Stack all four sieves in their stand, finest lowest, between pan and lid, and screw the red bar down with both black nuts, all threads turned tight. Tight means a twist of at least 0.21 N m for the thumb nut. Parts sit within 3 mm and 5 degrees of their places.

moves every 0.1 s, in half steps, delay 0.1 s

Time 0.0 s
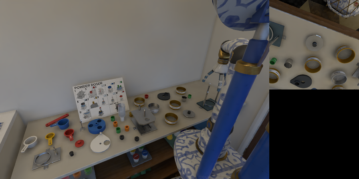C529 R640607461500600501403501474142t500418647i571541647m429541647e610539386

hold
B501497501
B503489503
B505479507
B508469510
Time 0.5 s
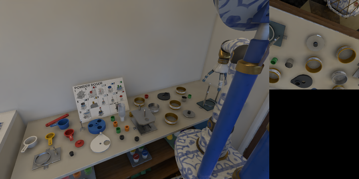C529 R642606463501600501404501474142t500418647i571541647m429541647e611539386

B511459513
B514451516
B516444519
B516439520
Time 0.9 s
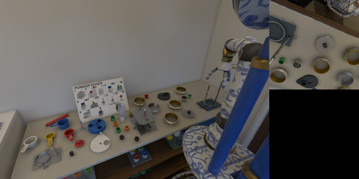C529 R654607474500600501405501470142t500418647i571541647m429541647e625539395

B517437520
B518435521
B518436521
B517439520
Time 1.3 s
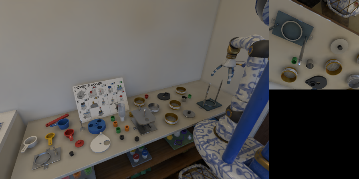C529 R671607490500600501407501464142t500418647i571541647m429541647e647539410

B515445518
B513451516
B511459513
B508468510
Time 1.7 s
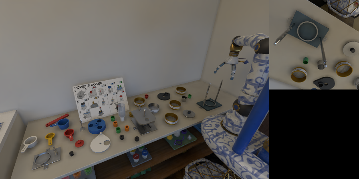C529 R685607505500600501409500459142t500418647i571541647m429541647e665539424

B505480507
B503490503
hold
hold
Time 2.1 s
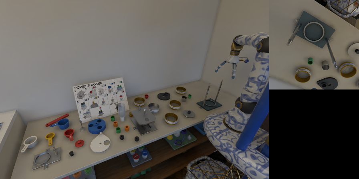C529 R689607510500600501409500458142t500418647i571541647m429541647e673539430

hold
hold
R472500498500504500500t500502500i499499500m501499500
R442502496500506500500t500507500i494497500m506497500
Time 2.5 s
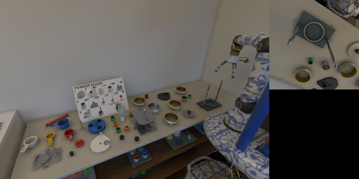C529 R689607510500600501409500458142t500418647i571541647m429541647e673539430

R413504496500510500500t500512500i490494500m510494500
R396504496500512500500t500511500i490495500m510495500
R387504494500514500500t500508499i492495499m508495499
R385504492500514502500t500505500i497498500m503498500
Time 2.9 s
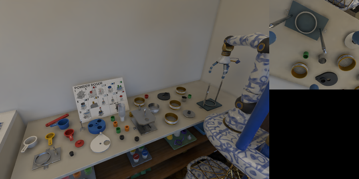C529 R669607509501600501406501465122t500431647i560535647m440535647e672539428

R389506494500512502500t500501500
R389506494500512502500t500504502i487493501m513493501
R387504494500514502500t500497500i498499500m502499500
R387504494500514502500t500501500i498499500m502499500
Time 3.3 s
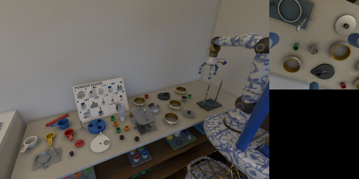C529 R645609507501600501403501475107t500435648i552530648m448530648e669539429

R386506496500512502500t500500499i505503499m495503499
R387506494500512502500
R387504494500514502500
R387504494500514502500
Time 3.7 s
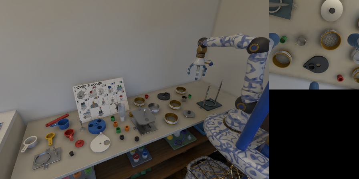C529 R621610506501600500401501485112t500435647i555532647m445532647e664540435

R386506496500512502500
R387506494500512500500
R389510494502512500500
R389516494502512502500
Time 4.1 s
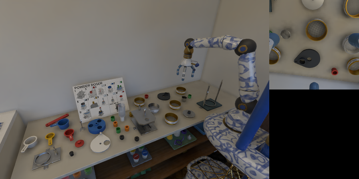C529 R597611504501600500400501494113t500435647i556532647m444532647e654543444

R391526495500512502500
R393536495500512502500
R398550497502510502500
R407562496502508502500
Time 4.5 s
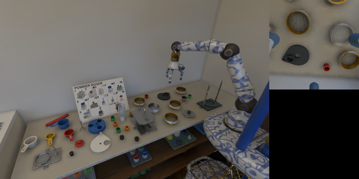C529 R574617502501600499400501503113t500435647i556532647m444532647e640551453

R417574496502508502500
R425586498502506502500
R439594499500504502500
R451600500
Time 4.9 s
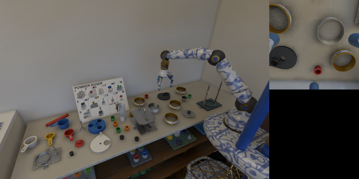C529 R556633501501600500400501509113t500435647i556532647m444532647e626561458

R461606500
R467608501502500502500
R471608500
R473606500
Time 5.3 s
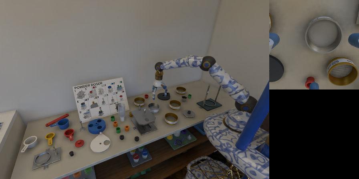C529 R548655501501600499400501509113t500435647i556532647m444532647e617572462

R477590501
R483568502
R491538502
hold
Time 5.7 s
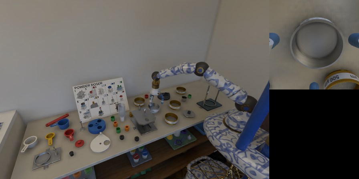C529 R543673500501600499400501509113t500435647i556532647m444532647e610582464

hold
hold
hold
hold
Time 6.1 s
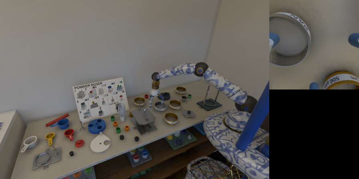C529 R543673501500600500400500509113t500435647i556532647m444532647e610583465

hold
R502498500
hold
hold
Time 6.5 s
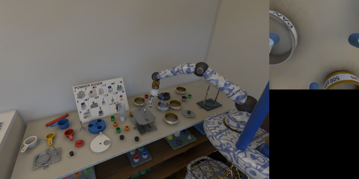C529 R543673501500600500400500509113t500435647i556532647m444532647e610582465

hold
R509500504500510500500
R521500507500520500500
R533498507500528500500
R537496508500532500500
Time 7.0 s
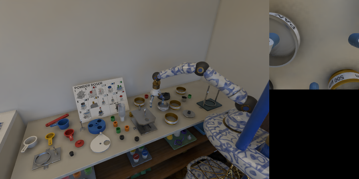C529 R545673501500600500401500516113t500435647i556532647m444532647e611581465

R541498511500536498500
R541498511500536498500
R541498511500536500500
R541496511500536500500
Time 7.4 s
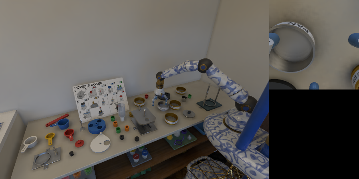C529 R553673503500600500409500541113t500435647i556532647m444532647e615575464

R541496511500538498500
R539498508500536498500
R533498507500530500500
R525498507500522500500
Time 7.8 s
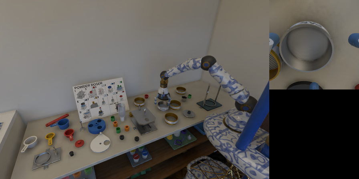C529 R562672506500600500423500564113t500435647i556532647m444532647e619571463

R514498503500512500500
R504500501
hold
hold
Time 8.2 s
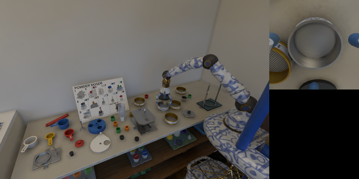C529 R565672507500600500430500571113t500435647i556532647m444532647e620569463

R500522498
R500542498
R500552500
R502548500
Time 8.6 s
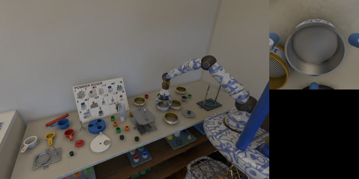C529 R565678506500600500430500571113t500435647i556532647m444532647e619571464

R502532498
hold
hold
hold
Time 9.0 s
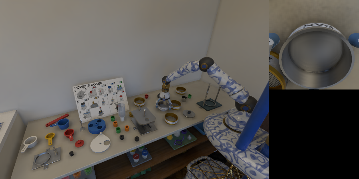C529 R565684506500600500430500571113t500435647i556532647m444532647e617574465

Rt500504500i498498500m502498500
Rt500510500i493496500m507496500
Rt500513500i490494500m510494500
Rt500509500i496498500m511494500
Rt500495500m501499500
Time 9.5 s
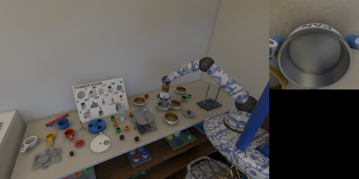C529 R565684506500600500430500571099t500444647i551529646m449529646e617574465

Rt500508500i481489499m518489499
Rt500524497i463479492m535479492
Rt500537493i453474484m547474484
Ri454475485
hold
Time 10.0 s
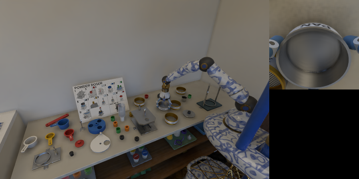C529 R565684506500600500430500571096t500443647i548527646m451527646e617574465

hold
R502472500
R504442501
R512416501500498500500
R520400502500496498500
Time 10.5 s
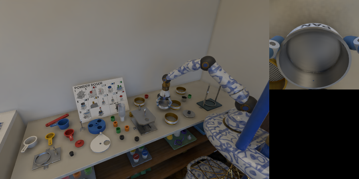C529 R565678506500600500430500571096t500444647i548527646m451527646e619571464

R526392504498496498500
R528390504498496500500
R528392504500494500500
R530394504500494500500
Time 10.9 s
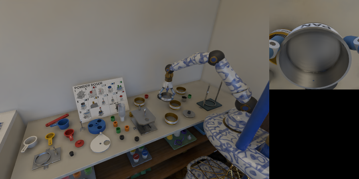C529 R570656507500600500428500569096t500444647i548527646m451527646e627561459

R536396506498494498500
R544400505498492498500
R556406506498490500500
R566412508498488500500
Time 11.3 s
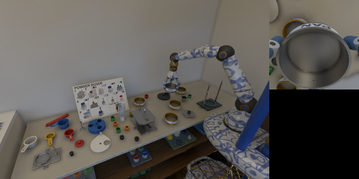C529 R578634508500600500424500565096t500444647i548527646m451527646e636553454

R578424511498486500500
R588436511500484498500
R596450510500482498500
R602462510498482498500
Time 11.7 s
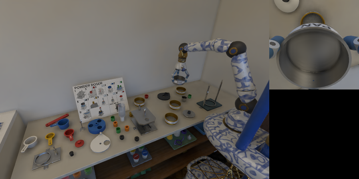C529 R594618510500600500418499557096t500444647i548527646m451527646e648546449

R606476511498482500500
R608486513498482500500
R610492513498480498500
R612496514500480498500
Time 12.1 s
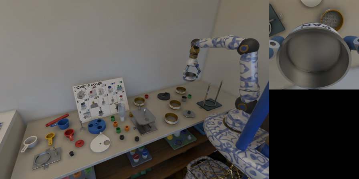C529 R616612512499600500411499546096t500444647i548527646m451527646e658542443

R612498512500480498500
R610498511500480498500
R610500513498482498500
R608500513498482500500
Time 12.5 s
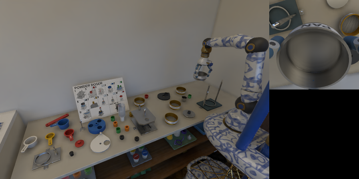C529 R640612515500600500405500532096t500444647i548527646m451527646e665540438

R608498513500480500500
R608500511500480498500
R602518510500482498500
R590540509500484498500
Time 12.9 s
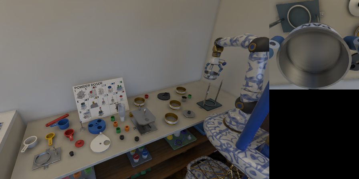C529 R663612518500600500402500518096t500444647i548527646m451527646e668540438

R562570507500490498500
R532594503500496498500
R510606500
R500608498
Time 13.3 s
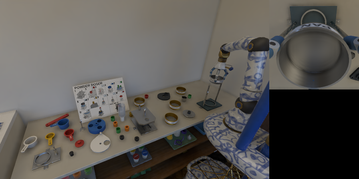C529 R677626520500600500400500510096t500444647i548527646m451527646e670541443

R498608498
R498608500
R498608500e486522556
R498606498
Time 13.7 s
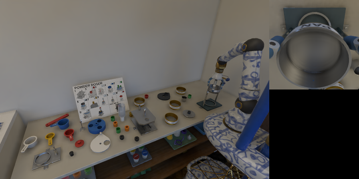C529 R677649520501600499400501510096t500444647i548527646m451527646e669544452

R498590498i455474485
R498568498
R498536500
hold
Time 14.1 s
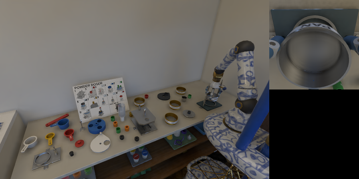C529 R677668520501600499400501509096t500444647i548527646m452527646e667549463

hold
hold
R500522498
R501542496
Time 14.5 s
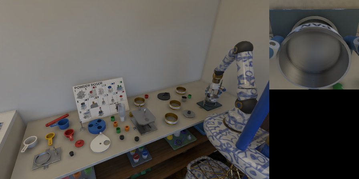C529 R677670520501600500400501510096t500444647i548527646m452527646e667550464

R499542496
R498528498
R500518498
R502516500
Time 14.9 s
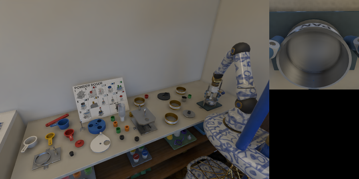C529 R677678519501600500400501510096t500444647i548527646m452527646e667553469

R500510500
hold
hold
hold
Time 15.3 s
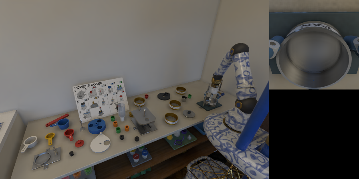C529 R677680519501600500400501510096t500444647i548527646m452527646e667554470

Rt500526497i465480492m536479491
Rt500509500i488493500m513493500
Rt500499500i501500500m500501500
Rt500499500i501501500m499501500
Rt500499500i501501500m499501500
R500500500t500498500i501501500m499501500
Rt500495500i504502500m496502500
Rt500493500i506504500m494504500
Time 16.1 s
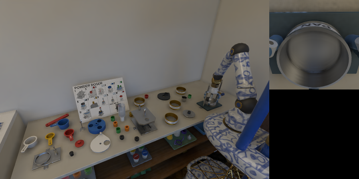C529 R677680519501600500400501510102t500440647i551529646m449529647e667554470

Rt500496500i505503500
Ri502502500
Rm499501500
hold
hold
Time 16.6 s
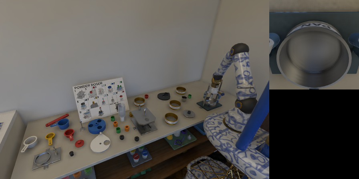C529 R677680519501600500400501510114t500435647i556532647m443533647e667554470

hold
R500472500
R500440500
R500412500
R500396502
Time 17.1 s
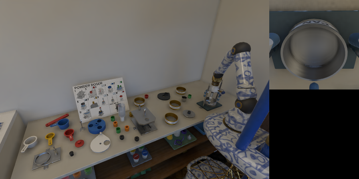C529 R677674519501600500400501510114t500435647i556532647m443533647e667551466

R500388502
R500388500
R500388502
R500386502
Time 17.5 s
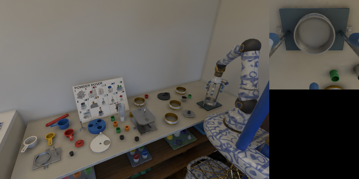C529 R677651519501600501400501510114t500435647i556532647m443533647e668544452

R498388502
R492390498
R468404487
R441424471
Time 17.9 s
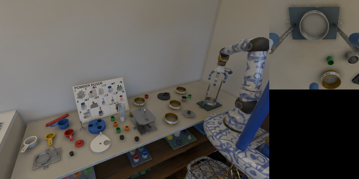C529 R676627519501600501400501510114t500435647i556532647m443533647e670541441

R417456458
R404484451500498502500
R399498448
R397500447
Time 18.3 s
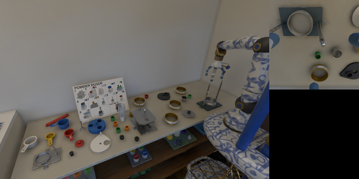C529 R661617511501600501400501509114t500435647i556532647m443533647e670539431

R399500448
R397500447
R399500448
R399502448
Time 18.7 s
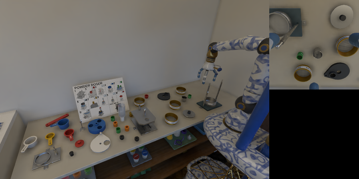C529 R639617499501600501400501509114t500435647i556532647m443533647e670538425

R399502448
R397504447
R397512447
R401522448
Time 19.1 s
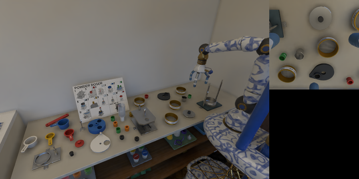C529 R618617488501600501400501509114t500435647i556532647m443533647e667538425

R403536448
R408548452
R416562455
R423574461
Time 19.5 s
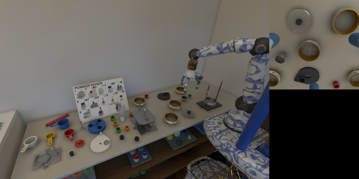C529 R598624477501600501400501509114t500435647i556532647m443533647e661539431

R434586465
R443594469
R454602474500500500500
R461606479
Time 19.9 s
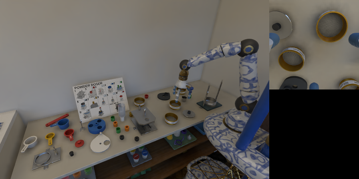C529 R584641469501600500400501509114t500435647i556532647m443533647e650543439

R467610483500500502500
R470606485
R476590489
R484566490
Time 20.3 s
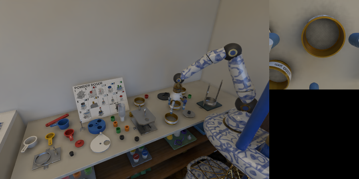C529 R576664465501600500400501509114t500435647i556532647m443533647e636550447

R493536494
R498514500
hold
hold
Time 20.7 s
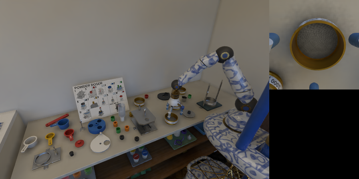C529 R574673464501600500400501509114t500435647i556532647m443533647e630554449

R497520497
R495540495
R497550497
R500546500
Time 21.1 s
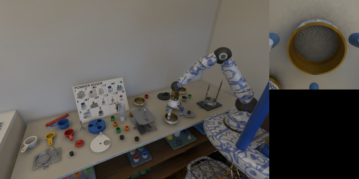C529 R573677464500600500400500509114t500435647i556532647m443533647e628556450

R500528500
R500510500
hold
hold
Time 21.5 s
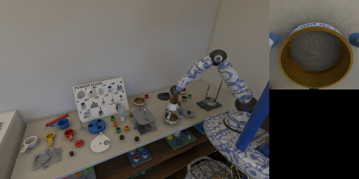C529 R573684464500600500400500509114t500435647i556532647m443533647e624559452

Rt500503500i498499500m502499500
Rt500509500i493496500m507496500
Rt500512500i490494500m510494500
Ri490494500m510494500
Rt500497500i499500500m501500500
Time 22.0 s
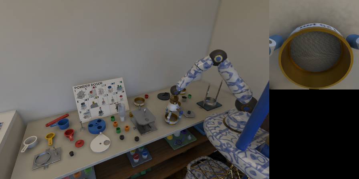C529 R573684464500600500400500509101t500443647i551529647m449529647e624559452

Rt500508500i482490499m518490499
Rt500524498i465480493m535480493
Rt500536494i453473485m547474485
Rt500536493
Ri455475485m545475485
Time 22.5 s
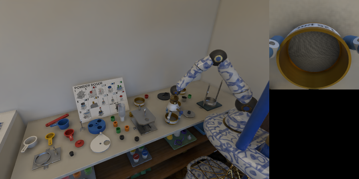C529 R573684464500600500400500509096t500443647i548527647m452527647e624559452

hold
Rm545474485
hold
R500494500
R502472500
R504446501
R511418506
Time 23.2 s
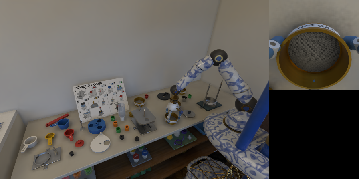C529 R573682464500600500400500509096t500444647i548527647m452528647e625558451

R518400512
R524394513
R524396513
R523396515
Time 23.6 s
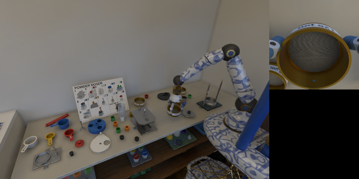C529 R577662466500600500400500509096t500444647i548527647m452528647e637549446

R525394516m544473485
R531396517
R539400521
R547406527
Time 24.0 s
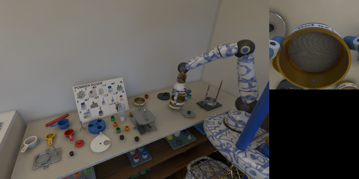C529 R582640469500600500400500509096t500444647i548527647m451527647e650543439

R556414533
R567424539
R577434543
R582448546
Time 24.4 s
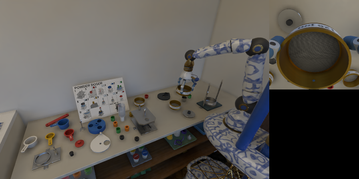C529 R594622475500600500400500509096t500444647i548527647m451527647e660540431

R589460550
R593474551i456473485m544473485
R595484551
R597492554
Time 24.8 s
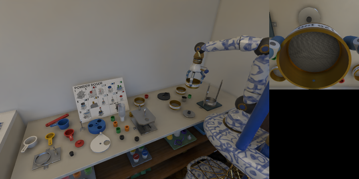C529 R612613485500600500400500509096t500444647i548527647m451527647e667539426

R599496554
R599498554
R597500552
R597500552
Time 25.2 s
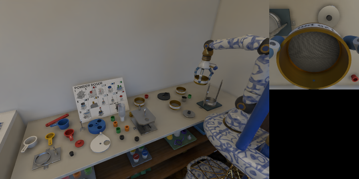C529 R633612497500600500400500509096t500444647i548527647m451527647e669538425

R597500554
R597500554
R595500551
R595502551
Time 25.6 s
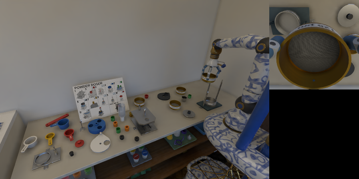C529 R653612508500600500400500509096t500444647i548527647m451527647e670539429

R593512551500500498500
R577540543
R559570531
R535592518m544472485
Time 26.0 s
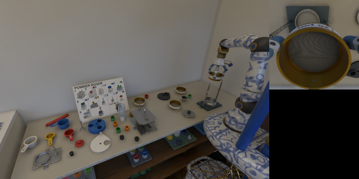C529 R672616518500600499400500509096t500444647i548527647m451527647e670540438

R513602507
R500608500
R498608498
R500608498
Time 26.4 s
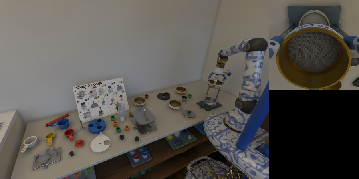C529 R677637520501600499400501509096t500443647i548527647m451527647e669542447

R500606498
R498588498e488522547
R498566498
R498536500
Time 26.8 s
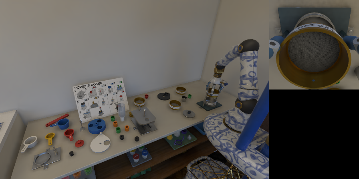C529 R677659520501600499400501509096t500443647i548527647m451527647e667546457

hold
hold
hold
hold
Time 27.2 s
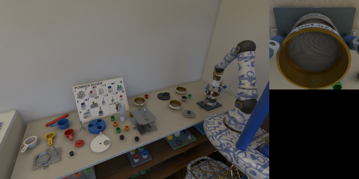C529 R677663520501600500400501509096t500443647i548527647m451527647e667548460

R501516494
R502532490
R503532495i457473485m543471485
R502522498
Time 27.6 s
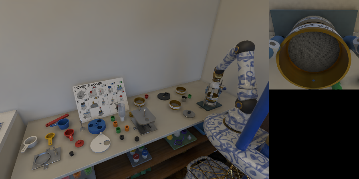C529 R677668519501600500400501509096t500443647i548527647m451527647e667548461

R500516498
R500514500
R500508500
hold
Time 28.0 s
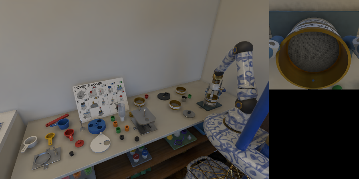C529 R677671519501600500400501509096t500443647i548527647m451526647e667550464

hold
Rt500527497i467479492m534478492
R500500500t500509500i488492500m512492500
Rt500499500i501500500m499500500
Rt500499500i501501500m499501500
Rt500499500i501501500m499501500
Rt500499500i501501500m499501500
Rt500495500i505503500m496503500
Rt500493500i507505500m494505500
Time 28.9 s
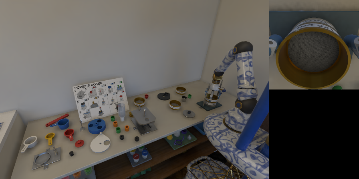C529 R677671519501600500400501509102t500439647i551528647m448528647e667550464

Rt500496500i505504500m496504500
hold
hold
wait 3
R500472500
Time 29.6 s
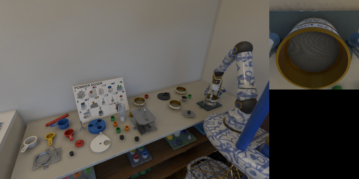C529 R677671519501600500400501509114t500435647i556532647m444532647e667550464

R500440500
R500412500
R500396502
R500388502
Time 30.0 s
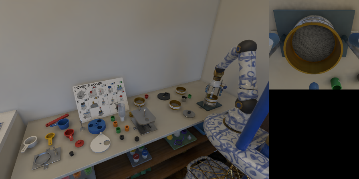C529 R677660519501600500400501509114t500435647i556532647m444532647e667546457

R500386500
R500388502
R497388505
R486396519
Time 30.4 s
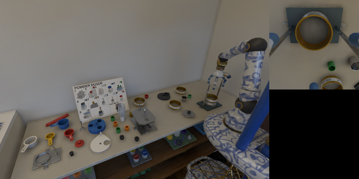C529 R677636519501600501400501509114t500435647i556532647m444532647e669542445

R472410537
R450448561500500502500
R434480580
R428502589502500502500
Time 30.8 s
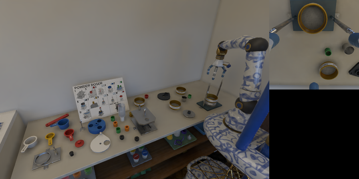C529 R671618526501600501400501509114t500435647i556532647m444532647e668542446

R428510589
R425514590504500501500
R425522590504500501500
R430534585
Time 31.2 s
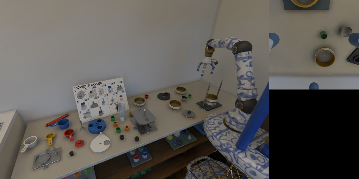C529 R656619544500600501400500509114t500435647i556532647m444532647e662550463

R433544582503500503500
R436558578505500503500
R440572571
R450584561
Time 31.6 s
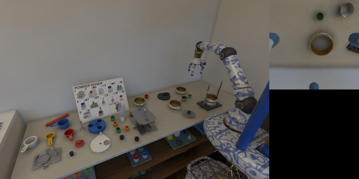C529 R641627561500600502400499509114t500435647i556532647m444532647e655564480

R458594554504500501500
R464604543
R470608534
R478612526
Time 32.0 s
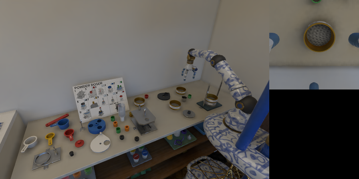C529 R632646573499600503400499509114t500435647i556532647m444532647e650579491

R483610521e482558525
R486594515
R489572512
R494540507
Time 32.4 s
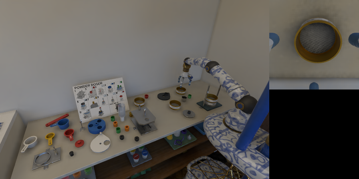C529 R628668577499600504400499509114t500435647i556532647m444532647e647592497

hold
hold
hold
R497520497
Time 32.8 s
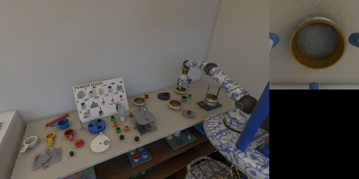C529 R627673578499600504400499509114t500435647i556532647m444532647e647595498

R495540495498500500500
R497548495
R498546498
R500528500
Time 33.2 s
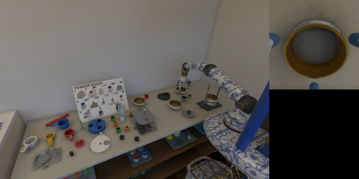C529 R627680578499600503400499509114t500435647i556532647m444532647e646598499

hold
R500500500
hold
hold
hold
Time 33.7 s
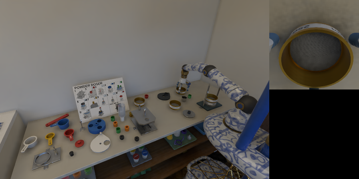C529 R627683578499600503400499509114t500435647i556532647m444532647e646600499

Rt500508500i496498500m505498500
Rt500513500i491495500m510495500
Rt500512500i490494500m510494500
Ri496498500m510494500
Rt500501500i491495500
Rt500516499i473484496m526485496
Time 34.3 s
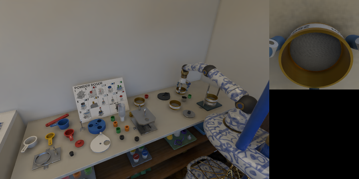C529 R627683578499600503400499509099t500444647i552530647m451529647e646600499

Rt500531495i456475488m542476488
Rt500535493i453474485m546475485
Ri454474486
hold
hold
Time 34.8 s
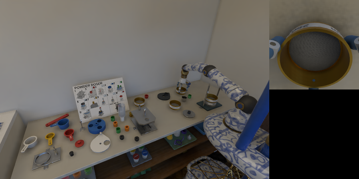C529 R627683578499600503400499509096t500444646i550528646m452527646e646600499

R500472498
R503442497
R508412491
R513398486
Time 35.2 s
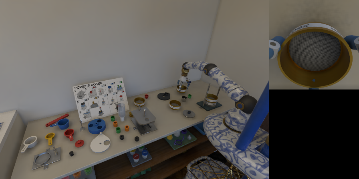C529 R627676577499600504400499509096t500444646i550528646m452527646e646596498

R514390483
R516388481
R521392478
R527394471i455472486
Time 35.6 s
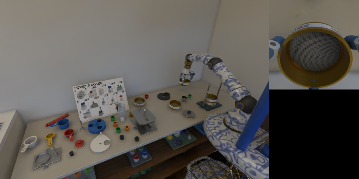C529 R630653573499600504400499509096t500444646i550528646m452527646e648583493

R535398462
R541406454
R549416445
R554424438e522432437
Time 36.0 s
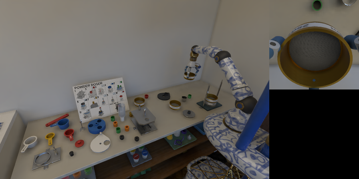C529 R638632565499600504400498509096t500444646i550528646m453527646e653569484

R560436431e523436433
R563444426e528438428
R568456423e530442427
R571466419
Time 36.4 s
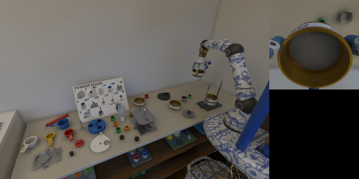C529 R651620550499600504400498509096t500444646i550528646m453527646e658554469

R573476416
R573480416
R573488418
R570500421
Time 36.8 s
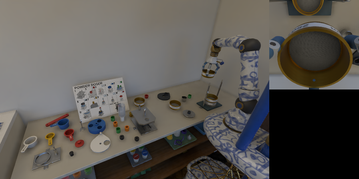C529 R666615533499600504400498509095t500444646i550528646m453527646e665544452

R557534433
R539572453497498497500
R519596478
R508606491498500500500
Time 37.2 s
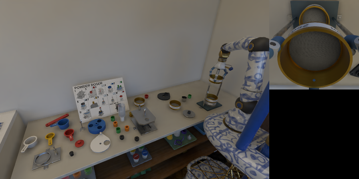C529 R676625521500600503400499508096t500444646i550528646m453527646e670541441

R503610497
R500606498
R500588498
R500564498
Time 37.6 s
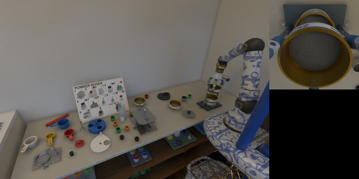C529 R677648521499600502400499509096t500444646i550528646m453527646e669543449

R500534498
R500510500
hold
hold
R501516496
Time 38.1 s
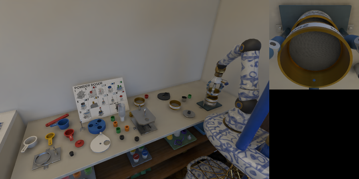C529 R677655521499600503400499509095t500444646i550528646m453527646e668545453

R502532492
R501532494
R500520498
R500516498
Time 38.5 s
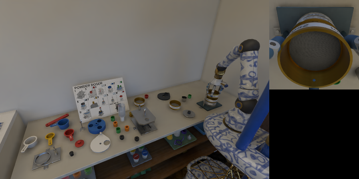C529 R677660520499600503400499509095t500444646i550528646m453527646e668545456

R500514500
R500508500
hold
Ri455472486m543475486
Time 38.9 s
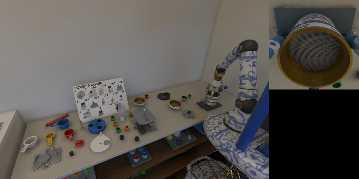C529 R677663520499600503400499509095t500444646i550528646m453527646e668546457

hold
R500500500t500526497i465478492m534481492
Rt500509500i488492500m512493500
Rt500499500i501500500m500501500
Rt500499500i501501500m499501500
Rt500499500i501501500m499501500
Rt500499500i501501500m499501500
Rt500495500i504502500m495503500
Rt500491500i506505500m492504500
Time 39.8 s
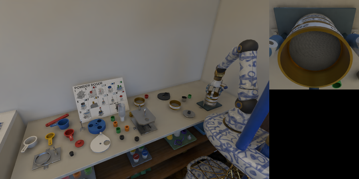C529 R677663520499600503400499509102t500441646i553529646m450529647e668546457

Rt500494500i504503500m494503500
Rt500498500i500501500
hold
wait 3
R500474500
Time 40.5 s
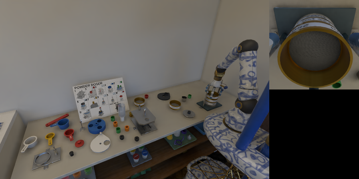C529 R677663520499600503400499509114t500435646i556532647m444532647e668546457

R500446500
R500420500
R500406502
R500398502
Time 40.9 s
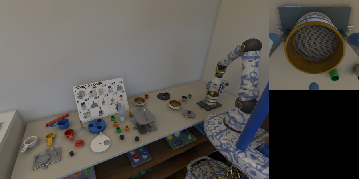C529 R677653519500600503400499509114t500435646i556532647m444532647e668544451

R500396500
R500396502
R500398502
R500414502
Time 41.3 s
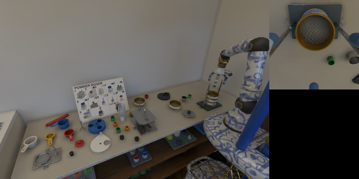C529 R677631520500600504400499509114t500435646i556532647m444532647e670541441

R498436500
R498464502
hold
hold
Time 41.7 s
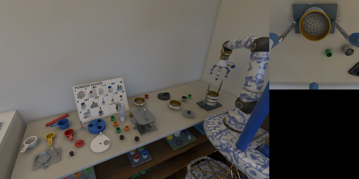C529 R677617519500600503400499509114t500435646i556532647m444532647e670540438

hold
hold
B500504500
B501513500
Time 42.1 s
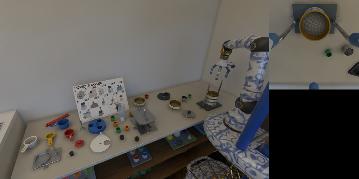C529 R677617520500600503400499509114t500435646i556532647m444532647e670540438

B501523500
B501531500
B501539500
B502546500
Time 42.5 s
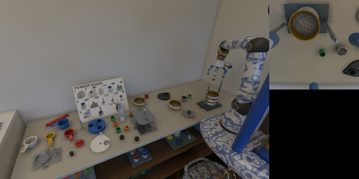C529 R668617515500600503400499509114t500435646i556532647m444532647e662540435

B502551500
B502553500
B502555500
B502554501
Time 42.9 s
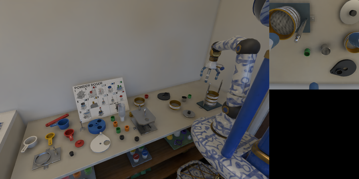C529 R648617507500600503400499509114t500435646i556532647m444532647e643540427

B502551501
B502548500
B501541500
R502500500 B501534500
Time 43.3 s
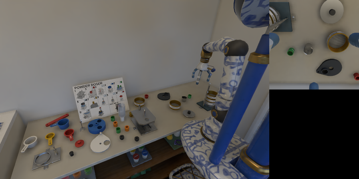C529 R628617499500600503400500509114t500435646i556532647m444532647e623540419

B501525500
B501516500
hold
hold
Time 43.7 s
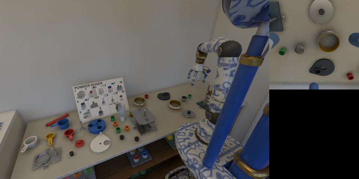C529 R619617496500600503400500509114t500435646i556532647m444532647e613540414

R498500502
R474500507
R446500515
R419500523
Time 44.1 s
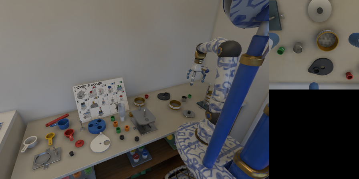C529 R616617496500600503400499509114t500435646i556532647m444532647e612540415

R402500528
R395500530
R393500530
R393500530502500502500
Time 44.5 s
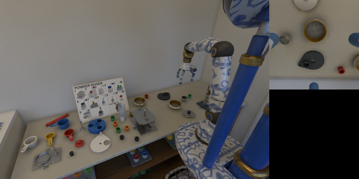C529 R595617502500600503400500509114t500435646i556532647m444532647e608541420

R393500530
R395500530
R395500530
R393502530
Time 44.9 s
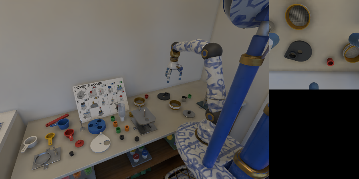C529 R572617508500600503400499509114t500435646i556532647m444532647e600545429

R395506530502500502500
R395516530
R398526529
R401538530502500502500
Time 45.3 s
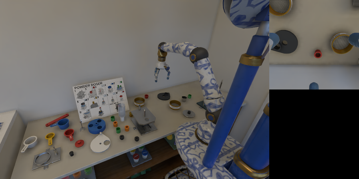C529 R550619514499600503400499509114t500435646i556532647m444532647e590553440

R408548527
R415562524
R424574522
R435586519502500502500
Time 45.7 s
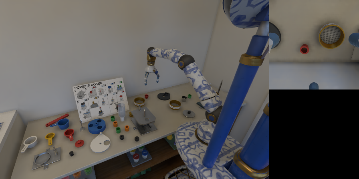C529 R530630520499600503400499509114t500435646i556532647m444532647e578566450

R445594517
R458598515
R464602513
R469604510
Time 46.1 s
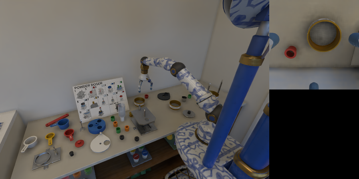C529 R519650523498600502400498509114t500435646i556532647m444532647e569579456

R471602510
R477586509
R484564507
R491536502
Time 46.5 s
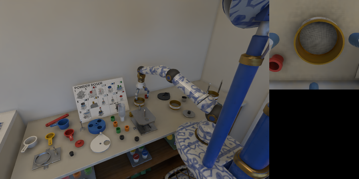C529 R513670525498600503400498509114t500435646i556532647m444532647e564592460

hold
hold
R502498500
R502502500
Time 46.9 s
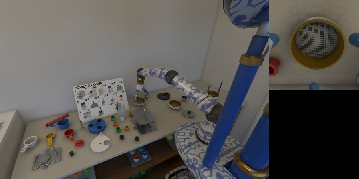C529 R512673525498600503400497509114t500435646i556532647m444532647e563595460

R498518498
R495538495
R495548495
R498546498
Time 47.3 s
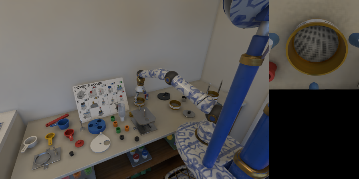C529 R512678524498600503400497509114t500435646i556532647m444532647e563596461

R502528500
R502510500
hold
hold
hold
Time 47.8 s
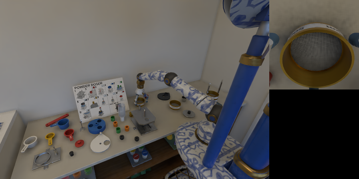C529 R512683524498600503400497509114t500435646i556532647m444532647e562599461

hold
R498500500
hold
R498500498
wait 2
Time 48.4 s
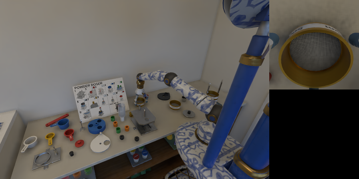C529 R511683524498600503400497509114t500435646i556532647m444532647e562599461

R500498500498500500500
Rt500508500i495497500m505498500
Rt500513500i490495500m510495500
R500500500t500512500i489494500m510494500
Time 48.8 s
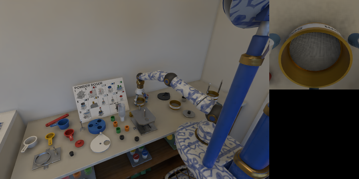C529 R511683524498600502400498509107t500439647i554531647m446531647e562599461

Ri495497500m510494500
Rt500500501i491495500m509495500
Rt500516499i472484496m527485496
Rt500531495i456475488m543476488
Rt500535493i453475485m546475485
hold
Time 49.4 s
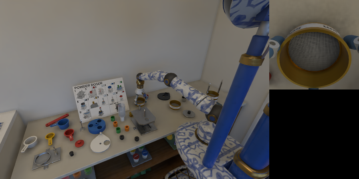C529 R511683524498600502400498509096t500444647i549527646m451527646e562600461

hold
Ri454475485
Rm546475485
hold
R502484500
R504458499
R513428499
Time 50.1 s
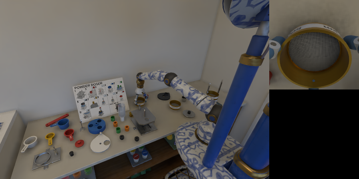C529 R512681524498600502400498509095t500445647i549527646m451527646e562599461

R522402501
R529392500
R533388499
R539390500
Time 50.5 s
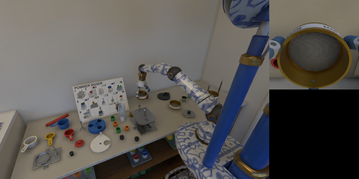C529 R516661524497600503400497509095t500445647i549527646m451527646e566588459

R543394499
R553398499
R564404499e533448479
R574412500
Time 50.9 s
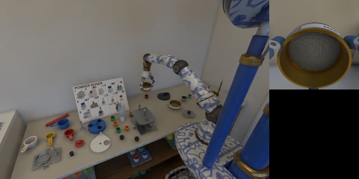C529 R526639523497600503400497509095t500445647i549527646m451527646e573575455

R582422497
R595434498
R603446498
R607460497
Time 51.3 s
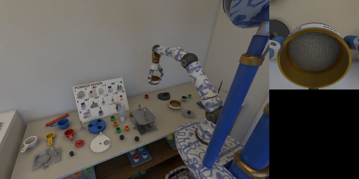C529 R544624523497600503400497509095t500445647i549527646m451527646e583564450

R611470496
R615480496
R615488496
R615492496
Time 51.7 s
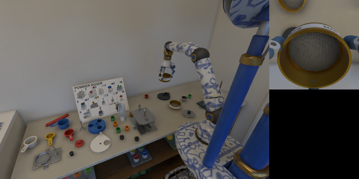C529 R568618523498600503400497509095t500445647i549527646m451527646e594555445

R613492496
R613492496
R615492496
R615492498
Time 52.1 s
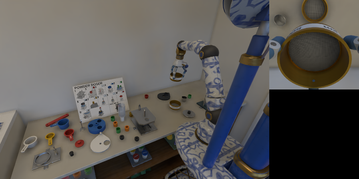C529 R593617522498600503400498509095t500445647i549527646m451527646e604550440

R611492498498500500500
R613492496
R615492496m547476485
R615492496
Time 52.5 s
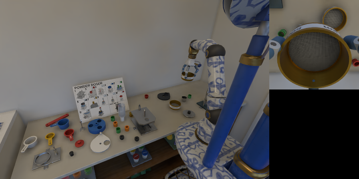C529 R617615522497600502400497509095t500445647i549527646m451527646e611549440

R613494498
R613494496
R615494496
R615492496
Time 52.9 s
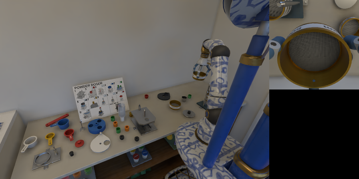C529 R641614521498600502400497509095t500445647i549527646m451527646e619551442

R613494498
R613500498
R611510498
R593536496
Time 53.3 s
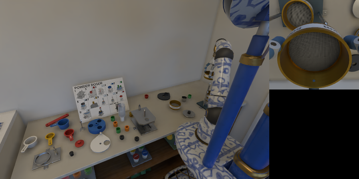C529 R665614521498600501400498509095t500445647i549527646m451527646e629555447

R560574497
R529600498
R509610498e497512514
R500602498e493512515
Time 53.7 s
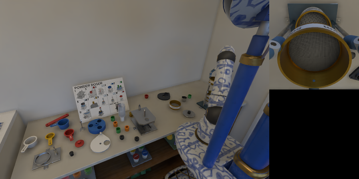C529 R677630521498600501400498509095t500445647i549527646m451528646e636560450

R496582499e497510514
R496552499
R498522500
R498504500
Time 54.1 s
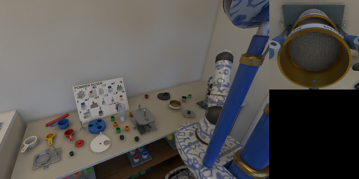C529 R677645520498600502400498509095t500445647i549527646m451528646e636563453

hold
hold
R501516494
R504532489
R504532491
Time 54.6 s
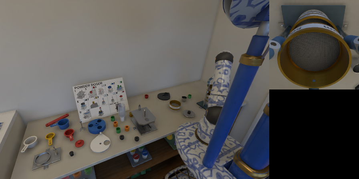C529 R677648520498600502400498509095t500445647i549527646m451528646e636563453

R501522496
R500516500500500498500
R500514500
hold
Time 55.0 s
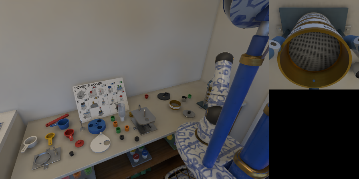C529 R677653519499600502400499509095t500445647i549527646m451528646e636564454

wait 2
R500500500t500525497i463480492m536481492
Rt500509500i487493500m513493500
Rt500499500i501500500m499500500
Rt500499500i501500500m499501500
Rt500499500i501501500m499501500
Rt500498500i501501500m499501500
Rt500494500i504503500m496502500
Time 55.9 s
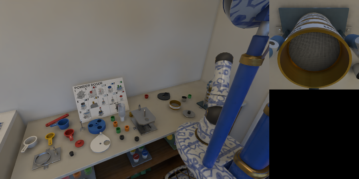C529 R677653519499600502400499509101t500442647i552529647m449529647e636564454

Rt500492500i506504500m493504500
Rt500494500i504503500m495503500
Rm498502500
hold
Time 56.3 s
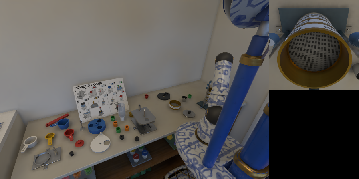C529 R677654519499600502400499509114t500435647i557532647m443532647e636564454

hold
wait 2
R500474500t500501500
R500444500
R500416500
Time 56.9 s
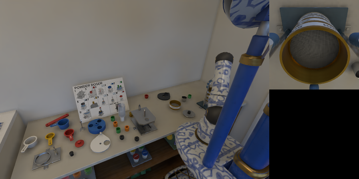C529 R677650519499600502400499509114t500435647i557532647m444533647e636563453

R500400502
R500394502
R492396500
R466412499
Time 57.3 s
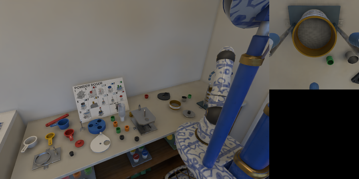C529 R677629519499600502400499509114t500435647i557532647m444533647e635559450

R435430496
R411460493
R400484491498500500500
R393496491
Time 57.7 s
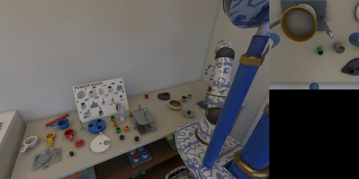C529 R663617518499600502400499509114t500435647i557532647m444533647e629554444

R391500491
R391502491498498502500
R391506491
R395514492498500500500
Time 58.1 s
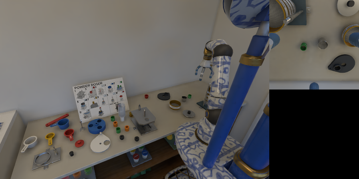C529 R640617516500600501400500508114t500435647i557532647m444533647e620548437

R397524492
R402536491
R408548490498500502500
R414562492
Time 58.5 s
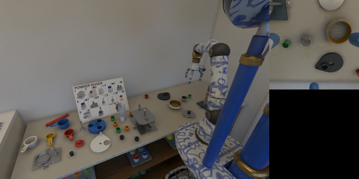C529 R618623514500600501400500509114t500435647i557532647m444533647e613546434

R424574494
R438586495
R450592495
R460596495500500500500
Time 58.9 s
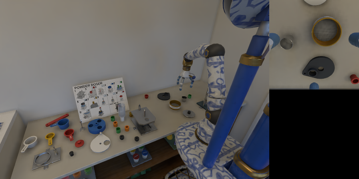C529 R603640512500600500400500509114t500435647i557532647m444533647e608548436

R468598495
R472602496
R478598497e477530540
R482584496
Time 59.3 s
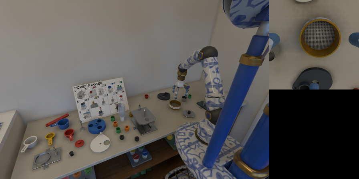C529 R596661512500600499400500509114t500435647i557532647m444533647e605552444

R486562497
R494534499
hold
hold
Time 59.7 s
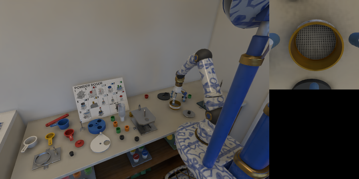C529 R594673511500600500400500509114t500435647i557532647m444533647e601557450

hold
R500520500
R498542500
R498552502
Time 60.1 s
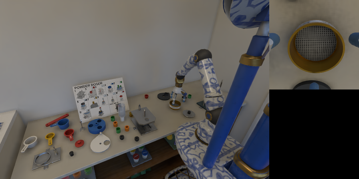C529 R594676511500600500400500509114t500435647i557532647m444533647e601558451

R498546502
R500528500
hold
hold
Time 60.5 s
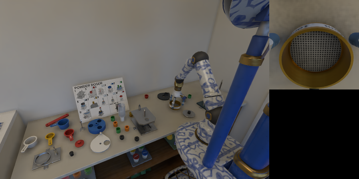C529 R593684512500600500400500509114t500435647i557532647m444533647e601563456

hold
Rt500502500i497499500m502499500
Rt500508500i493496500m507496500
Rt500511500i489494500m510494500
Rt500509500i489494500m510494500
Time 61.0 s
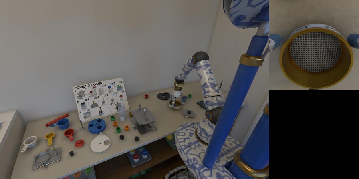C529 R593684512500600500400500509104t500440647i552530647m448530647e601562456

Rt500506500i501501500m499500500
Rt500501500i490495500m510495500
Rt500515499i472484496m529484496
Rt500529495i455474487m545475487
Rt500534493i452474484m548474484
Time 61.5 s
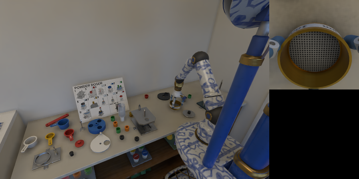C529 R593684512500600500400500509097t500444647i550527646m450527647e601562456

R500500500
Rm547476485
Ri453476484
Rt500533494
R500494500
R500472500
R504446501
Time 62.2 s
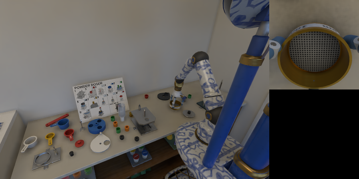C529 R593683512500600500400500509095t500445646i549527646m451527646e601562456

R510418502
R516400503
R518392502
R520392502
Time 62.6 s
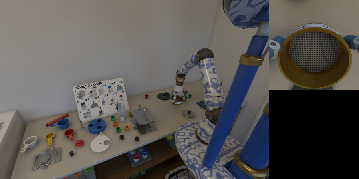C529 R595667512500600500400500509095t500445646i549527646m451527646e603555448

R522392503
R524392503
R530396504
R540398507
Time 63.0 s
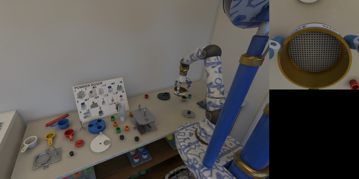C529 R600645512500600500400500509095t500445646i549527646m451527646e607549438

R552406507
R564414508
R576424508
R586436508
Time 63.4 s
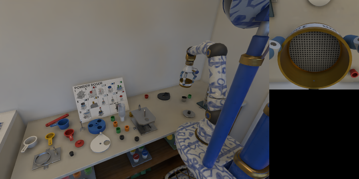C529 R610624513500600500400500509095t500445646i549527646m451527646e610546433

R596452511
R602466512i452476484
R604478512
R606488511
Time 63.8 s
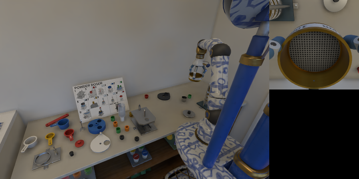C529 R630613515500600500400500509095t500445646i549527646m451527646e616547436

R610494510500500500500
R610498512
R610502510
R608506511
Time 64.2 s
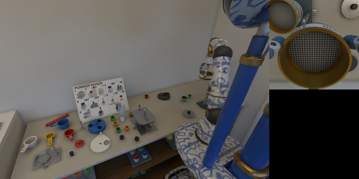C529 R653612518499600499400500509095t500445646i549527646m451527646e624552443

R598526509
R582552508
R550580505
R522594503
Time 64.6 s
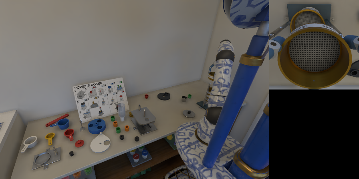C529 R674617520499600499400500509095t500445646i549527646m451527646e634560450

R504586499e494506511
R498564498
R496536499
hold
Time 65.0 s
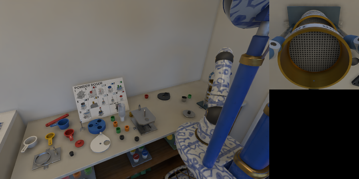C529 R677635520500600499400500509095t500445646i549527646m451527646e635562452

hold
hold
R503516495
R504532489
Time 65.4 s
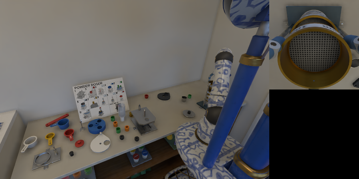C529 R677637520500600500400500509095t500445646i549527646m451527646e635562452

R504532493i452477484
R500520498
R500516500
R500514500
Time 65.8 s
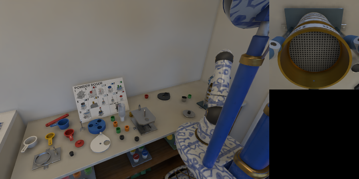C529 R677643519500600500400500509095t500445646i549527646m451527646e635562452

R500508500
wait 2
R500500498t500525497i462482491m537481491
Rt500509500i486494500m513493500
R500500500t500499500i501500500m499500500
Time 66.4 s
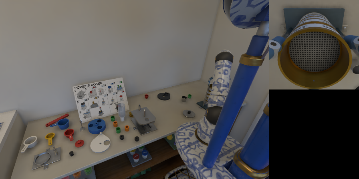C529 R677645519500600500400500509096t500445646i549527646m451527646e635563453

Rt500499500i501500500m499501500
Rt500498500i501501500m499501500
Rt500498500i501501500m499501500
Rt500494500i504503500m496503500
Rt500492500i507505500m494504500
Rt500494500i504503500m496503500
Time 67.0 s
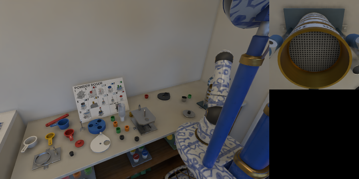C529 R677645519500600500400500509107t500439647i554530647m446530647e635563453

Rt500498500
Ri499500500
hold
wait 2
R500472500
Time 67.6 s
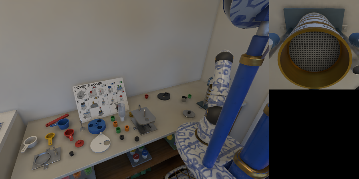C529 R677645519500600500400500509114t500435647i556532647m443532647e635563453

R500442500t500503500i498499500m503499500
R500412500t500508500i493496500m507496500
R497398497t500511500i490494500m511494500
R476402487498500500500t500509500i490494500m510494500
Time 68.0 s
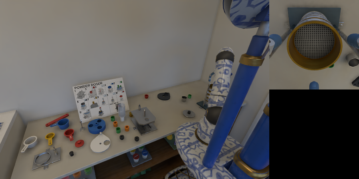C529 R677631519500600500400500509104t500441647i552530647m448530647e635561451

R453416473t500506500i490494500m510494500
R427448460t500504500i490494500m510494500
R411478448t500505500i490494500m511494500
R402496444t500506500i489494500m511494500
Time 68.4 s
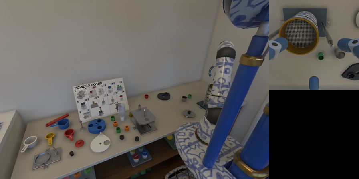C529 R666617512501600500400501509079t500449647i540523647m460523647e629553443

R402506444500500502500t500509500i489494500m511494500
R404516444t500512500i489494500m510494500
R404526442t500512500i495497500m505497500
R409540448t500512500i496498500m503498500
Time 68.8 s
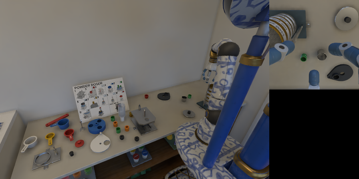C529 R646619501501600500400500509052t500461647i528516647m473516647e620544427

R416554451t500504499i493496498m507496498
R427568458t500513496i480489492m520489492
R437580462t500501500i499499500m501500500
R449592471t500510498i492496497m508496497
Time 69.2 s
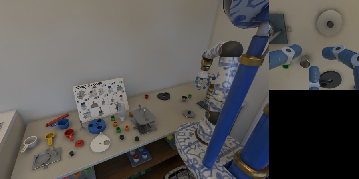C529 R629631491500600500400500509025t500473645i515509643m485509643e615540416

R460600475t500497502i510506504m490506504
R471604481
R479604485
R482608488m496502501
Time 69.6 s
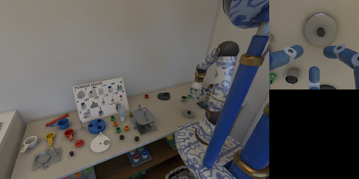C529 R621653486500600499400500509038t500472646i523513646m478513646e614541420

R484606490
R486588491
R489566494502500498500
R495534497
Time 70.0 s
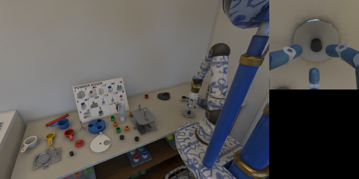C529 R618674484500600499400500509041t500471647i525514647m475514647e613546434

R498510498
hold
hold
R501516504
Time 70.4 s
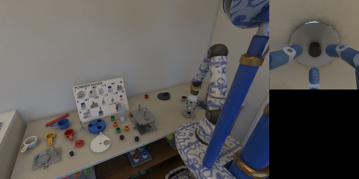C529 R617677484500600500400500509041t500471647i525514647m475514647e613548437

R501532504
R499538504
R497536503
R500522502
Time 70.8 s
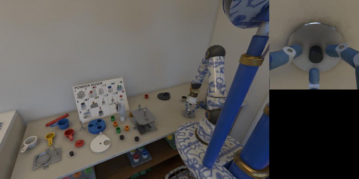C529 R617683485500600500400500509041t500471647i525514647m475515647e613551441

hold
R500500500
hold
Rt500503500i497498500m503498500
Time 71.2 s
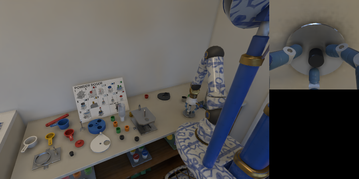C529 R617685485500600500400500509041t500471647i525514647m475515647e613552444

Rt500505500i495497500m504497500
Rt500505500m505497500
Rt500505500i495497500m505497500
Rt500505500i495497500m505497500
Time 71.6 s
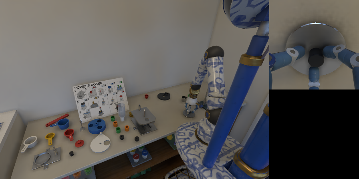C529 R617685485500600500400500509031t500476646i520512647m479512647e613552444

Rt500505500i495497500m505497500
Rt500505500i500500499m505497500
Rt500505500m505497500
Rt500503500m501500499
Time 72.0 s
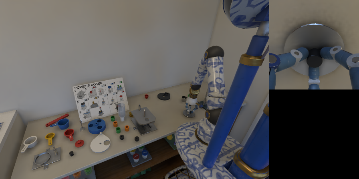C529 R617685485500600500400500509022t500482647i517510647m484509647e613552444

Rt500511494i483490492m516491490
Rt500522487i470482481m528483479
Rt500524485i468481478m531481476
Rt500521487i472484481m527484480
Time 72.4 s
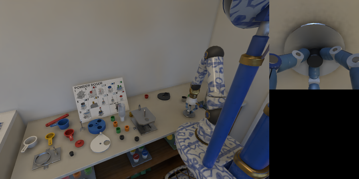C529 R617685485500600500400500509017t500484646i516509646m486508646e613552444

hold
hold
R502472500
R504442501
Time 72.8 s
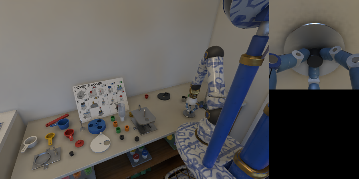C529 R617685485500600500400500509017t500484645i515509646m486507646e613552444

R507414504
R510398508t500524486i469481477m530482477
R512390511t500527483i466480473m533481473
R514390509t500529480i463478468m536479468
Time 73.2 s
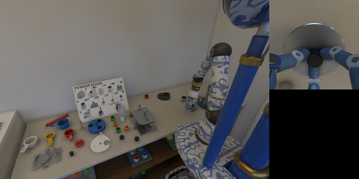C529 R619665486500600501400500509017t500484645i515509646m486507646e613545431

R516390512
R519390514
R527392518
R534398522498500502500
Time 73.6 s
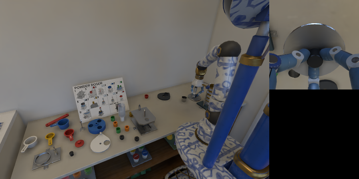C529 R623642488501600501400500509016t500484645i515509645m486507646e614541418

R545404528
R557412537
R570426544
R580438548
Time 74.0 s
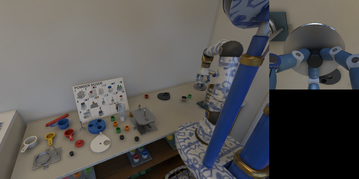C529 R633622494500600500400500509016t500484645i515510645m486507646e616540416

R589454552
R592468555498500500500
R597482560
R599494560i464477468m536479469
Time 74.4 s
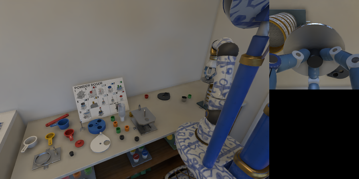C529 R651613505500600498400500509016t500484645i515510645m486507646e620545429

R600502559
R596514556500500500500
R580544548
R560572535
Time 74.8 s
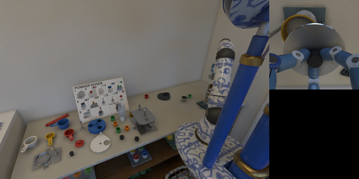C529 R671614517499600497400499509016t500484645i515509645m486507646e631556446

R533576519
R513564507
R502536500
R500512500
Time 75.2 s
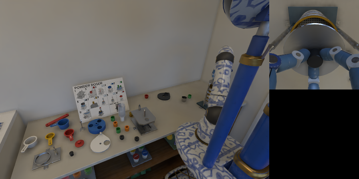C529 R677629521499600498400499509016t500484645i515509645m486507646e636562452

hold
Rt499529481i465476468
R500502498
R501518494502500502500
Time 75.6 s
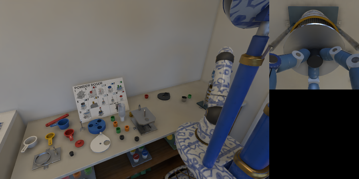C529 R677629521499600498400500509016t500484645i515509645m486507646e636562452

R504532491
R504530493502500502500
R501522496
R500516498
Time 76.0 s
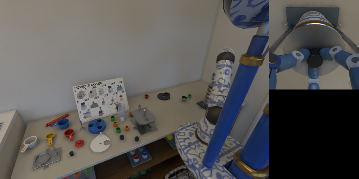C529 R678635519498600499400498509016t500484645i515509645m486507646e637562452

R500514500
R500510500
hold
Rt499529481i464476467m535479470
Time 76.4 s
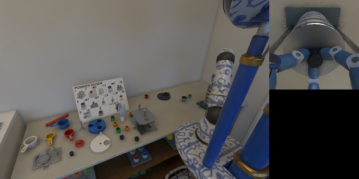C529 R678638519498600499400498509016t500484645i515509645m486507646e637562452

hold
Rt499522487i471480478m528483480
Rt500508496i489492494m511494494
Rt500499500i500500501m500501500
Rt500499500i501501500m499501500
Rt500499500i501501500m499501500
Rt500499499i501501499m499501499
Rt500495500i505502500m494503500
Rt500492500i506503500m493505500
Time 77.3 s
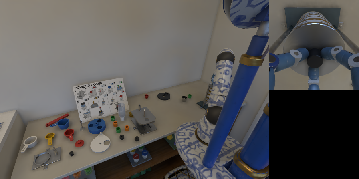C529 R678638519498600499400498509022t500481646i517511646m484509646e637562452

Rt500494501i504502500
Rm498502501
Ri500500501
hold
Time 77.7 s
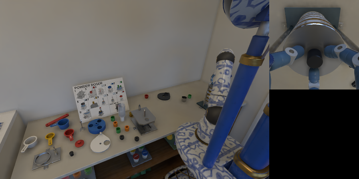C529 R678638519498600499400498509036t500474646i522513646m477513647e637562452

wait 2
R500476500t500497501i503501500m497502500
R500452500t500492501i507504500m493504500
R500430500t500493500
R500418500
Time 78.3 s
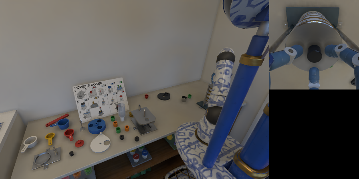C529 R678633519498600499400498509042t500471647i525514647m475514647e637562451

R500426500
R500444500
R500470502
hold
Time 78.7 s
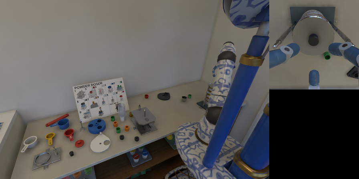C529 R677618519498600499400498509051t500467646i529517647m471517647e637561450

R500500500
hold
B500501500
B500503500
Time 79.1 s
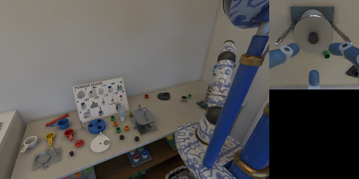C529 R677617519498600499400498509051t500467646i529517647m471517647e637561451

B500505500
B500509500
B500513500
B500518500
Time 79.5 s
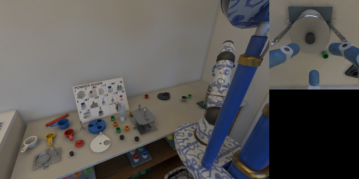C529 R675617518498600499400498509051t500467646i529517647m471517647e635561450

B500522500
B500525500
B500529500
B500532500
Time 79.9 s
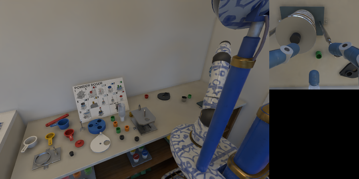C529 R666617514498600499400498509051t500467646i529517647m471517647e627561446

B500536500
B500539500
B500542500
B500545500
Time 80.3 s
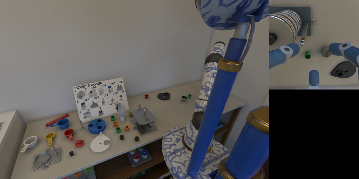C529 R652617507498600499400498509051t500467646i529517647m471517647e614561440

B500549500
B500551500
B500553500
B500555500
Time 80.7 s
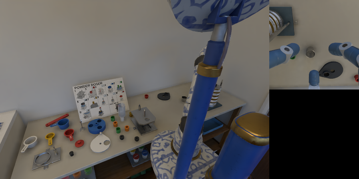C529 R633617499498600499400498509051t500467646i529517647m471517647e595561431

B500558500
B500560499
B500561500
B500563500
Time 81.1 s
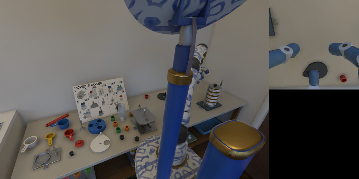C529 R611617488498600499400498509051t500467646i529517647m471517647e573561421

B500564500
B500566500
B500566500
B500566500
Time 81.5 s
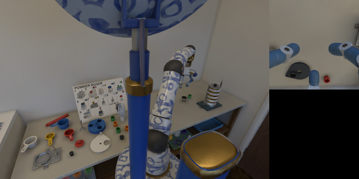C529 R586617477498600499400498509051t500467646i529517647m471517647e549561410

B500566500
B500566500
B500566499
B500565500
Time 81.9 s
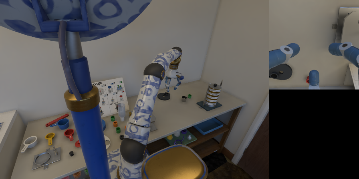C529 R560617465498600499400498509051t500467646i529517647m471517647e523561398

B500565500
B500564500
B500562500
B500561500
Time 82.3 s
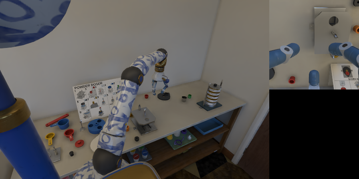C529 R535617454498600499400498509051t500467646i529517647m471517647e498561386

B500559500
B500558500
B500555500
B500552500
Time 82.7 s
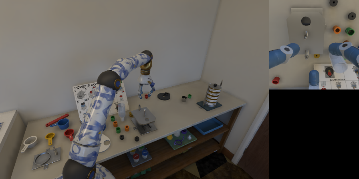C529 R512617443498600499400498509051t500467646i529517647m471517647e475561376

B500550500
B500547500
B500545500
B500542500
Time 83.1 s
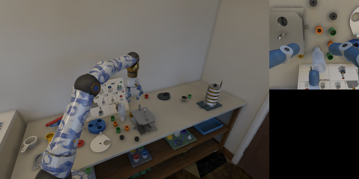C529 R494617435498600499400498509051t500467646i529517647m471517647e456561367

B500539500
B500534500
B500531499
B500528500
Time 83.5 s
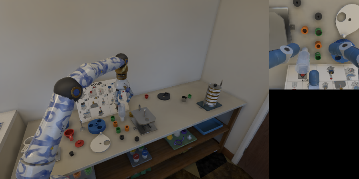C529 R479617428498600499400498509051t500467646i529517647m471517647e440561360

B500525500
B500520500
B500515500
B500512500
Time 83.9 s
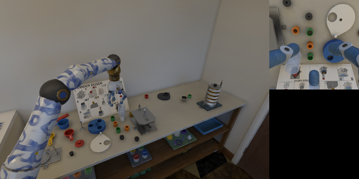C529 R470617424498600499400498509051t500467646i529517647m471517647e431561356

B500509500
hold
hold
hold
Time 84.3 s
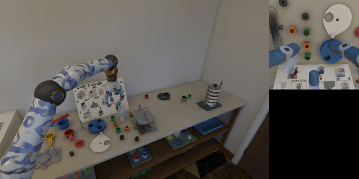C529 R468617423498600499400498509051t500467646i529517647m471517647e427561354

hold
R494500501
R474502507500504500500
R446504515502508500500
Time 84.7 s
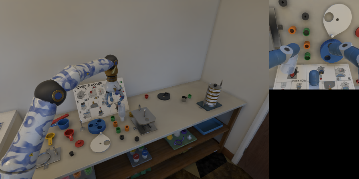C529 R467617423498600499400498509051t500466646i529517647m471517647e427561354

R418504521504512501500
R400506526504516501500
R392506528504518501500
R391508530503518503500
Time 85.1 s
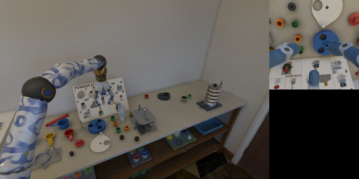C529 R449618428497600502402497519051t500466646i529517647m471517647e420557352

R392506528503516503500
R394508528503516503500
R392508528503516503500
R392506528503516503500
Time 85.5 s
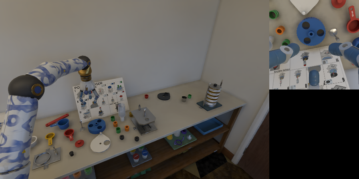C529 R426620434496600505405495531051t500466646i529517647m471517647e410555352

R391506530503516503500
R391508530503516503500
R392508528503516503500
R392508528505516503500
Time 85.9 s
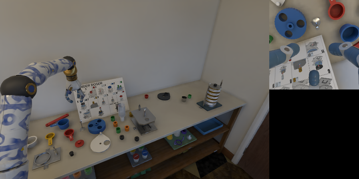C529 R403622440495600507410493542051t500466646i529517647m471517647e402556354

R392508528505516503500
R394512528503516503500
R393518530503516503500
R396526529503516503500
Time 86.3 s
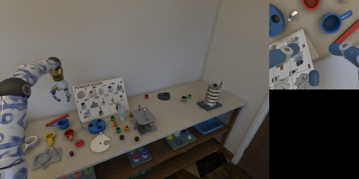C529 R379624446495599510415490552051t500466646i529517647m471517647e393561357

R398536527503514503500
R402546526505512503500
R409560525505510503500
R418570521503508503500
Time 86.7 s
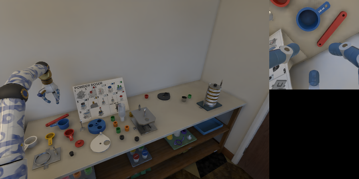C529 R358632451494599513421487561051t500466646i529517647m471517647e383569363

R428580519502508502500
R437588517502506502500
R448596515
R454602513502502502500
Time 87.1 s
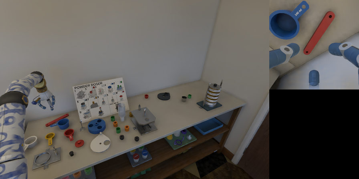C529 R343650455494599514425487565051t500466646i529517647m471517647e374581369

R461604512
R467602509
R474588509
R480564506
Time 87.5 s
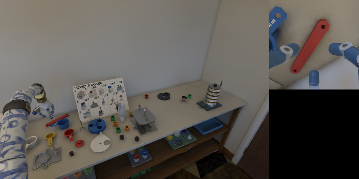C529 R335672457494599514426486565051t500466646i529517647m471517647e369595374

R489536502
R498512502
hold
hold
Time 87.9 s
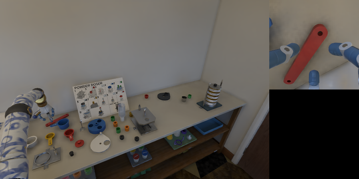C529 R333678458493599514426485565051t500466646i529517647m471517647e368601375

R497516503502498500500
R497532505
R497538505
R497534505
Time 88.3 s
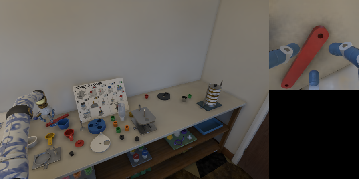C529 R332683458493599515425485564051t500466646i529517647m471517647e367603376

R497528503
R500520502
R500512500
R500504500
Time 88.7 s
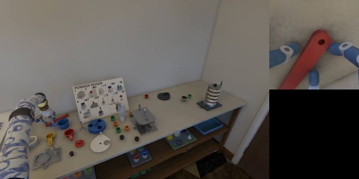C529 R332688459493599515425485564051t500467646i529517647m471517647e367608377

Rt500499501
hold
Rt500498501
R500500500
R500498500t500502501i497498500m503498500
Rt500504500i495497499m505497499
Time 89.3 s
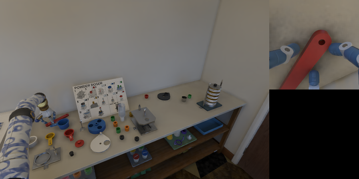C529 R332688459493599515425485564051t500467646i529517647m471517647e367608377

Rt500505500i495497500m505497500
Rt500506500i495497500m505497500
R500498500t500505500i496497500m504498500
Rt500503500i495497500m505497500
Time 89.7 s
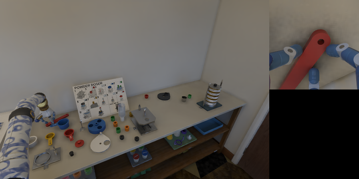C529 R332687459493599515425485564040t500472647i525514647m476514647e367608377

Rt500500499i495496500m505497500
Ri494496499m505497500
Ri494496499m505497499
Ri494496499m505497500
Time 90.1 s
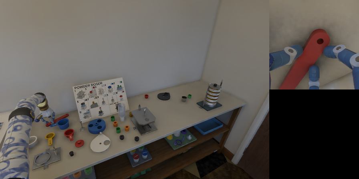C529 R332687459493599515425485564034t500472647i520513648m481511647e367608376

Rt500501500m505497500
Ri495496500m505497500
Ri495496499m506496499
Ri495495499m506495499
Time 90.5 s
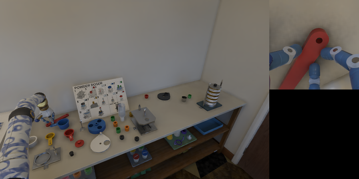C529 R332687459493599515425485564029t500470647i516511647m485510648e367608376

Ri494495499m506495499
Rm506495499
Ri494495499m506495499
Ri494495499m507495499
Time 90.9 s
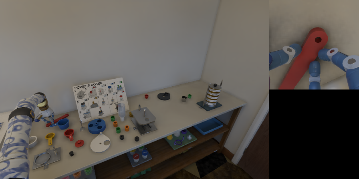C529 R332687459493599516425484564024t500469648i512509648m489508648e367608376

Ri494494498m507494498
Ri493494498
Rt500507498i495495496m506494496
Rt500510497i492493495m509493494
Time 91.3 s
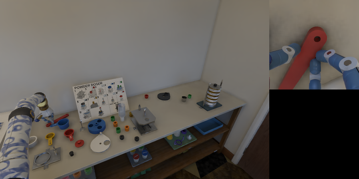C529 R332687459493599516425484564019t500468648i508507648m493507648e367607376

hold
hold
Rt500509497i496495496m505494495
Rt500508498i504500499m497499498
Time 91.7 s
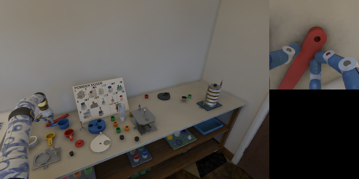C529 R332687459493599516425484564016t500469648i506506647m494506647e367607376

Rt500507499i512505500m488504499
Rt500506499i515506501m485506500
Rt500506499i516506502m485505501
Rt500505499i513503501m488503500
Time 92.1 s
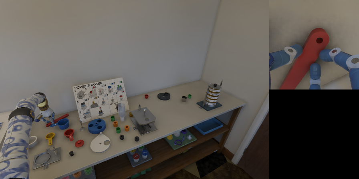C529 R332687459493599515425485564029t500472647i516512646m483511646e367608376

Rt500505499i509502500m492502500
Ri506500500
Ri502499500m499501500
Rt500505498i493495498m506497498
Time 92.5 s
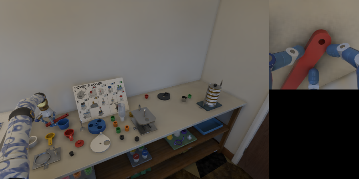C529 R332687459493599515425485564041t500475647i526515647m474514646e367608377

Rt500506497i490494497m509495497
hold
Rt500506498m506496498
R493500494
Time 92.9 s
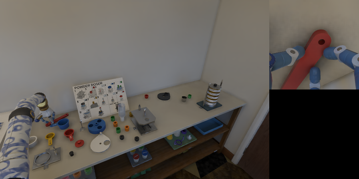C529 R332687459493599515425485564032t500475646i519513645m479514645e367608377

R477500485498500498500m503496499
R464500476
R461502473
R465502472498500500500
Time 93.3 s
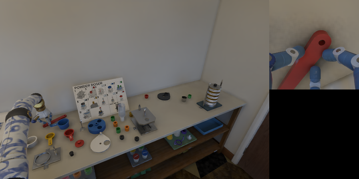C529 R327687456494599515425486564030t500475647i517514644m482513645e365607375

R470502469496500499500t500505498i501496500m500498499
R473502464494500499500i502496501m500498500
R478502459495500497500
R483504457493500496500i502496500e478482481
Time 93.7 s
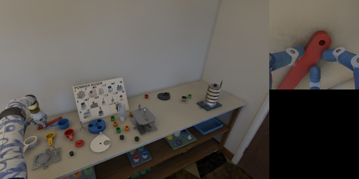C529 R321687449494599512425488565030t500475646i516514644m481513645e361604372

R489504457493500496500m501498499
R493504456491500496500
R494504454491500496500
R495504464493500496500t500502499i501498500m500499500
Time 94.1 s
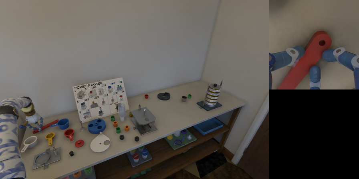C529 R318687440496600507425493565030t500475646i516514644m481513645e357599368

R498504481t500501500i499500500m500500501
Rt500499500i501500500m499500500
R500504498t500498500i502501500m498501500
Rt500498500i503501501m497501500
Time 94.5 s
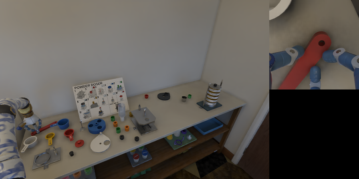C529 R318688436498600505425495566031t500474647i515515643m481513645e356596367

Rt500497500i505502501m497501501
Rt500493500i511503502m491503501
Ri512502503m490504502
Ri509501502m491503501
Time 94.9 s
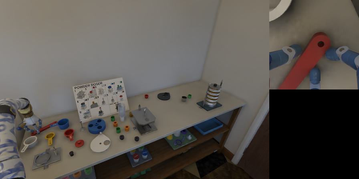C529 R318688436498600505425495565043t500469647i523517645m475516646e356596367

Ri504500501m497501501
hold
Rm501499500
hold
Ri501500500
hold
R507498508
R518496520498502500500
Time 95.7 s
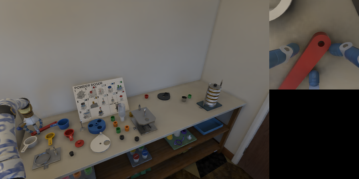C529 R318688436498600505425495565052t500466647i529517646m471517647e356596367

R528496531495502497500
R531496535495504497500
R528498533496504499500
R525500528496504499500
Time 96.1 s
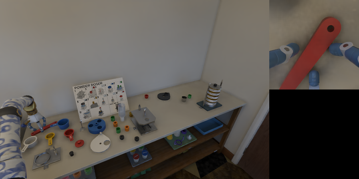C529 R323687441499600502426498567052t500466647i529517646m471517647e359602371

R518506520
R508514510
R502514502
hold
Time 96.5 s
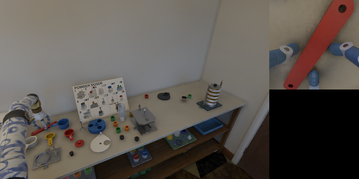C529 R326688446500600500427500568052t500466647i529517646m471517647e362610374

hold
R500502498
R500498498t500503500i498499500m502499500
Rt500505500i497498500m504498500
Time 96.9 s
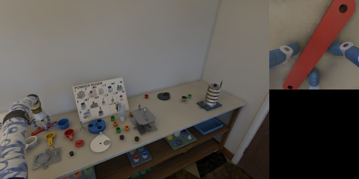C529 R326689446500600501427500568052t500466647i529517646m471517646e362610374

R500498500t500505500i497498500
Rt500505500i497498500m504498500
Rt500505500i497498500m504498500
Rt500505500i497498500m504498500
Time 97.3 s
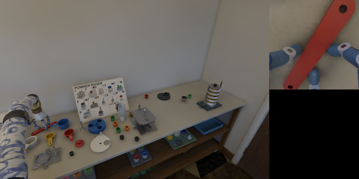C529 R326689446500600500427500568043t500472647i526515646m475515646e362609374

Rt500500499i497498500m499500500
Rt500499499i496498500m499500500
Ri496497500
Ri496497500
Ri500499500m500499500
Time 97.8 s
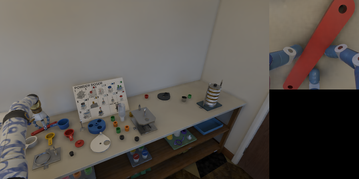C529 R326689446500600500427500568039t500471646i522514647m476515647e362609374

Rt500504499i497497498m505497498
Rt500506498i494496497m507495497
Rm506496498
Rt500506498i495496498
Ri497496499m502497500
hold
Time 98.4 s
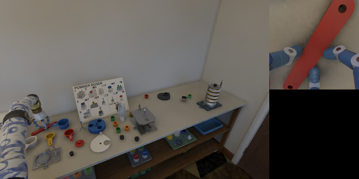C529 R326689446500600500427500568033t500472646i519513645m480513645e362609374

R500494500i498495499m501496499
R502472498
R505446497
R512418492
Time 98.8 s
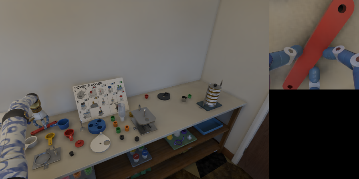C529 R327685445500600500427500568033t500472646i519512646m480513646e362608374

R517402487500502500500
R521394486
R524394485498504500500i499495498
R528396484
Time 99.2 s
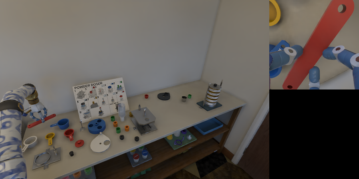C529 R330665443499600501428499569033t500472646i519512646m479512645e364593370

R530396484498504498500
R538398484500506498500i499495499m500496499
R545404483500508500500
R555410481498508500500
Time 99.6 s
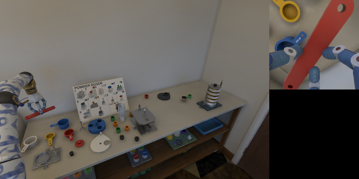C529 R337643440500600501430499572034t500472646i519512645m479512645e368579365

R563416481498510500500
R573426483498512500500
R583432483498514500500
R589442484498514498500
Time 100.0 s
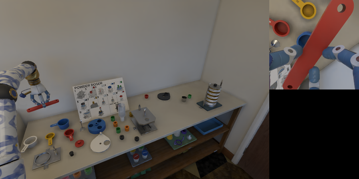C529 R352627436499600501436499577034t500472646i519512645m479512645e376567359

R594452483498516498500
R599464485500516500500
R603472485500518500500
R605478486498518500500
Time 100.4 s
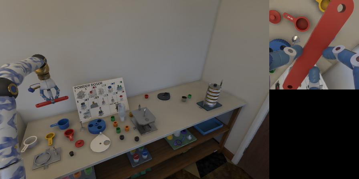C529 R372618433499600501446499584034t500472646i519512645m479512645e385558353

R599482486498518500500
R586486488500514498500
R566488490500510498500
R534492495498506500500
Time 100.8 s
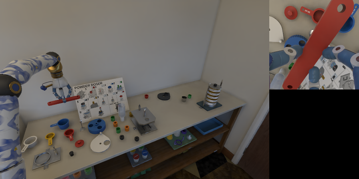C529 R392614430500600501456499590034t500472646i519512645m479512645e392554349

hold
hold
R498500500500500498500
hold
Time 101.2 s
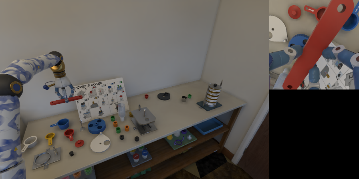C529 R394614430500600500457500590034t500472646i519512645m479512645e394553349

R500498500
hold
B500498500
B500495500
B500492500
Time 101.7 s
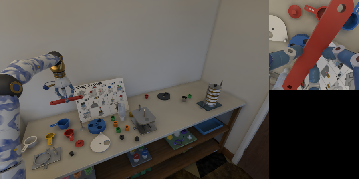C529 R395614430500600500457500590034t500472646i519512645m479512645e394553349

B500488500
B500485499
B500481499
B500477499
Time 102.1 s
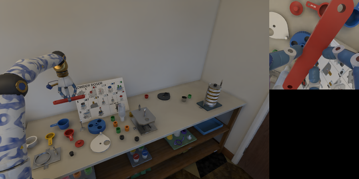C529 R399614432500600500457500590034t500472646i519512645m479512645e398553351

B499474500
B499471499
B500468499
B500464499
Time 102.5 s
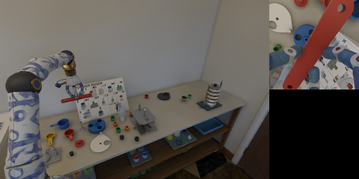C529 R409614436500600500458500591034t500472646i519512645m479512645e408553355

B500461499
B499458499
B499456499
B500453499
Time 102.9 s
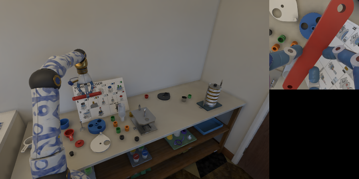C529 R425614443500600500458500591034t500472646i519512645m479512645e423553362

B500451498
B499448498
B499446499
B500444499
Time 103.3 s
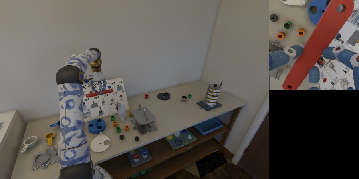C529 R444614451500600500458500591034t500472646i519512645m479512645e442553370

B500443498
B499440498
B499440498
B499439498
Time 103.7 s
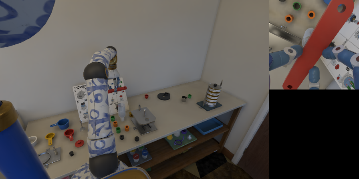C529 R467614461500600500459500591034t500472646i519512645m479512645e465553380

B500438498
B500436499
B499434499
B499436498
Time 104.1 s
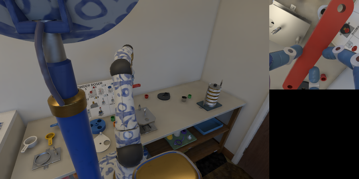C529 R492614472500600500459500591034t500472646i519512645m479512645e490553390

B499436498
B499434498
B499434498
B500435498
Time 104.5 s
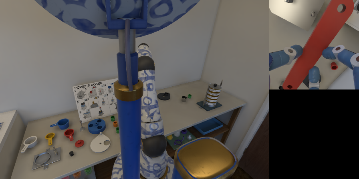C529 R518614482500600500460500591034t500472646i519512645m479512645e516553401

B500435498
B499437498
B499437498
B499439499
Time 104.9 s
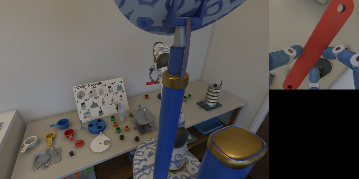C529 R545614493500600500460500592034t500472646i519512645m479512645e541553412

B500440499
B500441498
B499443498
B499445498
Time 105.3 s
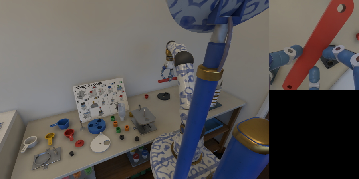C529 R569614503500600500461500592034t500472646i519512645m479512645e565553421

B499446499
B500449499
B500452499
B500454498
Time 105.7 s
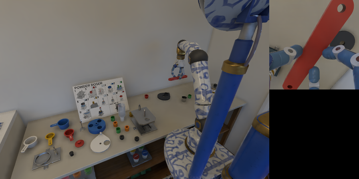C529 R591614511500600500461500592034t500472646i519512645m479512645e587553430

B499457498
B499460499
B499462499
B500466499
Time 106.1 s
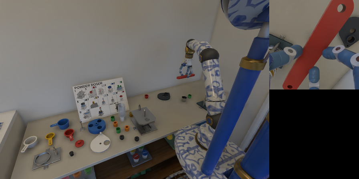C529 R609614518500600500461500592034t500472646i519512645m479512645e604553437

B500469499
B500472499
B500475500
B500478500
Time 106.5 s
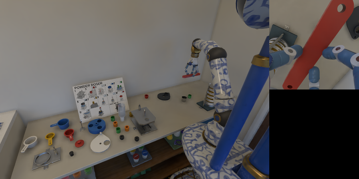C529 R622614523500600500462500592034t500472646i519512645m479512645e617553442

B500483499
B500486499
B500489500
B500493500
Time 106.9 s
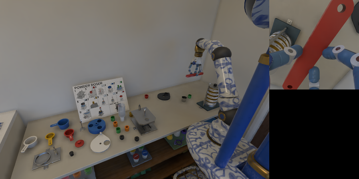C529 R629614526500600500462500592034t500472646i519512645m479512645e624553445

hold
hold
hold
hold
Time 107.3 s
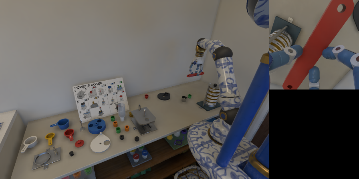C529 R631614526500600500462500592034t500472646i519512645m479512645e626553445

R527500498
R555500497500498500500
R584500495
R598502494498498500500
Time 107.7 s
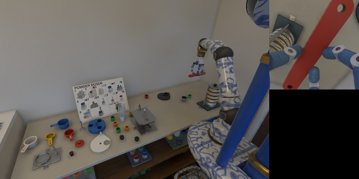C529 R636614526500600500461500592034t500472646i519512645m479512645e628553445

R604504495
R606504495498498498500
R604506495498496498500
R600510494
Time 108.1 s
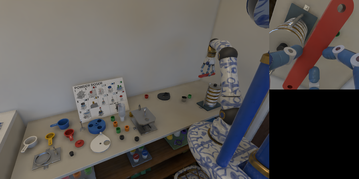C529 R658615525501600499460501592034t500472646i519512645m479512645e636555448

R578522496500498500500
R549528498
R521520497
R506508499
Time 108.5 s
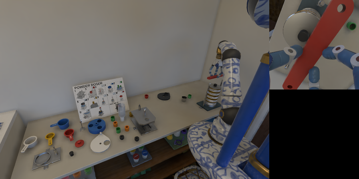C529 R674619525500600499458501591034t500472646i519512645m479512645e643558451

hold
hold
R504512487
R508526475
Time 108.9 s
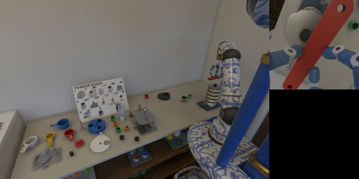C529 R675620525501600499458501591034t500472646i519512645m479512645e643558451

R508528479
R504522488
R501518496
R500514498
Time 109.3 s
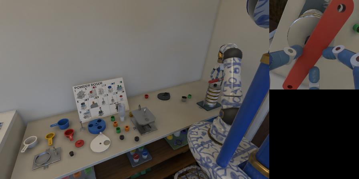C529 R677626521501600499458501591034t500472646i519512645m479512645e642556448

hold
hold
hold
R498508500
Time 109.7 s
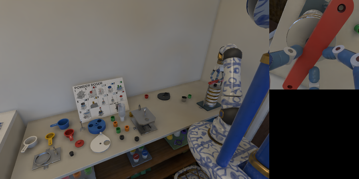C529 R677628521501600499458501591034t500472646i519512645m479512645e642556448

R500518500
R500524498
R500522498
hold
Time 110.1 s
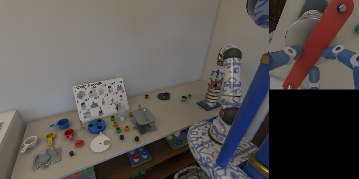C529 R677631521501600499458502591034t500472646i519512645m479512645e642556449

R500502500
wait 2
R500500500t500503499i500498500m500498500
Rt500499500i499500500m500500501
Ri501500500m499501500
Rt500499500i502501500m498501500
Rt500498500i503501500m497501500
Rt500497500i503501500m497501500
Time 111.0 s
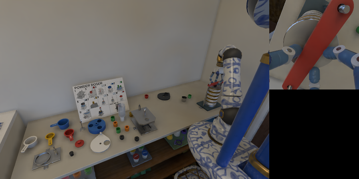C529 R677633521501600499458502591037t500470647i520513646m478513645e642556449

R500500500
Rt500500499i503501500m498501500
Rt500501500i504502501m497501501
Ri504502501m497501501
Ri503502501m498501501
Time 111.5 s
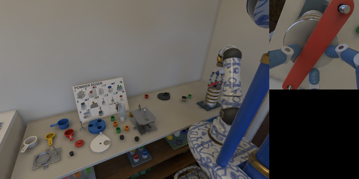C529 R677633521501600499458502591043t500468646i524514646m475514646e642556449

Ri502501500m498501500
Rm499501500
Ri501500500
hold
R502500500
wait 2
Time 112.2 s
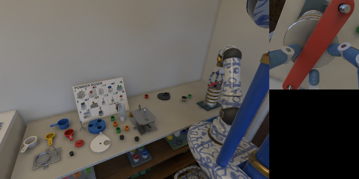C529 R677633521501600499458502591047t500469646i527516646m473516646e642556449

hold
R500472500
R496444499500498500500
R477426490500494500500
R453428478500488500500
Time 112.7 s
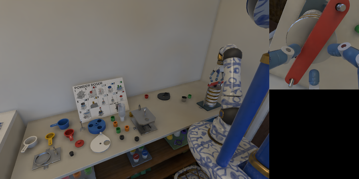C529 R677627521501600499458501591047t500469646i527516646m473516646e642556448

R427450464500480500500
R410480455498474500500
R403496452498470502500
R401498451498470502500
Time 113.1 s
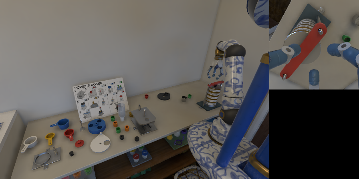C529 R663617514502600499446501584047t500469646i527516646m473516646e637548437

R401500449500470502500
R399500449500470502500
R401500449498472502500
R401500451498472502500
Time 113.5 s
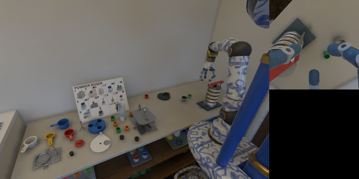C529 R642617503501600500429501570047t500469646i527516646m473516646e632542423

R401500451498472502500
R403498452498472502500
R403500452498470502500
R401500451500470502500
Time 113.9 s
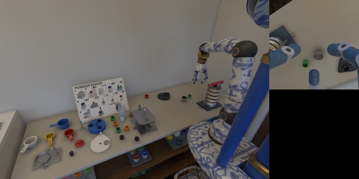C529 R621617492501600500416501554047t500469646i527516646m473516646e630540413

R399500451500470502500
R401500451498472502500
R403500452498472502500
R403500452500472502500
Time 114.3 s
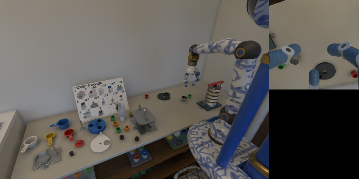C529 R599617482501600500406501534047t500469646i527516646m473516646e629539408

R401498449500470502500
R401500451498470502500
R403500452498472502500
R401500451500472502500
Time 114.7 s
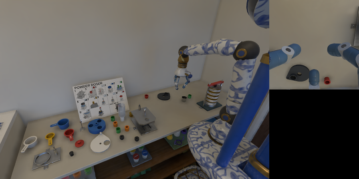C529 R578617471501600500401501514047t500469646i527516646m473516646e626539408

R403500452500472502500
R401500451500470502500
R401500451500470502500
R401500451500470502500
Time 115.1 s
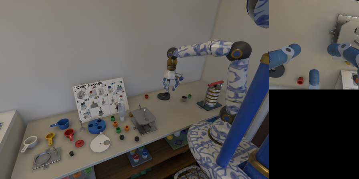C529 R558617460501600500400501493047t500469646i527516646m473516646e620541411

R401500451500472502500
R401502451500472502500
R401502451500470502500
R401502451500470502500
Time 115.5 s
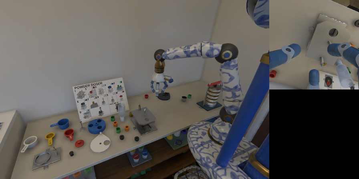C529 R536617450501600500404501472047t500469646i527516646m473516646e609544417

R403506452500472502500
R403514452500472502500
R403526452500474502500
R406538454500476502500
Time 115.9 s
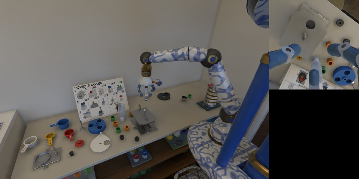C529 R516618439501600500412501452047t500469646i527516646m473516646e594552421

R416550458500478502500
R421564461499480504500
R429576464501486504500
R438586470502488502500
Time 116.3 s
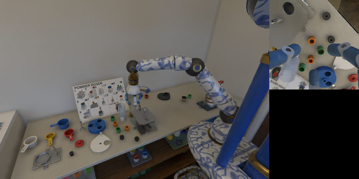C529 R497628429501600499421501438047t500469646i527516647m473516646e577564421

R449594475
R459602481500496502500
R466606486
R472606487
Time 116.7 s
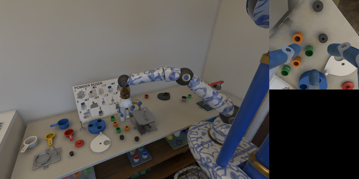C529 R486648423501600500425501434047t500469646i527516647m473516646e566577420

R475606490
R476604488
R479588492
R485566495
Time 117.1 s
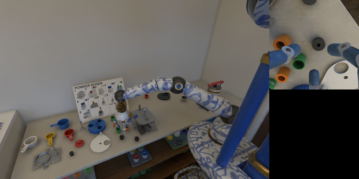C529 R480670420501600499425500433047t500469646i527516647m473516646e558589419

R492536499
hold
hold
hold
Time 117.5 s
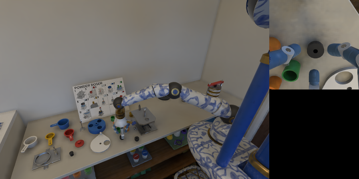C529 R478679419501600500425500434047t500469646i527516647m473516646e556595418

R500516500500498500500
R500532500
R498538500
R498534502
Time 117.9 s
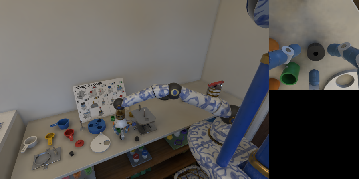C529 R477683419501600500426500433047t500469646i527516646m473516646e555597418

R498522502
R500508500
hold
hold
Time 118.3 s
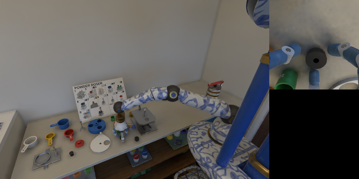C529 R477688419501600500426500433047t500469646i527516647m473516646e554600418

Rt500503500i498499500m502499500
Rt500505500i496498500m504498500
hold
Rt500505500i496498500m504498500
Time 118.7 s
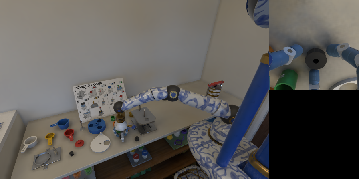C529 R477688419500600500426500433041t500472646i525515647m475515646e554600418

Rt500505500i496498500m504498500
Rt500505500i496498500m504498500
Rt500505500i496497500m504497500
Rt500505500i496497500m504497500
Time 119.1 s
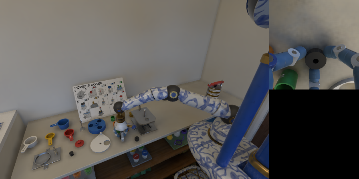C529 R477688419500600500426500433031t500478646i521512647m479512646e554600418

Rt500505500i496497500m504497500
Rt500504498i494497497m505497497
Rt500513494i483490491m516491491
Rt500521488i474485482m526485483
Rt500522487i472483481m528485482
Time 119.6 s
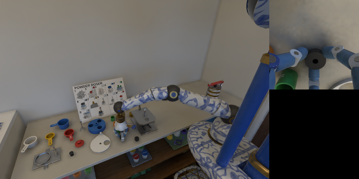C529 R477688419500600500426500433025t500481647i519511647m482510646e554600418

Rm527486483
hold
Rt500520489
hold
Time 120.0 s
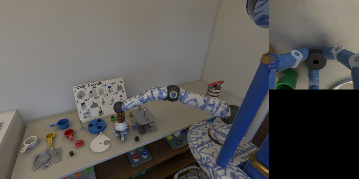C529 R477688419500600500426500433023t500482645i518511646m482510645e554600418

R500494500
R502472500
R506444503
R513414506
R519396509
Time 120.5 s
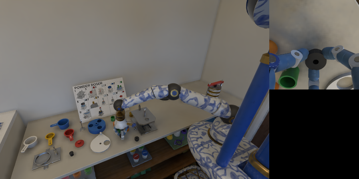C529 R478682420500600500426500433023t500482645i518511646m482510645e555596418

R522390512500498500500
R524390512m528487483
R524388512
R524390512500498498500
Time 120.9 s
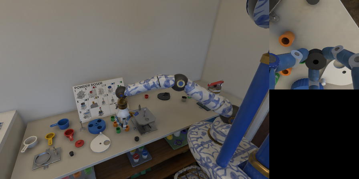C529 R482659422499600500426500432023t500482645i518511646m482510645e562582419

R530392515
R537394520500498498500
R547400524
R554406527498496500500
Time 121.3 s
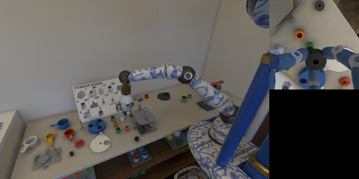C529 R488636425500600500427500431023t500482645i518511646m483510645e570571420

R568418533
R579430539500496498500
R588444543500496498500
R596458546498496498500
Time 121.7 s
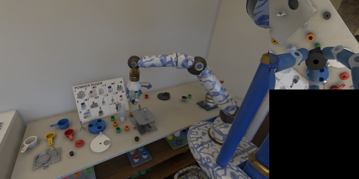C529 R502619432499600500429499430023t500482645i518511646m483510645e583559421

R601472549
R603484551498496498500
R603494551
R603500551500496498500i473482481m528488483
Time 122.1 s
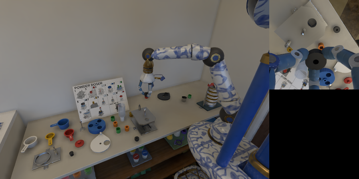C529 R522613442499600500431499428023t500482645i518511646m483510645e601548421

R603502549500496498500
R603504549498496498500
R601504551498496498500
R603504551500496498500
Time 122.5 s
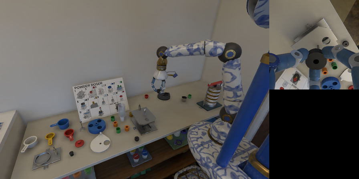C529 R544613453499600499433499426023t500482645i519510646m484511645e616542415

R601502549
R603502549500496498500i471484481m526486483
R601502551
R601504551500496498500
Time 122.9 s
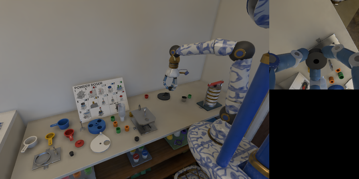C529 R566614463500600499435499424023t500482645i520510646m484511645e624540409

R601504549500496498500
R601502549500496498500
R601502549500496498500
R601504551500496498500
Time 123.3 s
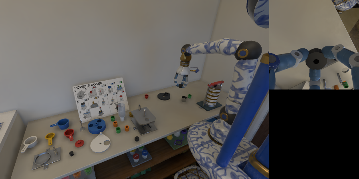C529 R587615474500600499438499422023t500482645i519510646m484511645e628539406

R601504551500496500500i470485481
R599504549500496500500
R601504549500496498500
R603504551
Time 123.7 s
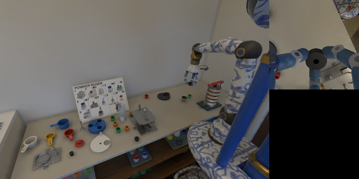C529 R608615485499600499440498420023t500483645i519511646m484511645e630539409

R601504551500496498500
R601502551
R601504549502496498500
R601504549502496498500
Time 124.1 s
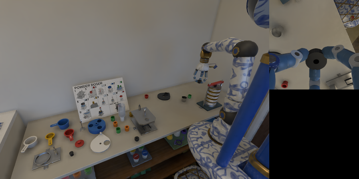C529 R630616496500600498442499418023t500483645i519511646m484511645e632541417

R599504549500496498500
R597504548
R582504542500498500500
R562502530502498500500
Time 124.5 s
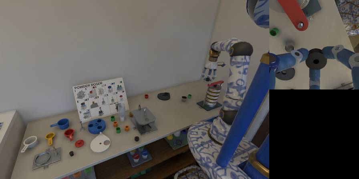C529 R651617507500600498444499417023t500483645i519511646m483511645e637544428

R532502517502498498500
R511500506
hold
hold
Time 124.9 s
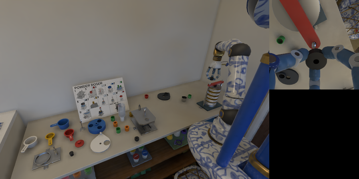C529 R660618511500600498446499416023t500483645i519511646m483511645e640547434

R498518502t501519490i470485480
R497536504500500498500
R497538504
R498528502
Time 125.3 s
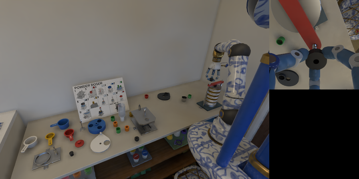C529 R660621511501600498446499416023t500482645i519511646m483510645e639547434

R500520500
R500516500
R500510500
hold
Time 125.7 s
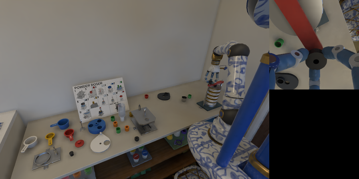C529 R660626512501600499446500416023t500482645i519511646m483510645e639547435

hold
hold
R500502500502500502500
R498506500504508503500
R498506500502550502500
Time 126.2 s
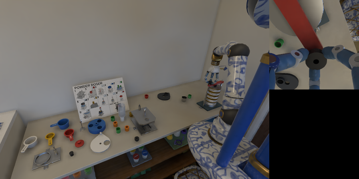C529 R660627512501600499446500416023t500482645i519511646m483510645e640547435

R500502500500596500500
R498500500500618500500t501519490m526487484
R498500500500622500500
R498500502500622500500
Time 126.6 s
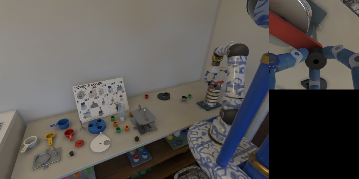C529 R660628511500600500409500459023t500482645i519511646m484510645e638547435

R498500502500624500500e479502507
R496500501500624500500t501520490i469486480
R495500503500624498500t501520490m525487485
R495500503500624498500t501520489i468486478
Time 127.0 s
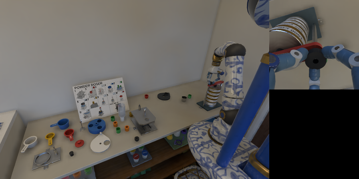C529 R660628511500600500411500546023t500481646i519510646m484510645e634548436

R497500506500622500500t501520489
R497500506500624500500t501521489i469486479m525488484
R497500506500624500500t501521489
R499500506502624498500t501521489
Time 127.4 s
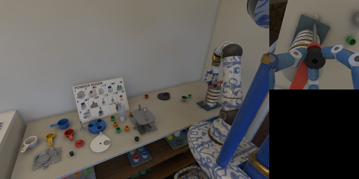C529 R660628511500600499480501598023t500481646i518510645m483508645e631548437

R499500506502624498500t501521489m526490485
R499500506500624500500t501522489i470486480
R501500506500624500500t501522489i470485480e474510512
R501500506500624498500t501521489m527490484
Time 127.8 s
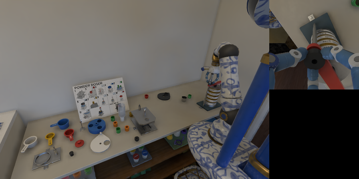C529 R659628511500600499565501576023t500480646i517510645m482508646e628549439

R501498506502624498500t501521489i471485480
R503500505502624498500
R503500505500624498500
R503498505500624498500
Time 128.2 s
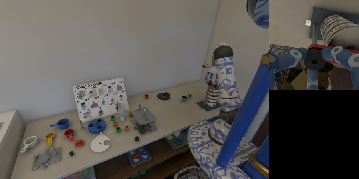C529 R659628511499600500600501497023t500481646i516511645m481508646e622551441

R503498505500624498500t501521489i472483480m529491483
R504498503500624498500e465520519
R504498503500624498500t501516492i478486486m522491488
R504498503500624498500t500505498i492495496m508497497
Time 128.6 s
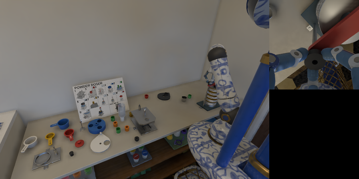C529 R659628511499600500560500420023t500481646i517511645m481509646e616554444

R504498503500616498500t500499500i499500500m499499500
R502498502500572498500t500498500i500501500m499500500
R502498500500520500500t500498500i501500500m499500500
R500500500500456500500t500497500i501500499m498500500
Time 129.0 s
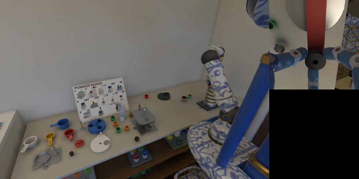C529 R659628511500600500488500401028t500480646i518513646m479510647e610558447

R500500500500404500500t500495500i503501499m497501499
R500500500500380500500t500495501i505501500m497503500
R502500500500378500500i506501501m498504500
R500500500500378500500t500498500i503500501m500503500e525484486
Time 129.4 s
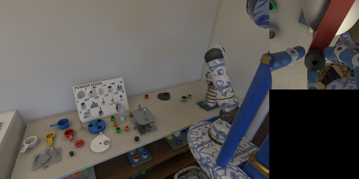C529 R659628512500600500542500409035t500475646i521514646m476511646e615555445

R500498500500376500500
R498500500500378502500t500499500
R500500500500378502500i499500500
R500500500502378500500
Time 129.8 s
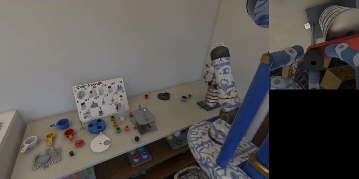C529 R659628511500600500597500476039t500473646i524514647m476514646e621552442

R500498500502376500500
R500498500500376502500
R500500500498378502500
R500500500500378500500
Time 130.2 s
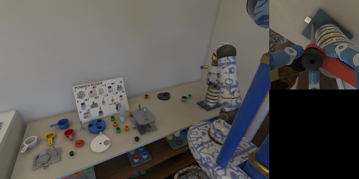C529 R659628512500600500579500562039t500473647i524514646m476514646e627549439

R500500500502376500500
R500500500500378502500
R500500500500378500500e511498498
R500500500500378500500
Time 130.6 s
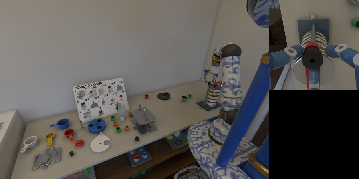C529 R659628512500600500501500600039t500473647i524514646m476514646e631548437

R498500500500376500500
R500500500500378502500
R500500500500378502500
R500498500500376500500
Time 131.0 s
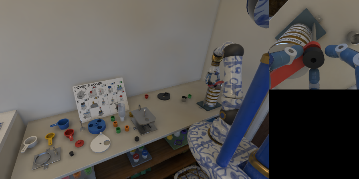C529 R659628512500600500422500563039t500473647i524514646m476514646e634548437

R500498500502376500500
R500500500502378500500
R500500498500378500500t500503500i498499500m502499500
R500500500500376500500t500505500i496497500m504498500
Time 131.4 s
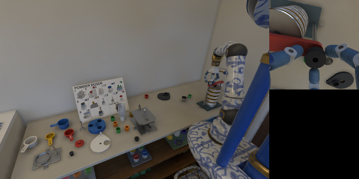C529 R659628512500600500402500478039t500473647i524514646m476514646e637547435

R500500500500386500500t500505500
R500500500500428500500t500505500i496497500m504498500
R500500500500472500500t500505500i501500500m504498500
Rt500505500m504497500
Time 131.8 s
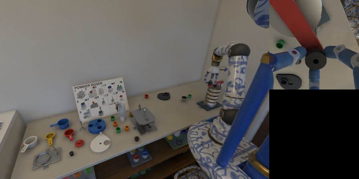C529 R659628511500600500444500417030t500478647i521513647m480512646e640547435

Rt500500499m501499500
Rt500507496i487491494m509494495
Rt500513494i479487490m516490491
R500498500500508500500i481489491
R500498500500550500500t500515493i480488489m518489490
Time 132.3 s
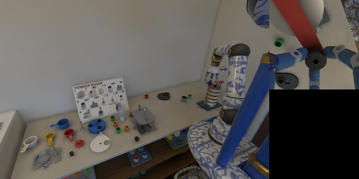C529 R659628511500600500446500416026t500481646i520512646m482511646e640547435

R500498500500596500500i479487489m519488489
R500498500500618500500t500517492i477487487m520487488
R500498500500622500500t500519490i474486485m522486486
R500498500500622500500t500521488i471485482m524485483e479502507
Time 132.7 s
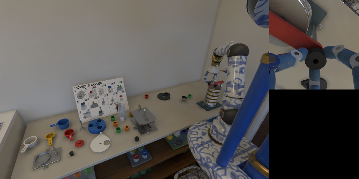C529 R660628511500600500409500460025t500482646i520512646m483511646e638547435

R498498500498624500500t500522487i470484481m525484482
R498498502498624500500t500522488
R498498502500622500500i471484482m525484483
R498498502500622498500
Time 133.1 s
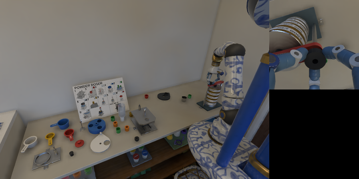C529 R660628511500600500411500546024t500481646i519511646m484510645e634548436

R497498504500624500500
R497498504500624500500
R497498504500624498500
R497498504500622498500i472486482
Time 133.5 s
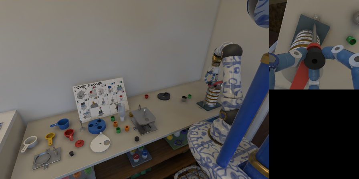C529 R660628511500600500481500598024t500481646i519511646m483509645e631548437

R497498506502624500500
R499498506502624500500
R499498506500622498500i474485483
R499498506500622498500e472510512
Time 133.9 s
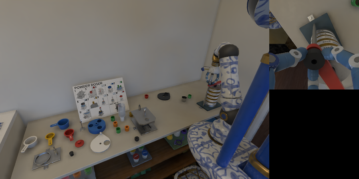C529 R659628511499600500565500576024t500480646i517512646m482508646e628549438

R501498504500624498500
R501498504502624498500i476484484m528487482
R501498504500624498500
R501496504500624498500
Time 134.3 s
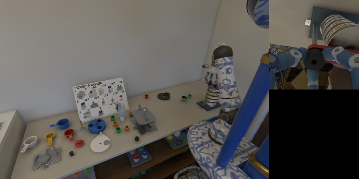C529 R659629511500600500600500497024t500481646i516512646m481508646e622551441

R501496504500624498500
R503498505502622498500t500523487i476482483m528486481
R503496505500622498500t500518491i481486488m522489487e466522521
R504496503500622500500t500506498i493495497m508496497
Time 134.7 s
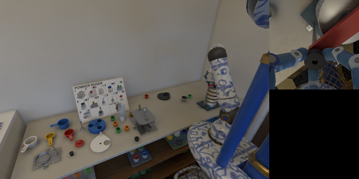C529 R659629511500600500559500419024t500482646i517513646m482510646e617554443

R504496503500616498500t500499500i499500500m499500500
R504496503500574498500t500498500i500500499m499499500
R502498502500520500500t500498499i501500499m499499499
R500500500500454500500t500497500i501501499m499499499
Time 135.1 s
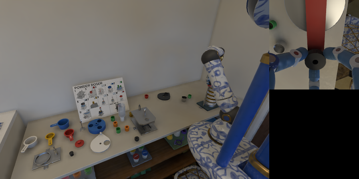C529 R659628511500600500488500401029t500480646i519514647m479512647e611558447

R502500500500404500500t500494500i504501499m497500499
R502500500500382500500t500494501i505500500m497502500
R500500500500378500500i503499500e527482484
R498500500500378500500
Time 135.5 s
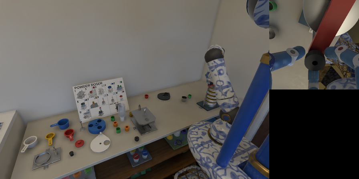C529 R659628512500600500542500409036t500475646i522515646m477512646e615555444

R500500500500376500500t500499500i500499501m500501500
R500500498500376502500
R500498500500378502500
R500498500500378500500
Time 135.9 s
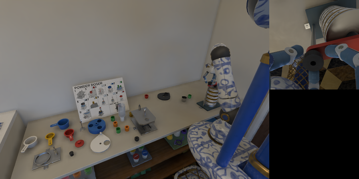C529 R659628511500600500597500477039t500473647i524514647m476514647e621551441

R500500500500378500500
R498500500500376502500
R500500500500376502500
R500500500500376502500
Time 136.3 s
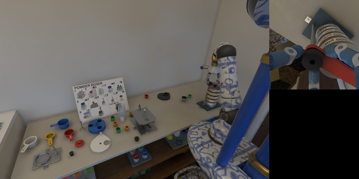C529 R659628511500600500579500561039t500473647i523514647m476514647e627549439

R500500500500376500500e513496496
R500498500500378500500
R498500500500378502500
R500500500500376502500
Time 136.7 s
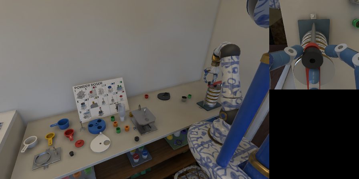C529 R659628511500600500501500600039t500473647i523514647m476514647e630548438

R502500500500378500500
R500500500500378500500
R500500500500378502500
R500498500500378502500
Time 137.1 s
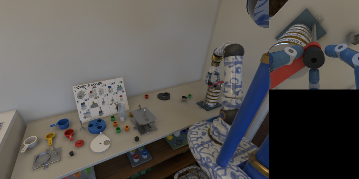C529 R659628511500600500422500562039t500473647i523514647m476514647e634548437

R500498500502378500500t500503500i497498500m502499500
R498500500502378500500t500505500i495497500m504498500
R498500500500386500500t500505500i495497500
R500500500500428500500t500505500i500500499m504497500
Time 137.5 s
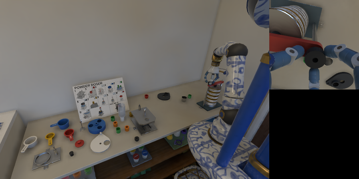C529 R659628512500600500403500478035t500475647i522513647m477513647e638547435

R502500500500472500500t500505500i501500499m504497500
Rt500505500m504497500
Rt500499500m504498500
Rt500504498i495496498m505497498
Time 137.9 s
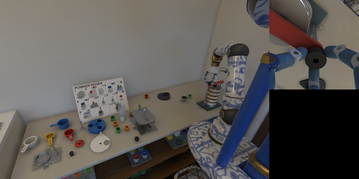C529 R659628512500600500415500448028t500481647i522513647m482510647e639547435

Rt500513494i483489492m516491491
R500500500500508500500t500518491i478487488m520489487
R500500500500550500500t500517492i480488489
R500498498500596500500m519490489
R498498498500618500500t500517492i478487488m520489488
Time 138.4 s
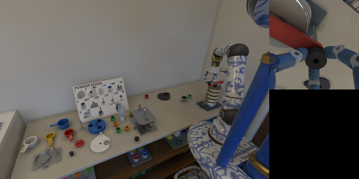C529 R660629512500600500408500461024t500482646i520512646m484509646e638547435

R498498498500622500500t500519490i476486486m522487486e479504507
R498498500500622500500t500522489i473485484m524486484
R496498499500622500500t500523488i472485483m526486483
R496498499500622500500t500523487m525486483
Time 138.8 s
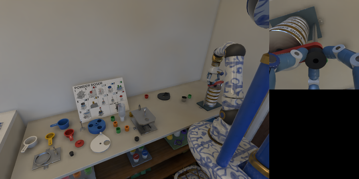C529 R660629511500600500411500546023t500482646i520511646m484508645e635548436

R496498501500622500500
R495498503500624500500
R495498503500624500500
R495498505500622500500
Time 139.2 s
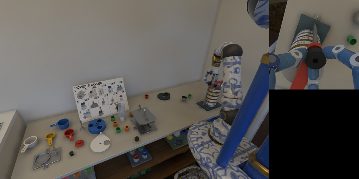C529 R660629511500600500481500598023t500481646i519511646m484508645e632548437

R495498505500622498500
R497498506500622498500
R497498508502624498500i475485483m527489483
R499498508502624498500e472508512
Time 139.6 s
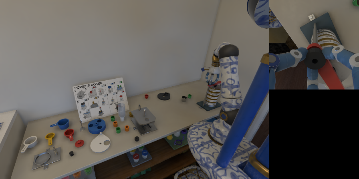C529 R660629510500600499564501577023t500481646i518511646m483507646e628549439

R499498508502622498500
R501498508500624498500
R501496508500622498500i476483484m528489482
R503496509502622498500
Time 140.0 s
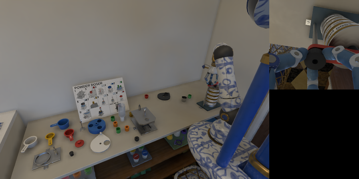C529 R659629510500600499600500496023t500481646i518512645m483507646e622551441

R503496507502622498500
R505496507500622498500
R505496507500622498500t500517491i481486488m522491487e466524523
R505496505500622498500t500506498i493495497m508496497
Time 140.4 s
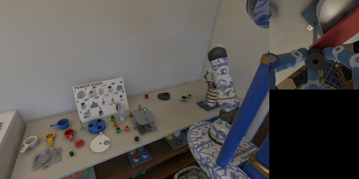C529 R659629511499600499559500420023t500482646i518512646m483508646e617554443

R506496503500614498500t500499500i500499500m500499500
R506496503500574498500t500498500i501500500m499500500
R504498501500520498500t500498499m499500499
R502500500500454500500t500498500i502501500m499499499
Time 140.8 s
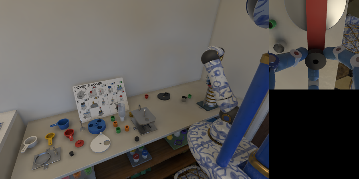C529 R659629511500600500488500401028t500480646i519513646m480510647e611558447

R502500500500404500500t500494500i504502500m497501499
R502498500500382500500t500494501i505502500m497504500
R500498500500376500500i503501500m498505499
R500500500500376502500i501499500m499503500
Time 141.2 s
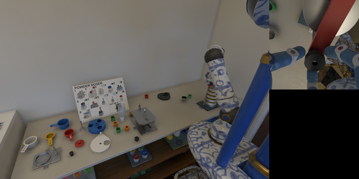C529 R659629511500600500542500409036t500475646i523515646m476511646e615555445

R500500500500376502500t500499500m500501500
R500500500502378500500t500499500e524488488
R500500500502378500500
R498500500500376500500
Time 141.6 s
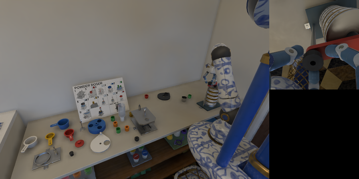C529 R660629512500600500597500476039t500473647i524514646m476514646e621552441

R500498500500376502500
R500498500500378502500
R500500500500378500500
R500500500500378500500
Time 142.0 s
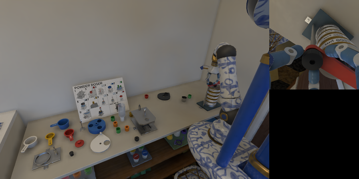C529 R659629512500600500578500562039t500473647i524514646m476514646e627550439

R500500500500378500500
R500500500500378502500
R500500500500376502500
R500500500500378500500
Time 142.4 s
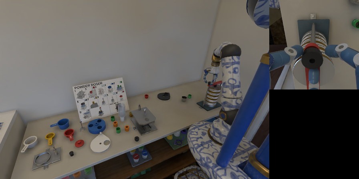C529 R659629512500600500500500600039t500473647i524514646m476514646e631548437

R500500500500380500500
R500498498500378500500
R500498500500378502500e509498497
R500500500500378502500
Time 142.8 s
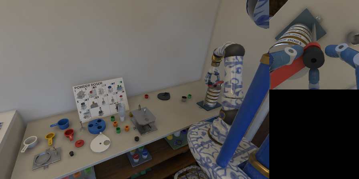C529 R659629512500600500422500563039t500473647i524514646m476514646e635548436

R498502500500376500500t500503500i498499500m502499500
R500500500502378500500t500505500i496498500m504498500
R500498500502386500500t500505500
R500500500500426500500t500505500i496498500m504498500
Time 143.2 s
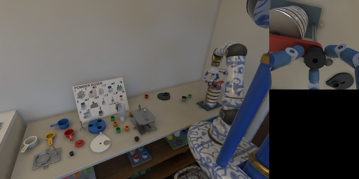C529 R659629511500600500402500478035t500475647i522513646m477513646e637547436

R500500500500472500500t500505500i501500500m504498500
Rt500505500m504498500
Rt500499500m504498500
Rt500499499m504498500
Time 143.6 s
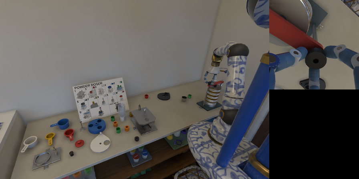C529 R660629512500600500415500447028t500480647i522513647m482511647e638547435

Rt500507498i494496498m505497498
R500500498500508500500t500515494i484491493m514492492
R500500498500550500500t500513495i486492494m513493493
R500500498498596500500t500514493i484491492m515491491
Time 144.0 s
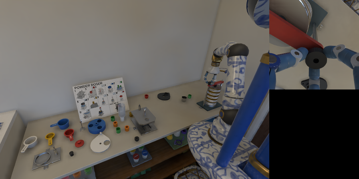C529 R659629512500600500412500453024t500481647i521512646m484509646e638547435

R500500498498618500500t500516492i481490490m517490489
R498500498500624500500t500518490i479488488m520488487
R498498500500624500500t500520489i476487486m522487485
R496498499500626500500t500523487i474485484m525487483
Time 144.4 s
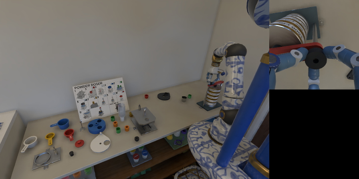C529 R660629511500600500406500535023t500482646i520512646m485508645e636548436

R496498501500624500500t500524487i473485483m526486482
R496498501500624500500m526487483
R495498503500624500500e476504508
R495498503500624500500
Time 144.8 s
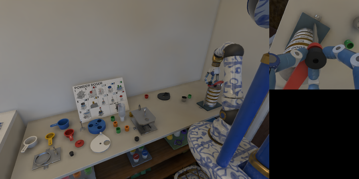C529 R660629511500600500469500595023t500482646i520511645m485508645e633548437

R495498505500624500500
R495498507500624498500
R495498507500626498500
R497498508502626498500i475485484m527489482
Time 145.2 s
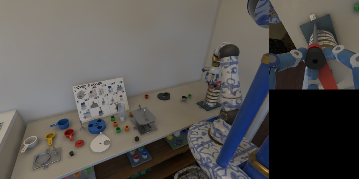C529 R660629510500600499555501583023t500481646i518512645m484507646e629549439

R499498508502624498500
R501498508502622498500
R501498508502624498500
R503496509502626498500i477483485m529490482e469514515
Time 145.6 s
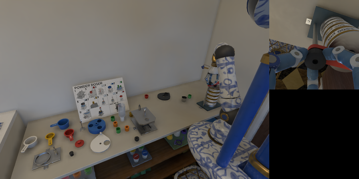C529 R659629510500600499600500509023t500482646i518512645m483507646e624550440

R503496509500626498500
R505496507500624498500
R505496507502626498500
R507496505502626498500t500518491i482486489m522491488
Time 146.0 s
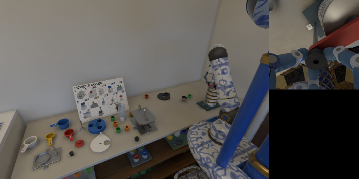C529 R658629511499600499569500428023t500483646i518513646m483508646e618553443

R507496505500626498500t500506498i493495497m508497497
R508496503500616498500t500499500i499500500m499500500
R506496501500574498500t500498500i501500500
R504498501500522498500t500498499i502500499m499500499
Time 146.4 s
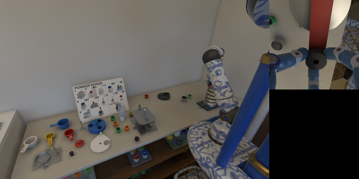C529 R659629511499600500492500400027t500481647i519514646m481510647e612557446

R504500501500456500500t500498499m499500499e507496497
R502500500500406500500t500493500i505502500m496502499
R502500500500382500500m497504500
R500498498500378500500i503500501m498505500
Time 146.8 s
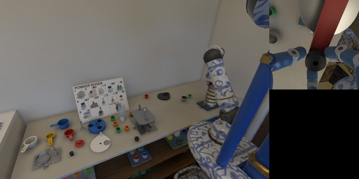C529 R659629512500600500531500405035t500476646i522515646m476510646e613556446

R500498500500376500500i500499501m499503500
R500498500500378500500m500501500
R500500500500378500500
R500500500500378502500i500499500
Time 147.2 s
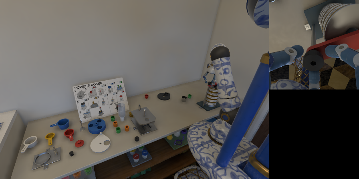C529 R660629512500600500594500466039t500473646i524514647m476514646e620552442

R500500500500378502500
R500500500500378502500
R498500500500376500500
R500498500500376500500e515494492
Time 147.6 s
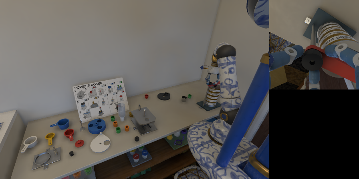C529 R659629512500600500585500553039t500473646i524514647m476514646e626550440

R500498500500378502500
R500500500500378502500
R500500500500378502500
R500500500500378500500
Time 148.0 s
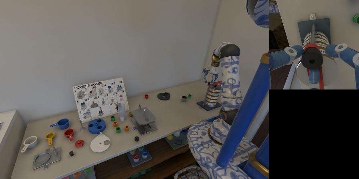C529 R659629512500600500511500599039t500473646i524514647m476514646e630549438

R500500500500376500500
R500500500500378502500
R500500500500376502500
R500500500502378502500
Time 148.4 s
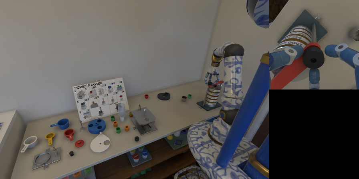C529 R659629512500600500429500571039t500473646i524514647m476514646e634548437

R500500498502378500500
R498498498500378500500t500503500i497499500m502499500
R500500500500378500500t500505500i496498500m504497500
R500500502500384500500i496498500
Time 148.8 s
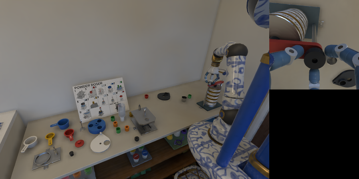C529 R659629511500600500401500489036t500474646i523513647m477514646e637547436

R500500500500426500500t500505500i498499500m504498500
R500500500500474500500t500505500i500499499m504498500
R500500500t500502500m504498500
Rt500499500m504498500
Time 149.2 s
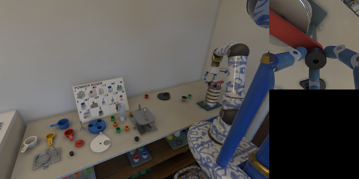C529 R659629512500600500415500447029t500479647i521513647m482511646e639547435

Ri500499500m504497500
Rt500510496i490494496m509494495
R500500500500508500500t500518492i480488490m518489488
R500500500500548500500t500516493i482490491m517490489e487502504
R500498498500590500500t500517492i480488489m519489488
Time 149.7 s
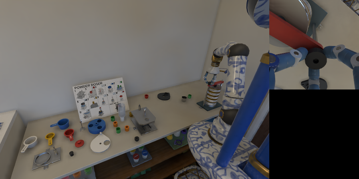C529 R659629512500600500412500453024t500481646i520512646m484509646e639547435

R500498498500612500500t500517492i479488489m520489488
R500498500500618500500t500520490i476486486m523488485
R498498500500618500500t500522488i474485484m525487483
R496498499500620500500t500523488i473484483m526486482
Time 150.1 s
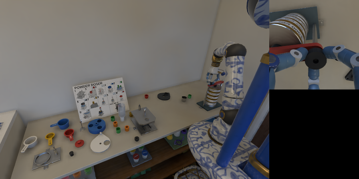C529 R660629511500600500405500531024t500481646i520511646m485508646e636548436

R496498499500620500500
R496498501500616500500i473485483m526487482
R495498503500618500500
R495498503500618500500
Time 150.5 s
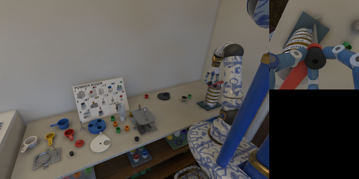C529 R660629511500600500462500593023t500481646i519511646m484507645e633548437

R495498505500618500500
R497498506500616498500t500524487m528489482
R497498506500618498500e474506508
R497498506502618498500
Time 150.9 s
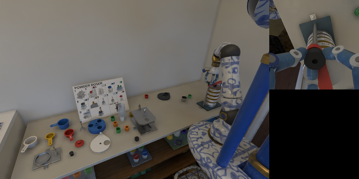C529 R660629511500600499546501589023t500481646i518512645m483507645e630549438

R499498508502618498500i476484484m529490482
R499498508502618498500
R499498508502618498500
R501498508502614498500
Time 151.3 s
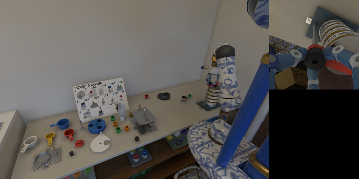C529 R659629510500600500597500522023t500481646i518511645m484508646e625550440

R503496509500604500500
R504496511500594498500
R505498509500584498500i472489483m525482481e475512514
R505498507502574498500t500522488i471493484m523479482e476512510
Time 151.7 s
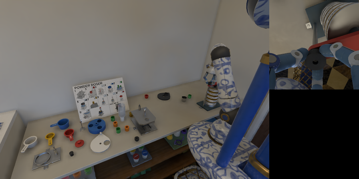C529 R659629511500600499587500451024t500483646i521505645m487516646e621552442

R507496505502566498500i469496484m522474481
R508496503502560498500i468498484m520472481
R508496503500556498500i468499484m518471482
R508496503500552498500i467501484m518469481
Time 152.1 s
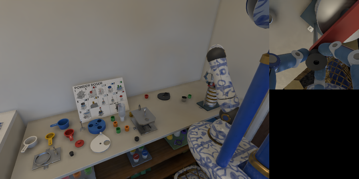C529 R658630511499600500557500418024t500483645i522503645m489518646e616554443

R508496501500550498500i467503484m517468481
R506496501500546498500i467504484m516466481
R506496501500544500500i466505485m516465481
R506496501500542500500i466506484m515463480
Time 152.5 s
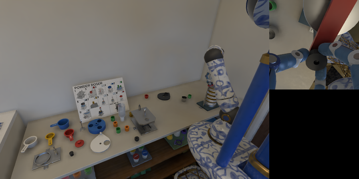C529 R659630511500600500527500404025t500483646i522504645m490519645e614556445

R506496499500538498500t501521488i466508485m513461480
R500496500500532498500t501522488i472506487
R498496500500520500500
Rt501522487i474507488m514460479
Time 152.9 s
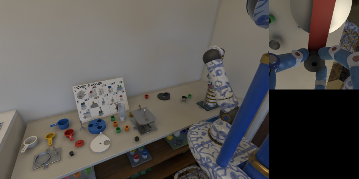C529 R660630511500600500504500400022t500483646i516507644m489521646e613557446

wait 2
Rt500512494i488499495m514479489
Rt500500501i499500500m500499500
Rt500499500i500501500m499500500
Rt500499500i500502500m497500501
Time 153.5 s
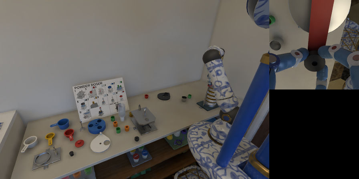C529 R660629511500600500502500400025t500481646i518505645m490522646e612557446

Rt500498499i500503499m497500500
Rt500498499i500503499m496500500
Rt500491500i506507501m489499500
Ri508509502m488495501
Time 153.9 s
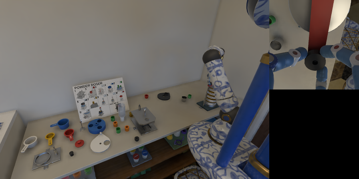C529 R659629511500600500502500400030t500479646i520508644m486523646e612557446

R500500500i507508502m491494501
Ri502503501m495495500
Rm498497500
Rt500499500i499499500m499498500
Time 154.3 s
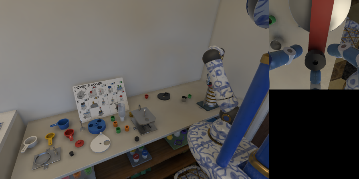C529 R659629511500600500502500400044t500471646i527516646m475516647e612557446

Ri499499500
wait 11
R494502499500496500500
R485506495496486501500
R471512489491474507500
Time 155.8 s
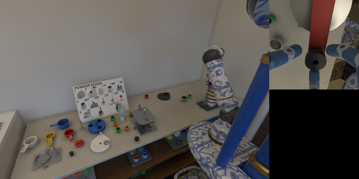C529 R659630511500600499504499400043t500470646i526515646m475515647e612557446

R458518485488462510500
R445522477486450514500
R430522470481438517500
R419524464478426521500i498497500
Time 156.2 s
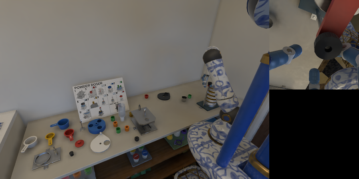C529 R649633507494599489534492406044t500470646i527516647m475515647e612556445

R410522455477414527500
R404518446476402533500
R399514439474392536500
R389512435473380542500i500501500e497494491
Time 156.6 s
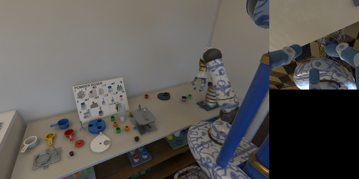C529 R630638496490594467586491449043t500470646i525514647m475515647e611556444

R381510434473372544500e497496491
R382508438475370542500e491498492
R381510448479372541500e485502495
R380510456484378538500e483502495
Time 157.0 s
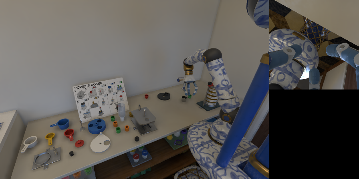C529 R606640482506584447591517538043t500470646i525515647m475515647e609555441

R376510455488382537500e481504495
R372506453490384537500e483502493
R371498448492386539500e483502491
R370490442492388539500e484500489
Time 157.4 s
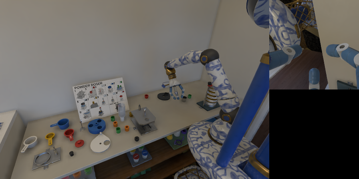C529 R580641472529585456522539589043t500470646i525515647m475515647e605555440

R373484437494392538500e486500488
R374476431496396538500e488498488
R381470424496404536500e490498488
R389462421498410536500e492496489
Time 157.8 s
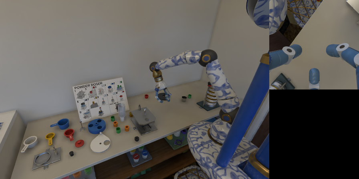C529 R553637459533592478443538573043t500470646i525515647m475515647e602555438

R396456418498414534500e496496489
R410452418499422532500e496496489
R422452422499430530500e498496489
R435454427500440526500e499496492
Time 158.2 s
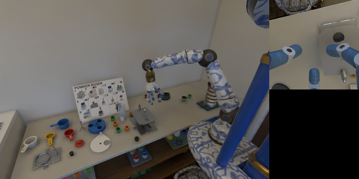C529 R532628442519598494405520524043t500470646i525515647m475515647e600555435

R448456435500450522500e501496494
R458460445501458520500e501496494
R469466454501466516500e503496494
R479474468502476512500e503498496
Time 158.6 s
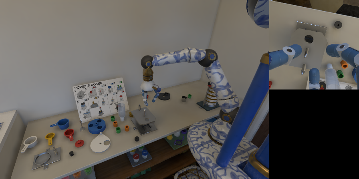C529 R521619429504600499401504488043t500470646i525515647m475515647e599554433

R487484480501486508500
hold
hold
hold
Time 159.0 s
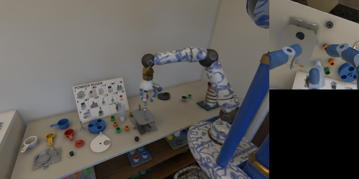C529 R518616425500600500402500480043t500470646i525515647m475515647e600554433

R496524497t500498501i502501500m498501500
R489550492
R484572489
R480586487
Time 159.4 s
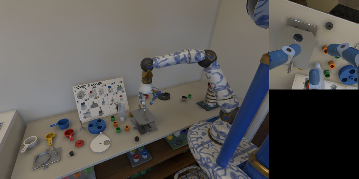C529 R517623424500600500402500480046t500469647i527516647m473516647e598555433

R480594487
R478596486e462536520
R478594484
R478596484
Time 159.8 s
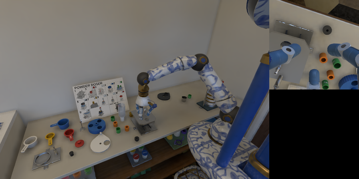C529 R512644421500600500402500480047t500469647i527516647m473516647e591561437

R480594485500498500500
R480594487
R478594486500500502500
R480590487
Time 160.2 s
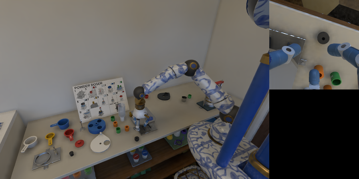C529 R508664418501600500402501479047t500469647i527516647m473516647e581570438

R484576487
R487556492
R492530497e487522506
R498510500e497510508
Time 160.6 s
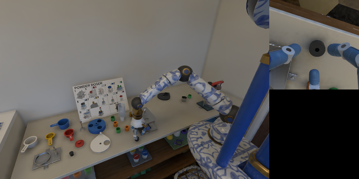C529 R504679416501600500402501479047t500469647i527516647m473516647e573578438

Re499502504
hold
R500502500
R498516500
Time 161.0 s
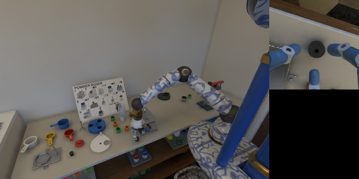C529 R504679416500600500402500479047t500469647i527516647m473516647e573580439

R496530499
R496538499
R498536500
R500522500
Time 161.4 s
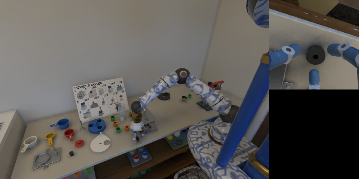C529 R503686416500600500402500479047t500469647i527516647m473516647e571583439

R500508500
hold
hold
Rt500506500i495497500m505497500
hold
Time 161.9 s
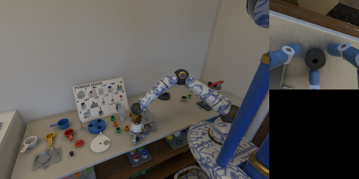C529 R503688416500600500402500479047t500469647i527516647m473516647e570584439

Rt500506500i495497500m505497500
Rt500506500i495497500m505497500
Rt500506500i495497500m505497500
Rt500506500i495497500m505497500
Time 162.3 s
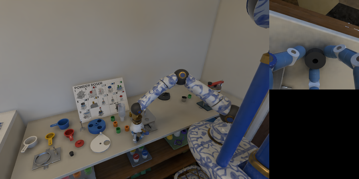C529 R503688416500600500402500479031t500477647i521512647m479512647e570584439

Rt500506500i495497500m502498500
Rt500506497i493495496m507496496
Rt500515492i482489489m518489489
Rt500522487i473484481m528484482
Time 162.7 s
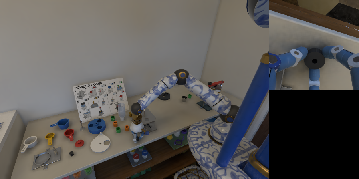C529 R503688416500600500402500479026t500480647i519511647m481511647e570584439

Rt500524486i472483480m528483481
Rt500523487i473483481
hold
hold
R502474502
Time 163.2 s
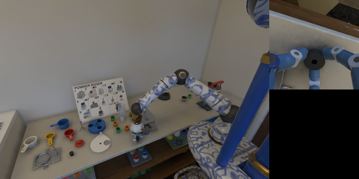C529 R503688416500600500402500479024t500481646i517511646m482511646e570584439

R504446503
R511420506500498500500
R514406510498494500500
R518398513
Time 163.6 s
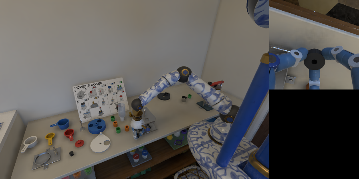C529 R504678417500600500402500479024t500481646i517511646m482511646e574579439

R522398514500494498500e544454501
R522398514500494498500e545458499
R522398514500494500500e543458497
R520400513500494500500
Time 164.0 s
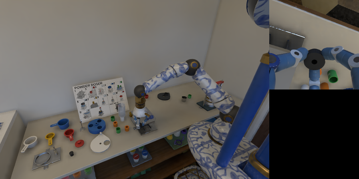C529 R508656419500600500403500475024t500481646i517511646m482511646e584568439

R520398513500494498500
R520400513500494498500
R520398513500494498500
R522398514500494498500
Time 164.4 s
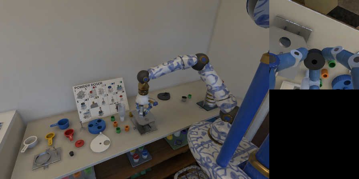C529 R513635422499600500404499471024t500481646i517511646m482511646e593560436

R520400513e526480490
R516416511498496500500i474482482e519488493
R513438510498496498500e511492494
R507466505500498498500e503496494
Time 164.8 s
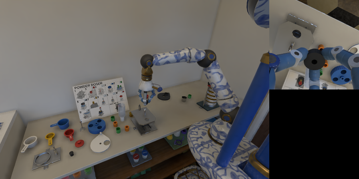C529 R517615424499600499406499467024t500481646i517511646m482511646e599555434

hold
hold
hold
R501500504
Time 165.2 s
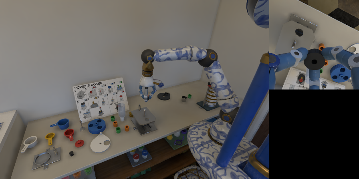C529 R518611425500600500406500466024t500481646i517511646m482511646e599554433

R503500519
R508502548500498500500
R515506583500496500500e517500517
R527510618500494500500e525500520
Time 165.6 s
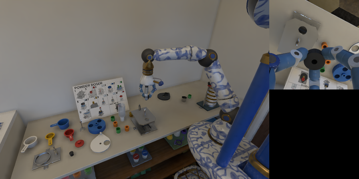C529 R519611432500600500406500465024t500481646i517511646m482511646e600554434

R543512647500492500500e532502526
R567514675500492500500e539504533
R594514694502490500500e547504534
R623514703502488500500e555506535
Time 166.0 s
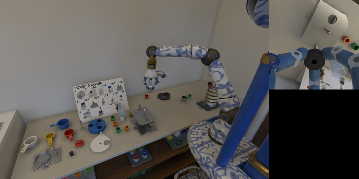C529 R530614465500600499408500460024t500481646i517511646m482511646e606555440

R658514708502488500500e563506537
R694514702502488500500e569508536
R723514682502486498500e574510530
R749512660502484498500e579512527
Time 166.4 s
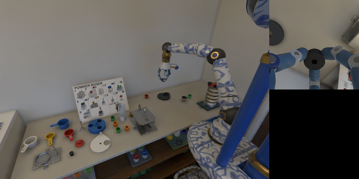C529 R565617508500600499412499452024t500481646i517511646m482511646e619557448

R765508628502484498500e582510521
R774504596502484498500i474481482e583512514
R774502561502484498500e582514509
R764498531502484498500e581516503
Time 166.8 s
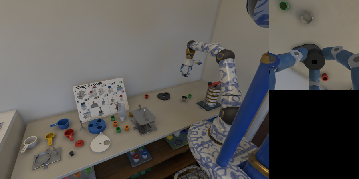C529 R621619533499600500419499441024t500481646i517511646m483511646e637560454

R745496504502484498500e575516498
R719494485503484496500m526482482e570516495
R689494472501486496500e562514494
R653494466500490498500e552512492
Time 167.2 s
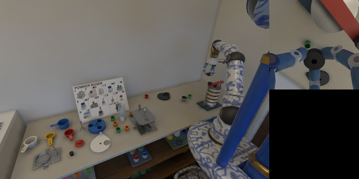C529 R671618534500600501426500432024t500481646i518510646m483511646e653563454

R619494467500492498500e540510492
R583496473500494498500e527508494
R545498485500496498500
R517500495
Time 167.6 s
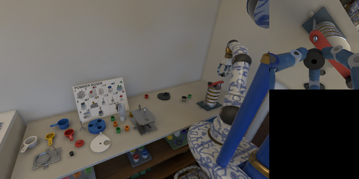C529 R694617528500600501430501428024t500481646i518510646m483510646e663566453

hold
hold
R498498500
hold
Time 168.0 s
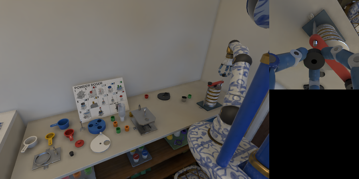C529 R695617527501600501431501428024t500481646i518510646m483510646e663566452

hold
R500520498
R503538496500500498500
R503538496
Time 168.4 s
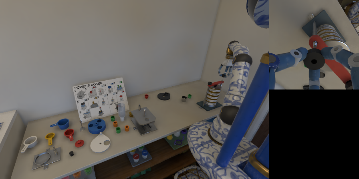C529 R695620527501600501431501428024t500481646i518510646m483510646e663566452

R500528498
R500522498
R500516498
R500508500
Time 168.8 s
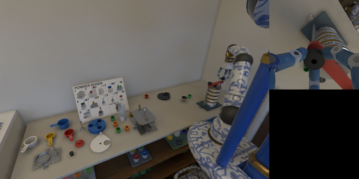C529 R695626527501600501431502428024t500481646i518510646m483510646e663565451

R500502500
hold
hold
R500502500498500502500i474482482m525482482
R498506500497508504500
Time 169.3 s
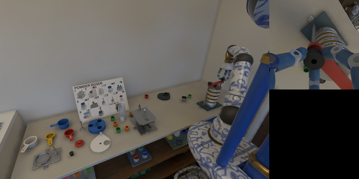C529 R695627527501600501431502428024t500481646i518510646m483510646e663565451

R498506502500550502500
R498502500500596500500
R498500500498618500500
R500500500498622500500
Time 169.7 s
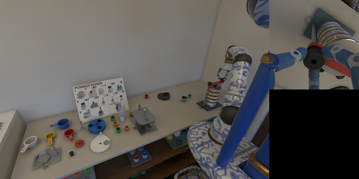C529 R695628527500600500406500467024t500480646i518509646m483510646e663565452

R500500500500622500500
R500500498500624500500
R500500498500622500500
R500500500498622500500
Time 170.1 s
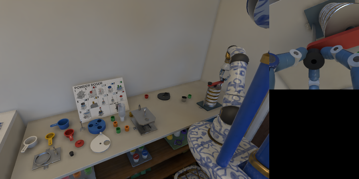C529 R695628527500600500415500553024t500480646i518510646m482510646e659565454

R500500498498624500500
R500500498500624498500
R498500498500624498500
R500500498500622500500
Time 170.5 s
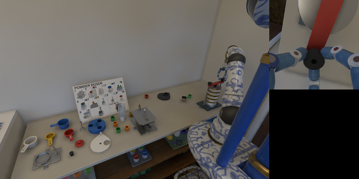C529 R695628527500600500489500599024t500480646i518510646m482510646e656566456

R500500498500622500500t500524487m525481483
R500500498500622498500
R500500498500624498500
R500500498500624500500
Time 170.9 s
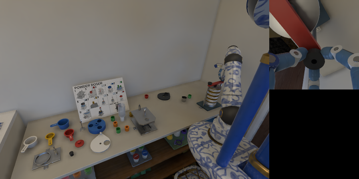C529 R695628527500600500571500571024t500481646i518510646m483510646e653566457

R500500498500622500500
R500500498498622498500
R500500500498622498500
R500500500500624498500
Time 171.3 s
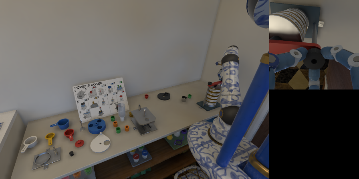C529 R695628527500600499599500488024t500480646i518510646m483510646e650568459

R500498498500622498500
R500498498500624498500
R500498498500624498500
R500498500500622500500t500519490i480487488m519486488
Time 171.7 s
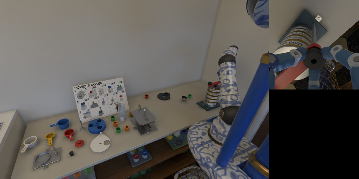C529 R695628527500600500553500415024t500480646i518510646m483510646e647569461

R502498500500624500500t500507497i493495497m507495497
R502498498500614498500t500499500i501500500m499500500
R500500498498572498500t500499500i501500500m499500500
R500500500498520500500t500499500i501501500m499500500
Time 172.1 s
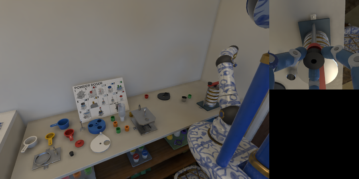C529 R695628527500600500472500404028t500478647i519510647m481511647e645571463

R502500500500454500500t500499500i502501500m499501500
R500500500500404502500t500495499i504503499m496502499
R500500500500382502500t500495500i505503500m496503500e509494493
R500500500500378500500i503502500m497502500
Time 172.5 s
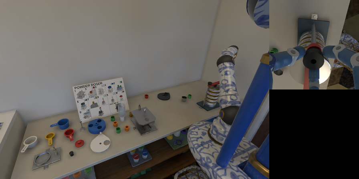C529 R695628527500600499513499401034t500475646i522512646m478512646e646570463

R498500500500378500500
R500498498500378500500
R500500500500376502500
R500500500500376502500
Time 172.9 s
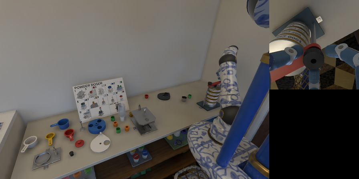C529 R695628527501600500586499448039t500473647i524513646m476514646e648568461

R500500500500378502500
R500500500500378502500
R500500500502376502500
R500498500502378502500
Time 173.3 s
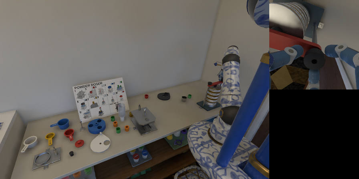C529 R695628527500600499594500535039t500473647i524513646m476514646e651567459

R500498500500378500500
R498500500500378500500
R500500500500378502500
R500500500500376502500
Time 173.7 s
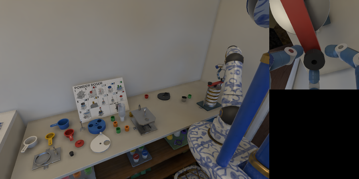C529 R695628527500600500531500595039t500473647i524513646m476514646e654566456

R500500500500378500500
R498500500500378500500
R500498500500376502500
R500500500500378502500
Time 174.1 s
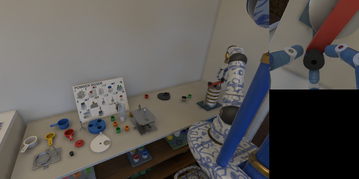C529 R695628527500600500444500583039t500473647i524513646m476514646e657565455

R500500500500378502500
R498500500502376500500
R500500500502378500500
R500500500500378502500t500503500i498499500m502499500
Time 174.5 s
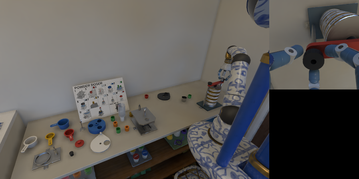C529 R695628527500600500400500508039t500473647i524513646m476514646e661565453

R500500500500378502500t500505500i496498500m504498500
R500500500500386500500t500505500
R498498500502426500500t500505500i496498500m504497500
Rt500501500i496498500m504497500
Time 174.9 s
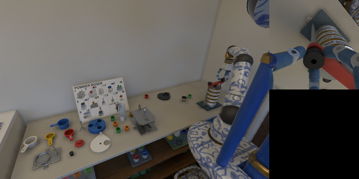C529 R695628527500600499427500431031t500477647i520512646m480512647e664566452

R498500500500496500500i496498500m504497500
R498500500t500502499i499500500m501500500
Rt500512495i490494494m511494494
Rt500521490i479488487m521488487
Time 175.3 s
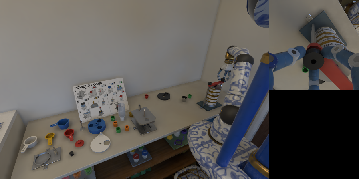C529 R695628527500600500431500428028t500477647i519511647m481510647e665565451

R498500500500508500500t500526487i473484482m528484481
R498498500500550500500t500524487
R498498500500596500500
R498498500500620500500i473487483m525483482
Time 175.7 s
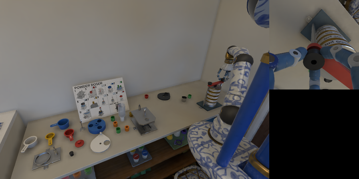C529 R695628527500600500416500446024t500480646i518508645m484511646e664565452

R498498500500622498500t500523488i472488483
R500498500498622498500
R500498500498624500500
R500498500500624500500
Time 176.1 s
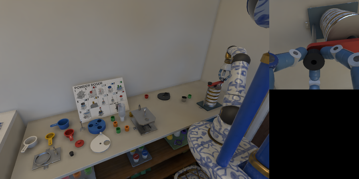C529 R695628527500600500405500532024t500480646i518509645m484510646e661565453

R500498498500624498500e478502511
R500498498500622498500
R500498500500622500500
R500498500500622500500
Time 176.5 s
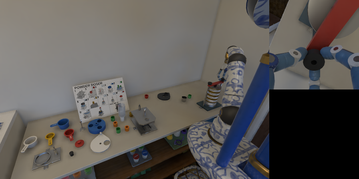C529 R695628527500600500466500594024t500480646i518509645m483511646e657566455

R500498500498624500500m525482482
R500498498500624500500
R500498498500624498500
R500498498498624498500
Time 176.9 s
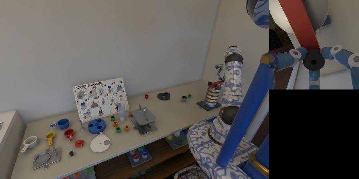C529 R695628527500600500554500584024t500480646i518509645m483510646e654566457

R500498498498622500500
R500496498500622500500
R500496498500622498500i472488482m525481481
R500496498500622498500
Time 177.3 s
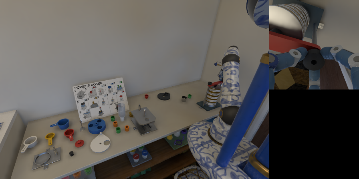C529 R695628527500600500599500511024t500480646i518509645m483510646e651567459

R500496498500624498500
R500496498500622500500
R500496498500622500500
R500496498500622498500
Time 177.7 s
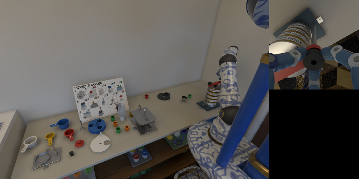C529 R695629527499600500570500429024t500480646i517510645m483510646e648569461

R500496498498622498500t500518492i479491488m520486487
R500496498498622500500t500506498i492497497m508495497
R500496498500614500500t500499500i501500500m500501500
R500496498500572498500i501500500m500501500
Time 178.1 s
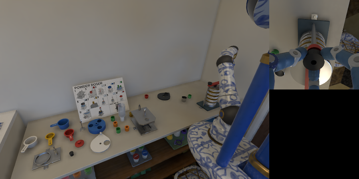C529 R695628527500600500488500401026t500479647i517510646m482510647e645571463

R500498500500518500500t500499499i501501499m499500499
R500500500500454500500t500498499i501502499m499500499
R500500500500404500500t500496499i503502499m497501499
R498500498500380500500t500497500i503502500
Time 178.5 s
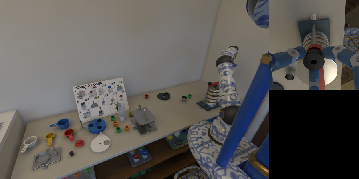C529 R695628527500600500491500400030t500476646i519511645m480512646e645571463

R500500500500378500500i502501500e507494493
R500500500500378500500t500499501i501501501m498501501
R500500500500376502500i501501501
R500498498500376502500t500499500i502501501
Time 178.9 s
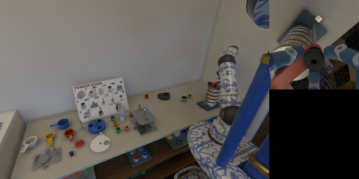C529 R695628527500600500572500431036t500474646i522513646m477513646e647569461

R500498500500378500500t500499500
R498500500500378500500
R500500500500378502500
R500500500500376502500
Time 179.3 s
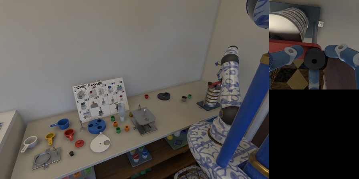C529 R695628527500600500599500514038t500473646i523514646m477513647e650567459

R500500500500378502500
R500500500500376502500
R500500500500376502500
R500500500500376500500
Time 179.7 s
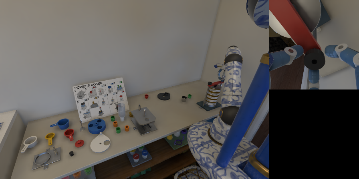C529 R695628527500600500551500586038t500473647i524514646m477513647e653567457

R498500500502378500500
R498498500500378502500
R500498500500376502500
R500500500500378502500
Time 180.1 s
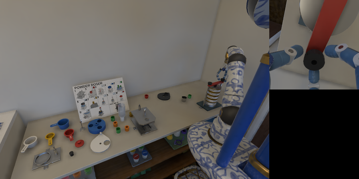C529 R695628527500600500464500593038t500473647i524514646m477513647e657566455

R500500500502378500500
R500500500502378500500
R500500500500378500500t500503500i499499500m503499500
R500500500500376502500t500505500i497498500m505497500
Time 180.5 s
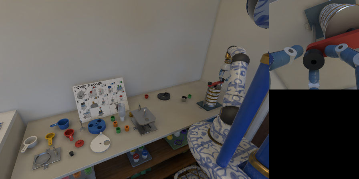C529 R695628527500600500405500530038t500473647i524514646m477513647e660565453

R500500500500384502500t500505500
R500500500500428500500t500505500i496498500m505497500
Rt500505500i496498500m501500499
R498498500500496500500t500499500
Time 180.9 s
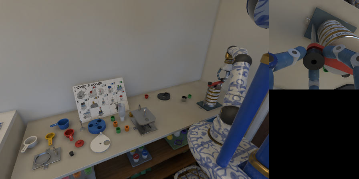C529 R695628527500600499406500465029t500478647i520511646m481511647e663566452

Rt500502499i499500500m503499499
Rt500511495i490494495m514492494
Rt500519492i481489490m522487489
R500500500500508500500t500518492i481489489
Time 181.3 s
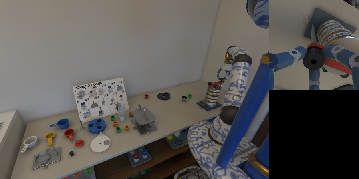C529 R695628527500600499406500465025t500479647i518511646m483510646e663566452

R500500500500550500500m519488489
R500498498500596498500
R500498498500620498500t500519491i480488488m520486487
R500500498500622500500t500521489i478487486m522484485
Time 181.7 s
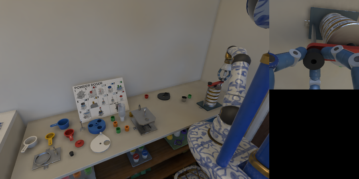C529 R695628527500600500401500510024t500479647i518510646m484511646e662566453

R500498498500622500500t500523488i475485484m525482483
R500498498498624500500t500524487i474485483m526481481
R500498498498624500500
R500498498498624500500
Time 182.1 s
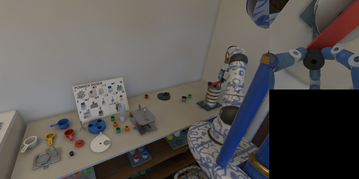C529 R695629527500600500446500584024t500480646i517510645m484511646e658566454

R498498498500624498500
R498498498500622498500
R498498498500624500500
R500498498500622500500
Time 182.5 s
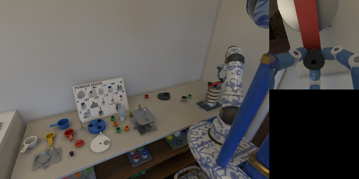C529 R695629527500600500533500594024t500480646i517511645m484511646e655566456

R500498498498622500500e480506513
R498498498498624500500t500523488i475484483m525480481
R498498498500624498500
R498498498500624498500
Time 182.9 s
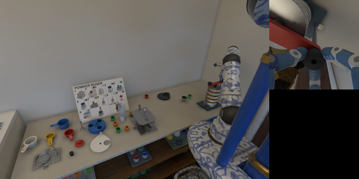C529 R695629527500600500595500533024t500480646i518510645m484511646e652567459

R500498500500622500500
R500498500500622500500
R500498500500622498500
R500498500498622498500m524479481
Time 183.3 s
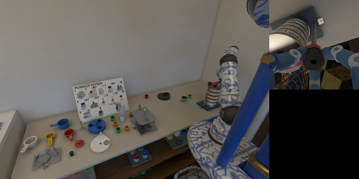C529 R695629527500600500585500447024t500480646i517510645m484510646e649568460

R500496500500624500500
R500496500500624498500t500518491i481488488m520485487
R500496500500624498500t500506498i493495497m507494497
R502496500500614500500t500499500i501500500m500501500
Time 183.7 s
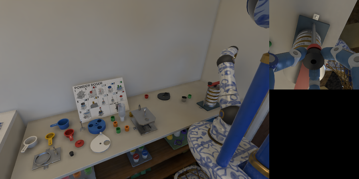C529 R695629527500600500510500401024t500479646i518510646m484510646e645570462

R502498500500572500500t500499500m499500500
R502498500498518500500t500498499i501501499m499500499
R500500500498454500500t500498500i502501500m499499499
R500500500500404500500t500496500i504503500m496501499
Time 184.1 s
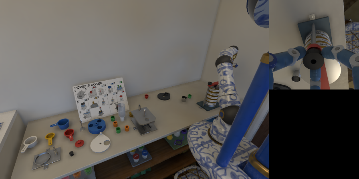C529 R695628527500600499474499404029t500477646i519511646m481513647e644571464

R500500498500382500500t500496500i505503501m495502500
R500500498500376502500i503502501
R498500500500378502500m498500500
R500500500502378500500m499500500e508492491
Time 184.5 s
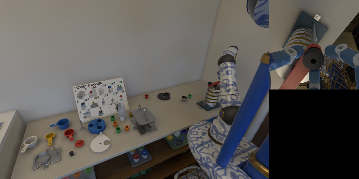C529 R695629527500600499555499417038t500473646i523514647m477514646e647569462

R500500500502376500500
R500498500500376502500
R500500500500380502500
R500500500500378502500
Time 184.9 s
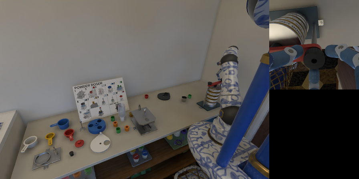C529 R695628527500600500600500491039t500473646i524514647m476514646e649568460

R498500500500376500500
R500498500500376500500
R500500500500378502500
R500500500500378502500
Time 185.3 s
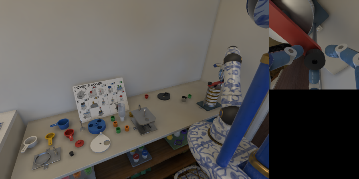C529 R695628527500600500568500573039t500473646i524514647m476514646e652566458

R500500500500378502500
R500500500500378502500
R500500500502376502500
R500500500502378500500
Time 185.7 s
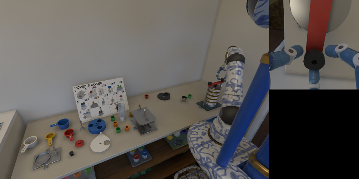C529 R695629527500600499485501599039t500473646i524514647m476514646e656566456

R498498500500378500500
R498498500500378500500
R500500500500378502500
R500500500500378502500t500502500i497498500m502499500
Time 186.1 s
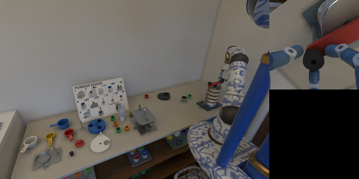C529 R695628527500600500413500550039t500473646i524514647m476514646e659565454

R500500500500378500500t500505500i496497500m504498500
R500500500502386500500i495497500
R498500500502428500500t500505500i495497500m504498500
R500500500500472500500t500499500i495497500m504497500
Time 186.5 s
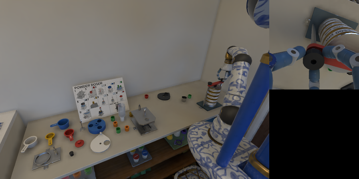C529 R695629527500600500405500470030t500477647i520511647m480512646e662565452

Rt500499500i495497500
Rt500505498i494497497m505497498
R500500500t500515494i483491490m516491491
Rt500522489i474485482m525486483
R500498500500510500500t500523488i472483480m528484481
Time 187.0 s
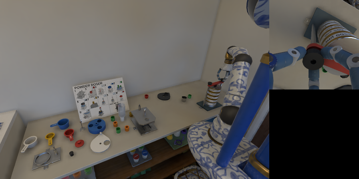C529 R695629527500600500407500464026t500478646i517510647m481510646e663565452

R500498500500550500500
R500498500500596500500
R500498500500618500500m526484483
R500498498500622500500
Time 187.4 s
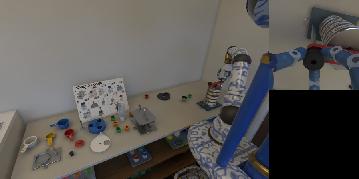C529 R695629527500600500400500500024t500479646i516510646m483511646e662565453

R500498498498624498500
R500498498498622498500
R500498498500622500500
R500498498500622500500
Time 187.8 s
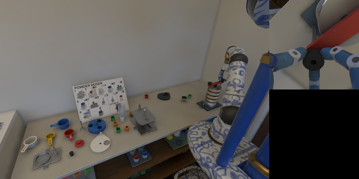C529 R695629527500600500437500578024t500479646i516510646m482511646e658565454

R500498498498622500500
R500498498498622498500
R500498498500622498500
R500498498500624498500
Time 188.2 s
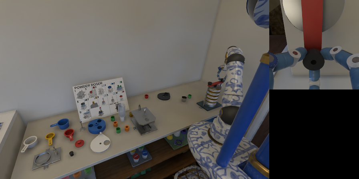C529 R695629527500600499521501598024t500479646i516510646m483511646e655566456

R500498498500624500500
R498496498500624500500
R498496498500622500500
R498496498498622498500e480508513
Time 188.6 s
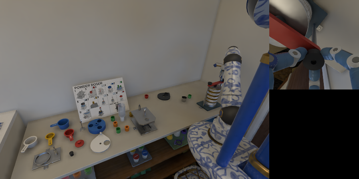C529 R695629527500600500590500543024t500479646i516510646m483511646e652567458

R498496498498624498500
R498496498500622498500
R500496498500622500500
R500496500500624500500
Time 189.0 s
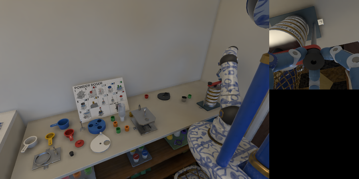C529 R695629527500600500590500457024t500479646i516510646m483511646e648568460

R500496500500624498500
R500496500500622498500t500517492i479487487m521487488
R500496500500622500500t500506498i492495497m508495497
R500496500500614500500t500499500i501500500m499500500
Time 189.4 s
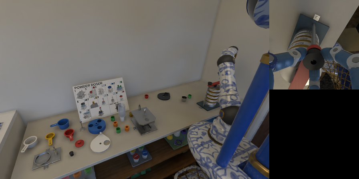C529 R695629527500600500522500402024t500479646i516510646m482511646e646570462

R500496500500574500500t500499500m499500500
R500498500498520500500t500498499i501500499m499500499
R500500500500454500500t500498499i501501499m499500499
R500500500500404500500t500496499i503502499m498501499
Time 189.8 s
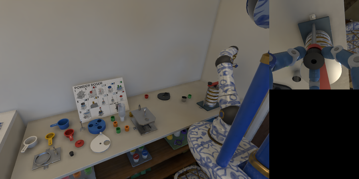C529 R695629527500600500470500405029t500477646i518511647m480512647e644571464

R500500498500382500500t500498500m498502499
R500500500500378500500m498501500e509494493
R500500500500378500500t500500501i503501501
R500500500500378502500t500499501m499500501
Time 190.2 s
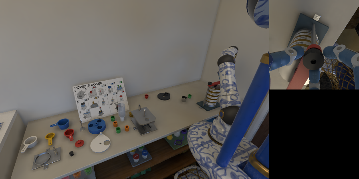C529 R695629527500600500546500411035t500474645i521513646m478513646e646570462

R500500498500378502500
R500498500500376502500m499501501
R498498500500378500500t500499500
R500500500500378500500
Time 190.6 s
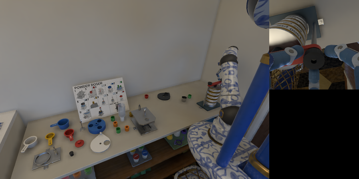C529 R695629527500600500598500480037t500473646i523513647m477514647e649568460

R500500500500378502500
R500500500500376502500
R500500500500376502500
R498500500500378502500
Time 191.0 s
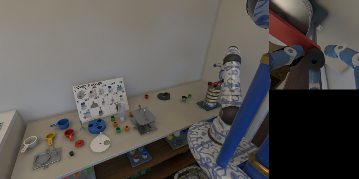C529 R695629527500600500576500565038t500473646i523513647m476514647e653567458

R500500500500376502500
R500500500500378502500
R500498500502378502500
R500500500502378500500
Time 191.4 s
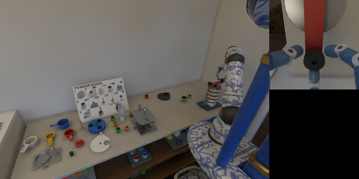C529 R695629527500600499496501600038t500473646i523513647m476514647e656566456

R500500500500378500500
R498500500500378500500
R500500500500378502500
R500498500500376502500t500502501i497498500m503498500
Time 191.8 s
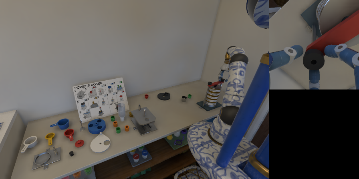C529 R695629527500600500420500560038t500473646i523513647m476514647e659566454

R500500500500376502500t500504501i495497500m505497500
R498500500502386500500t500505500m505497500
R500500500502430500500t500506500i495497500m505497500
R500498500500474500500t500501500i495497500m505497500
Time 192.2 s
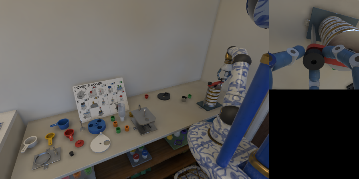C529 R695629527500600500403500476030t500476647i519511647m480512647e663566452

Rt500502499i498499499m502499499
Rt500511495i488493493m513493493
Rt500520491i478487486m523487486
Rt500525487i471483480m529484480
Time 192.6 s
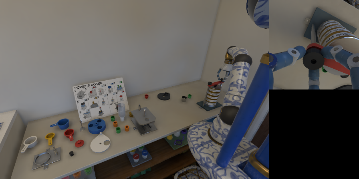C529 R695629527500600500407500464027t500477647i518510647m482510647e663566452

R500498500500508500500
R500498498500548500500
R500498498500592498500i471483480
R498498498500612498500
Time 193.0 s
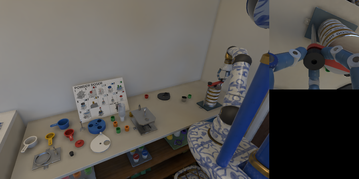C529 R695629527500600500402500478024t500479646i517510646m483509646e663566453

R498498498500616500500
R500498498500618500500
R500498498498618500500
R498498498498620500500
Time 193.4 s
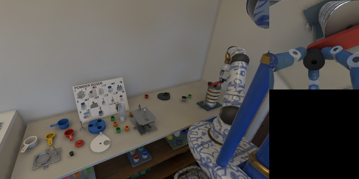C529 R695629527500600500418500558024t500479646i517510646m483509646e660565454

R498498498498618498500
R498498498500618498500
R498498498500618500500
R498498498500618500500e480502513
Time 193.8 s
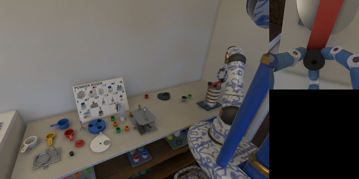C529 R695629527500600500491500600024t500479646i517510646m483509646e656566455

R498498498498618500500t500522488i473482480m529486481
R498498498498618498500
R498498500500618498500
R498498500500618498500
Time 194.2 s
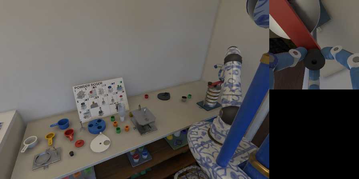C529 R695629527500600500570500571024t500479646i518510646m484510646e653567458

R500498500500620500500
R500496500500618500500
R500496500500616500500
R500498500500606500500
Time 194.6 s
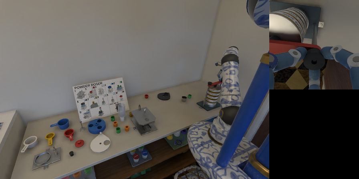C529 R695629527500600500600500493024t500479646i518509646m484510646e649568459

R500498500500590498500i470485480m526483481
R500496500498582498500t500516492i474493486m517483487
R502496500500574500500t500517492i471494485m517481487
R502496500500566500500t500519491i468494483m519478485
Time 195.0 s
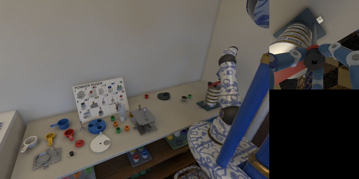C529 R695629527500600500572500430024t500480646i520504646m488515646e647569461

R500496498500560500500t500521489i466493480m521476482
R500496498500554500500i465494480m521475481
R500496498500552500500t501521489i465496480m520474481
R500496498498548498500t501521489i465498480m519472481
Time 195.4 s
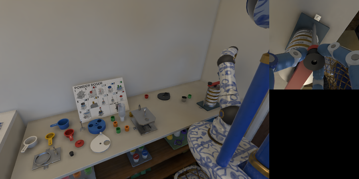C529 R695630527500600500535500406023t500480646i520503646m488516646e646570462

R500496498498546498500
R500496498500542500500t501521489i463500480m518470481
R500496498500540500500t501521489i463502480m517468481
R500496498500536500500t501521489i462503480m516467480
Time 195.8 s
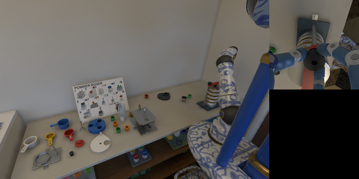C529 R695630527500600500504500400024t500480646i520502645m489517645e645571463

R500496498500532500500t501521489i462504480m516466480
R500496498500522500500t501521489i462505480m515464480
Rt501521489i462506480
Rt502521489m515463479
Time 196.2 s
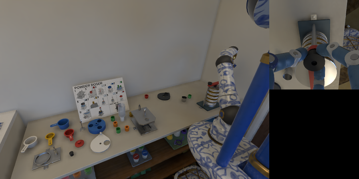C529 R695630527500600500484500401024t500480646i519502645m489517646e645571463

Rt502521489
Rt501516492i470504486m513471485
Rt500506498i490499497m506490497
Rt500499500i500501500m499500500
Rt500499500i501502500m498500500
Rt500499500i501503500m497500500
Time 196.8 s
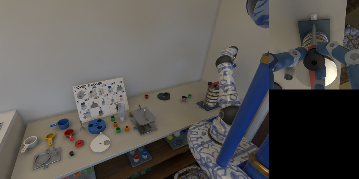C529 R695629527500600500483500401027t500478646i521501646m489519646e645571463

Rt500499500i501503500m497500500
Rt500495499i505506500m492501500
Rt500492499i505509500m490499500
Rt500493500i503509500m491498500
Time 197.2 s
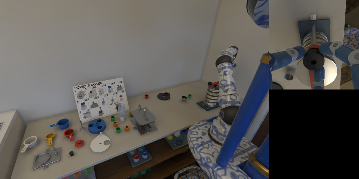C529 R695629527500600500482500402035t500474646i524506646m483519646e645571463

Rt500498501i501507501m494497501
hold
Rm498498500
hold
hold
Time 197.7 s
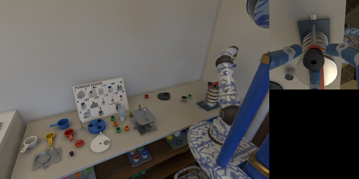C529 R695629527500600500482500402043t500471647i526514647m475515647e645571463

R500478500i499501500
R498454498t500497500i502502500m497501500
R494436485t500491500i507505500m492504500
R486428471t500492500i507504500
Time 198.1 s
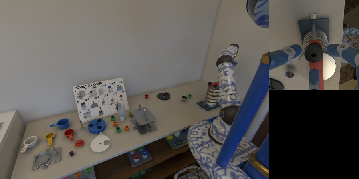C529 R694623526500600500482500402046t500469647i527515647m473515646e645570463

R477434454m495503500
R470448438
R465458429
R465460429
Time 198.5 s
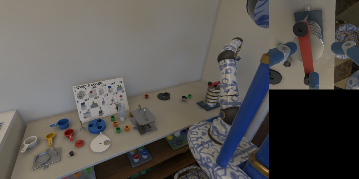C529 R690610516500600501482501402060t500462647i533519647m467519646e640561455

R471468443e466462450
R479476456
R488488476
hold
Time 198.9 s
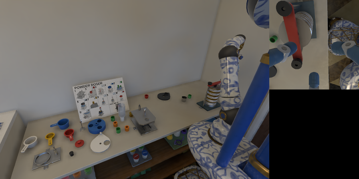C529 R684604505500600501482501402060t500462647i533519647m467519646e633552443

hold
R500500502
hold
hold
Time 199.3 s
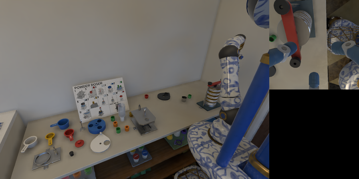C529 R684604504500600500482500402060t500462647i533519647m467519646e633551442

hold
hold
hold
hold
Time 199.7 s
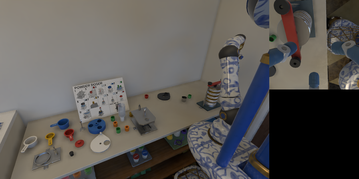C529 R684604504500600500482500402060t500462647i533519647m467519646e633551442

hold
hold
hold
hold
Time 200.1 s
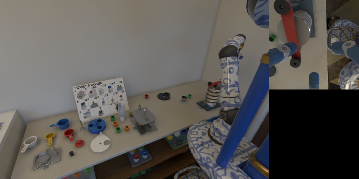C529 R684604504500600500482500402060t500462647i533519647m467519646e633551442

done
